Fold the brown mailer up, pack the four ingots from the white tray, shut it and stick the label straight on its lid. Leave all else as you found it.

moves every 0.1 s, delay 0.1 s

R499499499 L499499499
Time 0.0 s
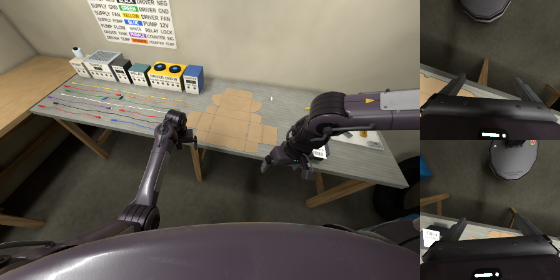C555 R563632308500600500400500494110e613520274 L466663350500600500400500493110e449618262

L500499500
L502497505503502501500
L505493512506505502500
L509488521509508503500
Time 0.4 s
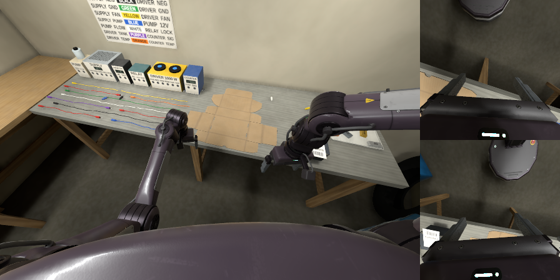C555 R563632308500600500400500494110e613520274 L467662352499600503400499496110e449618263

L515484529513511504500
L520480533516514504500
L525477535518517504500e489488522
L530476535519521505500e486484526
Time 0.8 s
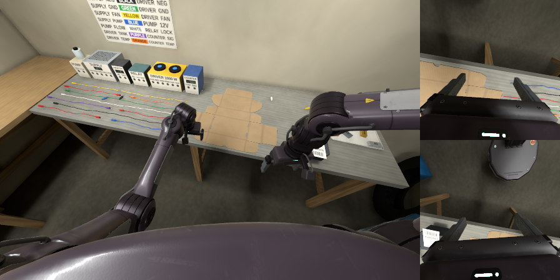C555 R563632308500600499400500494110e613520274 L474655366495597524401492513110e446616268

L533477532518523506500e485482526
L534481526516525506500e484479527
L531487519513527505500e482476527
L525496511510528506500e481474526
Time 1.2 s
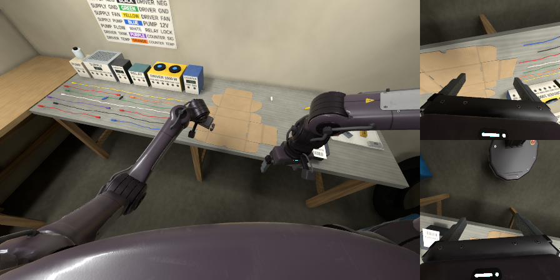C555 R563632308500600499400500494110e613520273 L489646379500587548413476543110e439608279

L515505504506527507500e480471525
L501513497500524508500e481469523
L485518492496521509500e481468521
L470521488492518510500e481467518
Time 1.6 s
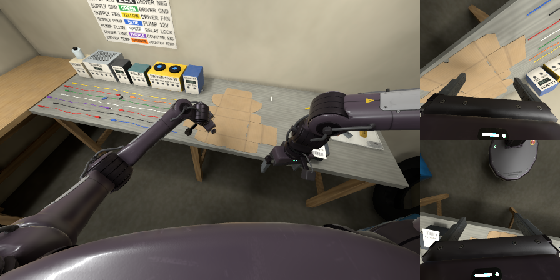C555 R563632308500600500400500494110e613520273 L494650380509585551439464571110e430596290

L455522486488513510500e483467516
L444519484486508510500e484468513
L436514483486504511500e485470510
L434507482486500510500e487471508
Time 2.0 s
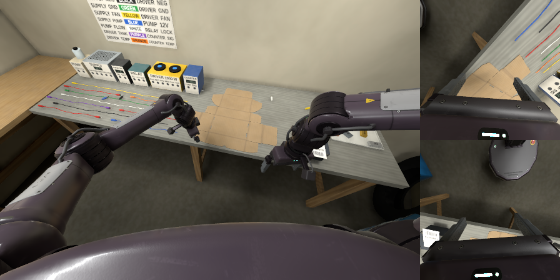C555 R563632308500600499400500494110e614520273 L473659374503594534458470586110e421582296

L436502482486497509500e490474506
L441498483488496508500e493478505
L449496484490495506500e493481503
L459494486492495505500e497487503
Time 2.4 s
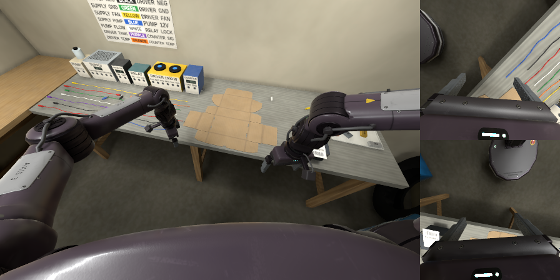C555 R563632308500600499400500494110e614520273 L447660367489598516457481589110e415571298

L471494489494496504500e500493502
L483496493496497502500e502495502
L493499496
hold
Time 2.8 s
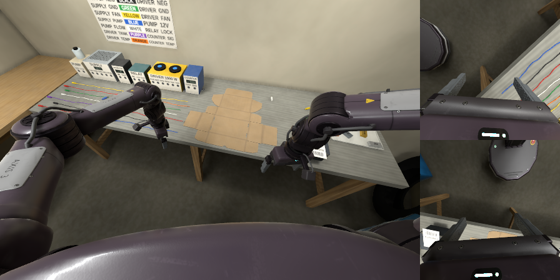C555 R563632308500600499400500494110e614520273 L436658364485599507453486587110e412566298

hold
hold
hold
L499499497
hold
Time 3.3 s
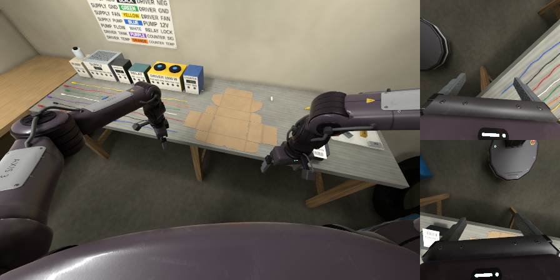C555 R563632308500600499400500494110e614520273 L436658364484599507453486587110e412566298

hold
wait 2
R502499500
R505498503501501500500
R510497507502502500500
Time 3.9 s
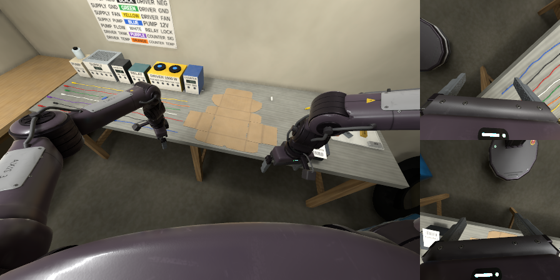C555 R564632308500600499400500494110e614520273 L436658363484599507453486587110e412566298

R514497510503503500500
R519497512504503499500
R523496514505504499500
R527496515505504500500e508503485
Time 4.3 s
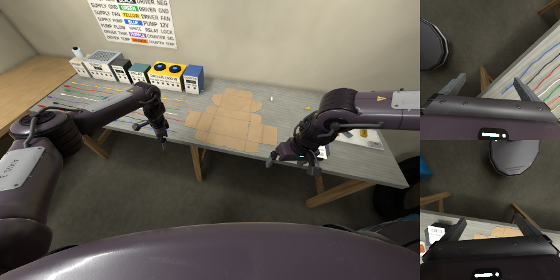C555 R570631313500600504400500497110e617522268 L436658363484599507453486587110e412566298

R530496515504504500500e509506484
R532497514504505500500e511512483
R534500512504505500500e512517482
R535503511504504501500e511518482
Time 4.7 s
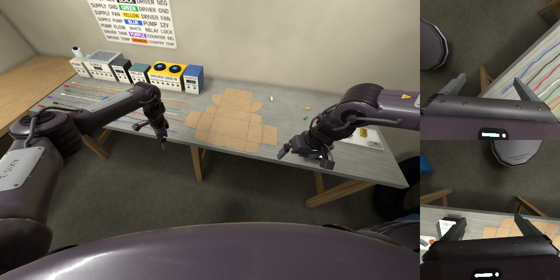C555 R582630320500599510400499504110e622526260 L435658363484599507453486587110e411566298

R533507508504504502500e510522482
R529511505503503502500e509525484
R524516503502501502500e507531489
R519521501501499503500e505536492 L499499499
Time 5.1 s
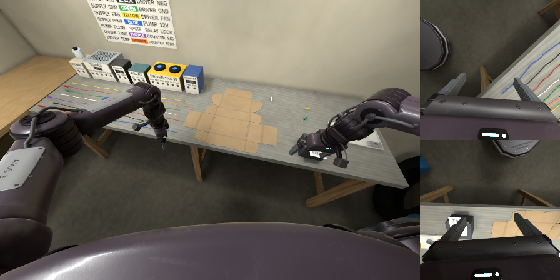C555 R596633325497599515401496510110e627537251 L435658364484599507453486587110e411566298

R511525500500497504500e504540495
R502529501499495504500e501545499
R492532503499492504500e497549506
R483533505499489505500e493549512
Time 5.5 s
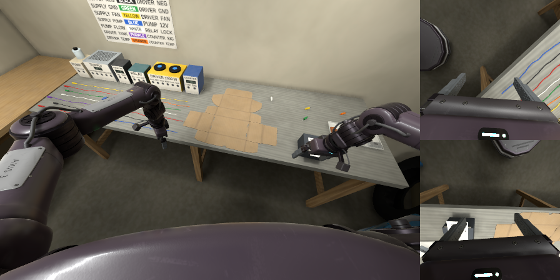C555 R602645327491598515401490505110e629552249 L435658364484599507453486587110e411566298

R474532508498487505500e489545518
R467530511498484504500e485541525
R462527514499481502500e482536530
R459523515500480501500e479530534
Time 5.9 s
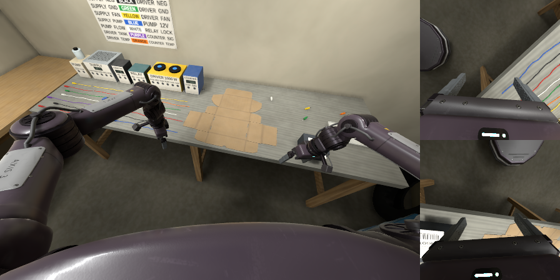C555 R592660330481598509403482486110e624571256 L435659364484599507453486587110e411566298

R457518517500478501500e476524537
R456514518500477499500e473518541
R456511519501477498500e470512543
R457507520501478497500e468506543
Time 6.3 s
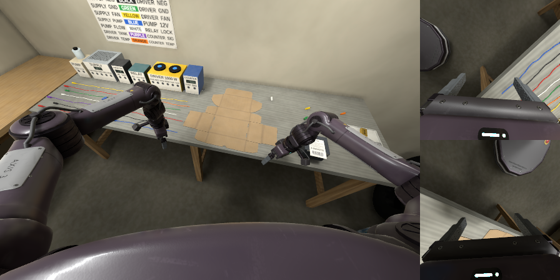C555 R573669338478598502413481454110e615581271 L435658363484599507453486587110e411566298

R460503520501479495500e466501542
R464500521502480494500e466496540
R469496522502481493500e464492538
R474493522503483492500e464489535
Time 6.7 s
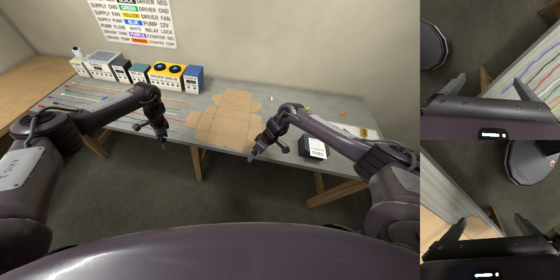C555 R556671348485599497432487428110e602581288 L436659363484599507453486587110e412566298

R478491522503486491500e466486529
R483489522504488491500e467484527
R488487522504489491500e469485522
R492485521504490491500e471484519
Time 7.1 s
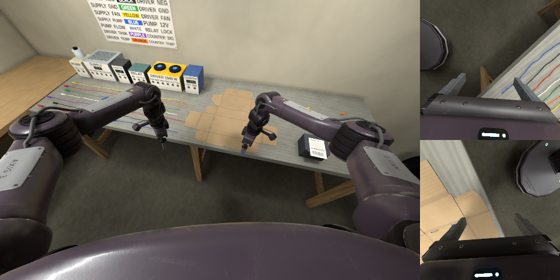C555 R547668358498600499449498414110e588575301 L436658363484599507453486587110e412566297

R494485519504491492500e473486516
R495485518505493493500e478487512
R497488514504495494500e481489509
R499490510503497496500e485492507
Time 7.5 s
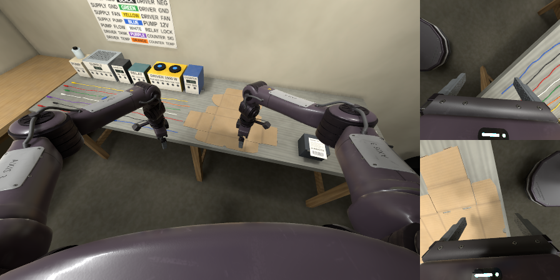C555 R544661367510599506462509408110e579568307 L436658363484599507453486587110e412566297

R500493506502498497500
R500495502
R500498499
hold
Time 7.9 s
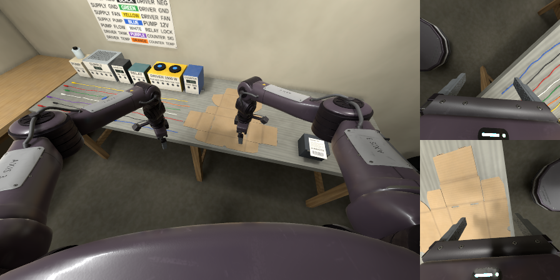C555 R543658371515598509466514407110e576566309 L436658363484599507453486587110e412566297

hold
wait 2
R500499497
R500499496
hold
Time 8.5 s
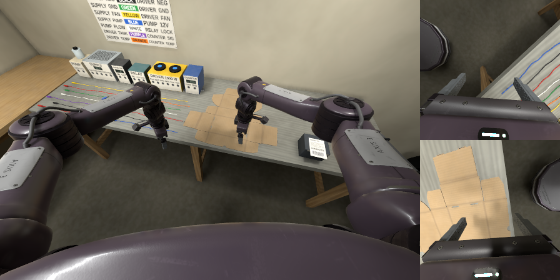C555 R543658371515598509466514407110e576566309 L436658363485599507453486587110e412566297

hold
hold
B501500499
B505501496
B511502492
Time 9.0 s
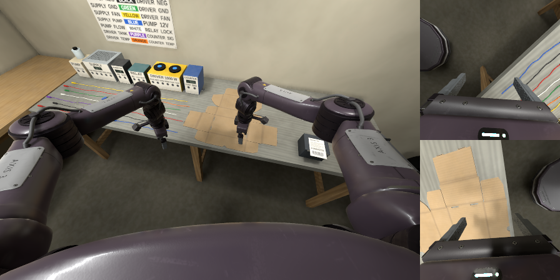C555 R543658371515598509466514407110e576566309 L436658363484599507453486587110e412566297

B518502487
B524503483
B529504480
B533504476
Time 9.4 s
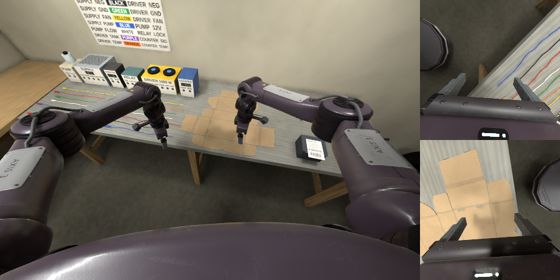C555 R543659371515598509466514407110e575566308 L436658364485599507453486587110e412566296

B537504473
R501498498 B540505471
B542505470
B544505469
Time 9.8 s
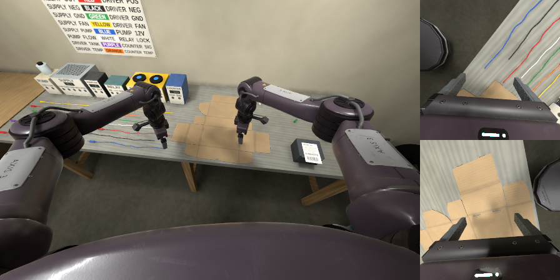C555 R543658371515598509466514407110e575566308 L436658363485599507453486587110e411566295

B544505468
B543505468
B542505469
B540505472
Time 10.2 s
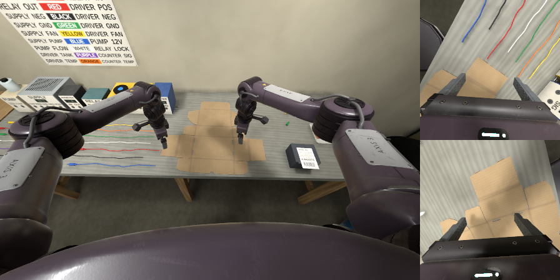C555 R543658370515598509466514407110e576566307 L436659363485599507453487587110e411566294

B537505474
B533504476
B528504479
B523503484
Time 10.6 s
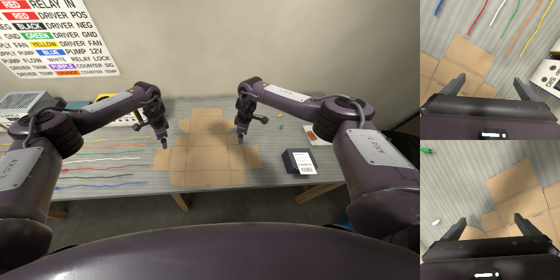C555 R543658370515598509466514407110e576566307 L436659363485599507453487587110e411566294

B517502488
B511502492
hold
hold
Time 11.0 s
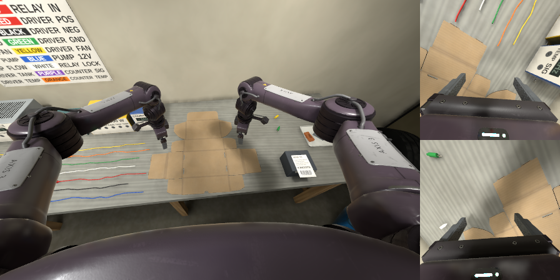C555 R543658370515599509466514407110e576566307 L436658362484599507453487587110e411566296

hold
hold
hold
hold
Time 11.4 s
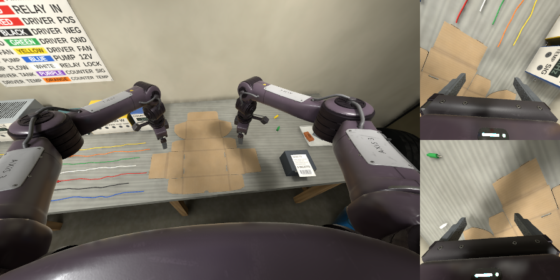C555 R543658371515598509466514407110e576566309 L436658363484599507453486587110e411566298

hold
hold
hold
hold
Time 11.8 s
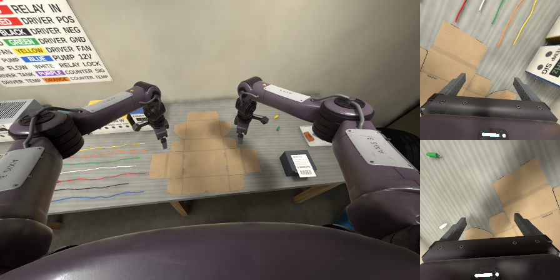C555 R543658370515598509466514407110e576566308 L436659363484599507453486587110e412566297

R501508499500500500460 L501508499500500500460
R501518499500500500460 L501518500500500500460
R500522499500500500460 L502522500500500500460
R500521500500500500460 L502521500
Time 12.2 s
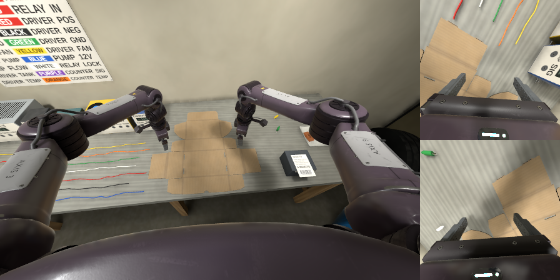C555 R543664371515599509466514407099e575568309 L436664364484599507453487587110e413568298

R501521499500500500460 L502521500
R501521499501500500460 L502521500501501500460
R501521498501501500460 L501520500501501501460
R501520498500500500460 L501520499500501501460
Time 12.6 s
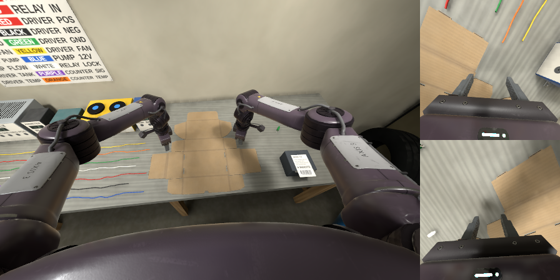C555 R544674371515598509465514407041e571573308 L437673364484599507454486588067e418573298

R500519499500500500466 L502519499500500500460
R499517499 L502517499500500500460
R498513498 L502514499500500500469
R498510498 L502510498
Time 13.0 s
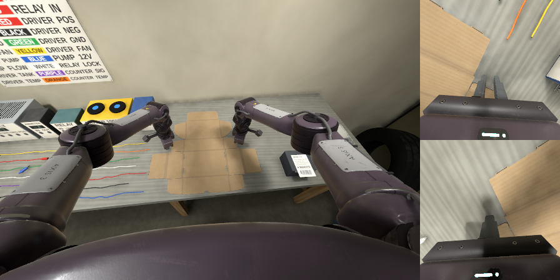C555 R543682371515598509465514407000e566577307 L438682365484598507454486588010e424578298

L500506498501500500500
hold
hold
R497502497 L502503500
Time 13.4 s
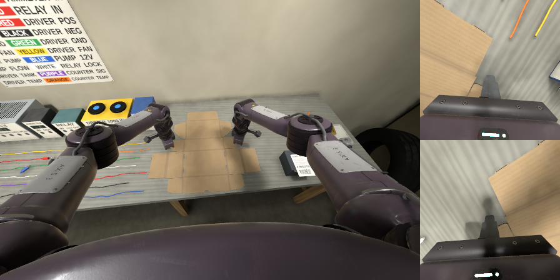C555 R543683373515598510465515408000e563579309 L438683366484599507454487588000e427579300

R494500497 L505501500
R490500497 L509501500
R487500496 L513500501
R491497497 L511498500
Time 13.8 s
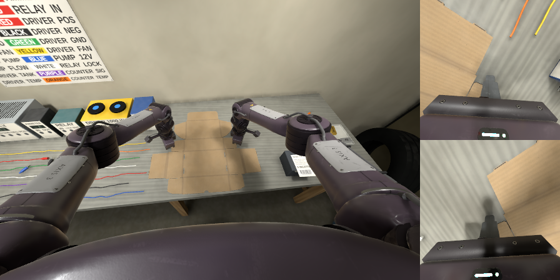C555 R541683372516598509465514407000e562579308 L439683365483598507454486588000e428579299

R495494497 L507495499
R498489498 L504490498
R497486497 L504486498
R495484497 L505483497
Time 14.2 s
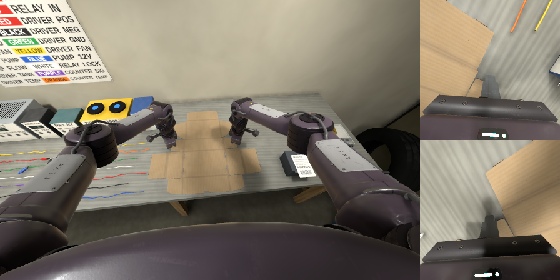C555 R540680371515598509465514407000e563578307 L441680365483598507454486588000e427578299

R492482497 L508481498
R489479498 L512479499
R488481498500500502500 L513481499500500498500
R497494498500500508500 L503494498501500492500
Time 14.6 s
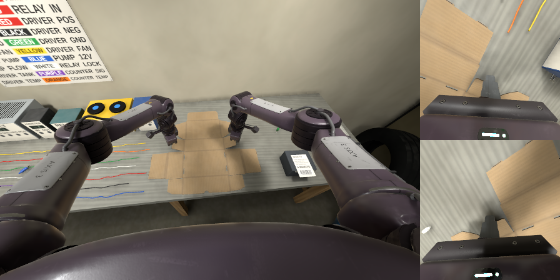C555 R537673371515598509465514407000e566574309 L444673365483598507454486588000e424575300

R508510499499500515500 L492510498501500485500
R513522499498500521500 L487523497501500479500
R513525499499500523500 L487526498502500476500
R509516499500500516500 L491516498502500484500
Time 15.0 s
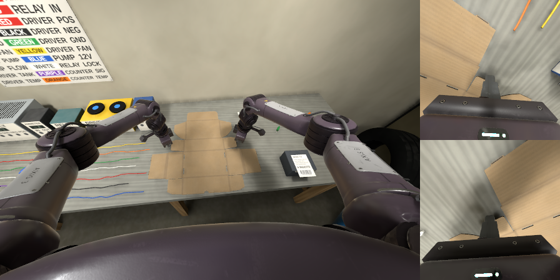C555 R540679371491599507463504407000e575576306 L441679365507599508452496588000e415577296

hold
R500499499 L501498498500500499500
hold
hold
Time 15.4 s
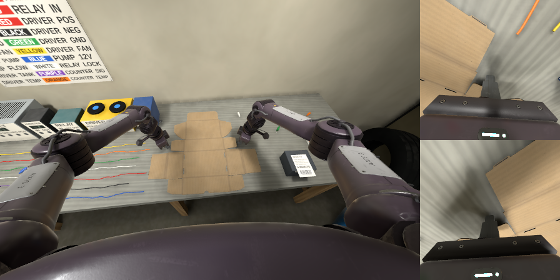C555 R542682371482598507463500407000e578579303 L440682365517598509452500588000e412580293

hold
L500499498
R498500497500500502500 L502500498500500498500
R494501497500500506500 L506502498501500494500
R492498497499500510500 L508498498501500491500
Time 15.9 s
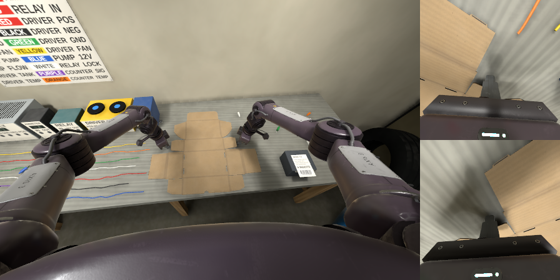C555 R541682371480598507463499407000e579580303 L440682365519598509452501588000e412580293

R492490497499500512500 L507490498501500488500
R491483498500500513500 L509483499501500486500
R487480497500500514500e507496499 L514480498501500486500e492497498
R482480496499499512500 L519480499501500488500e496496500
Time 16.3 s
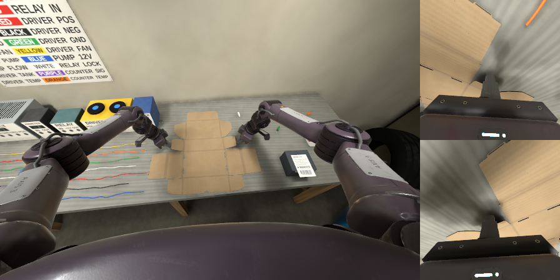C555 R537677371462592507463492407000e582580301 L444678365537592511452509588000e408580291

R477481496499499508500 L523481500501500492500
R474484497500500505500 L526484500500500496500
R474488497 L526488500
R473494497 L528494500
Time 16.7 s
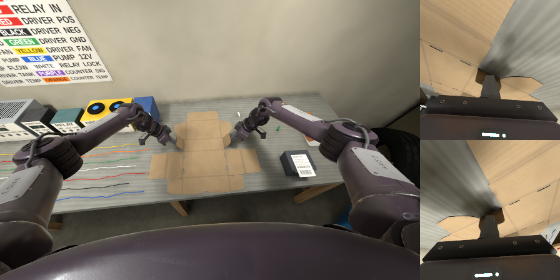C555 R527670370452588506465487407000e585579301 L454670365546588511454513588000e406579290

R472499497 L529499500
R472506496 L528506500
R473512496 L527513500
R476519497 L524519500
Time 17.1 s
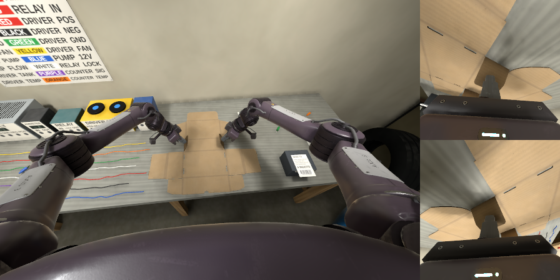C555 R515671369452588506465487407000e580580303 L466671366546588511454513588000e411580292

R481525497 L519525499
R488521497 L512521499
R495510498 L505510498
hold
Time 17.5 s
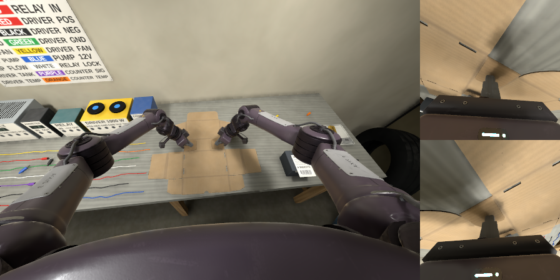C555 R508680369452588505465487407000e570585303 L473680367546588511454513588000e421585294

L501501497
R504494499500500496500 L496495497500500504500
R513483499500500488500 L487484496499500511500
R524475500501500482500 L477476496499500517500
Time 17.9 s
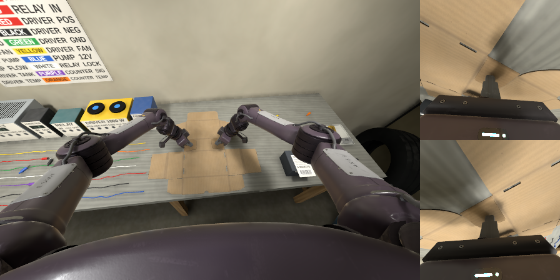C555 R509678369457590505465489407000e569584304 L472679366542590511453511588000e421584294

R529475500502500479500 L471475496499500521500
R533482500502500478500 L466482496498500523500
R538492500501500477500 L462491496498500523500
R541497494501500480500e498488505 L460496489498500519500e502488504
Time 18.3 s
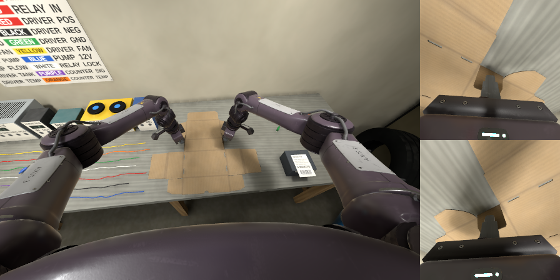C555 R522670370487599508463503407000e572576307 L459670366512599509452498588000e418576297

R543496480501500487500e522491497 L460496475499500513500e478491495
R546496469500500491500 L458496464500500509500
R550499466501500492500 L455499460500500508500
R553504468501500492500 L451504461499500508500
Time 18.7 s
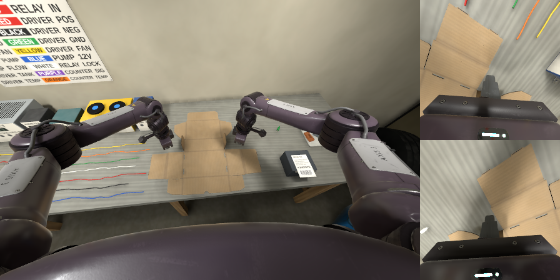C555 R542669360506599509465511407000e582572304 L440669354492599508453489588000e408572293

R554508472500500494500 L451507465499500507500
R550511476499500496500 L454511469499500504500
R544514478 L460514472
R531518483 L471518478
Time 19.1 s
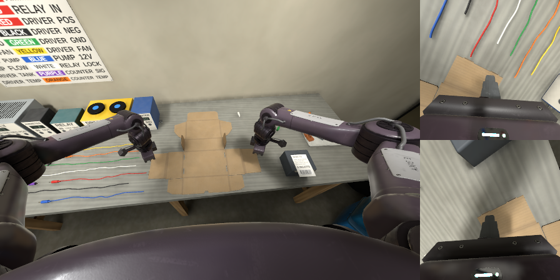C555 R564673350514599509465514407000e598571296 L419673340484598507454486588000e392572283

R517522488e504504495 L484522487
R506519495 L494519494
R502509499 L499509498
hold
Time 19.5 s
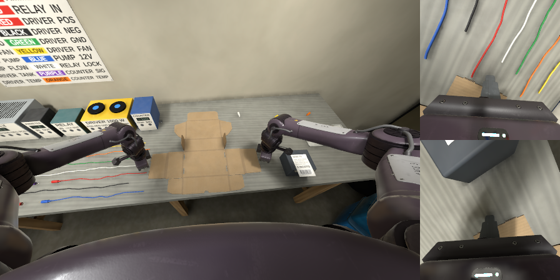C555 R571681346515599509465513407000e603573292 L413681336484599507454486588000e388574278

hold
hold
hold
hold
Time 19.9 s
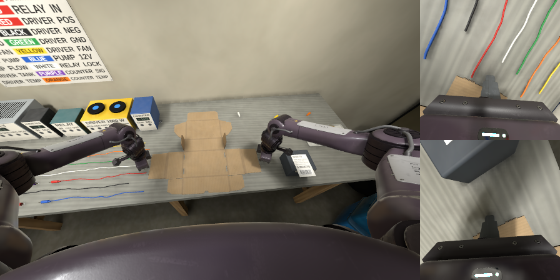C555 R571681345514599509465514407000e603573292 L413681336484598507454486588000e388574278

R499499500
R499499500
hold
hold
R496502498 L504502500
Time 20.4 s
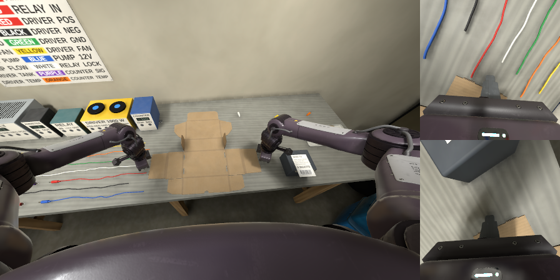C555 R571681346515599509465514407000e603573292 L413681336484599507454486588000e388574278

R492505497 L509505500
R490504498500501500500 L511504500
R491500499 L510500500
R493496499 L507497500
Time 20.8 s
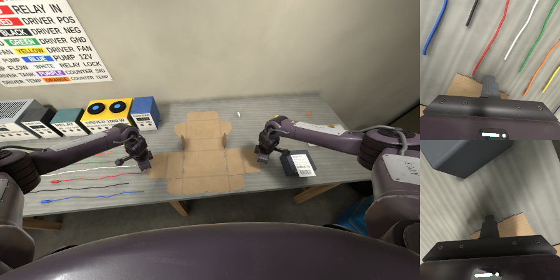C555 R568683345515599509465514407000e601574293 L416683336484598507454486588000e390575279

R498493499 L503493500e502496504
R497489499 L503489500e500493503
R496486498 L504486499
R494482499 L506482499
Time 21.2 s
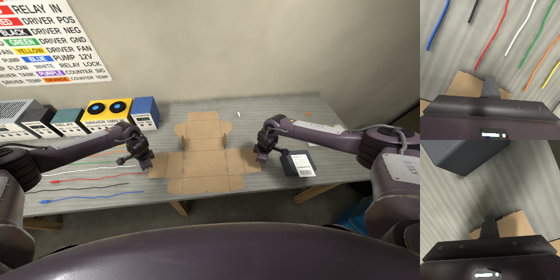C555 R567681345515598509465514407000e601573293 L417681336484598507454486588000e390574280

R491479499 L509479500
R486477499 L514477501
R482476498 L519476501
R475476498 L526476502
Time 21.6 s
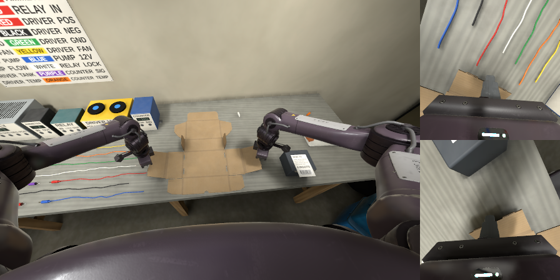C555 R565672345516598509465514408000e602571293 L420672336483598507454486588000e389571280

R473479498 L528479501500501499500
R480488498 L520488501
R493498499 L507498500
R509508500 L492508499
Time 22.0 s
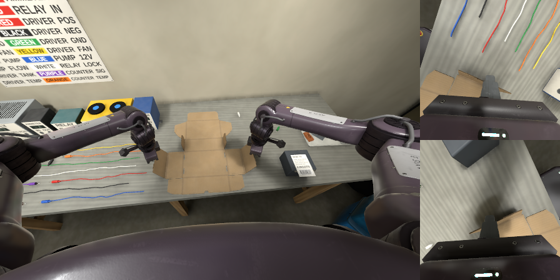C555 R556664345515598509465514407000e599569296 L429664337483598507454486588000e392569284

R519516501 L481517498
R522523501 L478524498
R521526501 L480526498
R518518500 L482517499
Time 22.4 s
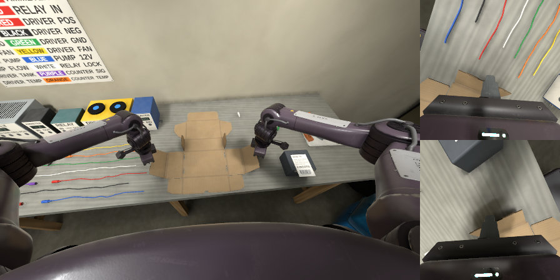C555 R563670345515598509465514407000e602570294 L422670337483598507454486588000e389571281

R515504497 L486504496
R505488481e512491492 L498489480e489492491
R491479463501500500500 L514480464
R476485451 L529485455
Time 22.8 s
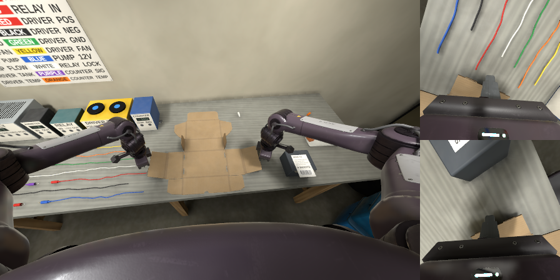C555 R568673342514599509465513407000e606570289 L417673332484599507454487588000e386570276

R465499448 L540498453
R464513455 L541512460
R467521466 L537521470
R475527481 L527527483
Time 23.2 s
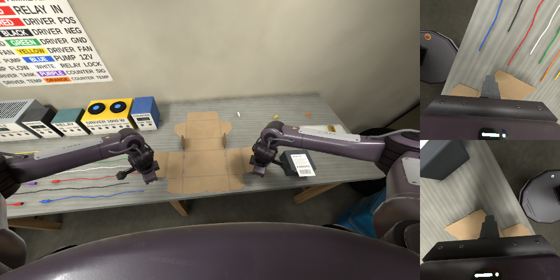C555 R555671323515598510465515408000e607572289 L432671315484598508454486588000e385573276

R485527493 L516527494e515513510
R493516498 L507517499
R498505498
hold
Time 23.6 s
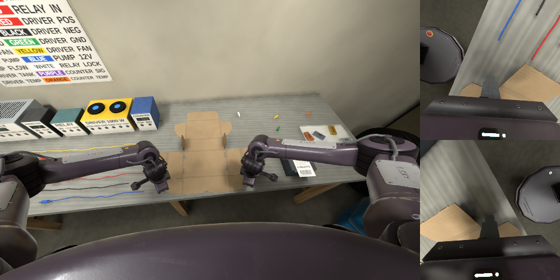C555 R547681317515598509465514408000e601579291 L440681310484598507454486588000e391579278

hold
R496502499 L504503500
R492505500 L509505500
R491504499e490502507 L511504500
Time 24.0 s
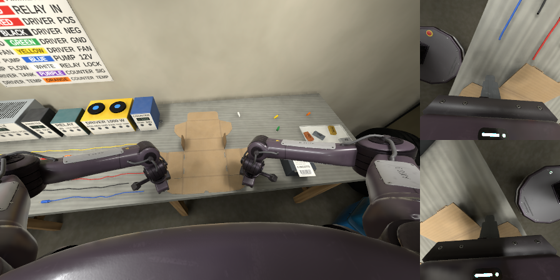C555 R546682317515598509465514408000e600579291 L441682311484598507454486588000e392579279

R491500499 L510500500
R493497499 L509498500
R498494500 L504495500
R498490499 L504490500
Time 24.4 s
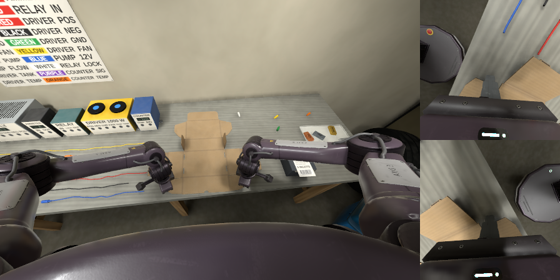C555 R544683317515598509465514407000e597580293 L445683310484598507454486588000e395580281

R497487499 L504487500
R495485498 L505485500
R492483498 L507483500
R488480499e494491509 L511480500e504490510
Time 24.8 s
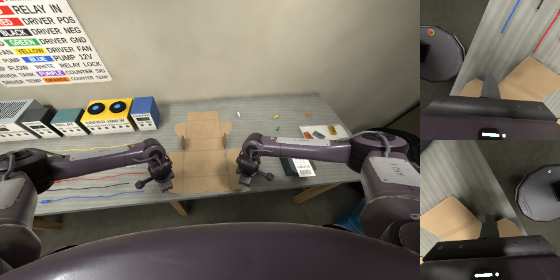C555 R543678317515598509465514408000e597578294 L445678311483598507455486588000e394579281

R487481499500500502500e495490509 L512481500501500498500e504486511
R497495499499500508500 L504494499501500492500
R508511499499500515500 L493510498500500485500
R513522499499500521500 L487523497501499479500
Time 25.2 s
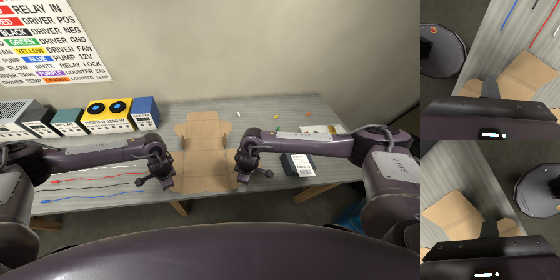C555 R540672316511599508464512407000e599575294 L448672311488599507454488588000e392574282

R512525499499500524500 L488526498502500476500
R508516500500500516500 L491516500502500484500
R504505501
hold
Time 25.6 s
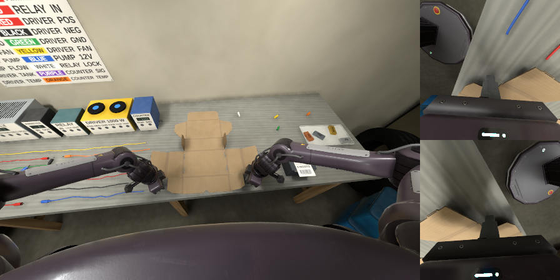C555 R545681317483598507462500407000e613574280 L443681311516598509452500588000e380574267

hold
hold
hold
R500499497
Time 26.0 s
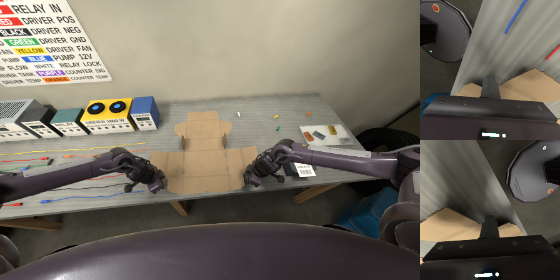C555 R545681317482598507462500407000e613574279 L443681311517598509452500588000e380574266

L500499498
hold
hold
R497501499500500504500 L504501500501500496500
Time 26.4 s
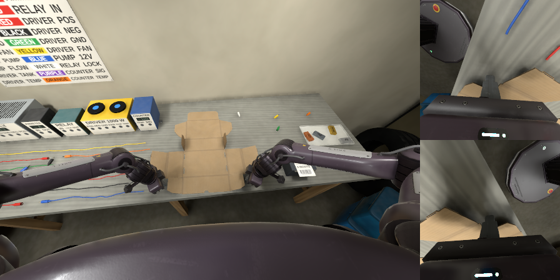C555 R545681317482598507462500407000e613574280 L443681311517598509452500588000e380574266

R493501499500500508500 L507501500501501492500
R492495498500500511500 L508495500501500489500
R492487499499500513500 L509487500501500487500
R490482498499500514500 L511482500501500486500
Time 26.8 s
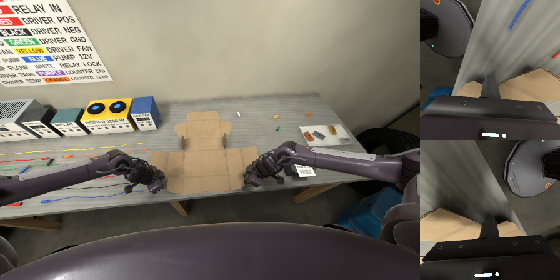C555 R542681316472596507462496407000e615573277 L446681311527596510452504588000e378574263

R484480498499500514500 L516480500501500487500
R479481497500499510500 L521480500501500490500
R477483498500500506500 L523483501500500494500
R475486498500500503500e494500510 L526487501500500497500
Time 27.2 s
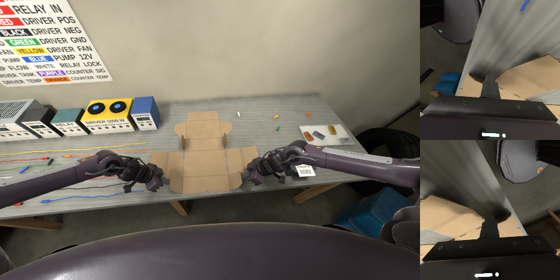C555 R536673316455589506464488407000e618571273 L452673311544589511454512588000e375571259

R473491498 L527491501
R472497498 L528497501
R471503497 L529503501
R472510497 L528510501
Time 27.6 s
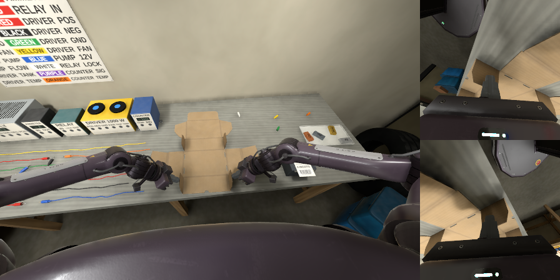C555 R525669316452588506465487407000e615573278 L463669312546588511454513588000e378574263

R474516497 L526516501
R478522498 L522522500
R483525498 L517525500
R491516498 L509517499
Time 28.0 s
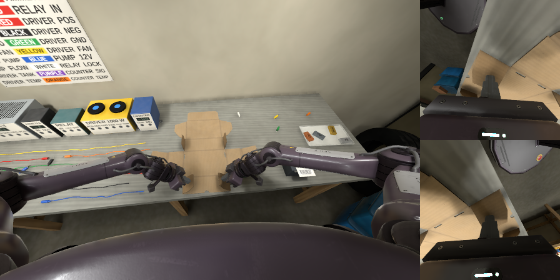C555 R513676315452588506465487407000e607580283 L475676313546588511454513588000e385581270

R497505499
hold
R501499499500500499500 L499499498500500501500
R509489500500500493500 L491489498499501507500
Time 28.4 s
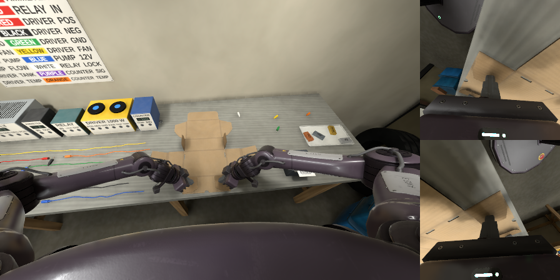C555 R511680315453588506465487407000e605583285 L477680313546588511454513588000e388584271

R519478500501500485500 L481479498499500515500e500483513
R527475501501500480500 L473475498499500520500
R532479501501500478500e490483519 L469479497499500522500
R536487502502500477500 L464487497499500523500
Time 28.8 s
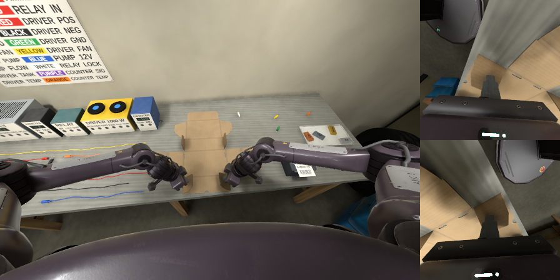C555 R518673315470595506463494407000e605578287 L470673312529595510452505588000e388578275

R537495500502499478500 L462494501499501522500
R523498486500491485500 L476496522499505512500
R506498471497483493500 L497496543499509500500
R495500464496479497500 L520500551499512494500
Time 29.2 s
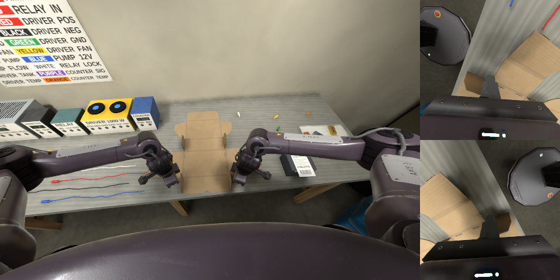C555 R531670313498600508468506405000e601574293 L457670316502600508455494589000e392575281

R490503465496479498500 L538505549500513493500e538504529
R487507476497482499500 L553511538500514493500e546507529
R485509488497485499500 L561513527501514493500e550510525
R490506495 L562513515501513493500e549511519
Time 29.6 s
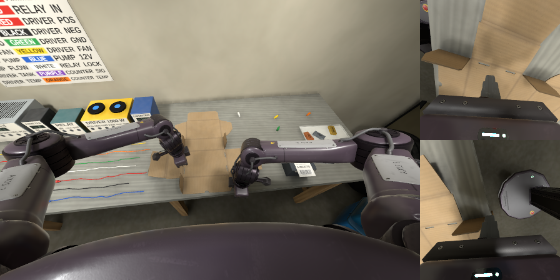C555 R527671300499600502498502400000e597577295 L472672336514599505473499596000e406576292

R496501497500497500500 L558512507500512493500
L547510502500510494500
R500499499 L536507500501507496500
R499500500500501500500 L519503499501503498500
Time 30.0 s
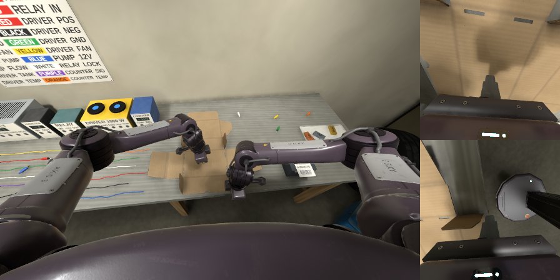C555 R525673298500600500506500400000e594578296 L496678341524597501491501600000e425580298

hold
hold
R499499499
L499499499
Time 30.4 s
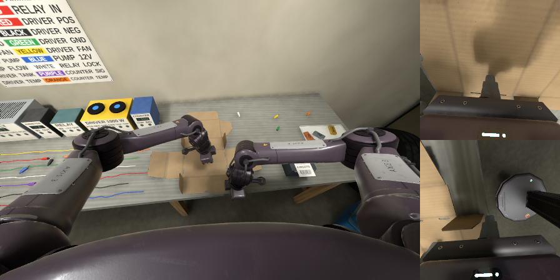C555 R524673299500600500506500400000e594578296 L501679341525597502494500600000e429581298

hold
hold
R499500500
hold
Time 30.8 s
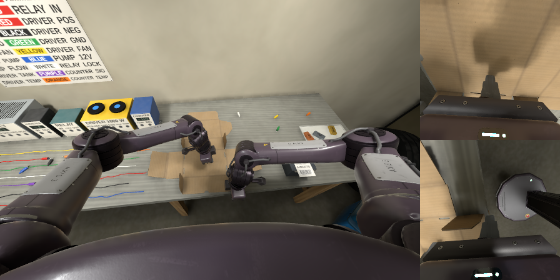C555 R524673299500600500506500400000e594578296 L501679341526597502494500600000e429581298

R499499500
hold
R500499499
R500500500 L500503499
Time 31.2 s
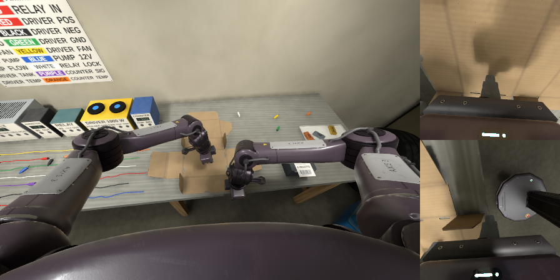C555 R524673299500600500506500400000e594578296 L501679341526597502494500600000e429581298

R500500503 L500509499
R499500504 L500511499
R499499502 L499509499
R499499502 L499507499
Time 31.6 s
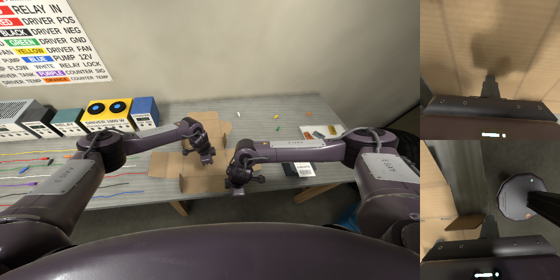C555 R524673301500600500505500400000e594578297 L501682341526597501494500600000e431583298

R499500506
R499499509
R500496508
R499492508
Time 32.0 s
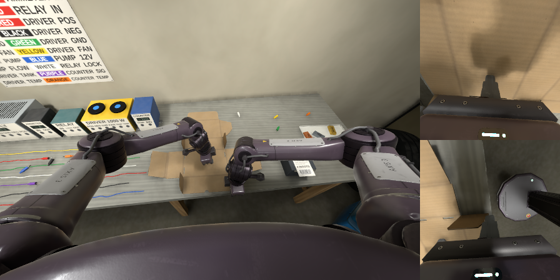C555 R524673303500600500506500400000e593578298 L501682342526597502494500600000e431583299

R499491508
R499490510
R499489512e499490505
R498488515e497487507
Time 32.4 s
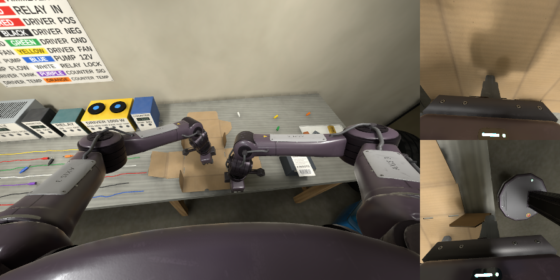C555 R524669306500600499506499400000e593576299 L501682343526597502494500600000e431583299

R498487518e496485508
R498487522e495483509
R498489525
R498492528501500500500
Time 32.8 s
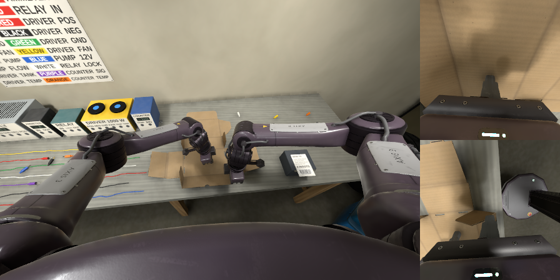C555 R524664314500600499506499400000e592570302 L501682343526597502494499600000e431583299

R498496528
R499500526
R499504522
R500506519
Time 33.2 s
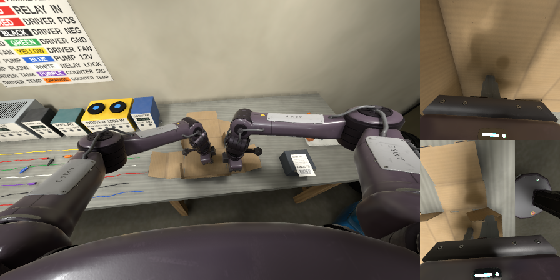C555 R523661325500600500506500400000e589567304 L501682343526597502494499600000e431583299

R500507515
R502499514501500500500
R504483516504500500500
R503477530507500500500
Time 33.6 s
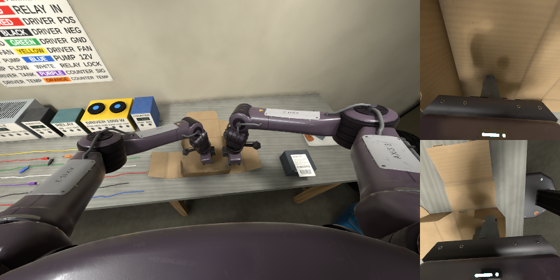C555 R523661332500600501506501400000e587567305 L501682342526597502494499600000e431583298

R500485549508500500500
R497494562508500500500
R496498567509500501500
R496502568510500501500
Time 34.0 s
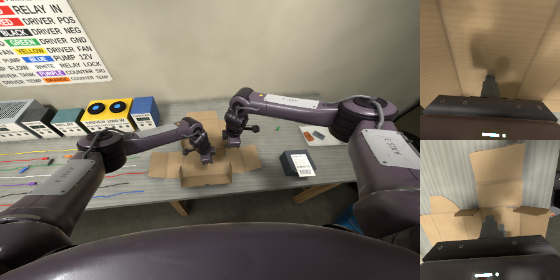C555 R523655354499599513506513401000e584563307 L501682342526597502494499600000e431583298

R496505568510500500500
R495513559510500500500
R493526546509500501500
R493534529508500501500
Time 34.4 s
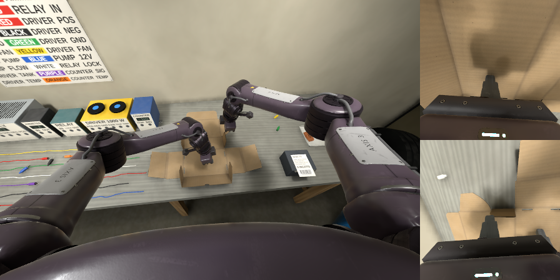C555 R521660381498596526505526404000e571565311 L501682342526597502494499600000e431583298

R496534512507500500500
R499525501505500500500
hold
R500502498
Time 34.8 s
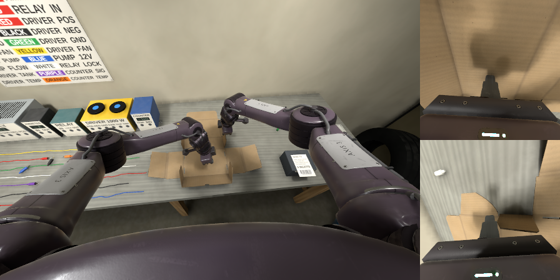C555 R520672387498594534505534406000e563573310 L501682342526597502494499600000e431583298

hold
hold
hold
R498500498500499500500
R497500497500498500500
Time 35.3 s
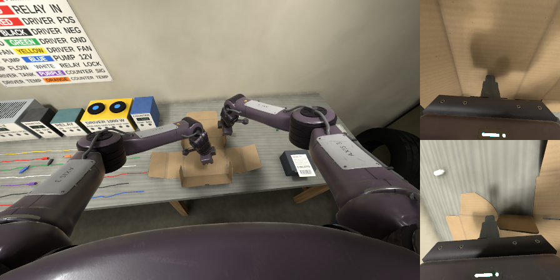C555 R520672387498594534505534406000e563573310 L501682342526597502494499600000e431583298

R498500494500498500500
R500499492
R500497491
R500496490e504495501
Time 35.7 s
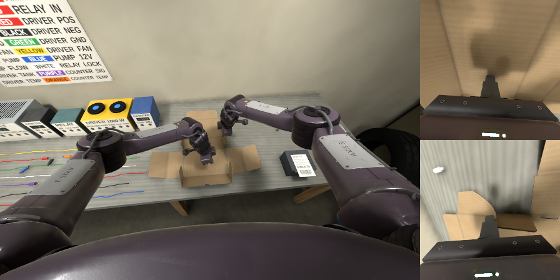C555 R519672385497594535507535407000e565573310 L501682342526597502494499600000e431583298

R501494489
R501492488
R501491486
R501490485
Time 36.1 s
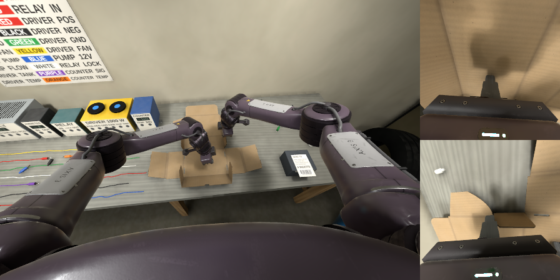C555 R519668382497594535507535407000e569570310 L501682342526597502494500600000e431583298

R501489482
R501488479
R501489475
R502491472
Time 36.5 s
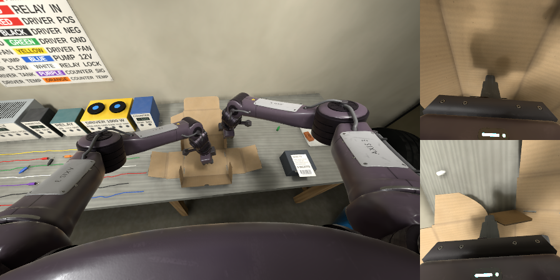C555 R520663375497594535507535407000e575568309 L501682342526597502494500600000e431583298

R502495471
R502499472
R502503474
R502505477
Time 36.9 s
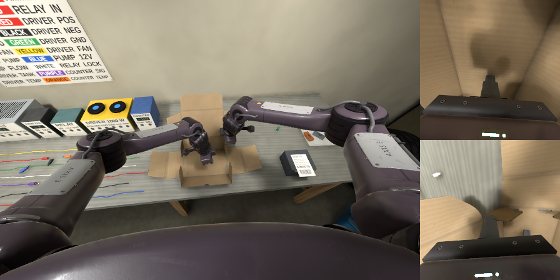C555 R520660365497593535507536407000e583567307 L501682342526597502494500600000e431583298

R501506481
R501507484
hold
L499504497
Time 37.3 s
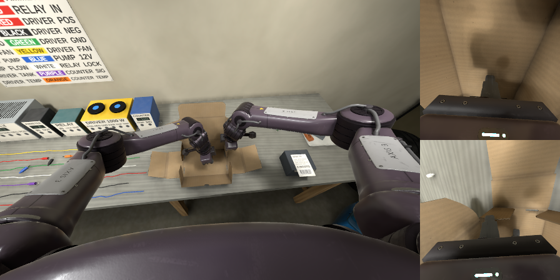C555 R521662358497594535507535407000e586568305 L501682342526597502494500600000e431583299

R500503498 L495491495
L490475493499500500540
L486457493500500500540e475479503
L481449490500500502540
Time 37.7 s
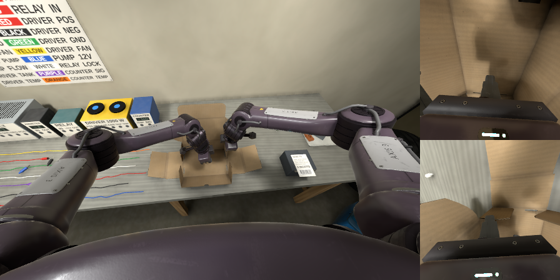C555 R521662357497594534507534406000e586568304 L498675340526597501494500600000e426581298

L472452483501500505540
L462460475501499508540
L456470470501499510540e468477492
L453478467501499511530e470471492
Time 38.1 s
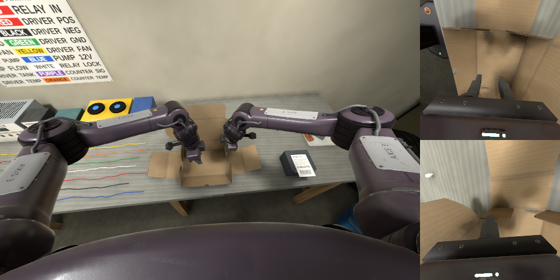C555 R521662357497594534507535406000e586568304 L485655332517598504493498600045e412571297

L455487467500499510500e474468492
L461495471500499509500e481473493
L473508480500500507500e494484498
L485518489500500505500
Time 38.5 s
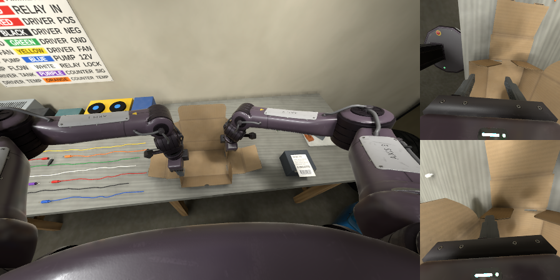C555 R521662357497594534507535406000e587568305 L467651320503600505492495600068e400559293

L494514496500500503500
hold
L500500499
hold
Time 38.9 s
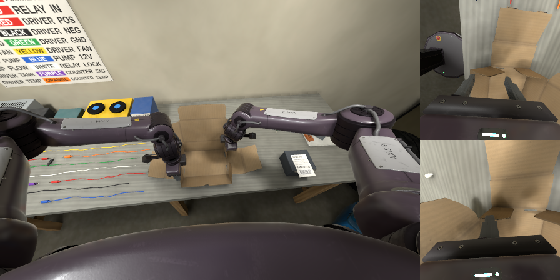C555 R521662357497594534507534406000e586568305 L465656318500600505493495600068e400559293

hold
hold
L501500500
L501501501
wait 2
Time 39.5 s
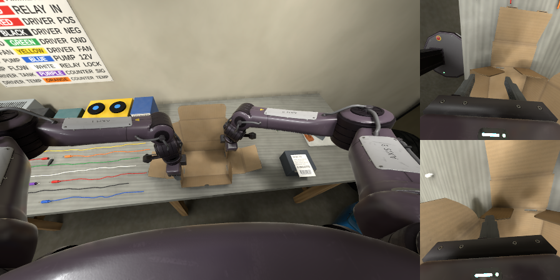C555 R521662357497594534507535406000e586568305 L465656318500600505492495600068e400559293

L500499499
hold
L500505500
L500516501
L500519504
L500511508
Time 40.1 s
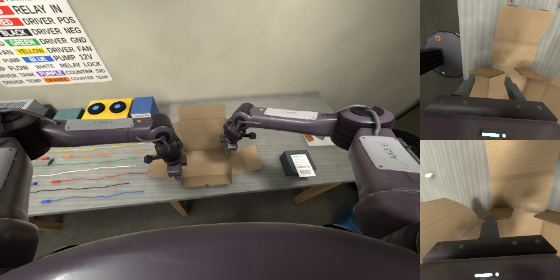C555 R521662357497594534507535406000e586568305 L465660319500600505492495600068e401560293

L500502512500501500500
L499497516
L498497520
L498499521
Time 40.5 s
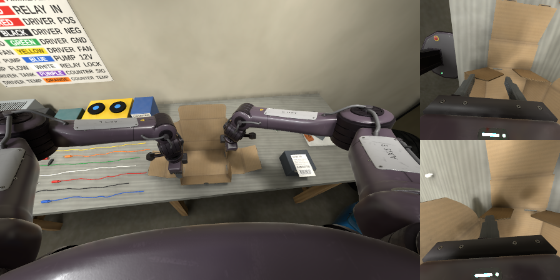C555 R521662357497594534507535406000e586568305 L465661324500600504493496600068e403561295

L498501521
L498504521
L498506520e511501506
L498507520499500500500e515501508
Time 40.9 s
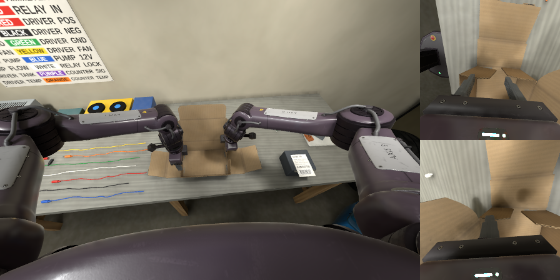C555 R521662357497594534507535406000e586568305 L464661333500600504493496600068e406561297

L498508516497500500500
L498508509498500500500
L499506502499500500500
hold
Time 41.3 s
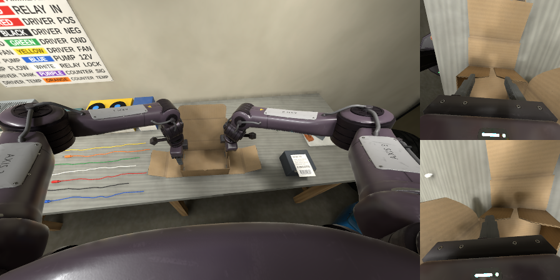C555 R521662357497594534507534406000e586568305 L464663339500600500493500600067e411561299

R501498495
R501491488
R501488486500511504540e506496498
R500493489499531511540e506505496
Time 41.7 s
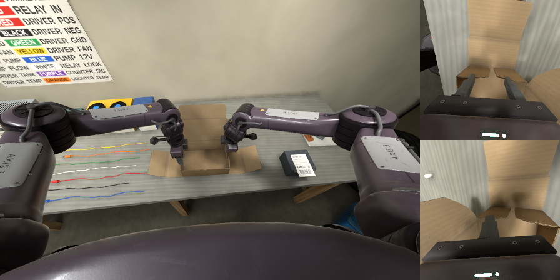C555 R521661355497594534507534406000e588567304 L464663340500600500493500600067e411561299

R500498492498544516540e504513494
R500500493498548517540e502515494
R500500493499549518540e503515493
R499501492499549518533e503515493
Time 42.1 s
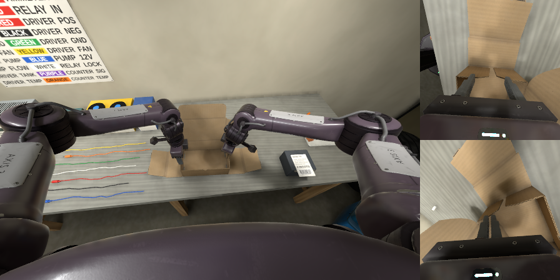C555 R521659351497594534448528419011e590571302 L464663340500600501493499600067e411561299

R500500492498549518500
R500500493498549518500
R500500495499538513500
R500500497500518506500
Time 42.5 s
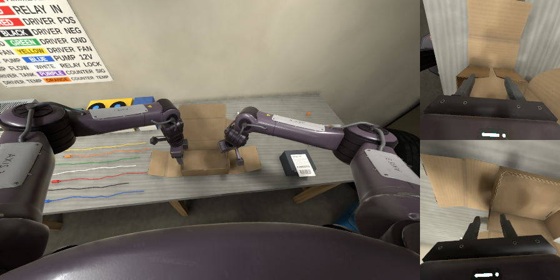C555 R521659348497594534403505477044e592578298 L464663340500600501493499600067e411561299

hold
hold
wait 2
R499500500
R499500501
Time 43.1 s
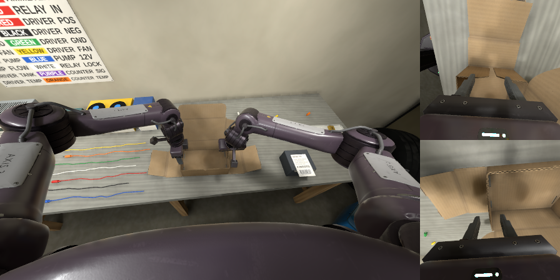C555 R521659347498594534400500493044e592580298 L464663340500600501493499600067e411561299

hold
hold
hold
R500503500500501500500 L499507498499500500490
R501509500500502500500 L499508498
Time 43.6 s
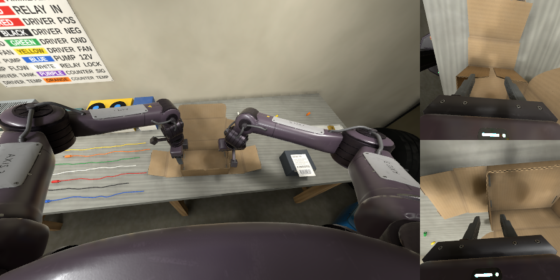C555 R521659347498594534400500493044e592580298 L464663340500600501493499600067e411561299

R501520500
R501529500e497508498
R500530500e496508498 L499508497
R499526499500500500475e495508498
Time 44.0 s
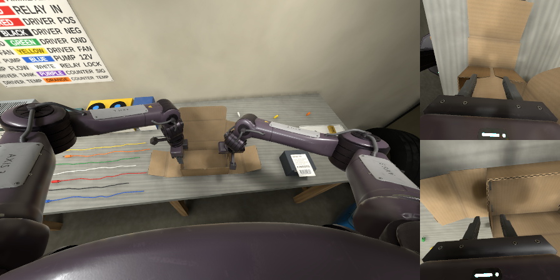C555 R522667348499594534400500495044e591582297 L464663340500600500493500600057e411561299

R498520499
R498514499
R499507499
R500502500
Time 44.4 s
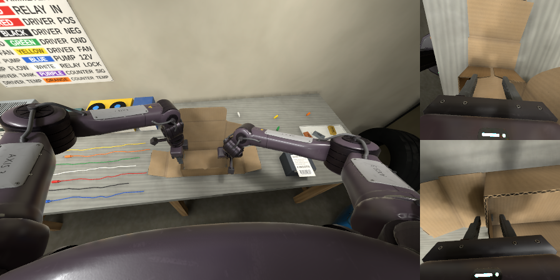C555 R521677347499594534400500495035e589586296 L464664340500600500493500600057e411561299

hold
R500500499500500500480
hold
hold
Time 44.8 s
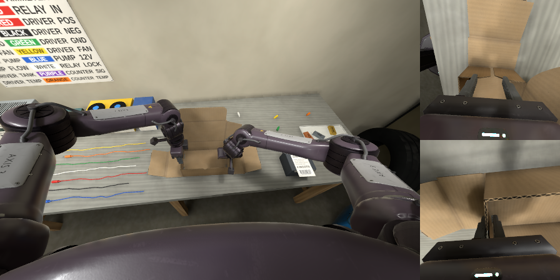C555 R521678347499594534400500495006e589586296 L464664340500600500493500600057e411561299

R500499499500500500500
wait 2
L491491497500500500523
L480478495500498500500
L464478494500488500500
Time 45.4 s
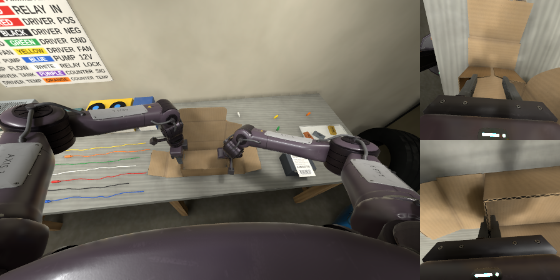C555 R521677347498594534400500495002e589586295 L462662339500600500493500600057e409561298

L449490491500476501500
L443498492501464502500e467500476
L444503494502455502500e472501477
L445507498502452502500
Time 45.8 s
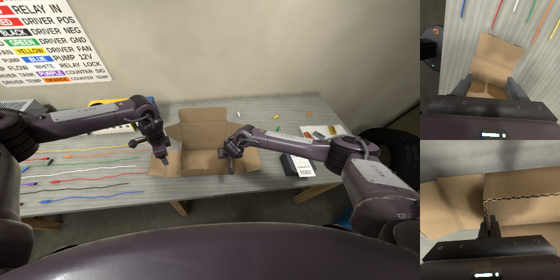C555 R521677347498594534400500495002e589586295 L443657336498600501460499592080e395558289

L446510501502451502500
L447511502502451502500
L449514502502453502500
L459525501501460502500
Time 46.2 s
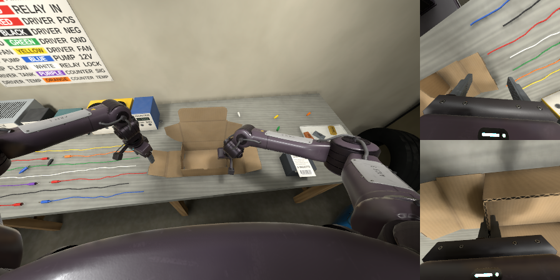C555 R521677347498594534400500495002e589586295 L419661337495600501409495540080e386561279

L472535500501469501500e506516503
L489537500501483501500e511516508
L499531500
L503517499
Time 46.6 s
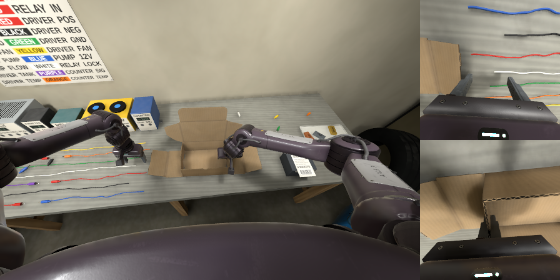C555 R521677347498594534400500495002e590586295 L406674338493600499400493494080e387567279

hold
L501499499
hold
L502499499
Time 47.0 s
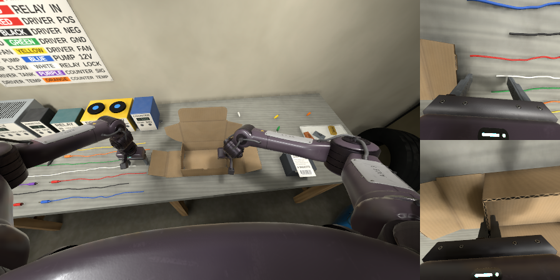C555 R521677347498594534400500495002e589586295 L406679337493600499400493495080e388569279

L507498500
L513498501500500497500
L521495500501500481500
L528490500502500464500
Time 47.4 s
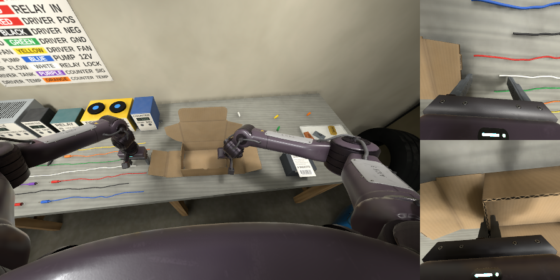C555 R521677347498594534400500495002e589586295 L409679338494600499400494495080e389569280

L534485501503500457500
L539483501503500459500
L542483502502500465500
L545484502502500469500e508513503
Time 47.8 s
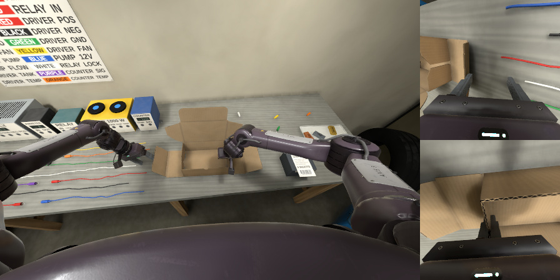C555 R522677347499594534400500495002e590586295 L423674339549587503413550495079e384572273

L547485502502500474500
L546488500501500480500
L544492500501500487500
L540495500500500492500
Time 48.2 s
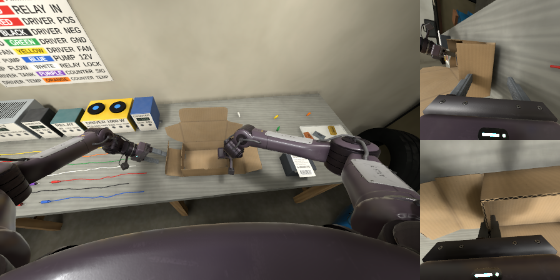C555 R521678347498594534400500495002e589586295 L442668340579561504439579497080e387579272

L536496501500500497500
L533496501500500502492
L531497500500500509500
L529498500500500516483
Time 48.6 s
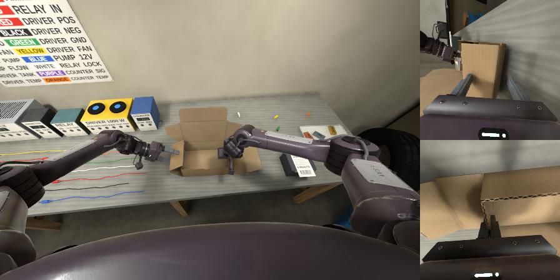C555 R521678347498594534400500495002e589586295 L457666341583556504444583497080e389583273

L526501502501498521500
L522504504503496523472e508494515
L513508505505495523500
L503511505506495524460
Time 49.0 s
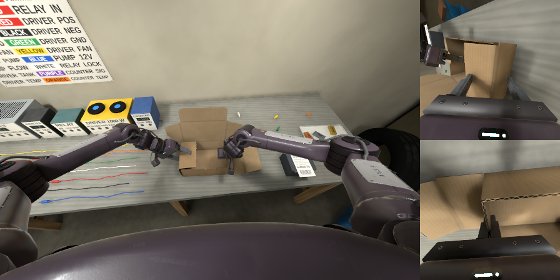C555 R521677347498594534400500495002e589586295 L469666342564577507423564496079e391581277

L498513505507496524500
L498513506508497523490
L498514505508497521490
L496516505507497520490
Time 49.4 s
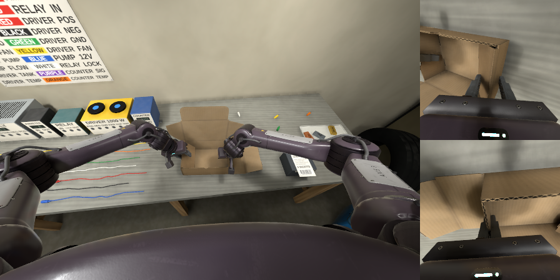C555 R522677347499594534400500496002e589586296 L468671344532593519406533496040e396580283

L492514502504499520490
L489511500501500518473e525500517
L491508499500500512500
L494509499500500505490
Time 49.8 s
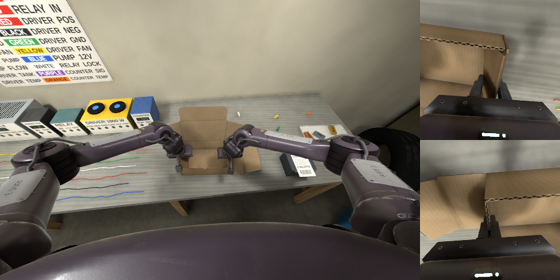C555 R521677347498594534400500495002e589586295 L465676346503597526400504495023e405581289

L496508498500500501491
hold
hold
L499505498499499501496
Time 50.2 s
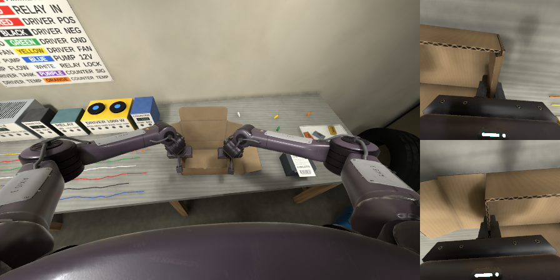C555 R521677347498594534400500495002e589586296 L464678346499596527400500495011e406581290

L499505498499499501496
hold
hold
hold
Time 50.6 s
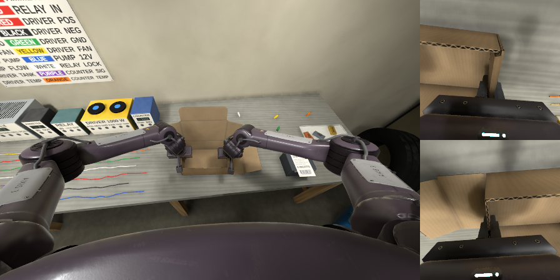C555 R521677347499594534400500495002e589586296 L464678346499596526400500496009e406581290

L500509498
L500514498
L500519498
L500521497
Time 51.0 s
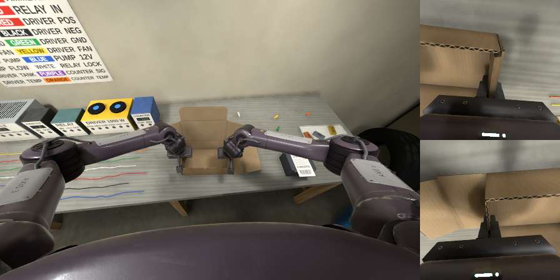C555 R521677348499594534400500495002e589586296 L464679347499596527400500496010e407581290

L500519497499499500506
L500519497499499500504
L500520497
L500521497
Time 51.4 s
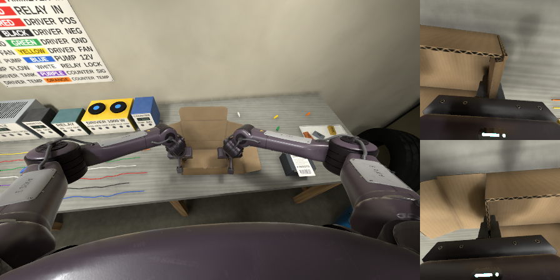C554 R521678348499594534400500495002e588586297 L464681347499596526400500496010e408583291

hold
hold
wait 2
R500499500500499500513 L500514498
R500499500500499500527 L500510498
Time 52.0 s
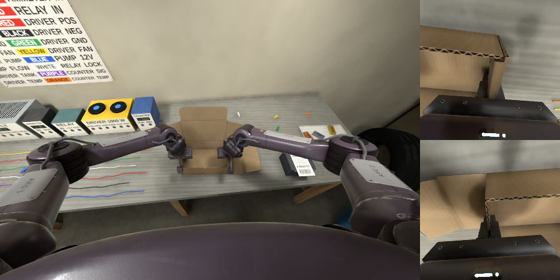C554 R521678348499594534400500495002e588586297 L464681348499597525400500496010e408583291

R500495499 L500506498
R500488497 L500503498
R500474494
R503462493500500500540e508486503
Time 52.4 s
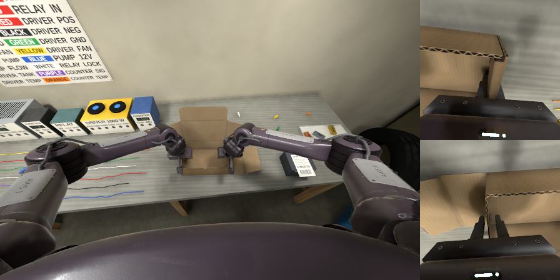C555 R521674346498594534400500495029e590585295 L464681346499597525400500496010e408583290

R517457492498501500540e515481500
R533460492495501499536e523480494
R551476494492501498500e529481487
R564494496489502497500e529483483
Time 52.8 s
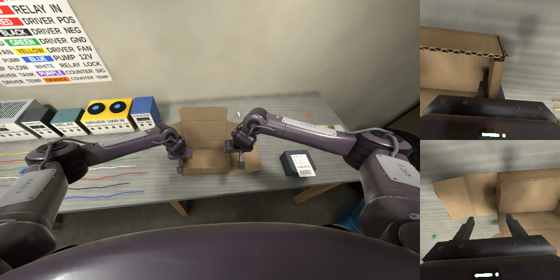C555 R531657343499595530400501495078e597578294 L464681346499597525400500496010e408583290

R569505499488502497500 L500503498
R569510502488502497500
R567514503488502497500
R563517504488502497500
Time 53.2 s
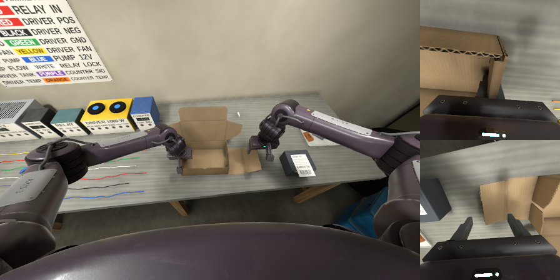C555 R560659343504599513400504498079e609572286 L464681346499597525400500495010e407583290

R549527503491501498500
R532537502494501498500
R514538500
R501531499
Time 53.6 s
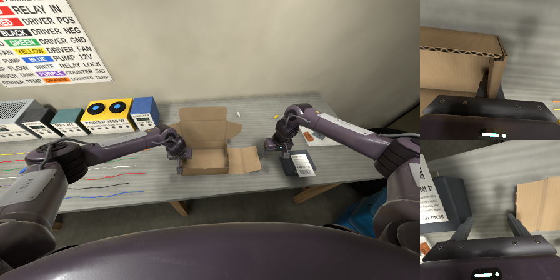C555 R579673345507600500400507499079e608574285 L463681346498597525400500495009e407583290

R498518498
Re496501504
hold
R499499500
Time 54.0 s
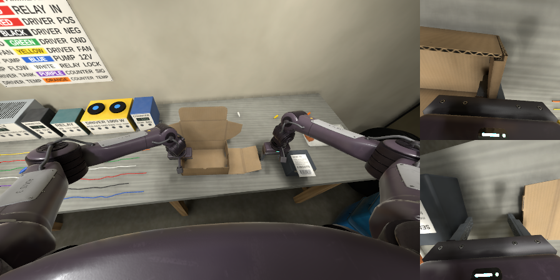C555 R579679345507600500400507499079e606577286 L464681346498597525400500495009e408583290

R498499500
R494500501500499500500
R489500503500499503500
R480495501499499519500
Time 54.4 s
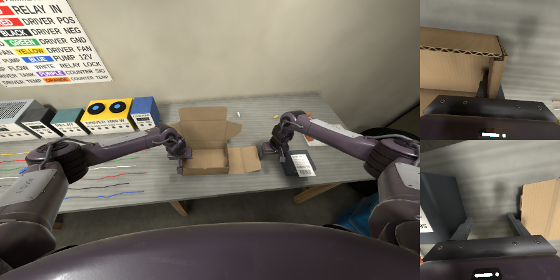C555 R578680345506600500400506498079e605577287 L464681346498597524400500495009e408583290

R471488499499500536500
R465484498500500542500
R459483498500499541500
R457483498499500536500
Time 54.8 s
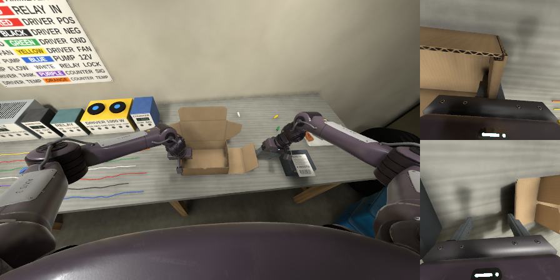C555 R565675346457590499410457498079e609578282 L463681346498597524400500495009e407583290

R455483498499500531500e491512503
R454485498500500525500e490512504
R454488498500500520500
R456492497499500514500
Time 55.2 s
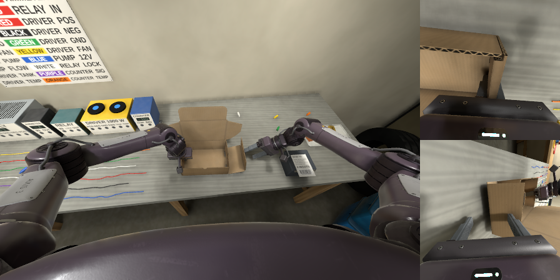C555 R546668345423564498436423498079e607583281 L463681346498597524400500495009e407583290

R460495497500500508500
R464496498
R467497498500500498493
R469497498500500491500
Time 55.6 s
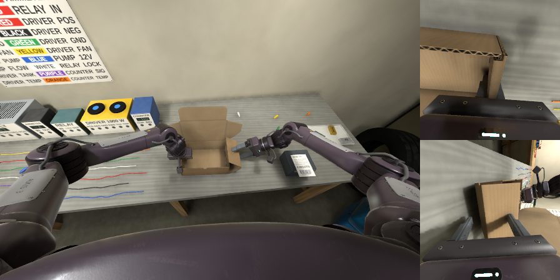C555 R530666345416555498445416498079e603588281 L463681346498597524400500495009e408583290

R470498499501500484483
R473501500503502479500
R478504502505504477474
R488508504506505477500e490497513
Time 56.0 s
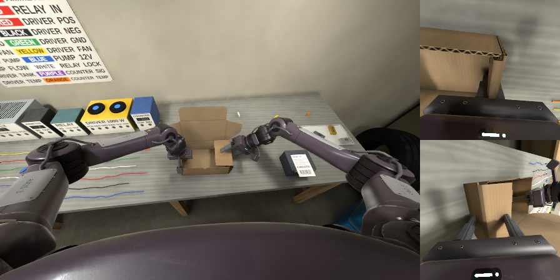C555 R518666345433574501426433498057e601589283 L464681346498597524400500495009e408583290

R495511505508505478490
R498514506509505478490
R498515506509504478490
R500517506509503479490
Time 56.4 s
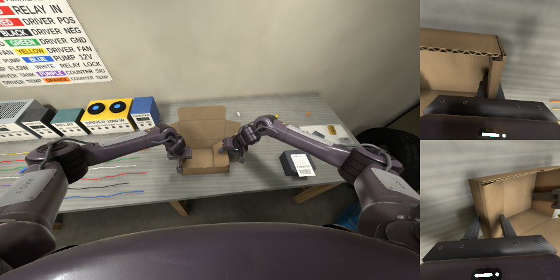C555 R517670348463592515407463498038e597587289 L463681346498597524400499494009e408583290

R501517505509502481490
R505516503506501482490
R507514501502500484490
R508513500500500489490
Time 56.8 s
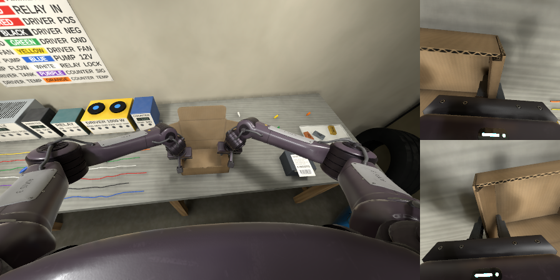C555 R519675350492596526400493498022e589589294 L463681346498597525400499494009e408583290

R507513500500500495490
R507510499500500499491
R504508499499500500493
hold
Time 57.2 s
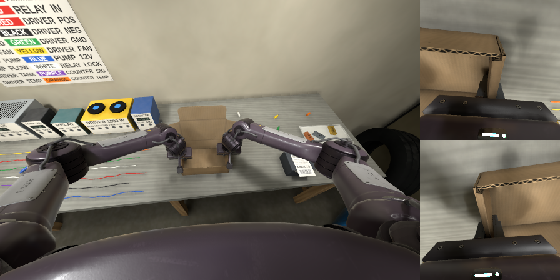C555 R520677350499596527400499497010e585590296 L463681346498597525400499494009e408583290

hold
hold
hold
hold
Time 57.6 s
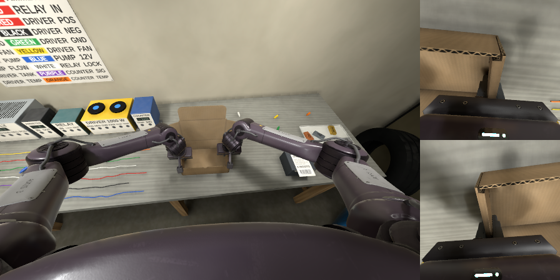C555 R520677350498596527400499497009e585590296 L463681346498597525400499494009e408583290

R503511498
R503516498
R503521498
R503522498e494504500
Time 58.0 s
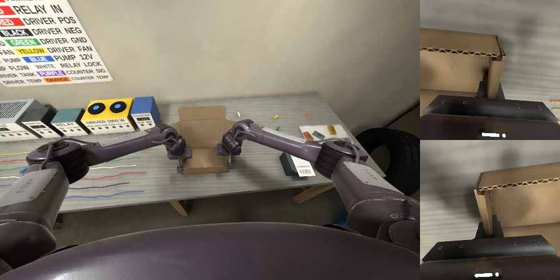C555 R521679351499596527400500497009e585590296 L463681347498597525400499494009e408583291

R503521497e493503501
R503519497
R503520497
R503520497 L502503499
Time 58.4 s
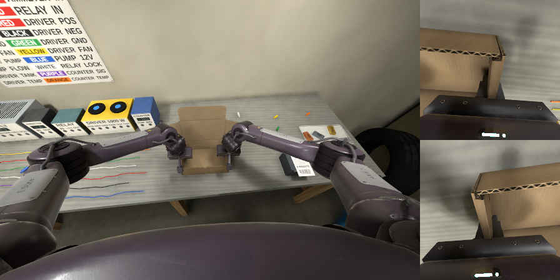C554 R520681351499596527400499497010e584590297 L463682347498597525400499494009e408583291

R503520498
hold
hold
R503509498 L502501499
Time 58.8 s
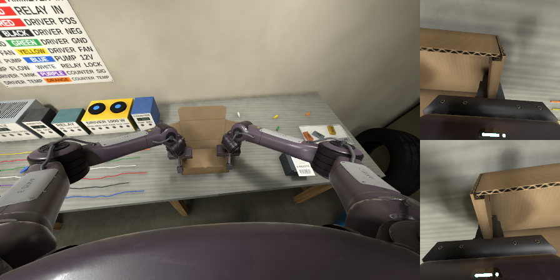C554 R520682351499597526400500497009e583591297 L463681347498597525400500494009e409583292

R504500498 L503499499
R511491498 L511492499
R522485499 L521486499e511496508
R537488500 L537488499e527499514
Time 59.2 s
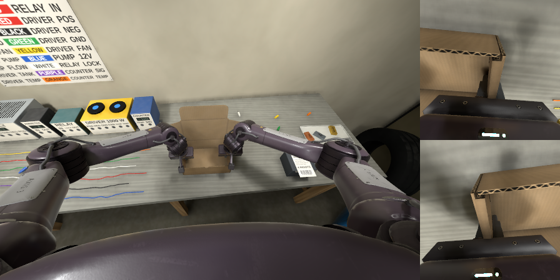C555 R524679349499597526400500497009e586590294 L467679346499597525400500495009e409583289

R551495501 L550495500e541504516
R557500502500501500500 L557499501
R557501503 L557500502
R553500502 L552500502
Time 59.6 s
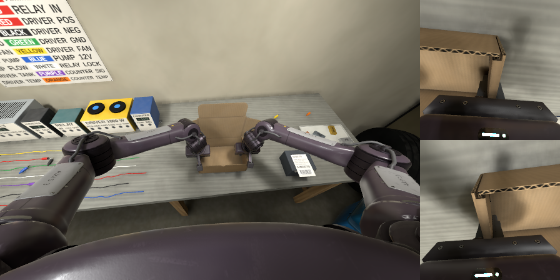C555 R545677350499596526400500497009e599585288 L488677347498597525400500495009e423584296

R546501502e518487489 L545501501
R531507501e508494495 L530508500
R516512500 L516513500
R506510499 L505510499
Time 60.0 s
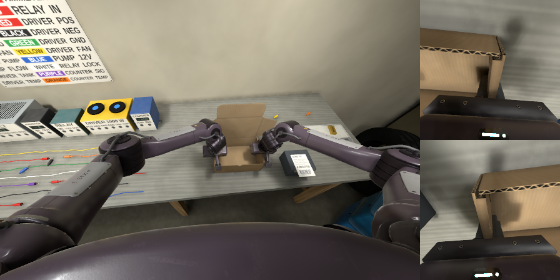C555 R562680351498596526400499496009e608580282 L505679348498597525400500495009e441586297

hold
hold
R499501500500501499517 L499501499501500500517
hold
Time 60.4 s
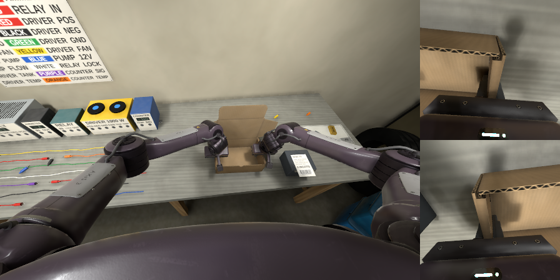C555 R563681352499597526400500496009e608580281 L506681348499597524400500495009e445587297

L499501499
hold
hold
R500501500501501500500
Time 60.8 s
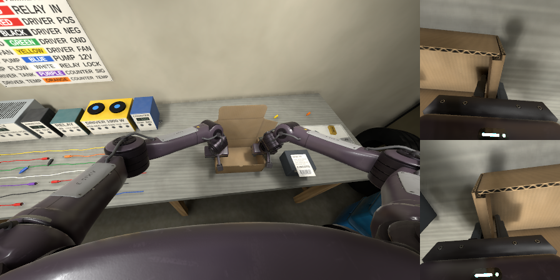C555 R563681352499597526400500497026e608580282 L506681348499597524400500495024e445587297

R499500499 L498500499
R499493499 L498494499
R499484499 L498484499
R499469499 L499469499e495487507
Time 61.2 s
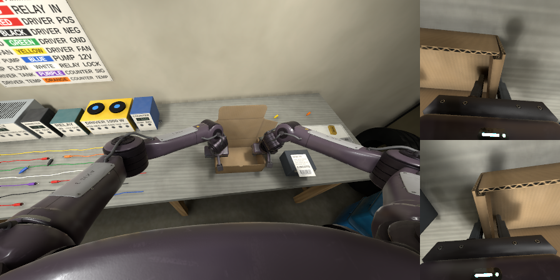C555 R563679352499597526400500497026e608580281 L506679348499597525400500495026e444586297

R499458497500500500540 L498458498e494482509
R501451494500500500540 L497449495
R505451492500499500540 L491447491
R517461493499491499540 L475453491e474476507
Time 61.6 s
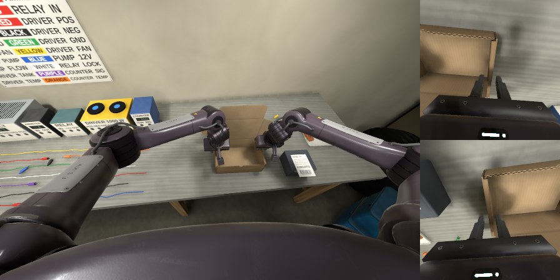C555 R564661350499596527400500497030e612574279 L505660346499597526400500495026e439580300

R529475493498481498540 L458463491500502501514e459462507
R531488495498468498530 L447473491500514501500e445453501
R528497496498458498500 L442480490499527501500e438456490
R526501496498454498500 L440482489498534501500e436469478
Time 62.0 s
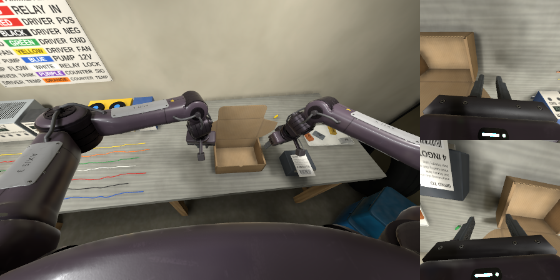C555 R575652348492597522408501462077e619566273 L487645343502596526400499509035e421565302

R526503496498453498500 L440483489498537501500e439480469
R527506496498452498500 L441483489498538501500
R526510496498453497500 L442482490499537501500
R522513497499455498500 L442482490499537501500
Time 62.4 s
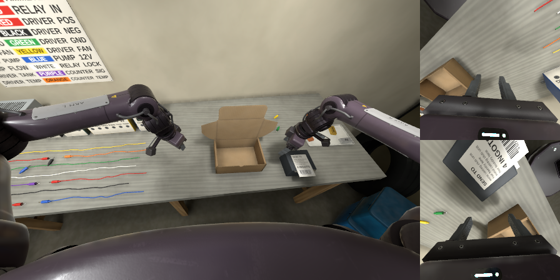C555 R588654347482598510455501411081e621564272 L462637339513597520420498560040e394554289

R518515496499459498500 L442482489499538501500
R510509498499475498500 L442482489499538501500
R503503499 L442482489499537501500e483486474
L446484490499534501500e491486483
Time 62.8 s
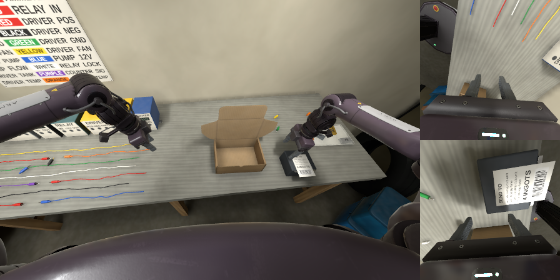C555 R594659346482598499501500400081e617565277 L437630335521597509465499594040e379549272

R500499498501500500500 L453486491499530501500e496483490
Re499498502 L462488492499525501500e500481495
L471490494500519501500e501484498
L484495496500510501500e502490501
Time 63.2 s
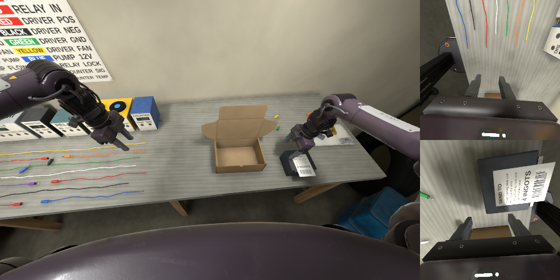C555 R595659346482598500502500400081e617565278 L418623332522598499506500600040e376542265

L495499498
hold
hold
hold
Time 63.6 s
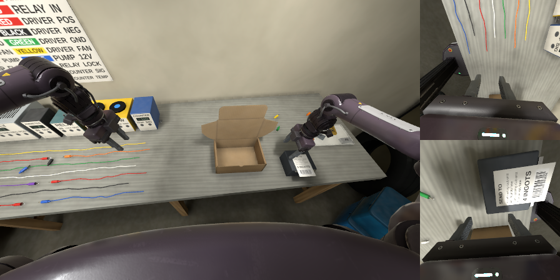C555 R595659346482598500501500400081e617564277 L415623331521598497512500599040e376539264

hold
R499499498
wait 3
B500498501
B501491503
B502481506
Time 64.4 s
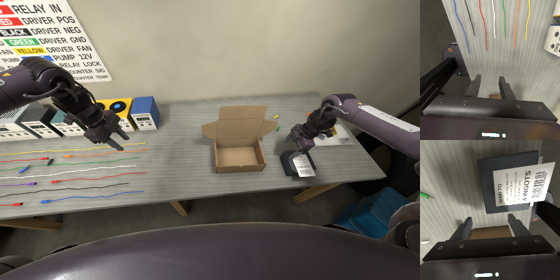C555 R595659346482598500501500400081e618564277 L415623331521598497512500599040e376539264

R502500499 B504470509
B505462511
B506454513
B506448515
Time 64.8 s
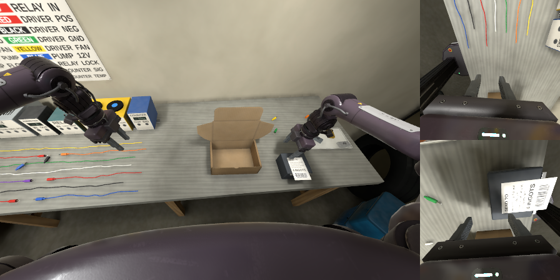C555 R595658346483598500501500400081e619564278 L416623331521598498512500599040e377539265

B507444517
B508442518
B508441518
B507441518
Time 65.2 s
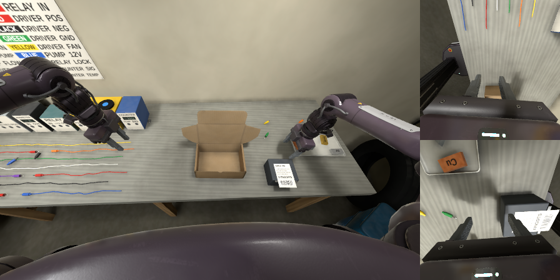C555 R595659346482598500501500400081e617564278 L415623331521598498512500599040e376539265

B507443517
B507447516
B507452514
B505459513
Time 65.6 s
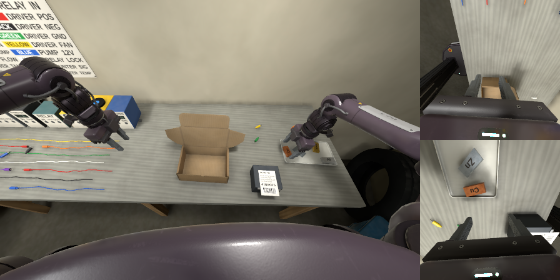C555 R594659346482598500501500400081e617564277 L415623331520598497512500599040e375539264

B504467510
B503476507
B502486504
hold
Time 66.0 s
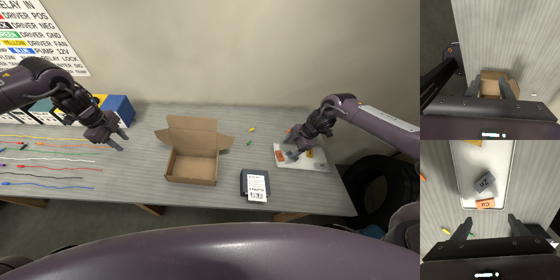C555 R594659346482598500502500400081e616564277 L414623331520598497512500599040e374539264

hold
hold
hold
hold
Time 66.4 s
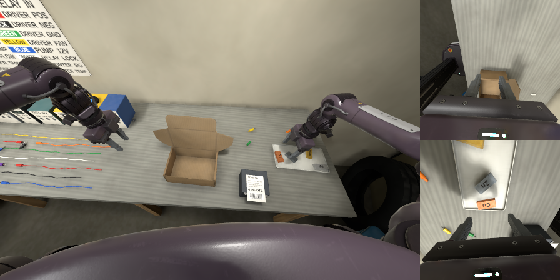C555 R594658346483598500501500400081e618564277 L415623331521598498512500599040e376539264

R499517502
R496533504
R494540504500499500500
R495538504
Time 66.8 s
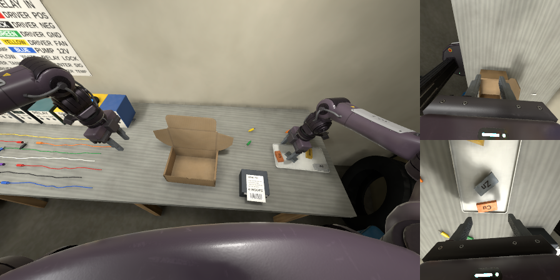C555 R593666347482598500502500400081e615567280 L415623331520598498512500599040e375539265

R497532501
R499523499
R500512499
R500503499
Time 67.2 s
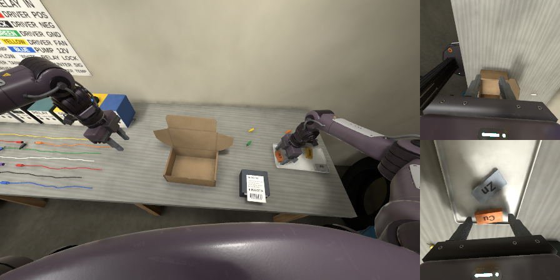C555 R592680348482598499502500400081e610574284 L415623331521598497512500599040e376539264

hold
R500499499500500500460
R500499499500500500460
R500499499500500500460
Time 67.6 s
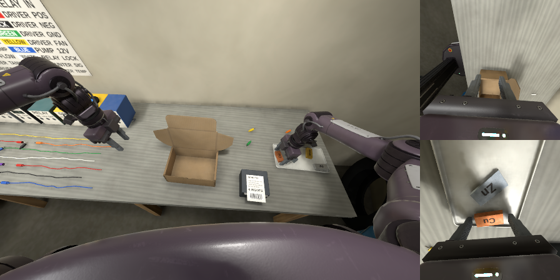C555 R592681349482598500502500400081e609575284 L415623331521598498512500599040e376539264

hold
R500499498500500500460
R500499498500500500490
R500499498500500500490
R499499499500500500490
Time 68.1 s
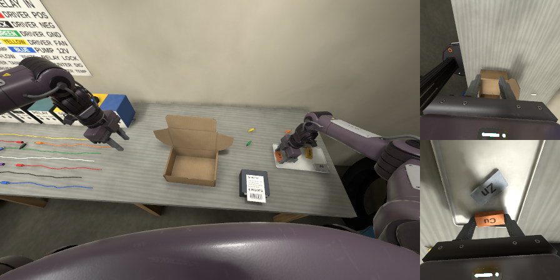C555 R592681348482598500502500400063e609574284 L415623331521598497512500599040e376539264

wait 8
R499499499
hold
hold
hold
R500479499
R498458498
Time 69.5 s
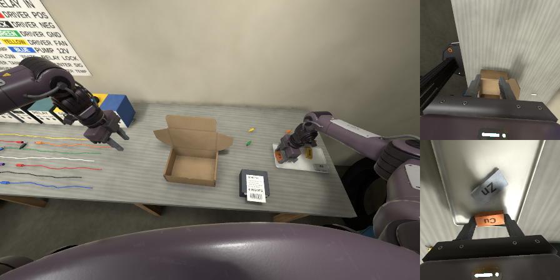C555 R592681348482598499502500400063e609575284 L415623331521598497512500599040e376539264

R492444494500501500500
R482443487500502500500
R466457479500503500500
R453476471500503500500e508492490
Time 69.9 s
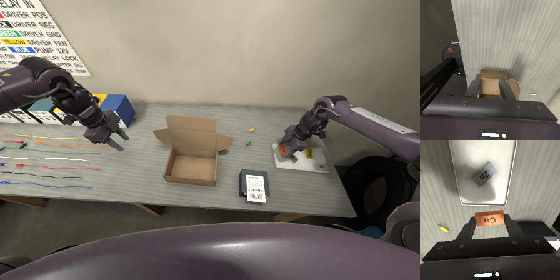C555 R587658345483598501500501400063e616566278 L415623331521598497512500599040e375539264

R445491467500503500500e503497496
R443497467500504501500
R443499466499503501500
R443499468500503500500
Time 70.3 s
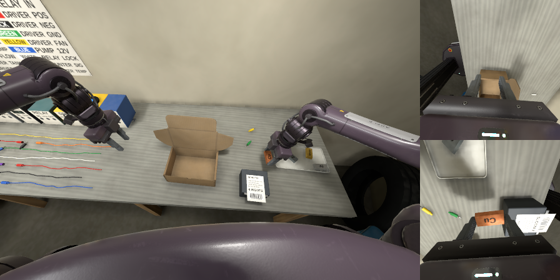C555 R563655331483598501495500400063e619564275 L415623331521598497512500599040e376539264

R441499473500503500500
R438499480500503501500
R436499490500503501500
R435499497e458513540
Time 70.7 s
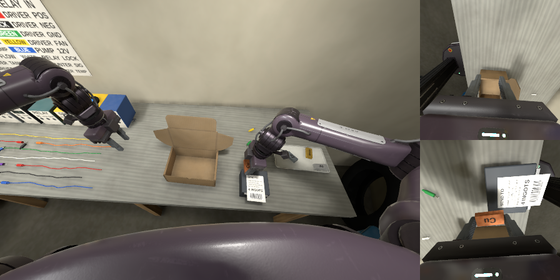C555 R536655322482598502490500400063e613570282 L415623331521598497512500599040e376539265

R435499503e451504543
R435498506e446498541
R436498506e442495536
R436498505e440498529
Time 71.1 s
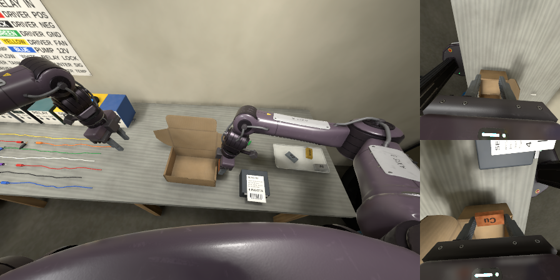C555 R508655323483598502489500401063e593573299 L415623331521598497512500599040e376539264

R436498505e438502521
R437498505e437503514
R437500506e435502508
R439507506e434502502
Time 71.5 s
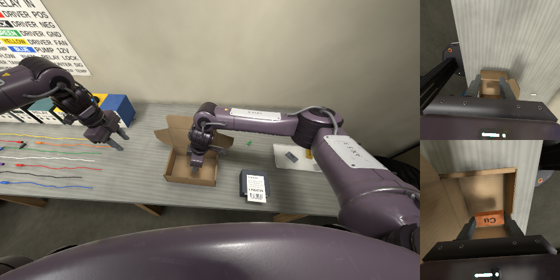C555 R480655326483598502489500401063e566573309 L415623331521598498512500599040e376539264

R451524505
R466539505
R483544503
R496541501
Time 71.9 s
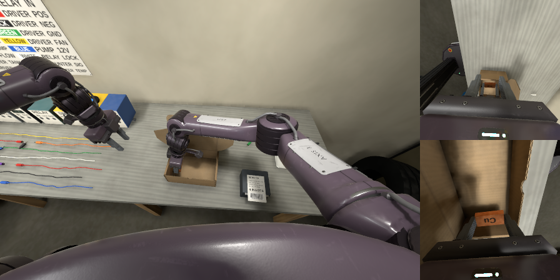C555 R460668329483598502489500401063e542577308 L416623331521598498512500599040e377539264

R503533500
R503523500
R502511499
R501502499500500500500
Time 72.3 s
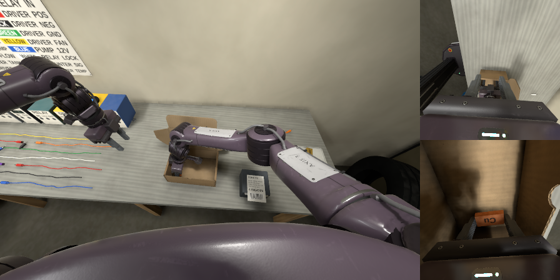C555 R459681329482598502489500401063e536583303 L416623331521598498512500599040e376539264

hold
hold
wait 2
R503498498
hold
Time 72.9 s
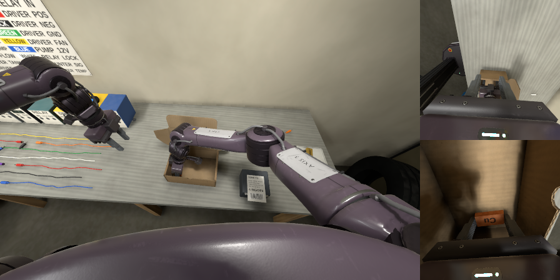C555 R459681330482598502489500401063e536584303 L416623331521598497512500599040e377539264

R503499499
hold
hold
hold
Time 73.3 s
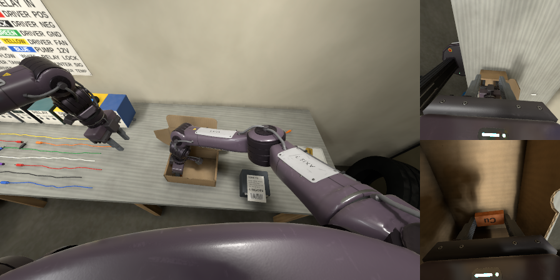C555 R460681329483598502489500401063e537584303 L416623331521598497512500599040e377539264

R501498499500500500510
hold
hold
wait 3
R501492498
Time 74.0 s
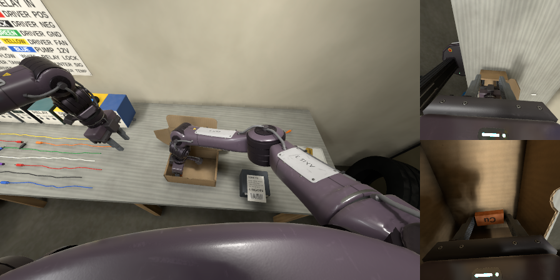C555 R460681330482598502489500401073e537584303 L416623331521598498512500599040e377539264

R501474498
R506457497
R516448495
R530452494500500500511
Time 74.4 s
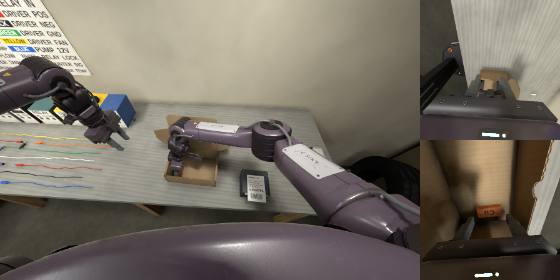C555 R461671329482598502489500401073e541580306 L416623331521598497512500599040e377539264

R547467493
R560484492e557487504
R565495492e560487498
R566499491e560490491
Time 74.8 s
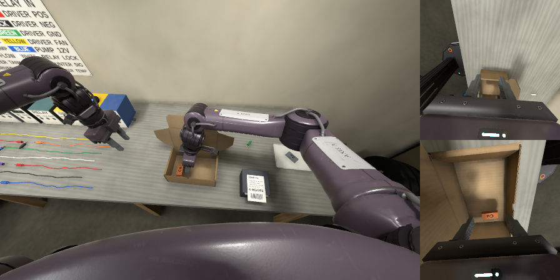C555 R479656327482598503489501401073e562574310 L416623331521598497512500599040e377539264

R566501491
R565501491
R565500491
R565500492500499500500
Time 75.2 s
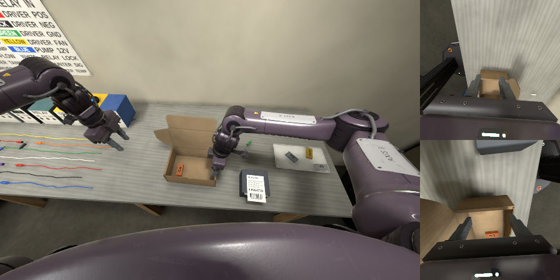C555 R507656323482598502489500401084e589571303 L415623331521598497512500599040e376539264

R565500494500496500500
R564500497500492500500
R564500502500488499500e532483469
R563499508500485499500
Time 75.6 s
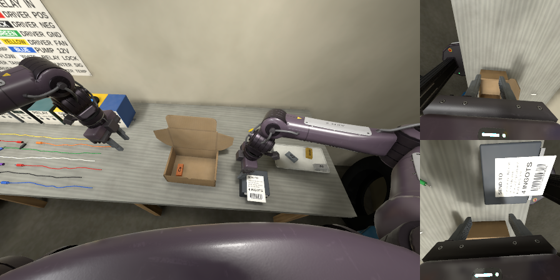C555 R535656321482598501496501400084e610566287 L415623331521598498512500599040e376539264

R562498515500484500500
R561499520499484500500
R560498523500484499500
R559498525500484499500
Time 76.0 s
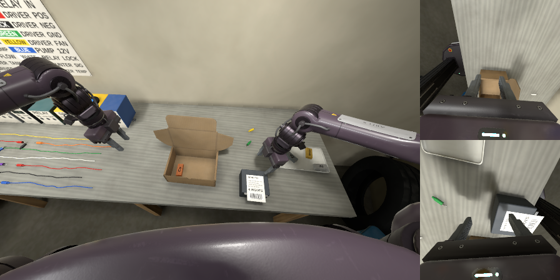C555 R562656327482598497519500402084e619560277 L415623331521598497512500599040e376539265

R559498524500484500500
R558498524501484500500
R558500524501484499500e490497517
R555505522500485499500e484499525
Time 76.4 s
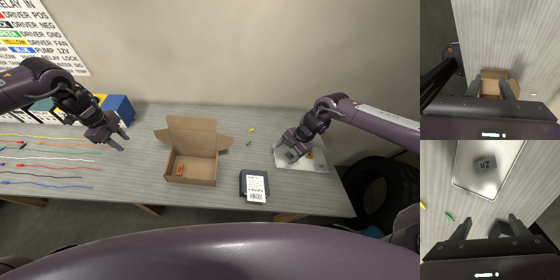C555 R588655338483598493542501409084e619559277 L415623331521598497512500599040e376539264

R546514519500487499500e479505527
R533523514500491499500
R519527507
R508523502501499499500
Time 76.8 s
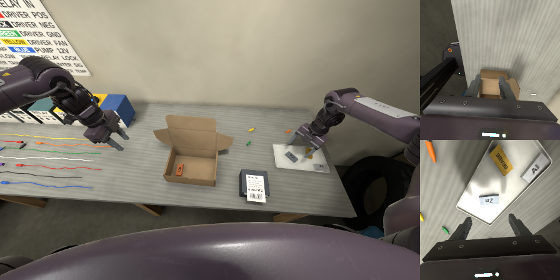C555 R608661347485598489558500418084e611560287 L415623331521598498512500599040e375539264

R502512499
hold
hold
R499499499500500500500
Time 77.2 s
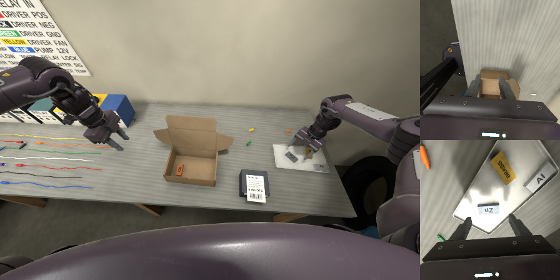C555 R611667348486598490559500419084e608564289 L415623331521598498512500599040e375539264

hold
hold
hold
hold
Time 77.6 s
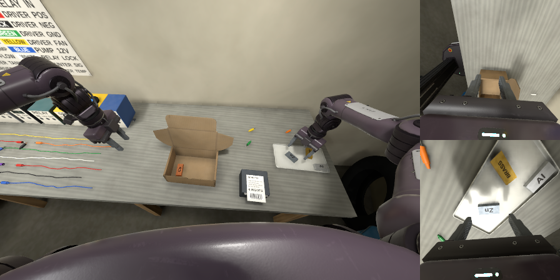C555 R611667348486598490559500419084e608564290 L415623331521598497512500599040e376539264

R498499497
hold
hold
R499502499
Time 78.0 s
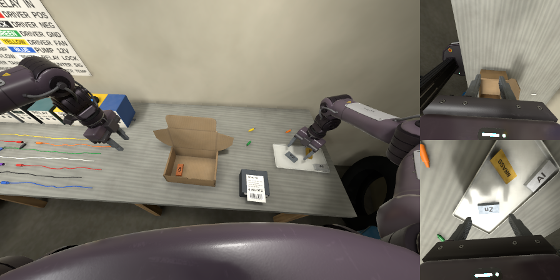C555 R610667348486598490559500419084e608564289 L415623331521598497512500599040e376539264

R497515498500501500500
R496528497500502500500
R497530498
R498525499
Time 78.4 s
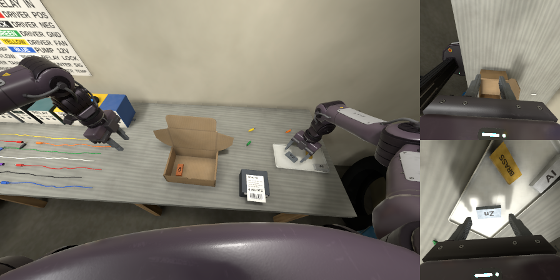C555 R609676347485598490557500418084e606567291 L415623331521598498512500599040e376539264

R499513498
R500503498
R500499498
R499499498500500500460
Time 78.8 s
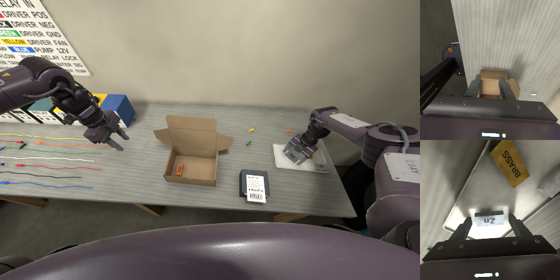C555 R609681347485598490557500418084e602572293 L415623331521598497512500599040e376539264

R499498498500500500460
R499499498500500500460
R500499499
hold
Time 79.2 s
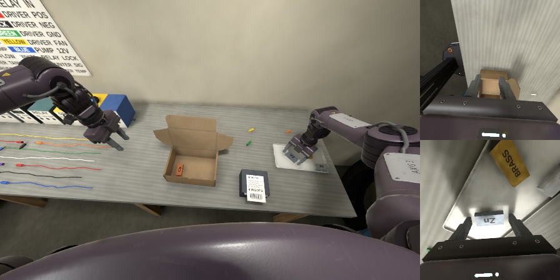C555 R609681347485598490557500418077e602572293 L415623331521598497512500599040e376539264

R500498498501500500460
R500498498501500500490
R499498498500500500490
R498499498500500500490
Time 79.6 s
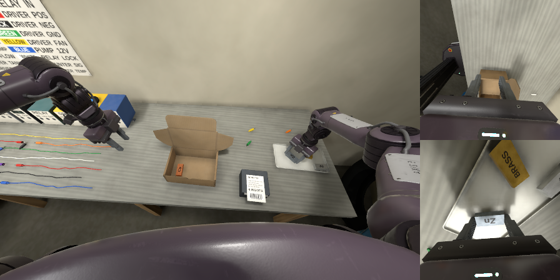C555 R609681347485598490557501418062e602572292 L415623331521598497512500599040e375539264

hold
hold
hold
hold
R499478499
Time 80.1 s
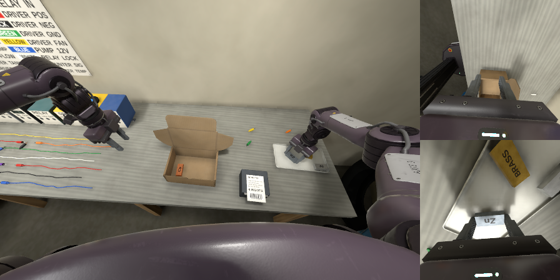C555 R609681347486598490557500418062e602572292 L415623331521598497512500599040e376539264

R498456498500501500500
R491443494500507500500
R479443488500512500500
R462458482500515500500
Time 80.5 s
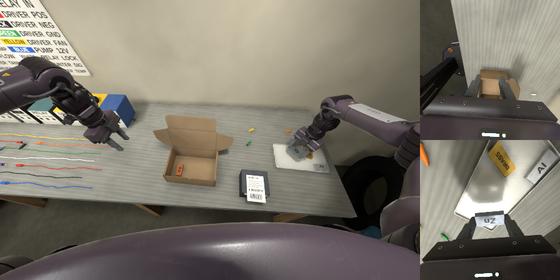C555 R606663346485599492551500414062e611563286 L415623331521598497512500599040e375539264

R447477477499516501500e514491480
R439491474499517501500e508498488
R437497474500517501500e505502491
R438500473500517501500e501503498
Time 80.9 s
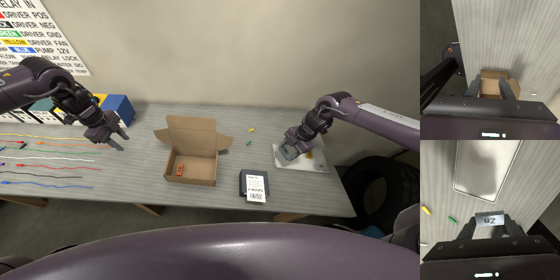C555 R583655337484599495529500404062e619559276 L415623331521598497512500599040e376539265

R439500473500517501500e497505504
R437499473500518500500
R437499475500517500500
R436499480500514501500
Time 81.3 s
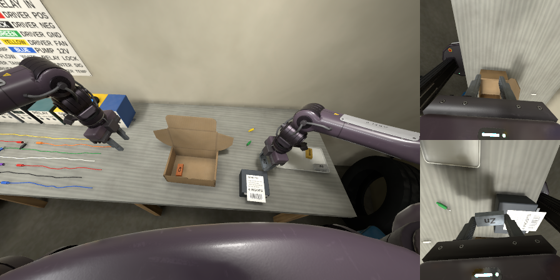C555 R556655325483599500503500400062e619561276 L415623331521598498512500599040e376539265

R435499487500511501500
R435499495500507500500
R434499500e454514542
R434499504500500501500e448510540
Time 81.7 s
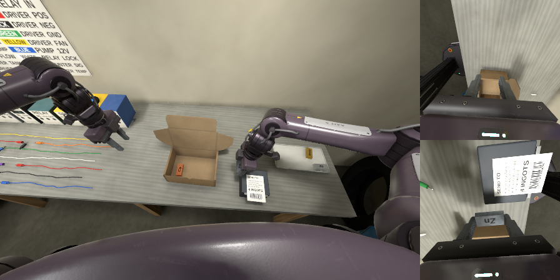C555 R528655321483599502489500401062e608567289 L415623331521598497512500599040e376539265

R435498506e445508535
R435498506e441507530
R434498506
R435501505500500500500
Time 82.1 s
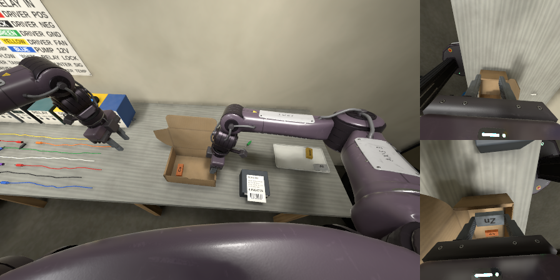C555 R499655324483598502489500401062e584571305 L415623331521598497512500599040e376539264

R437506505
R448523505
R463539504
R482544503
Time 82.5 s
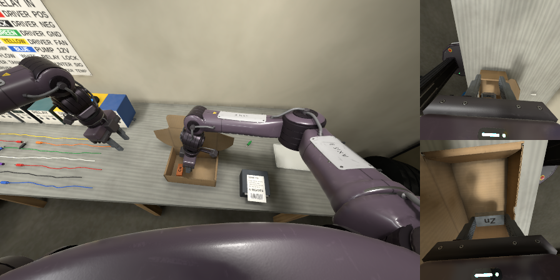C555 R474662327483599501489500401062e558575310 L416623331521598498512500599040e377539264

R495542502
R502534501
R503524500e492506496
R503512500e494502498
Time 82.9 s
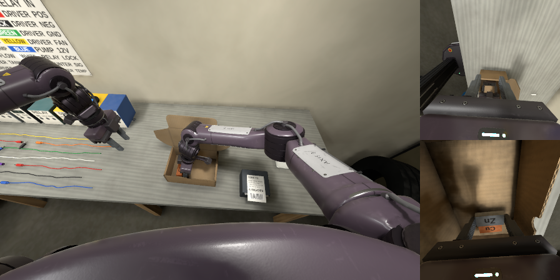C555 R470679328483598502489500401062e549583306 L416623331521598498512500599040e376539264

hold
hold
hold
hold
hold
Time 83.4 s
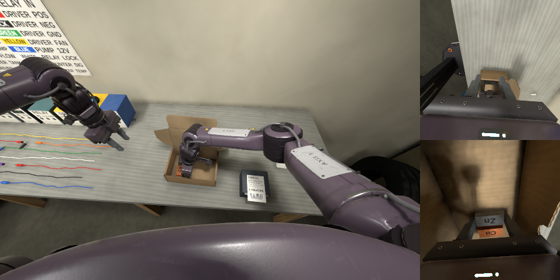C555 R470681328483598502489500401062e548584306 L416623331521598497512500599040e376539264

R502499499
R503499499
hold
hold
hold
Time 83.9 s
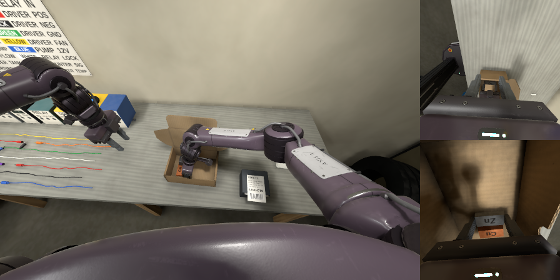C555 R471681328483598502489500401062e549584306 L416623331521598497512500599040e376539264

R501499499500500500510
hold
hold
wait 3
R501492499
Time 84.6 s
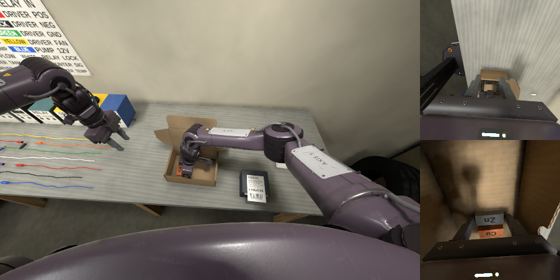C555 R471681328483598502489500401072e548584306 L416623331521598498512500599040e376539264

R501473498
R505456497
R516448495
R530452494
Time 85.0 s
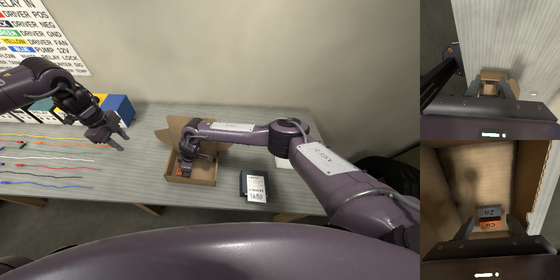C555 R471671328483598502489500401072e552580308 L416623331521598497512500599040e377539264

R548468493e547484502
R560485492500500500477e557488495
R566495491
R566499492
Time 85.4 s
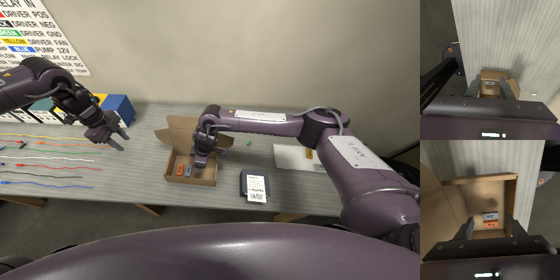C555 R490656325482598503489501401072e573573308 L416623331521598497512500599040e377539264

R565500492
R565500492
R564500492
R565501494
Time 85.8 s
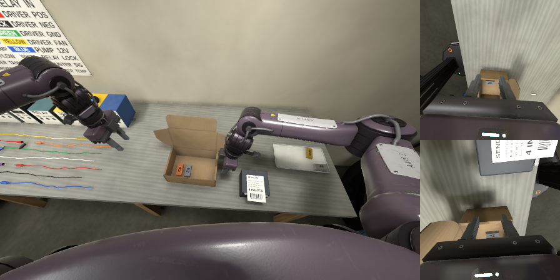C555 R518656322482598503489501401049e598570297 L415623331521598497512500599040e376539264

R565500499e539485463
R565499505499506500500e532483465
R564499512500521500500
R563499518500532500500
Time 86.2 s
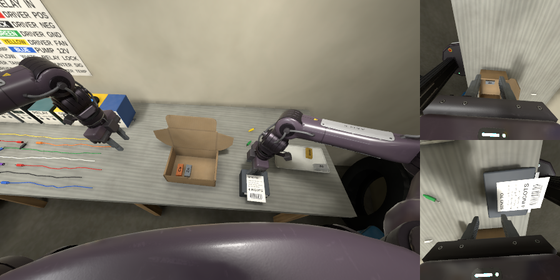C555 R546656322482598503486500401049e616564280 L415623331521598498512500599040e376539265

R562499521500535500500
R561499523500535500500
R561499523500536500500
R561498523500536500500
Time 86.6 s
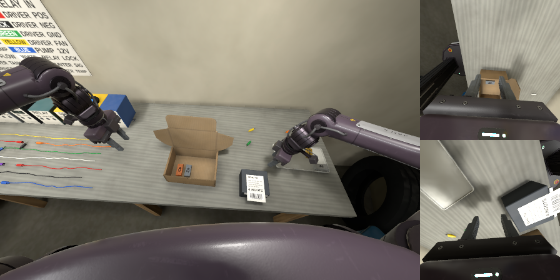C555 R573656331485598511439500420049e623560267 L415623331521598497512500599040e376539265

R561498522500535500500
R562498522500535499500
R562498522500535499500e498499506
R561498522500535500500e495501513
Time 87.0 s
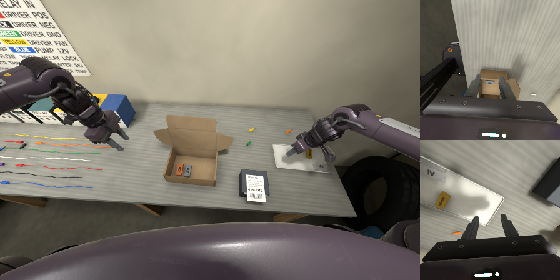C555 R601655342493598516407499464049e625559264 L415623331521598497512500599040e376539265

R561499522500535500500e492505518
R556505519500533500500e489508522
R547515516500526499500
R535524512500518499500
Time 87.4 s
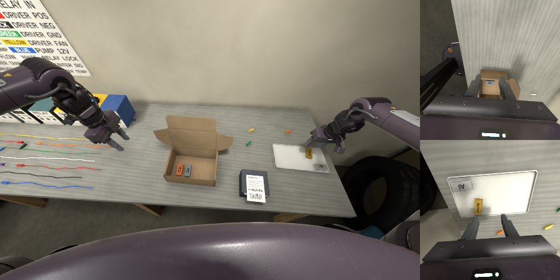C555 R627656351501599517401499516049e622560270 L415623331521598498512500599040e375539265

R519528507
R507524502
R500512499
hold
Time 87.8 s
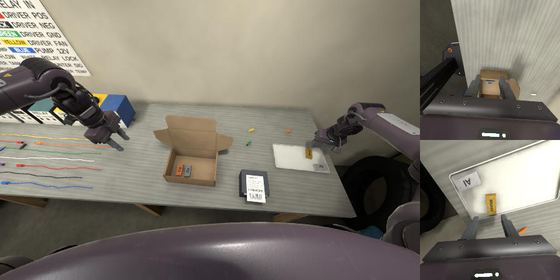C555 R638667355505599516405499532049e616567278 L415623331521598497512500599040e375539264

hold
hold
hold
hold
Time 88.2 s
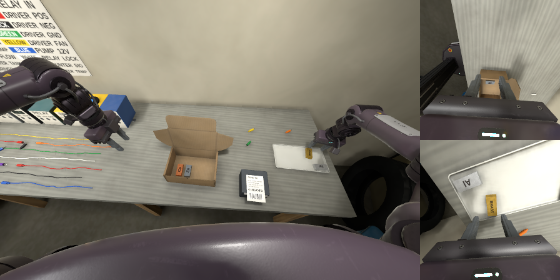C555 R638668355505599516405500531049e616567278 L415623331521598498512500599040e375539264

R498499499
R497499499
hold
hold
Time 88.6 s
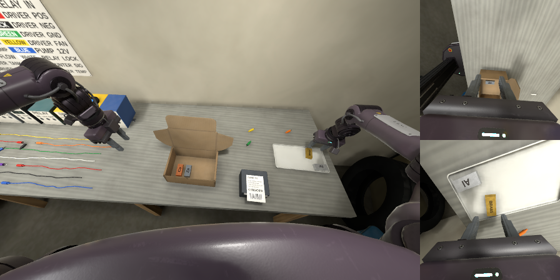C555 R637668355505599516405500531049e616567278 L415623331521598497512500599040e375539264

hold
R497514499500502500500
R495530499500503500500
R495532499
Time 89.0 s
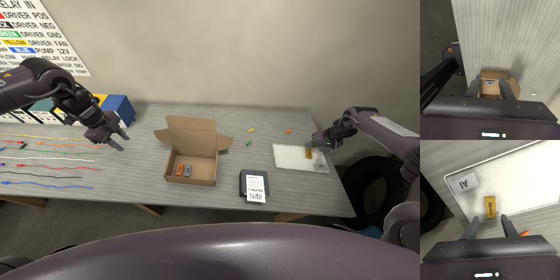C555 R636673355505599516406500533049e615568279 L415623331521598498512500599040e375539265

R497524499
R499513498
hold
hold
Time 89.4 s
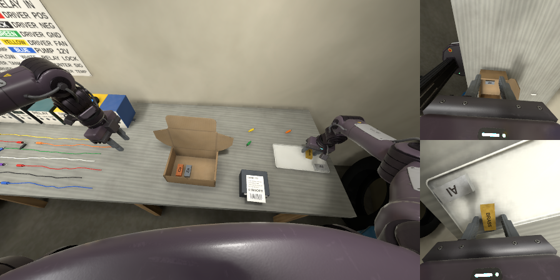C555 R636682355505599516406500533049e610575283 L415623331521598497512500599040e375539264

R499498498501500500460
R499499499500500500460
R499499499500500500460
hold
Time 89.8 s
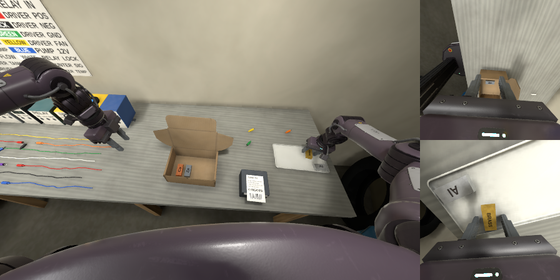C555 R636682355505599516406499533049e610575283 L415623331521598498512500599040e375539264

R500499498500500500460
R499499498500500500471
hold
hold
hold
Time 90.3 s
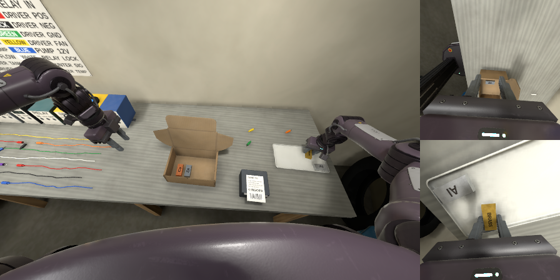C555 R636682355505598516406499534029e610575283 L415623331521598497512500599040e376539264

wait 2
R499478498
R498456498500499500500
R490442495500493500500e522468481
R477442490500486500500
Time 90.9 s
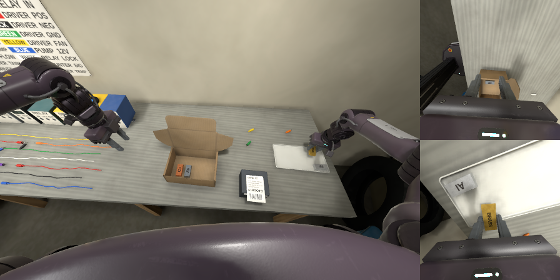C555 R635670355505599516405500532029e615570278 L415623331521598497512500599040e375539264

R459458484500482500500
R444477479500479500500
R437490477500478500500
R435496476500478500500
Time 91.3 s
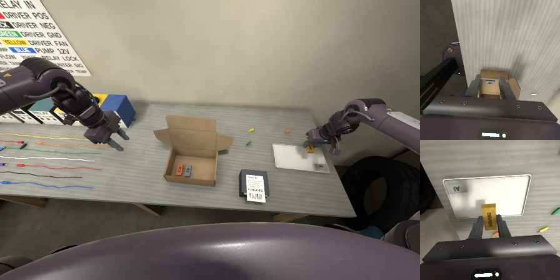C555 R616655348501598517400500504029e623560268 L415623331521598497512500599040e375539265

R435499475500479500500
R435499475500479501500
R436499475500478501500e497501508
R436499475500478500500
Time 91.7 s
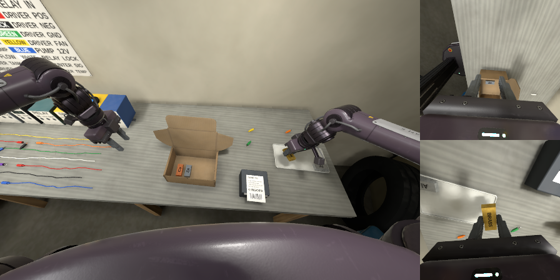C555 R588655337495598517404500471029e625559264 L415623331521598497512500599040e376539265

R436498476500479500500
R436499475500480500500
R436500477500487501500
R436499480500494501500
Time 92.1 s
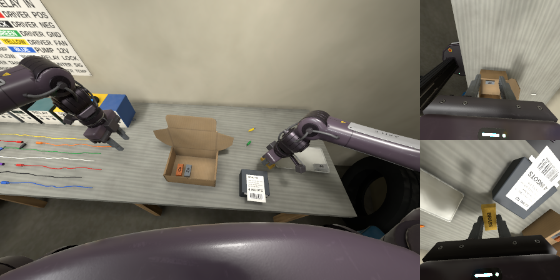C555 R560655327490598515417500444029e622561271 L415623331521598497512500599040e376539265

R435499485e469516541
R434499492e460515546
R434499499e452515546
R434499503e445514543
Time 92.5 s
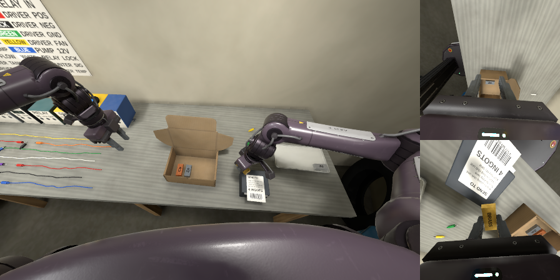C555 R531655322490598514419500441029e609569287 L415623331521598497512500599040e376539265

R433498505500501501500e439504541
R434498506500505501500e436504534
R435500507500519500500
R438507507500534500500
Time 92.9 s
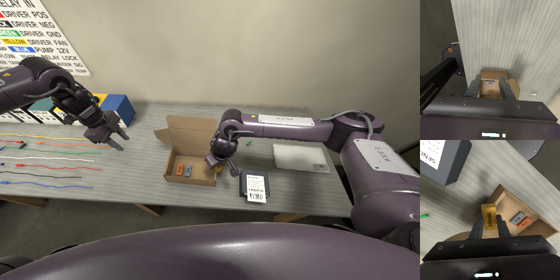C555 R502655325491599514415500448029e584572304 L415623331521598497512500599040e376539264

R450523510500539501500
R465539511501538501500
R484544511501528501500
R497541509501517501500
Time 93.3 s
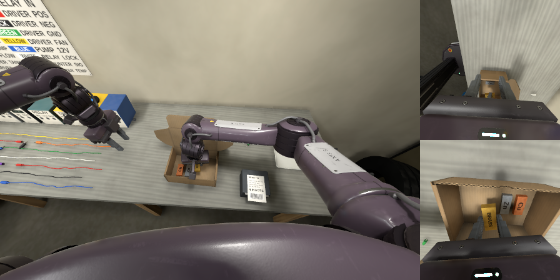C555 R483668330500599517400500500029e556581307 L416623331521598498512500599040e377539264

R504533507500508501500
R504524504
R502512502
hold
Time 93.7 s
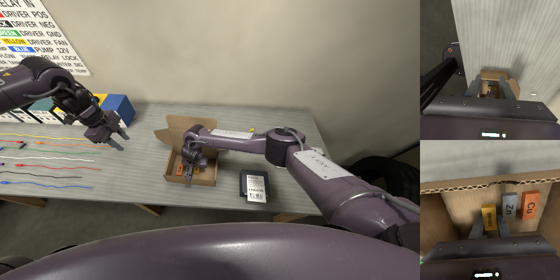C555 R483681333501599517401500511029e550587304 L416623331521598498512500599040e376539264

hold
hold
hold
hold
R502498499
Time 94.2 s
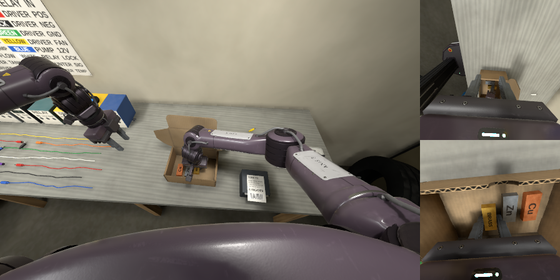C555 R483681333501599517401499511029e550587304 L416623331521598497512500599040e376539264

R503498499
R503499499
hold
hold
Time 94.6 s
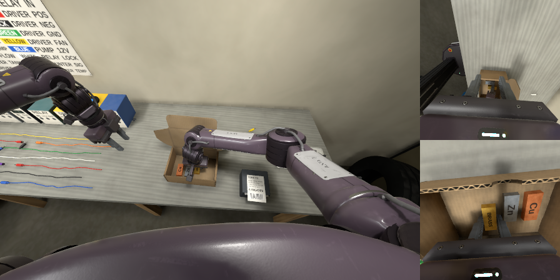C555 R483681333501599517401499511029e551587304 L416623331521598497512500599040e376539264

R501498498501500500510
R501499498501500500508e496496502
Re496496502
hold
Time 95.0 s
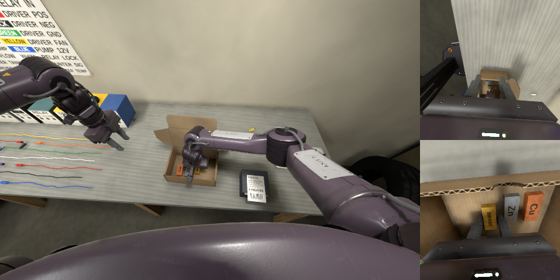C555 R483681333501598518401500511038e551587304 L416623331521598498512500599040e376539264

hold
R501487496500498500500 L501499499
R501468492500495500500
R506453489500484500500
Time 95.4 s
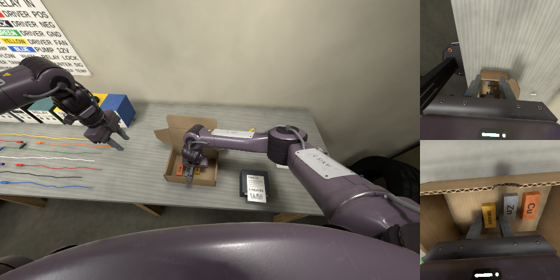C555 R483677332501598518400499508037e552586305 L416623331521598497512500599040e376539264

R515447486500470500540e530472512
R531456486500461499500e545463511
R549473487500459499500e559462503
R561487488499468500500e565472491
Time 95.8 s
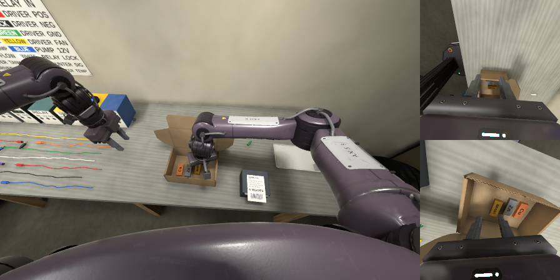C555 R493658327493598517407500463037e566574309 L416623331521598497512500599040e377539264

R565496490499482500500
R565500491499493500500
R564500491
R565500494500502500500
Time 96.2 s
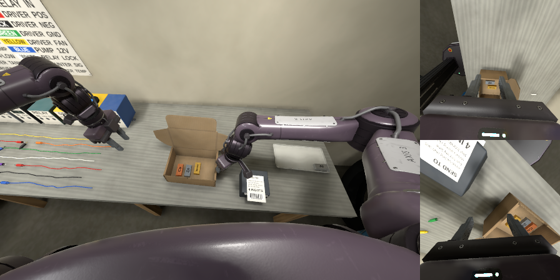C555 R520656323489598514419500442077e593566301 L415623331521598497512500599040e376539264

R565500498500505500500
R565500505500508500500
R564500513500511500500
R563500519500513499500
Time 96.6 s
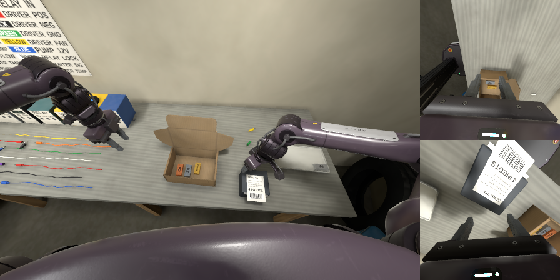C555 R548656324490598515414499449077e615562283 L415623331521598498512500599040e376539265

R561500523500514499500
R560500526500514500500
R560500525500513500500e506493489
R561501520500513500500
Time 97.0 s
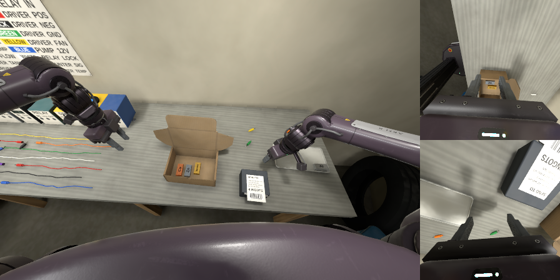C555 R575656334494598516405499468077e622559271 L415623331521598497512500599040e376539265

R562502515501514500500
R563505507500514500500
R564507500500513499500
R563509495500513499500
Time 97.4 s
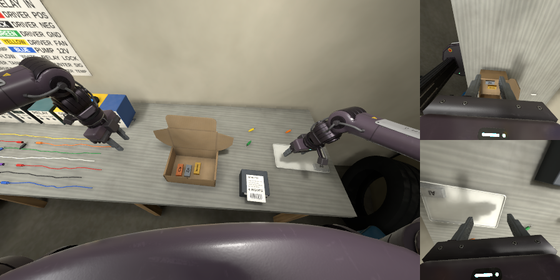C555 R602658340497598517401499488077e625557265 L415623331521598497512500599040e376539264

R562510491500513500500
R558511490501509500500
R552512490
R543512491
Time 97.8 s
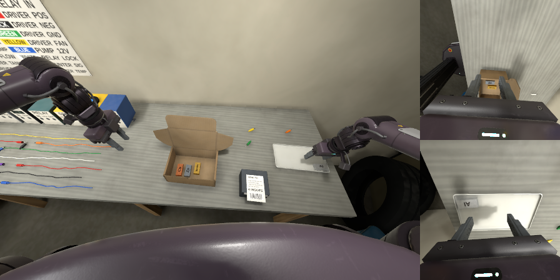C555 R629663337500598518400499504077e626557260 L415623331521598498512500599040e375539265

R532511493
R519508495
hold
hold
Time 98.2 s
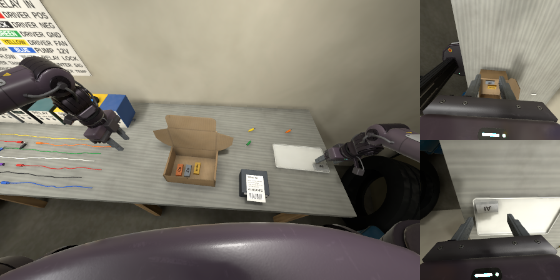C555 R641668334500598518400499503077e626558260 L415623331521598497512500599040e375539265

hold
hold
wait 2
R498499499
R497499499
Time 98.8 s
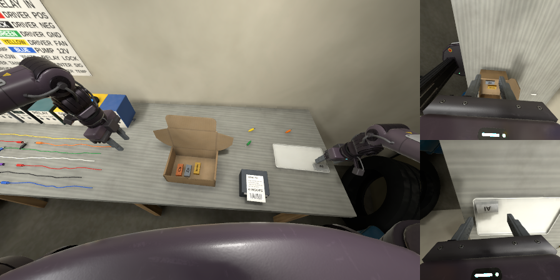C555 R641668334500598518400499503077e626558260 L415623331521598497512500599040e375539265

hold
hold
hold
R501513500500502500500e496504513
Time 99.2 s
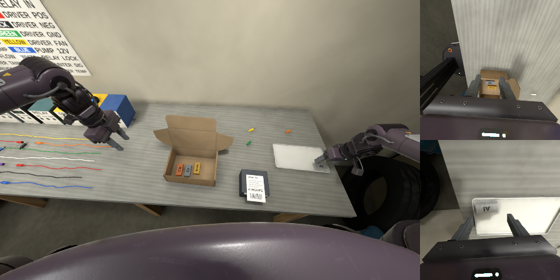C555 R641668334500598518400499503077e626558260 L415623331521598497512500599040e375539265

R503526500
R502526501500501500500
R500521499
R495511499
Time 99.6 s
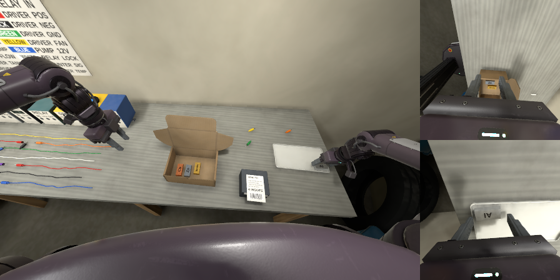C555 R641678335500599517400499505077e624561265 L415623331521598497512500599040e375539265

R491503499
R493502499
R497505499
R500504499
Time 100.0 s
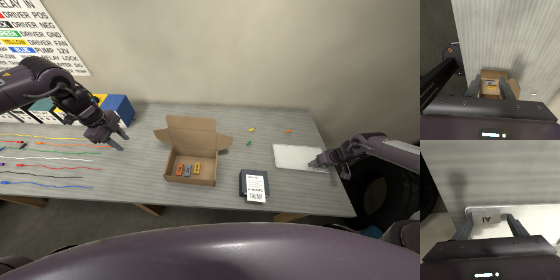C555 R639681335500598517400500506077e623563267 L415623331521598498512500599040e376539265

hold
hold
R499498499500500500460
R499498499500500500460
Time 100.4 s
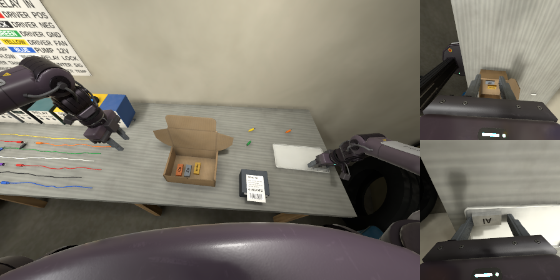C555 R640682335500598517400499506077e623564267 L415623331521598497512500599040e375539264

R499499499500500500460
hold
R499499499500500499460
R499499499500500499490
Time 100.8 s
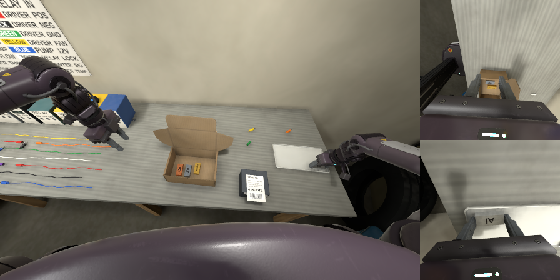C555 R640681335500599517400499506062e623564267 L415623331521598497512500599040e375539265

R499499499500500500490
R500499499500500500490
hold
hold
R499499499
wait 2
R494480500
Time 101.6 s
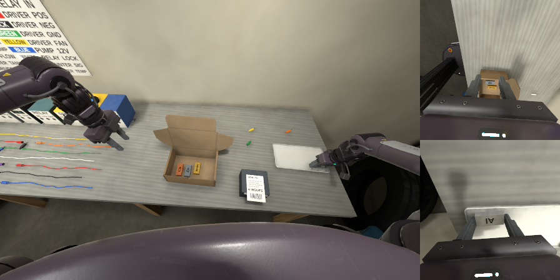C555 R640681335501599517400500506062e623564267 L415623331521598497512500599040e375539265

R486461501501498500500
R470456503501489500500
R453461505500478500500
R442471508499471500500
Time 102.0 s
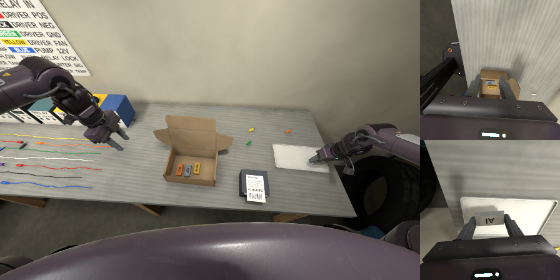C555 R630667336499598518400500494062e625558261 L415623331520598497512500599040e375539265

R437479509499468500500
R435484508500467500500
R435485504500467500500e494497517
R435487496500468500500
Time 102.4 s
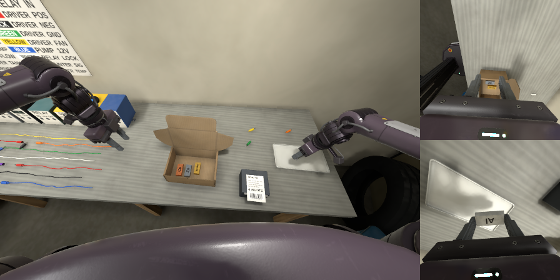C555 R603658340491598515415500448062e625557263 L415623331521598497512500599040e376539264

R435490489500468500500
R436495481500467501500
R438497476500467501500
R439498472500468500500
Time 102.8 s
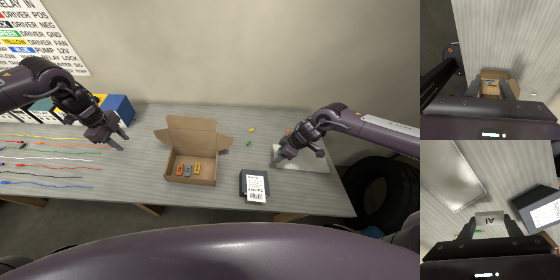C555 R575655334485598509450500413062e623557270 L415623331521598497512500599040e376539264

R439499471500470500500e486503525
R439500475500478500500e481502531
R438499480500488500500
R437499487
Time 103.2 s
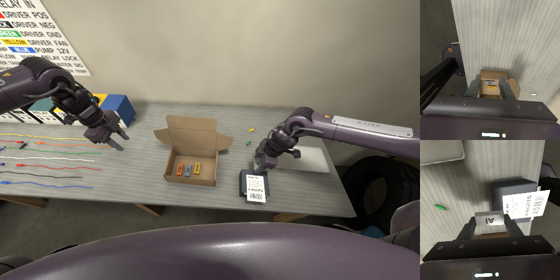C555 R548655324483599503487500401062e617558280 L415623331521598498512500599040e376539265

R436499494500499501500
R435499501
R436500505e448510538
R435502506e442508535
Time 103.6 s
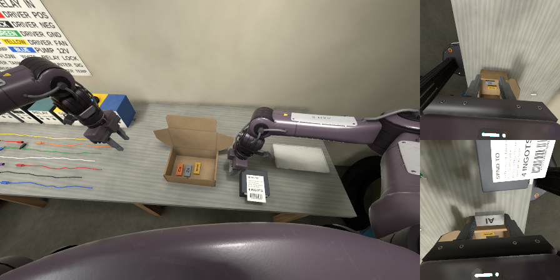C555 R520655322482598502489500401062e602563296 L415623331521598497512500599040e376539264

R438507506e443510527
R450523505e449517517
R465539504
R483545502
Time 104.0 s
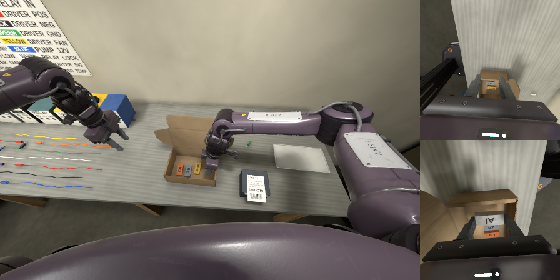C555 R495662325483599502489500401062e578568308 L415623331521598497512500599040e377539264

R496542502
R502533501
R503523500
R502511500
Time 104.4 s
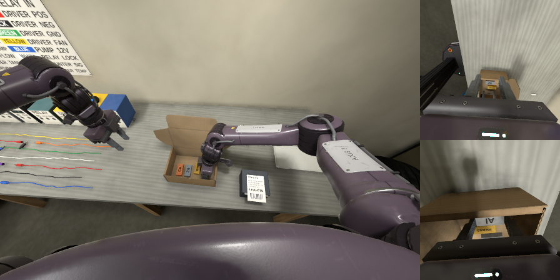C555 R492679326482598502489500401062e570577307 L416623331521598498512500599040e376539264

R501503499
hold
hold
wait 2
R502499499
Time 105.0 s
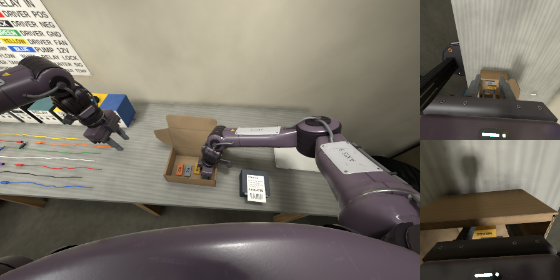C555 R492681326482598502489500401062e569579307 L415623331521598497512500599040e376539264

R503499499
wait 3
R501499499500500500511
hold
hold
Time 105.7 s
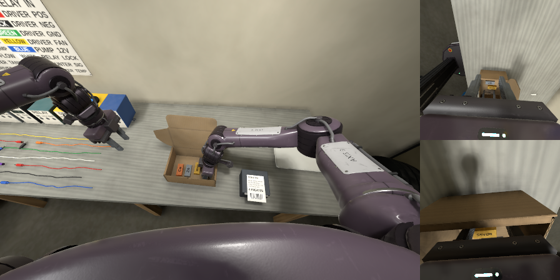C555 R493681326482598502489500401062e570579307 L415623331521598497512500599040e376539264

hold
hold
hold
R501493499 L503499499500499499495
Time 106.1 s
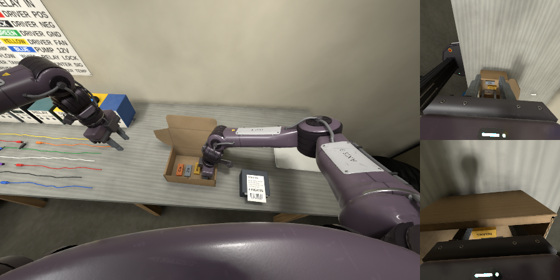C555 R493681326482598502489500401073e570579307 L415623331521598497512500599040e376539264

R501477499e503487504 L509500498500498498500
R501459498500500500462e507479506 L515500498499496496500
R502447497e509475506 L519500498499495494500
R506443496500499501500e517475503 L520501498499495494500
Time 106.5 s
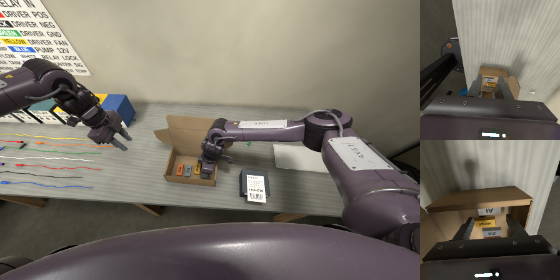C555 R493669325482598502489500401073e572574308 L420623331525597497507501600035e376540264

R515444495499496505500e530475497 L521501498499495494500
R526449494498494509500e547478487 L522501498499495493500
R539457493498493511500e557482476 L523500498499495493500
R548465491498493511500e560486466 L521499498499495494500
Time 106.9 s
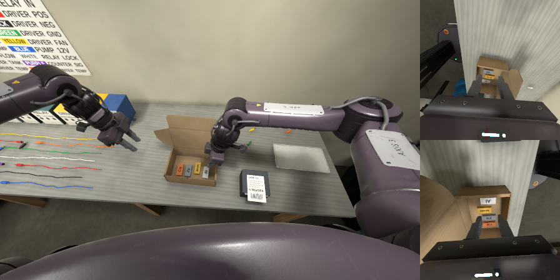C555 R501645324473596500495499400035e586563306 L429624330535594498500502600035e376542264

R551469491498493511500e558487458 L518500498499495495500
R550472492499493510500e550488455 L516501498499496496500
R548475492499495507500e539487458 L514501499
R544478493 L512501499500500499500
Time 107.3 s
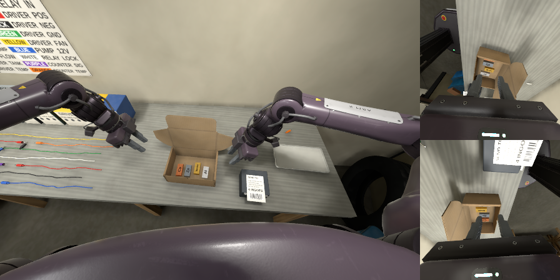C555 R522632320459591495506497400035e611557288 L435625330541591499493504600035e375543264

R537481495 L510500499
R527486496 L508500499
R512493497 L504500499
R503499498
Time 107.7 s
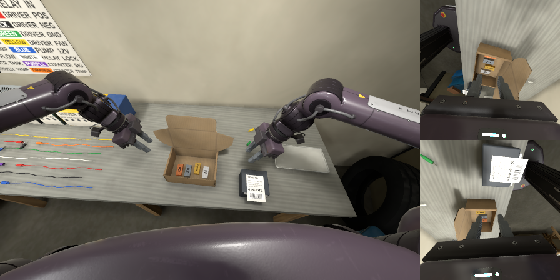C555 R536625319458591494506497400035e621553275 L440625330542591499494504600035e376544266

hold
hold
hold
L500499498
R499500498
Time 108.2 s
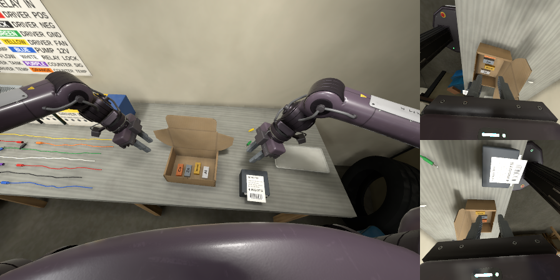C555 R537625319458591494507496400035e621553274 L440625330542591499494504600035e376544266

L499499498
hold
hold
hold
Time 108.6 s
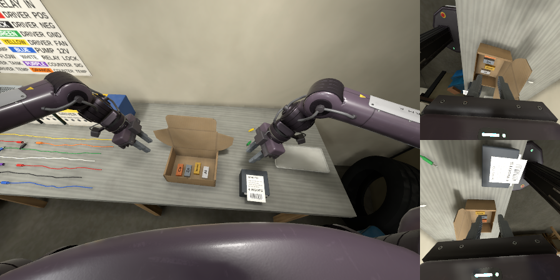C555 R536625318458591494507496400035e621553274 L439625330542591499494504600035e376544266

B499503498
B494511492
B487525482
B481538472
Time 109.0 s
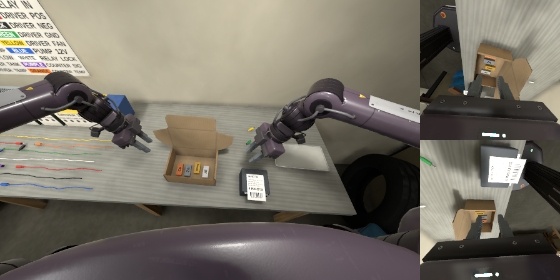C555 R536626318458590493507496400035e620553274 L439625329541591499494504600035e375544264

B477546466
B476549464
B477547465
B480540470
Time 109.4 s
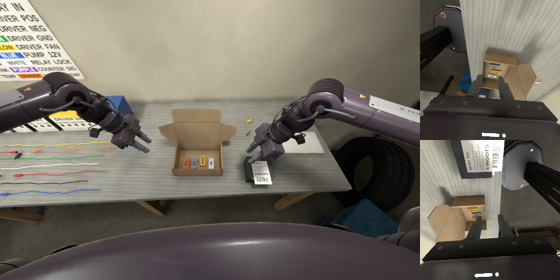C555 R536625319458591494507497400035e623553279 L439625330542591499494504600035e378544266

B486528478
B493514489
hold
hold
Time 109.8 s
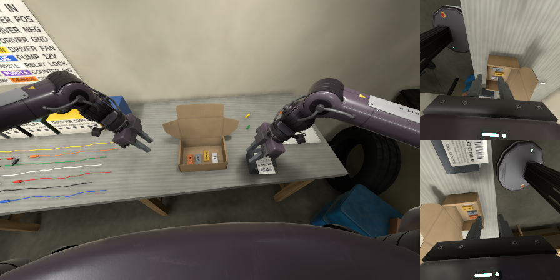C555 R537625319458591494506496400035e623553275 L440625331542591499494504600035e378544268

hold
hold
hold
hold
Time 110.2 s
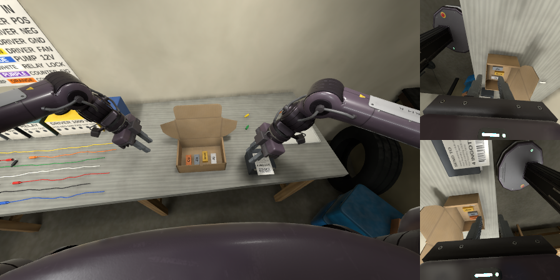C555 R536625318458591494507496400035e620553274 L439625330542591499494504600035e375544266

hold
hold
hold
R500500502 L501499501
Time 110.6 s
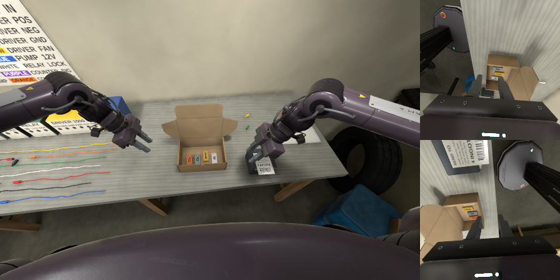C555 R536625319458591494507496400035e621553274 L439625330542591499494504600035e376544266

R497499516 L502499510
R495498532 L504499522
R493499547 L506500532
R492499555 L507500538
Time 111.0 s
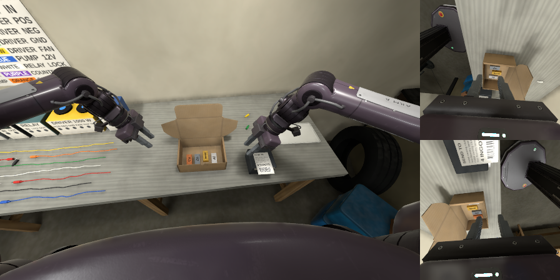C555 R535625329458591494507496400035e618553280 L441625337542591499494504600035e378544271

R491498558 L508499540
R491498557e464494536 L507498539501500500500
R492499552e461493533 L505499534e529497529
R494499548501501500500e459495530 L503501530
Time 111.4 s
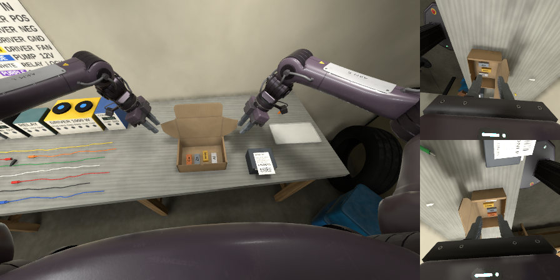C555 R531623354458591493507496400035e604550295 L444623354542591499494504600035e389542283

R495502540 L502502526
R498506531 L501506519
R499503517 L500501512
L500499503
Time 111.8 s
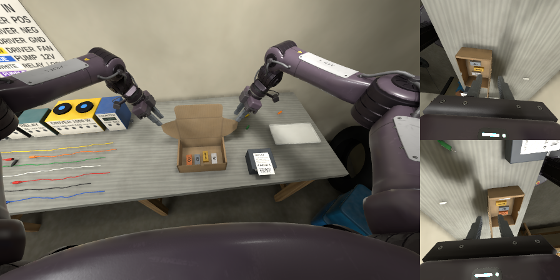C555 R529626370458590494506496400035e589550305 L444627365542591499494504600035e399543292

hold
R501499497501500500500
R500500498
hold
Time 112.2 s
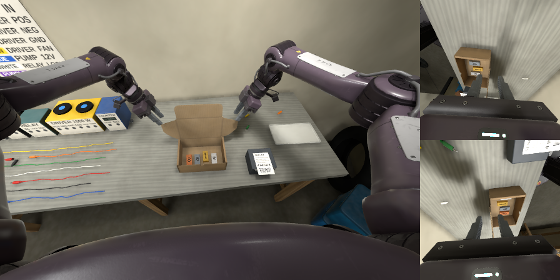C555 R529626371458590494506497400035e587551306 L444626366542591499494504600035e400543293

L500501499
L500501499
hold
hold
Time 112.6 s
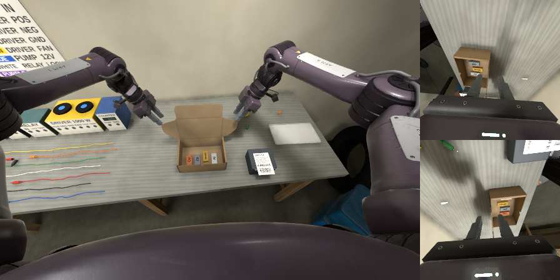C555 R529627371458591494506497400035e587551306 L444627366542591499494504600035e401543293

R496513497 L508512497
R491527496501500500500 L516525496501500500500
R488531496 L517531497
R488526497501500500465 L515528499501500500465
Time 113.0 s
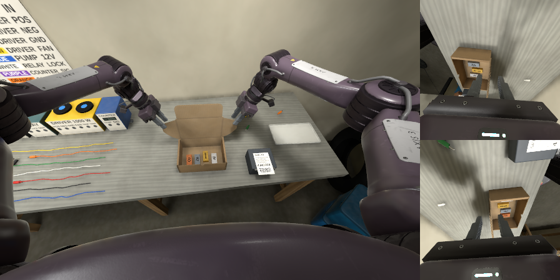C555 R526634370458591495506497400035e587554306 L449634365542591500494503600035e401546294

R492515497 L509516498
R497505497500501500500 L502504497500500500500
hold
L500499498
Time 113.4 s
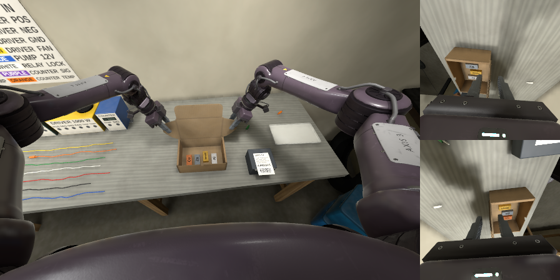C555 R523640369458591495506497400034e585558306 L451640365542591500494503600035e403550295

hold
hold
hold
hold
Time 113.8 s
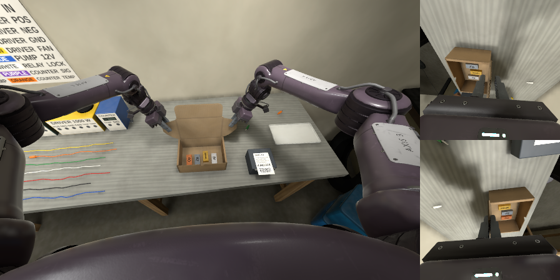C555 R523640370458591495506497400002e585558307 L452640365542591500494503600014e403551295

hold
R500499498501502500500 L500499497501498500500
R500501491504512500500e522513488 L502501490504488500500e478512485
R500501483507522501500e541526473 L503501483507478500500e462523470
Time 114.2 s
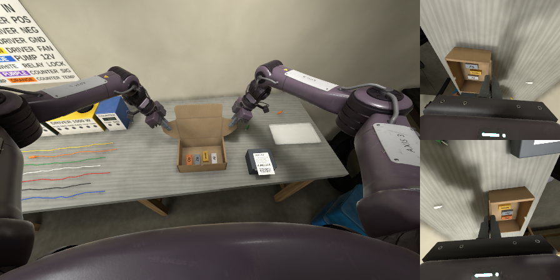C555 R523640369458591497502498400002e585558306 L451640365542591502491502600002e402551294

R499501479508529502500e541532467 L504501479508471499500e461531463
R497501482506535503500 L506501481506465497500e472527468
R495501486502540504500 L507501486502461496500e485519479
R493500490498542503500 L509500491498459496500e499513495
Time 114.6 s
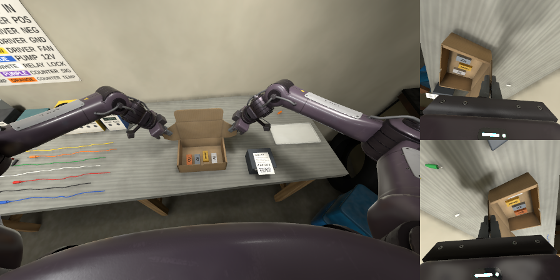C555 R523640362462589526456508410002e602568294 L453641358534589531446492584002e386561280

R491499494494543503500 L511499494495457496500e509509508
R489498496494543502500 L513498496494457497500e517507518
R488498496496543501500 L513498497496458498500e525507524
R488499495499540501500 L513499496499460499500
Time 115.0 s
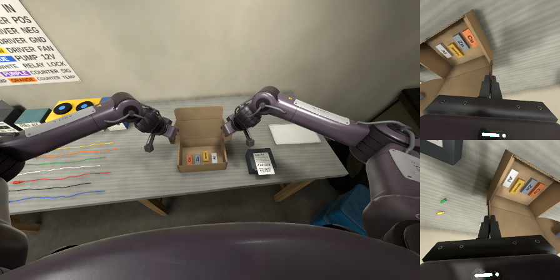C555 R518640359481590540410501455002e599573295 L458640356514590541406499534002e388565281

R490501493504535502500 L512501494505465499500
R494505489513523503500 L509505489513477499500
R497508485519512503500 L506508485519488500500
R500509483520504502500e515504488 L504509483520496500500e489506487
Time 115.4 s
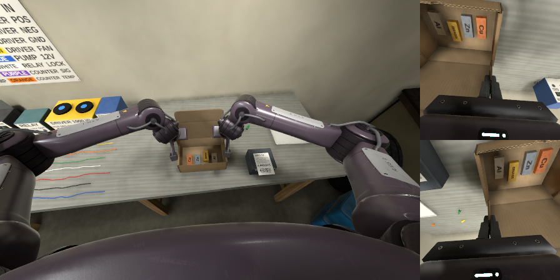C555 R515642356498583555400499498002e589578299 L462642352495583555400500490002e396570287

R500508486518500501500e517487495 L502509486518500501500
R500508488516498500500e510475504 L502509488516502501500
R500508490514498500500e499470512 L502509490514503501500
R501506494511499500500e492475514 L500507492510502502523
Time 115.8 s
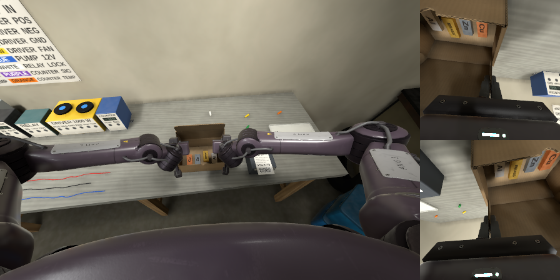C555 R515646351497565576400498498002e595574298 L462646348493566575401502489002e391569283

R500502497 L499503496505502501500
L499501498501501500500
hold
hold
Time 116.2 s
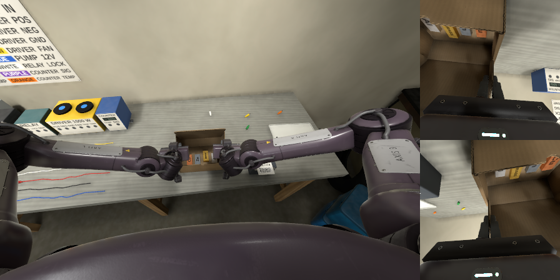C555 R515647349496560580400498497002e593567301 L462647346493560579400502491015e393562287

hold
R500499499 L501493492
L502481475
L501477470501502500510
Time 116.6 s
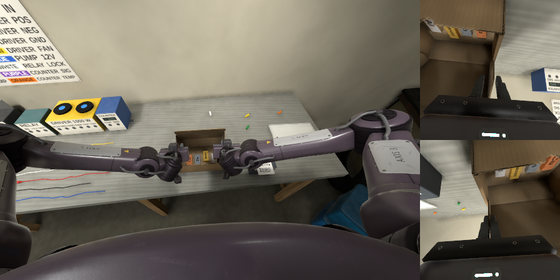C555 R515647349496561579400498497002e594567300 L462645343494560579400502491025e393562286

L494485482502504500500
L489494495503505500500e503464506
L487498499502505500500e501472503
L486498499502505500500e488496488
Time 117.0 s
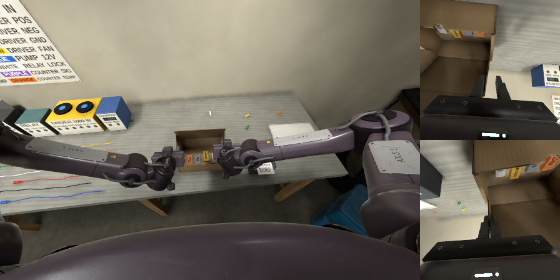C555 R515647350497561579400498497002e594568301 L460640337499558581400502497029e390552286

L487496499504508499500e476516474
L489495499508513499500e477521471
L493493500510516500500e481515474
L495493501511517500500e483510474
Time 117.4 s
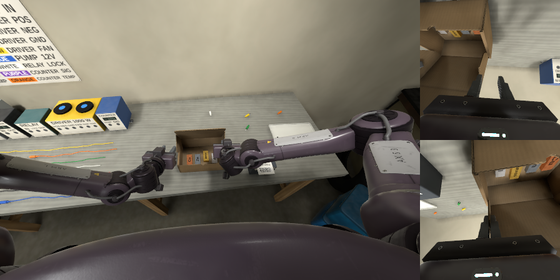C555 R515647350497561579400498497002e594568301 L455638337512552585401502512035e383555277

L496494500511517499500e485506475
L496493500512520499500e483505468
L496489501515527499500e482504461
L495486501517532499500e485503462
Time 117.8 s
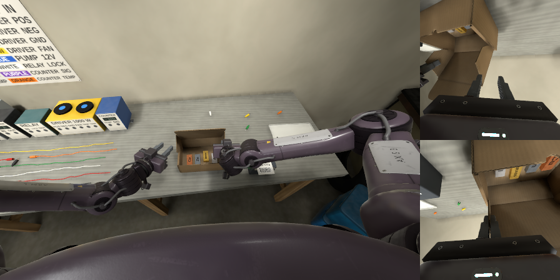C555 R515647350497561579400498497002e594568301 L453635338537536585409499541035e375558265

L497483501519536499500e491504474
L499481502520538499500e498507491
L503479502522540499500e505512509
L506478502523542498500
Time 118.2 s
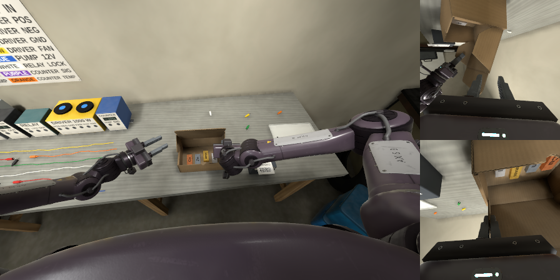C555 R515647350497561579400498497002e594568301 L452628339579513560442481579035e371560253

L507478502521541498500
L508478503519537499500
L516485502513525500500
L526493500
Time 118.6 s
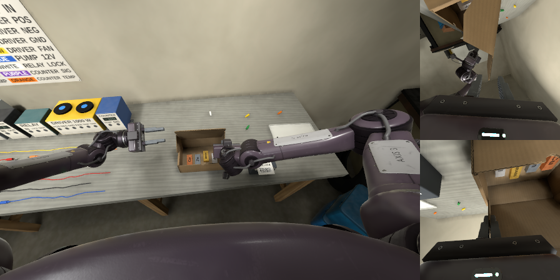C555 R515647349497561579400498497002e594567300 L454619341599501510491455589035e378566266

L531497499
L531499499500500500465
L522499500
L510499500
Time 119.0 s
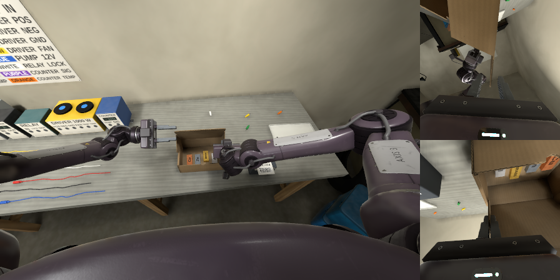C555 R515647350497561579400498497002e594567301 L467618342600500505495453588035e382566273

hold
L500499498
hold
hold
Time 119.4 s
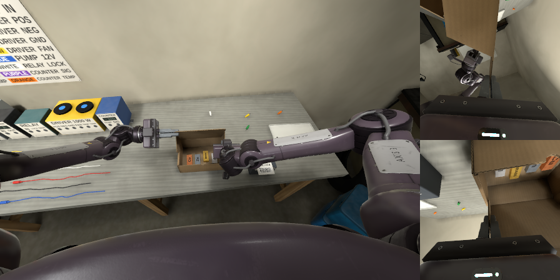C555 R515647349496560580400498497002e594567301 L468618342600500506495453588002e383566274

hold
R501499499501500500523
hold
hold
hold
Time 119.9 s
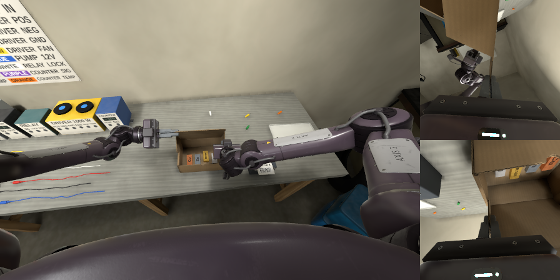C555 R515647349496560580400498497002e594567301 L468618342600500506495453588002e383566274

hold
hold
hold
hold
R501496494
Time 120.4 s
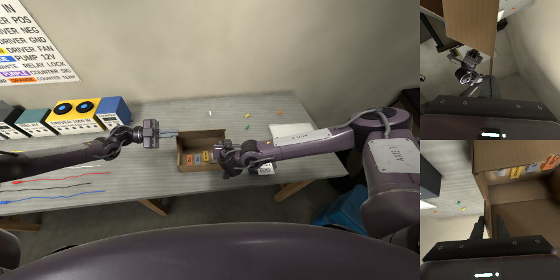C555 R515647349496560580400498497025e593566301 L468618342600500506495453588002e383566274

R502484480500499500500
R509476471500498500500
R525480480
R538485492499496498540 L501501496505500500500
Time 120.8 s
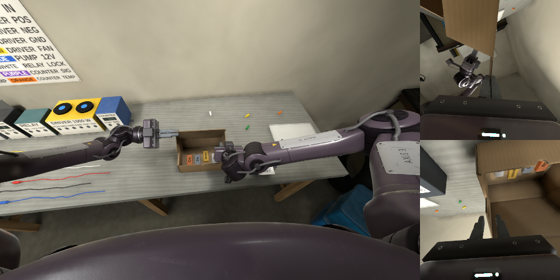C555 R517641342495560580400498496025e598565298 L468618342600500506495453588002e383566274

R541482493496487492540e536455470 L502506489521499502500
R538476489494478488540e549465448 L503512482536499503500
R520469482493473487540 L503517480542499504500
R500462477493472486540 L503520481544499504500e503507502
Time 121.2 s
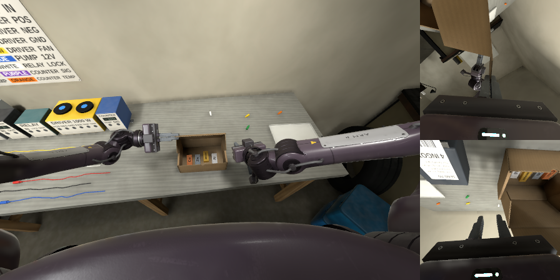C555 R533633339487565575403507477036e615548284 L469621338600500507495430571002e383565274

R485465479492472484540e499481498 L502523483547499504500e502512498
R465479487491470482528e474476535 L501528485551500504500e503517497
R448495495491467481500e450471559 L501531488555500505500e508520502
R440510503491466481500e435476562 L500533491554500505500e513523506
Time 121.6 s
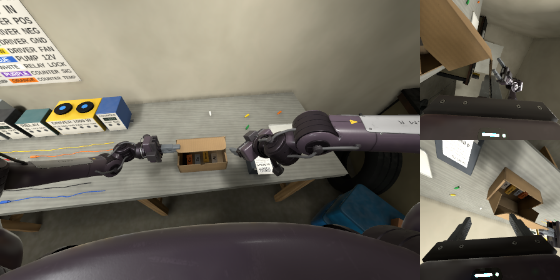C555 R526619331473577557426522436092e615539282 L469631331600500508499400509002e383570274

R440518506490466481500e428485555 L500532495552500505500e516525507
R441521506490466481500e424492545 L500530498548500505500
R445524506491469484500e424499534 L500525501543500504500
R451530507493475488500 L500521502538500503500
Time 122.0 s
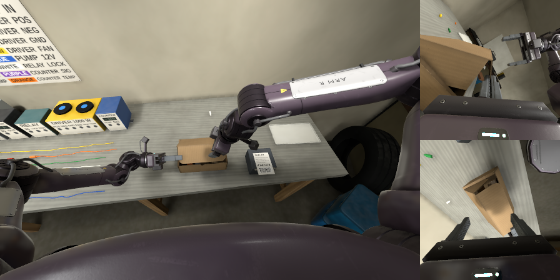C555 R501626333475592530476524406093e586531305 L469645328600500507505423436002e390580276

R461536507496484492500 L500514503529499503500
R475539507499493496500 L501506501515499502500
R487537506 L501501500
R495530505
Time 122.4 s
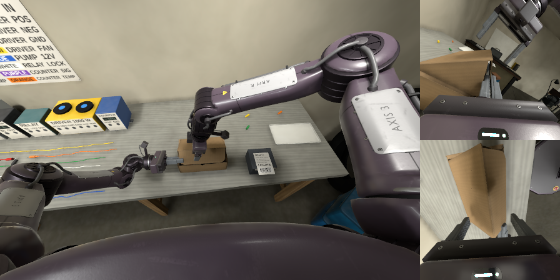C555 R483641336482597517505518402093e561538312 L470651329600500508507456411002e396586277

R498520504e490514502 L501499499500500500512
R500510501500500501500e493506501
R500502499
hold
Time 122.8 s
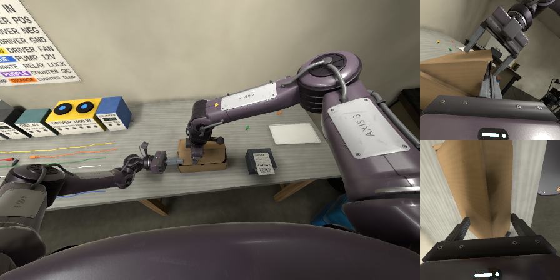C555 R481652338482597517505518402093e556545314 L469652329600500508507456411008e396588276

L495498498499500500500
L480498496498500500500
L467498498497500500500
L463498506
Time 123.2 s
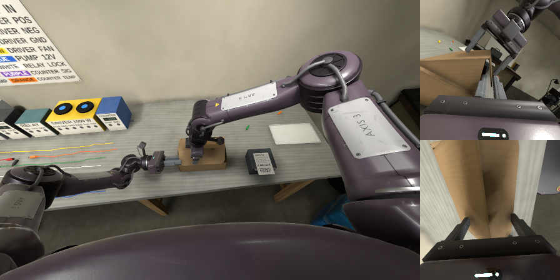C555 R481651338481597517505518402093e556544314 L465652329600500508507455411014e394588275

L466500518495498503500
L473502534484492509500
L482502549474487515486
L490504556468484520500
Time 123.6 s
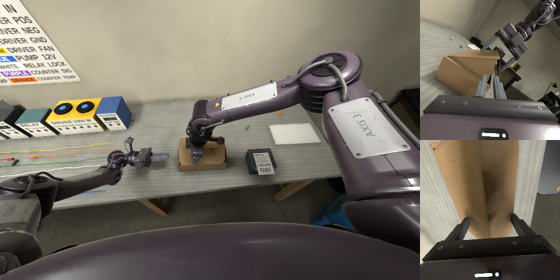C555 R481651339481597517505518402093e557544314 L450653337599507512514444418014e393589272

L496506556466483522500e501450531
L499508554465482522500e509461527
L506513547465482523500e522475530
L521519535465483523500e538486534
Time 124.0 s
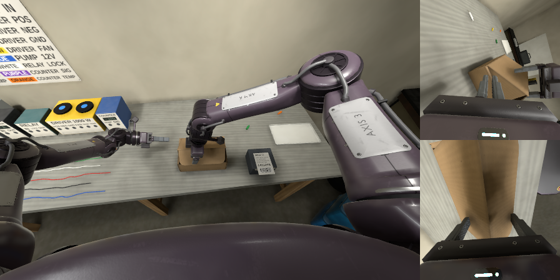C555 R481651338481597517504518402093e557544314 L447655362586545522550423462002e393569284

L532525521466484522500e552497536
L537526508470485519500e557506530
L536524498478488515500
L532518495489494508500
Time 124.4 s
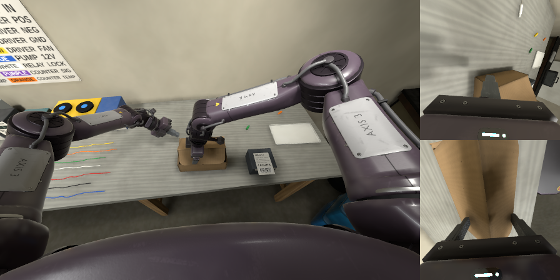C555 R481651338481597517504518402093e557544313 L458665373563577509576436514000e412566298

L523512496
L511505497
L503501498500500500500
hold
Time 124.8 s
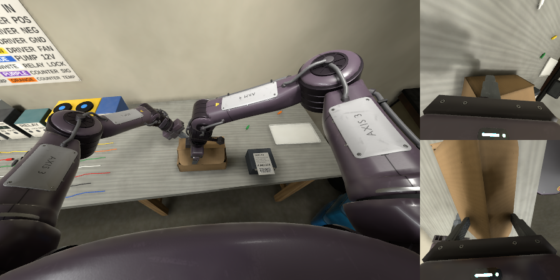C555 R481651338481597517504518402093e556544313 L468671372557582505579444524000e421569301

hold
hold
hold
L500498497
hold
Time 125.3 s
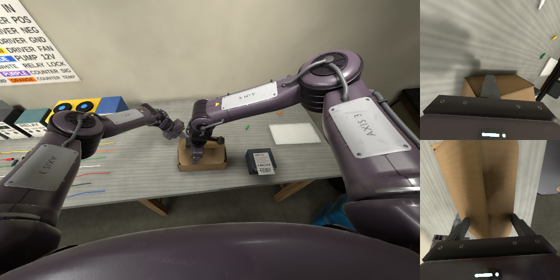C555 R481651338481597517505518402093e556544313 L468671372557582504579444524000e422569301

hold
hold
R500504506511503501500 L502499495500501500500
R499508511520506501482 L503499492500502500500
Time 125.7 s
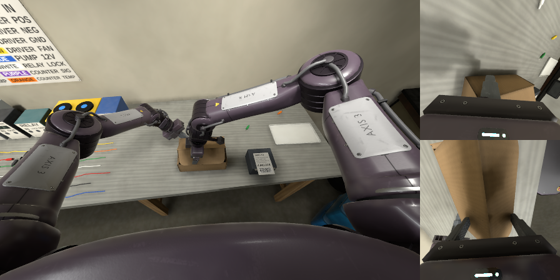C555 R481651338481597517505518402093e556544313 L468671372557582504579444524000e421569301

R499505507514504501500 L502498494500502500500
R500501502505501501500 L501498497
hold
hold
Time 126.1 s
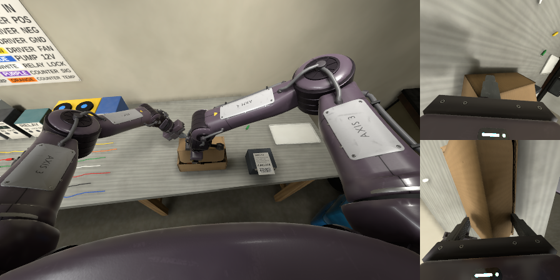C555 R481653341482592535499536407093e555546314 L469671370557582503580444522000e421568301

hold
R501500499501500500497 L501499498
R501503499504501500500
R501506497506501500497
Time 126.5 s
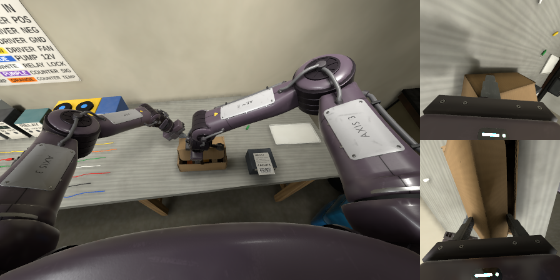C555 R481653341481591536499537407074e555546313 L469671370557582503580444522000e420568300

R501507496502500500500
R501506494495499500500
R501505494489499500500e501501500
R501505493487498499503
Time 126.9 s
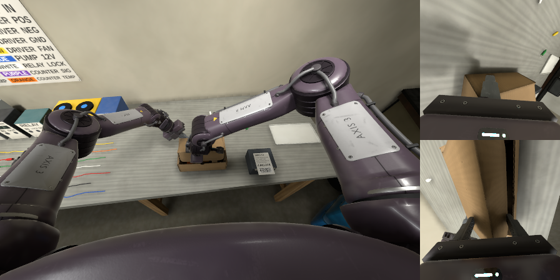C555 R481655341482590538499539408073e554547314 L469671370557582503580444522000e421568301

R501506490489498499500
R501508485490498500493
R501510484493499500495
R501512486497499500487
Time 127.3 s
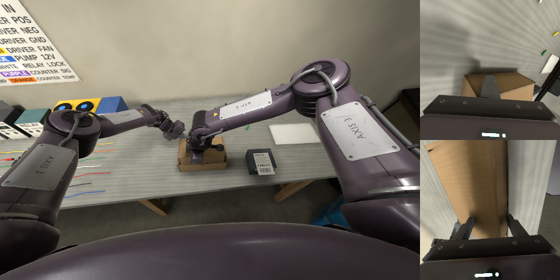C555 R481658337482595524501525403076e555548313 L469671370557582503580444522000e421568300

R501512488498499500500
R501510492497499500500
R502514494496499500500
R502517496
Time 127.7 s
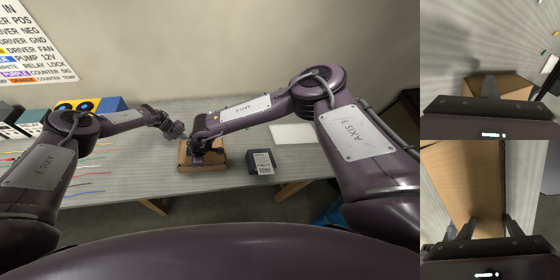C555 R481660335481596521502522402063e555550314 L469671370557582503580444522000e420568301

R502517496498500499500
R502517496
hold
hold
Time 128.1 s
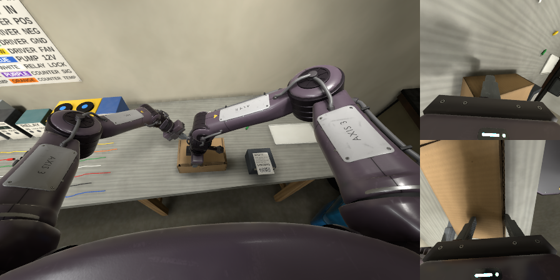C555 R480661335481597517502518402063e554551315 L469671371557582503580444522000e421569302

hold
hold
L500499501
hold
L500500500
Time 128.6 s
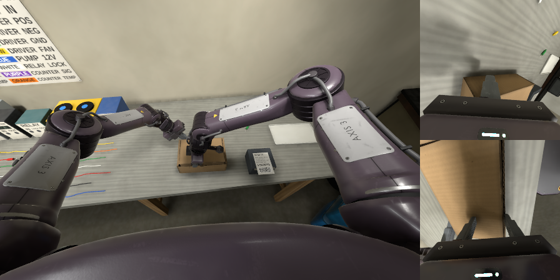C555 R481661335482597517502518402063e554551315 L469671371557582503580444522000e421569302

hold
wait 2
R501506498
R500498498e498497501
R501496493e499494500
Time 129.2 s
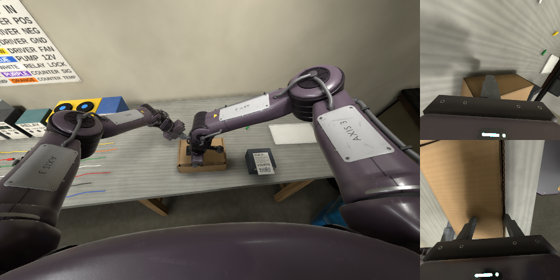C555 R481661335482597517502517402063e554551314 L469671371557582503580444522000e421569301

R501497487503500501500e501497500
R502503490 L501497497
R502509495
R501512499
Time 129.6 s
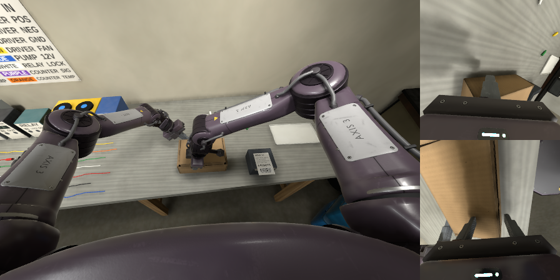C555 R481660331482596519502520402064e555549314 L469671370557582503580444522000e421568301

R501512499498499500500
hold
R501503499499500500500
hold
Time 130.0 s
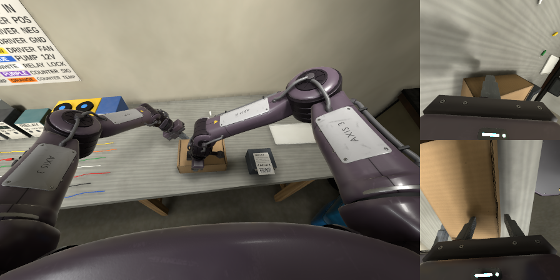C555 R481664331481596518503519402064e554552314 L469671371557582503580444522000e421568301

hold
R506483499 L497485500
R513463499500499500466 L494470501500498501500
R520450500506495502500e531464496 L492463502497490503500
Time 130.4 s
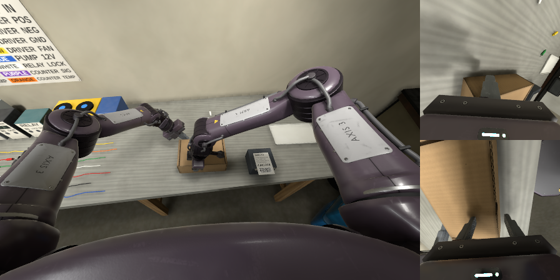C555 R482662331482597518503519402063e556550314 L469669370557582503580444522000e420567301

R528450499513490504500e542462491 L492465499493482505500
R534462499521485506500 L492469499492477506500
R537477498526481507500 L493475500491476506500
R534487498526480507500 L494481500492478506500
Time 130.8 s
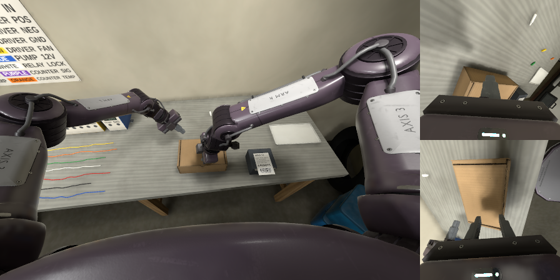C555 R493642331473590533515538409032e575536310 L465654372550586509575451545000e411555299

R528493498522484507500e552506475 L495485499493481505500
R524498497519487506500e544511476 L494487497494484504500
R521499496517487505500e545525471 L493488497495486504500
R521499496517487505500e549537462 L493487496495486504500
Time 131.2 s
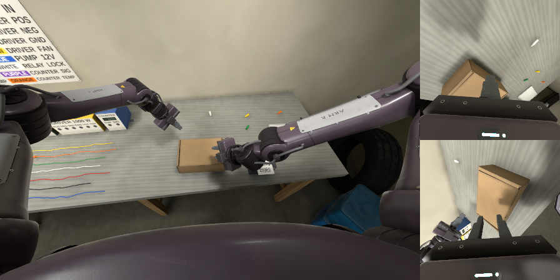C555 R506638330454572552530567432030e597537299 L461647372540591513561463570000e407550297

R528499496520490506500e548543453 L491486493494483505500
R537499495523493506500e541539447 L489484490492479506500
R542499495523498506500e530532450 L487484488492477506500
R548499496520509507500e516526465 L485486486491476507500
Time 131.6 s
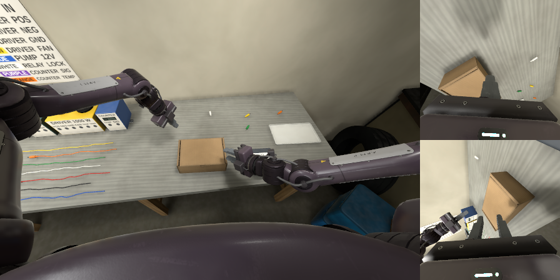C555 R518638329441552562532585459030e618554278 L457640369529595514542474587000e405546296

R552501496517519508500 L483488483491475507500
R553502495514524508500 L482489481490473507500
R553501495513525508500e495534493 L481490478489471507500
R547500494512522507500e496533488 L482491476491474507500
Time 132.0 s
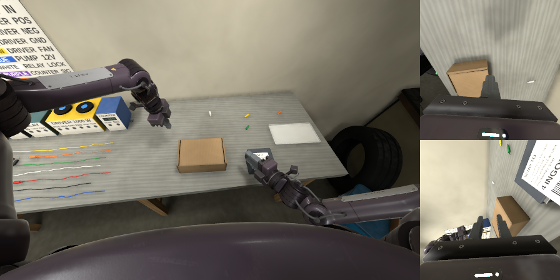C555 R541639327455528585515596477030e622565268 L450635363515598509507490599000e403543296

R539501494510516505500e497525487 L483492477493481505500
R525500496506510504500e498515491 L488495483496489503500
R510500498 L494498492
R501500500501501501500 L498500498499499500500
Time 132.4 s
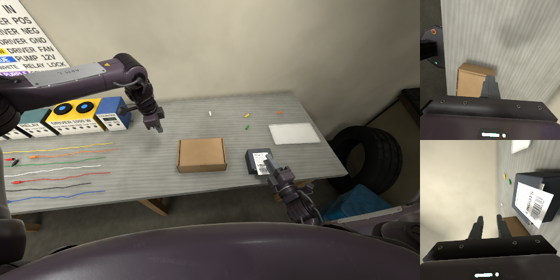C555 R559639325476513596503599488030e621575262 L444632354505600502477499597000e401541294

hold
hold
hold
R498499498
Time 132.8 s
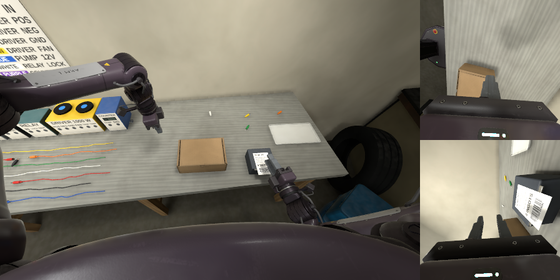C555 R559640325476512596502599489030e621576262 L443632354505600501476500597000e401541293

L500499497
R498499499 L499500497
L499500498
hold
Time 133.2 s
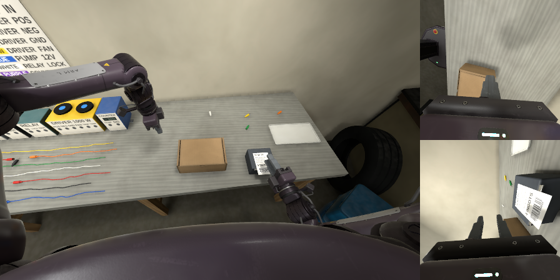C555 R559639325476512596502599489030e621576262 L443632354505600501477500597000e401541294

hold
B497503495
B488510481
B477519463
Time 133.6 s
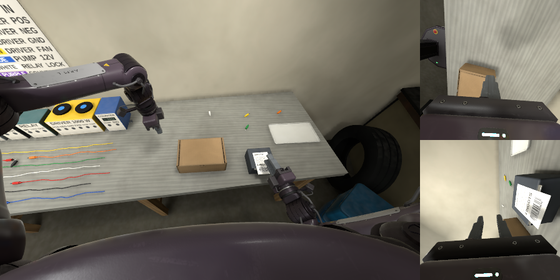C555 R559640325476512596502599488030e621576263 L443632353505600501477500597000e400541292

B471525451
B470526451
B476521462
B487511480
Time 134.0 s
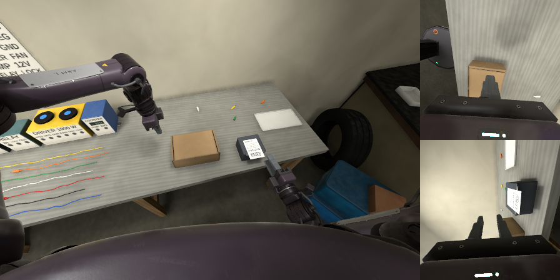C554 R559639325476511596502599489030e621576267 L443631353505600502477500597000e400541294

hold
hold
hold
hold
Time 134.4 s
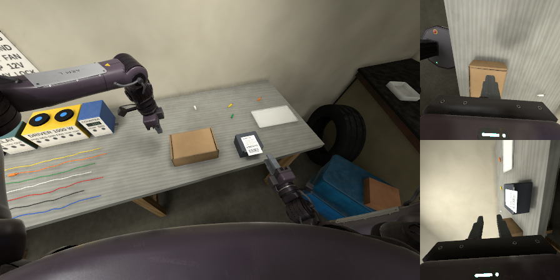C555 R559640325476512596502599488030e621576261 L443633354505600501477501597000e401541293

hold
hold
hold
hold
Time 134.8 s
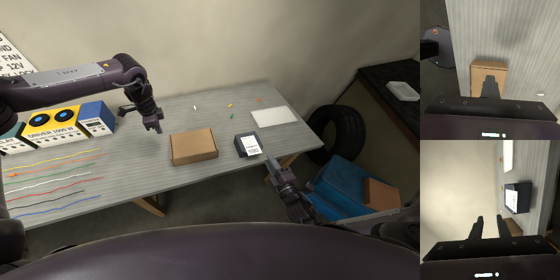C555 R559639325476512596502599489030e621576263 L443632354505600501477500597000e401541294

hold
R499518506e494514500
R498536511e488527499
R498548516e483536496
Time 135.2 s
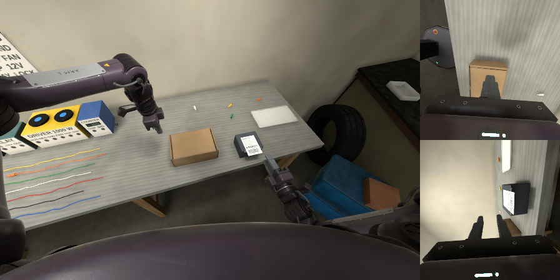C555 R558645327476512596502599489030e620578262 L443632353505600501477500597000e401541293

R497550521500501499500e481538493
R496538528e482529497
R494520533
R493507531499500500500
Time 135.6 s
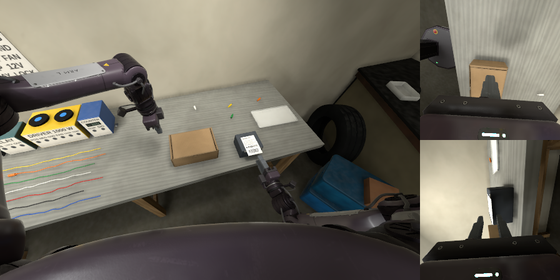C555 R557663338477511597503599489030e612593260 L443632353505600501477500597000e401541293

R493502523499500500470
R496499512
hold
hold
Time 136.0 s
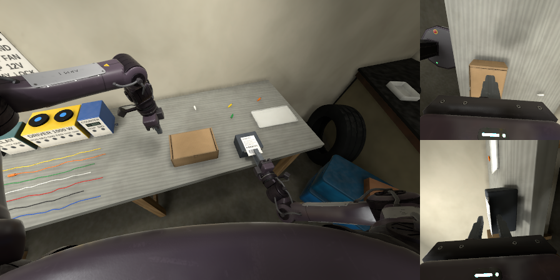C555 R555665347477512597503599488024e609595263 L444632353505600501477500597000e401541293

hold
R500499499
hold
hold
R503497487
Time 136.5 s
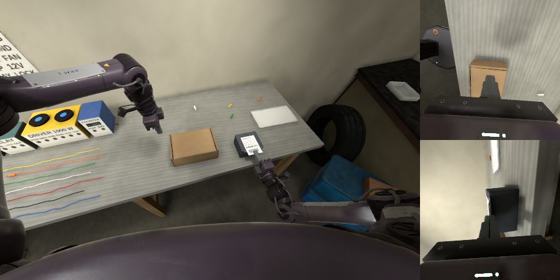C555 R555664347477511597502599489000e609595264 L444632353505600501477500597000e401541294

R506491473
R509481458
R508469455e521479479
R492465462e517484478
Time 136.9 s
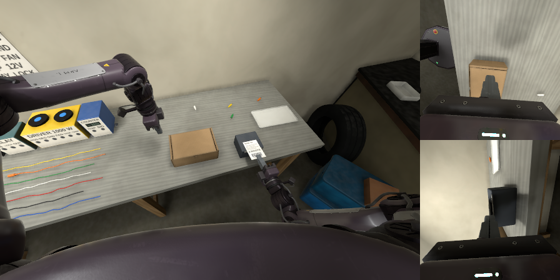C555 R557660337477512597503599488000e614591259 L444632353505600501477500597000e401541293

R472464475e507496482
R453475494502500500500e492516493
R441487509
R435493516502500501500
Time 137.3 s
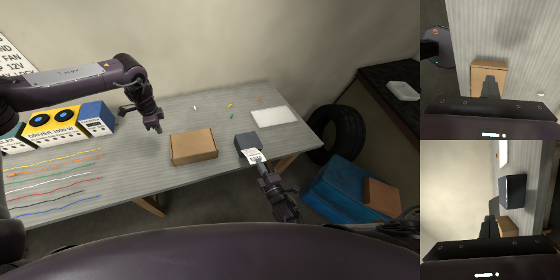C555 R547646327477512597503599489000e617590253 L443632354505600501477500597000e401541294

R435494516502499501500e462540508
R436494515502499500500e458538507
R437494514502500500500e453534510
R437495515e449529514
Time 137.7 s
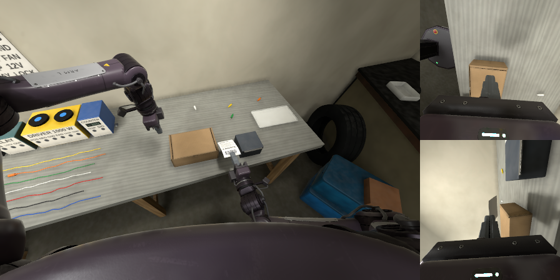C555 R519644334477509597502600492000e601607256 L444632353505600501477500597000e401541293

R437495515501499501500e447524514
R442495514501499501500e449518513
R449495512501500500500e453513511
R459496509501500500500
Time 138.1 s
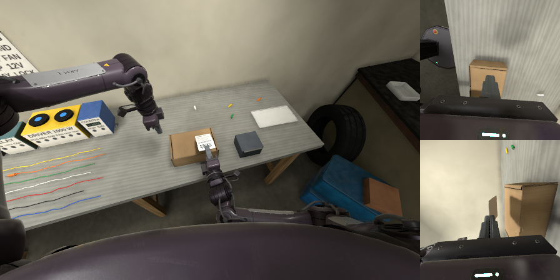C555 R492642341476506597501600494000e579618261 L444632353505600501477500597000e401541293

R470497507
R484498503
hold
hold
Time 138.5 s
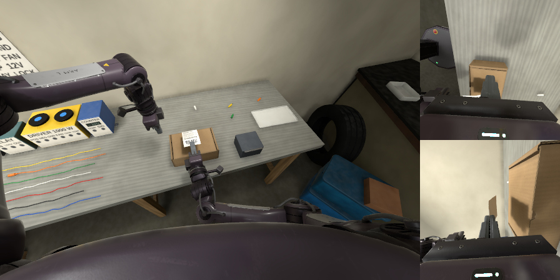C555 R478641345477505597501600495000e565621263 L444632353505600501477500597000e401541293

R502499499
hold
hold
R502499499
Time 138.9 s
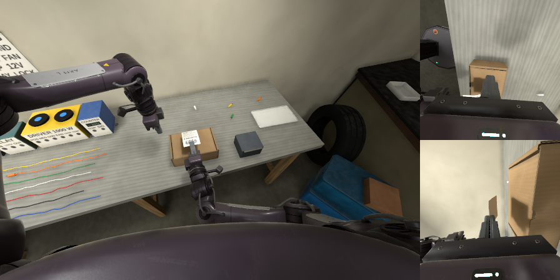C555 R478641345476506597501600495000e565620263 L444632353505600501477500597000e401541293

R503499499
hold
hold
hold
R502509505 L512506505
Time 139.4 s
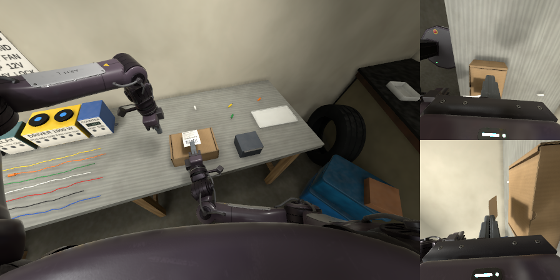C555 R479640345476506597501600495000e566620263 L444632353505600501477500597000e401541293

R503518510 L524514512
R503523512499500500500 L533520517
R503524510497500499500 L537522520
R502523505496500499500 L539524520
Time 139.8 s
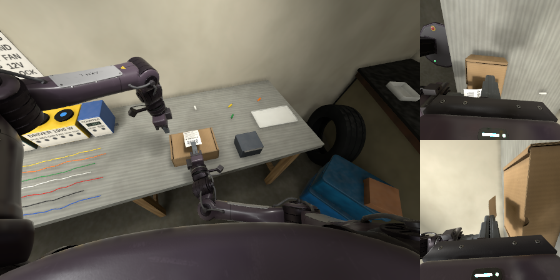C555 R480647349477506597501600494000e564621264 L452638358505600501477500597000e410544299

R502520501496501499500 L539524519
R501516499496501499500 L534526516501501500500
R500512498 L527528513
R500506499498500500500 L518528508
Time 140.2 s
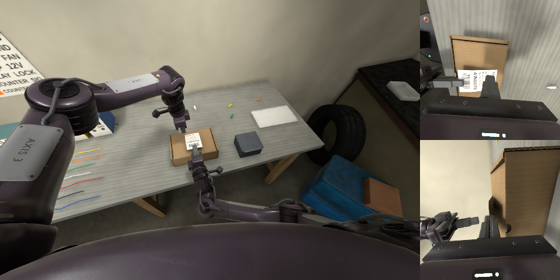C555 R480656350478512597503599488000e561621262 L468649367505600500477501597000e430553305

L512526504
R500499499 L507521502
R500499499500500500510 L504515499
R500499499500500500509 L501508498
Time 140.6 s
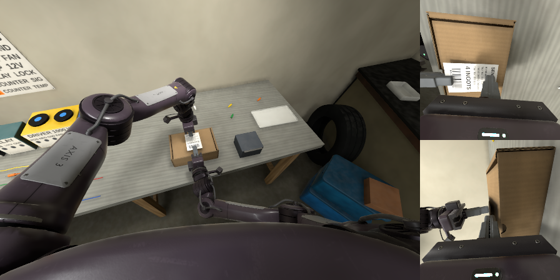C555 R480658350478514596503599486000e561621262 L474661370505600501477501597000e444562305

hold
hold
R501500498
R503500490e503500500
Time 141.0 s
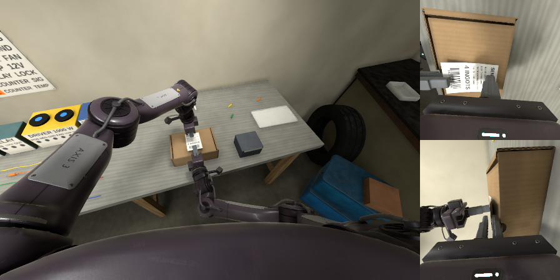C555 R479658351478514596503599486008e561621263 L475662371505600501477500597000e445563306

R505499480
R506497473
R506496472
R504497482
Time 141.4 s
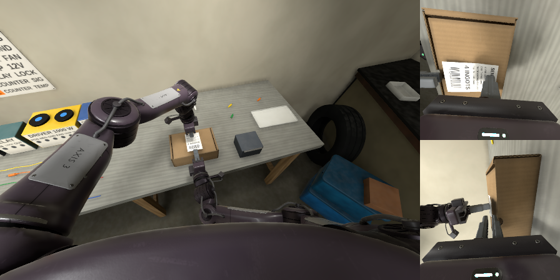C555 R481658343478514596503599486008e564622260 L475662371505600501477500597000e446563306

R501499494
R500500500
hold
hold
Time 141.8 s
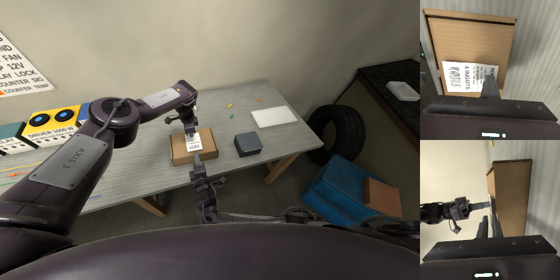C555 R482657339478514596503599486008e565622258 L475662371505600501477500597000e446563306

hold
R499500500
hold
hold
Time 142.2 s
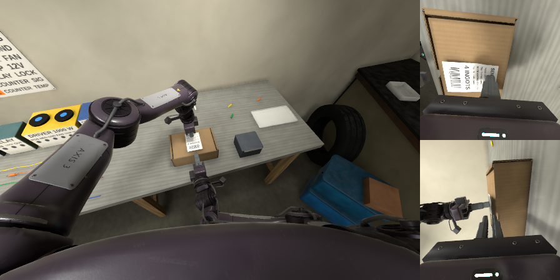C555 R482657339478514596503599486008e565622258 L475662371505600501477500597000e446563306

hold
R516490493500500500522 L500497498
R534479487 L500491495500500500536
R547470490e551485501 L504490482
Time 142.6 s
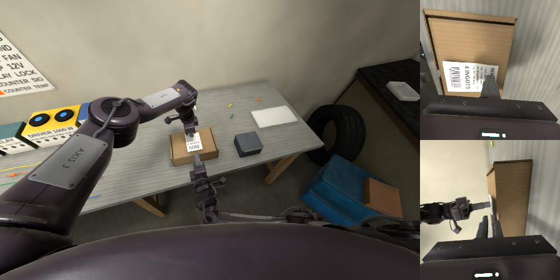C555 R485656337478514596503599486008e569622257 L475662370505600501478500597000e446563306

R551463497501500500500e554478505 L507493469e469488500
R549463504e551474505 L504496476
R544466508e544472504 L501499491
R536472509e535474503 L501506496
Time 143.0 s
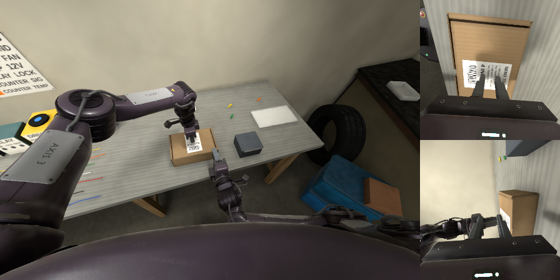C555 R505642336478514596503599486030e591613258 L476659362504600502477500597029e434558306

R527479507e526479502 L500511495
R514488503 L500510495
R503495500 L499505497
L499504498
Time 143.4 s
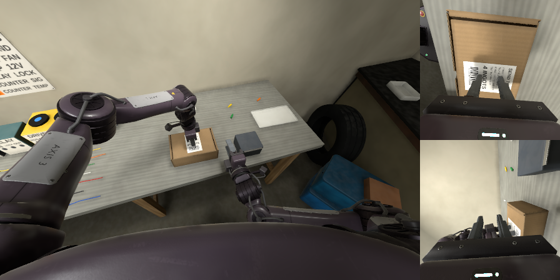C555 R518632339478514596503599486030e603604258 L476662361504600501477500597036e433560305

L499503498
L499497498
L499492496
L501490489
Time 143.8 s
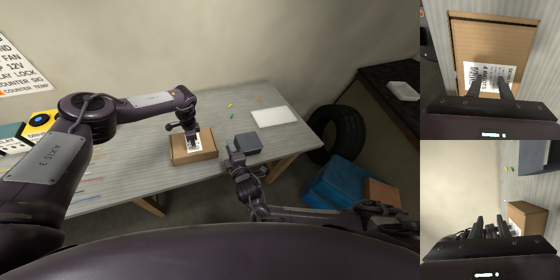C555 R518632339478514597503599486030e603604258 L477662361504600502477500597036e433560306

L503493482
L503502483
L501509490
R500500499 L500510495
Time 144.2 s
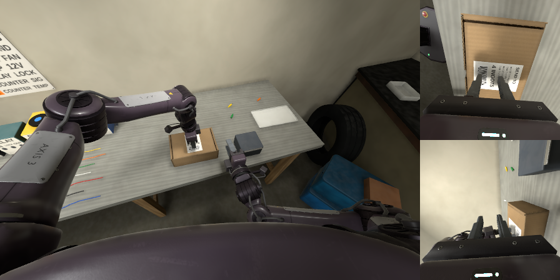C555 R518632339478514597503599487030e603604258 L478660356505600501477500597036e429559305

L500506498
L500504499
L500502499
L500497499
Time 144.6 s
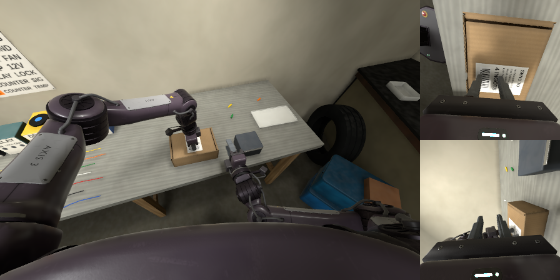C555 R518632339478514597503599487030e603604259 L478662355504600502477499597036e429560305

L500491499
L499491499
L499495498
L499498498
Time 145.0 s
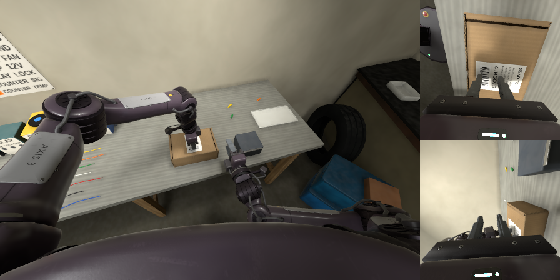C555 R518632339478514597503599486030e603604258 L478660354505600501477500597036e428559304

hold
hold
hold
L499500499
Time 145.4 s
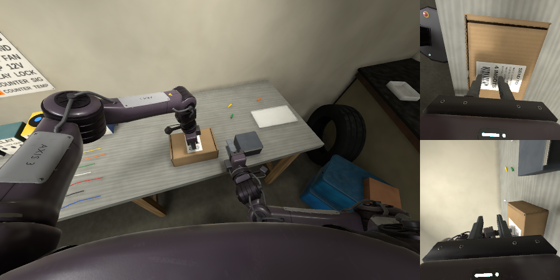C555 R518632339478514597503599486030e603604258 L478660355505600501477500597036e428559305

L499500499
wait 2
L492485495500500500514
L483471490
L472464485
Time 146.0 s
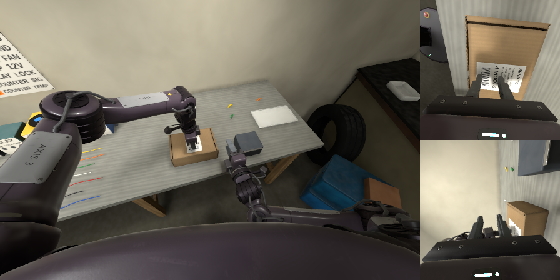C555 R518632339478514597503599486030e603604258 L477658354505600501477500597036e426557304

L463465481e459477487
L456471480e457479482
L453479479
L455485480
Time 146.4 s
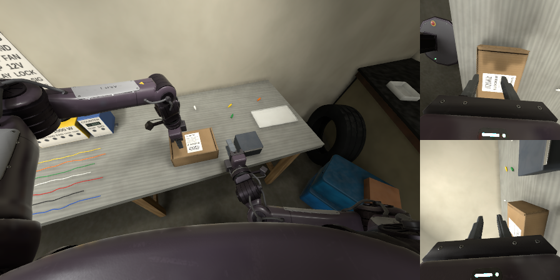C555 R518633339478514597503599487030e603604258 L462643347505600502477499597050e408548298

L460489483
L467491486
L475493489
L487496493
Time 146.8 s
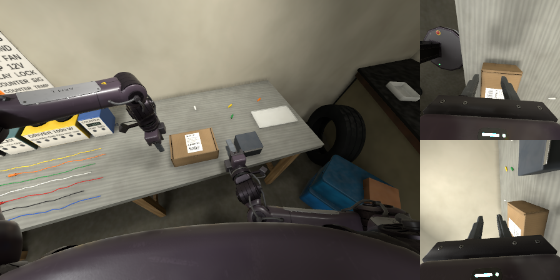C555 R518633339478514597503599487030e604604258 L445638340505600501477500597050e393545288

hold
hold
hold
hold
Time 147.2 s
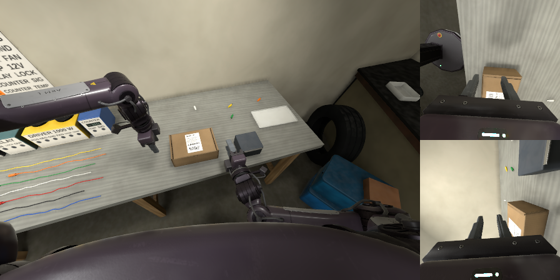C555 R518633339478514597503599487030e603604258 L441637339505600501477500597050e391545286

hold
hold
hold
hold
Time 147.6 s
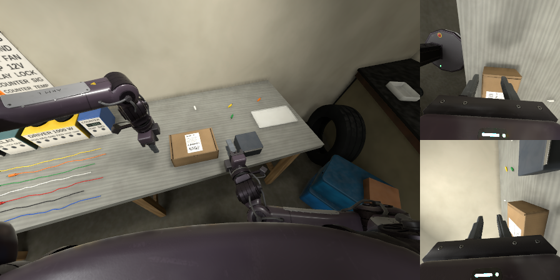C555 R518633339478514597503599487030e603604258 L441638339505600501477500597050e391545286

hold
hold
hold
hold
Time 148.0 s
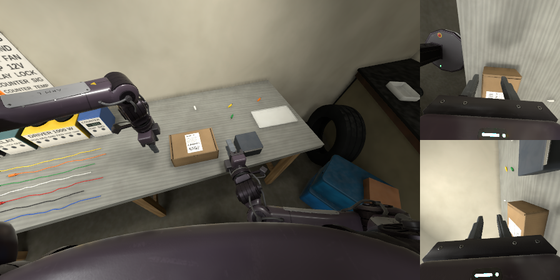C555 R518633339478514597503599487030e603604258 L441638339505600501477500597050e391545286

done
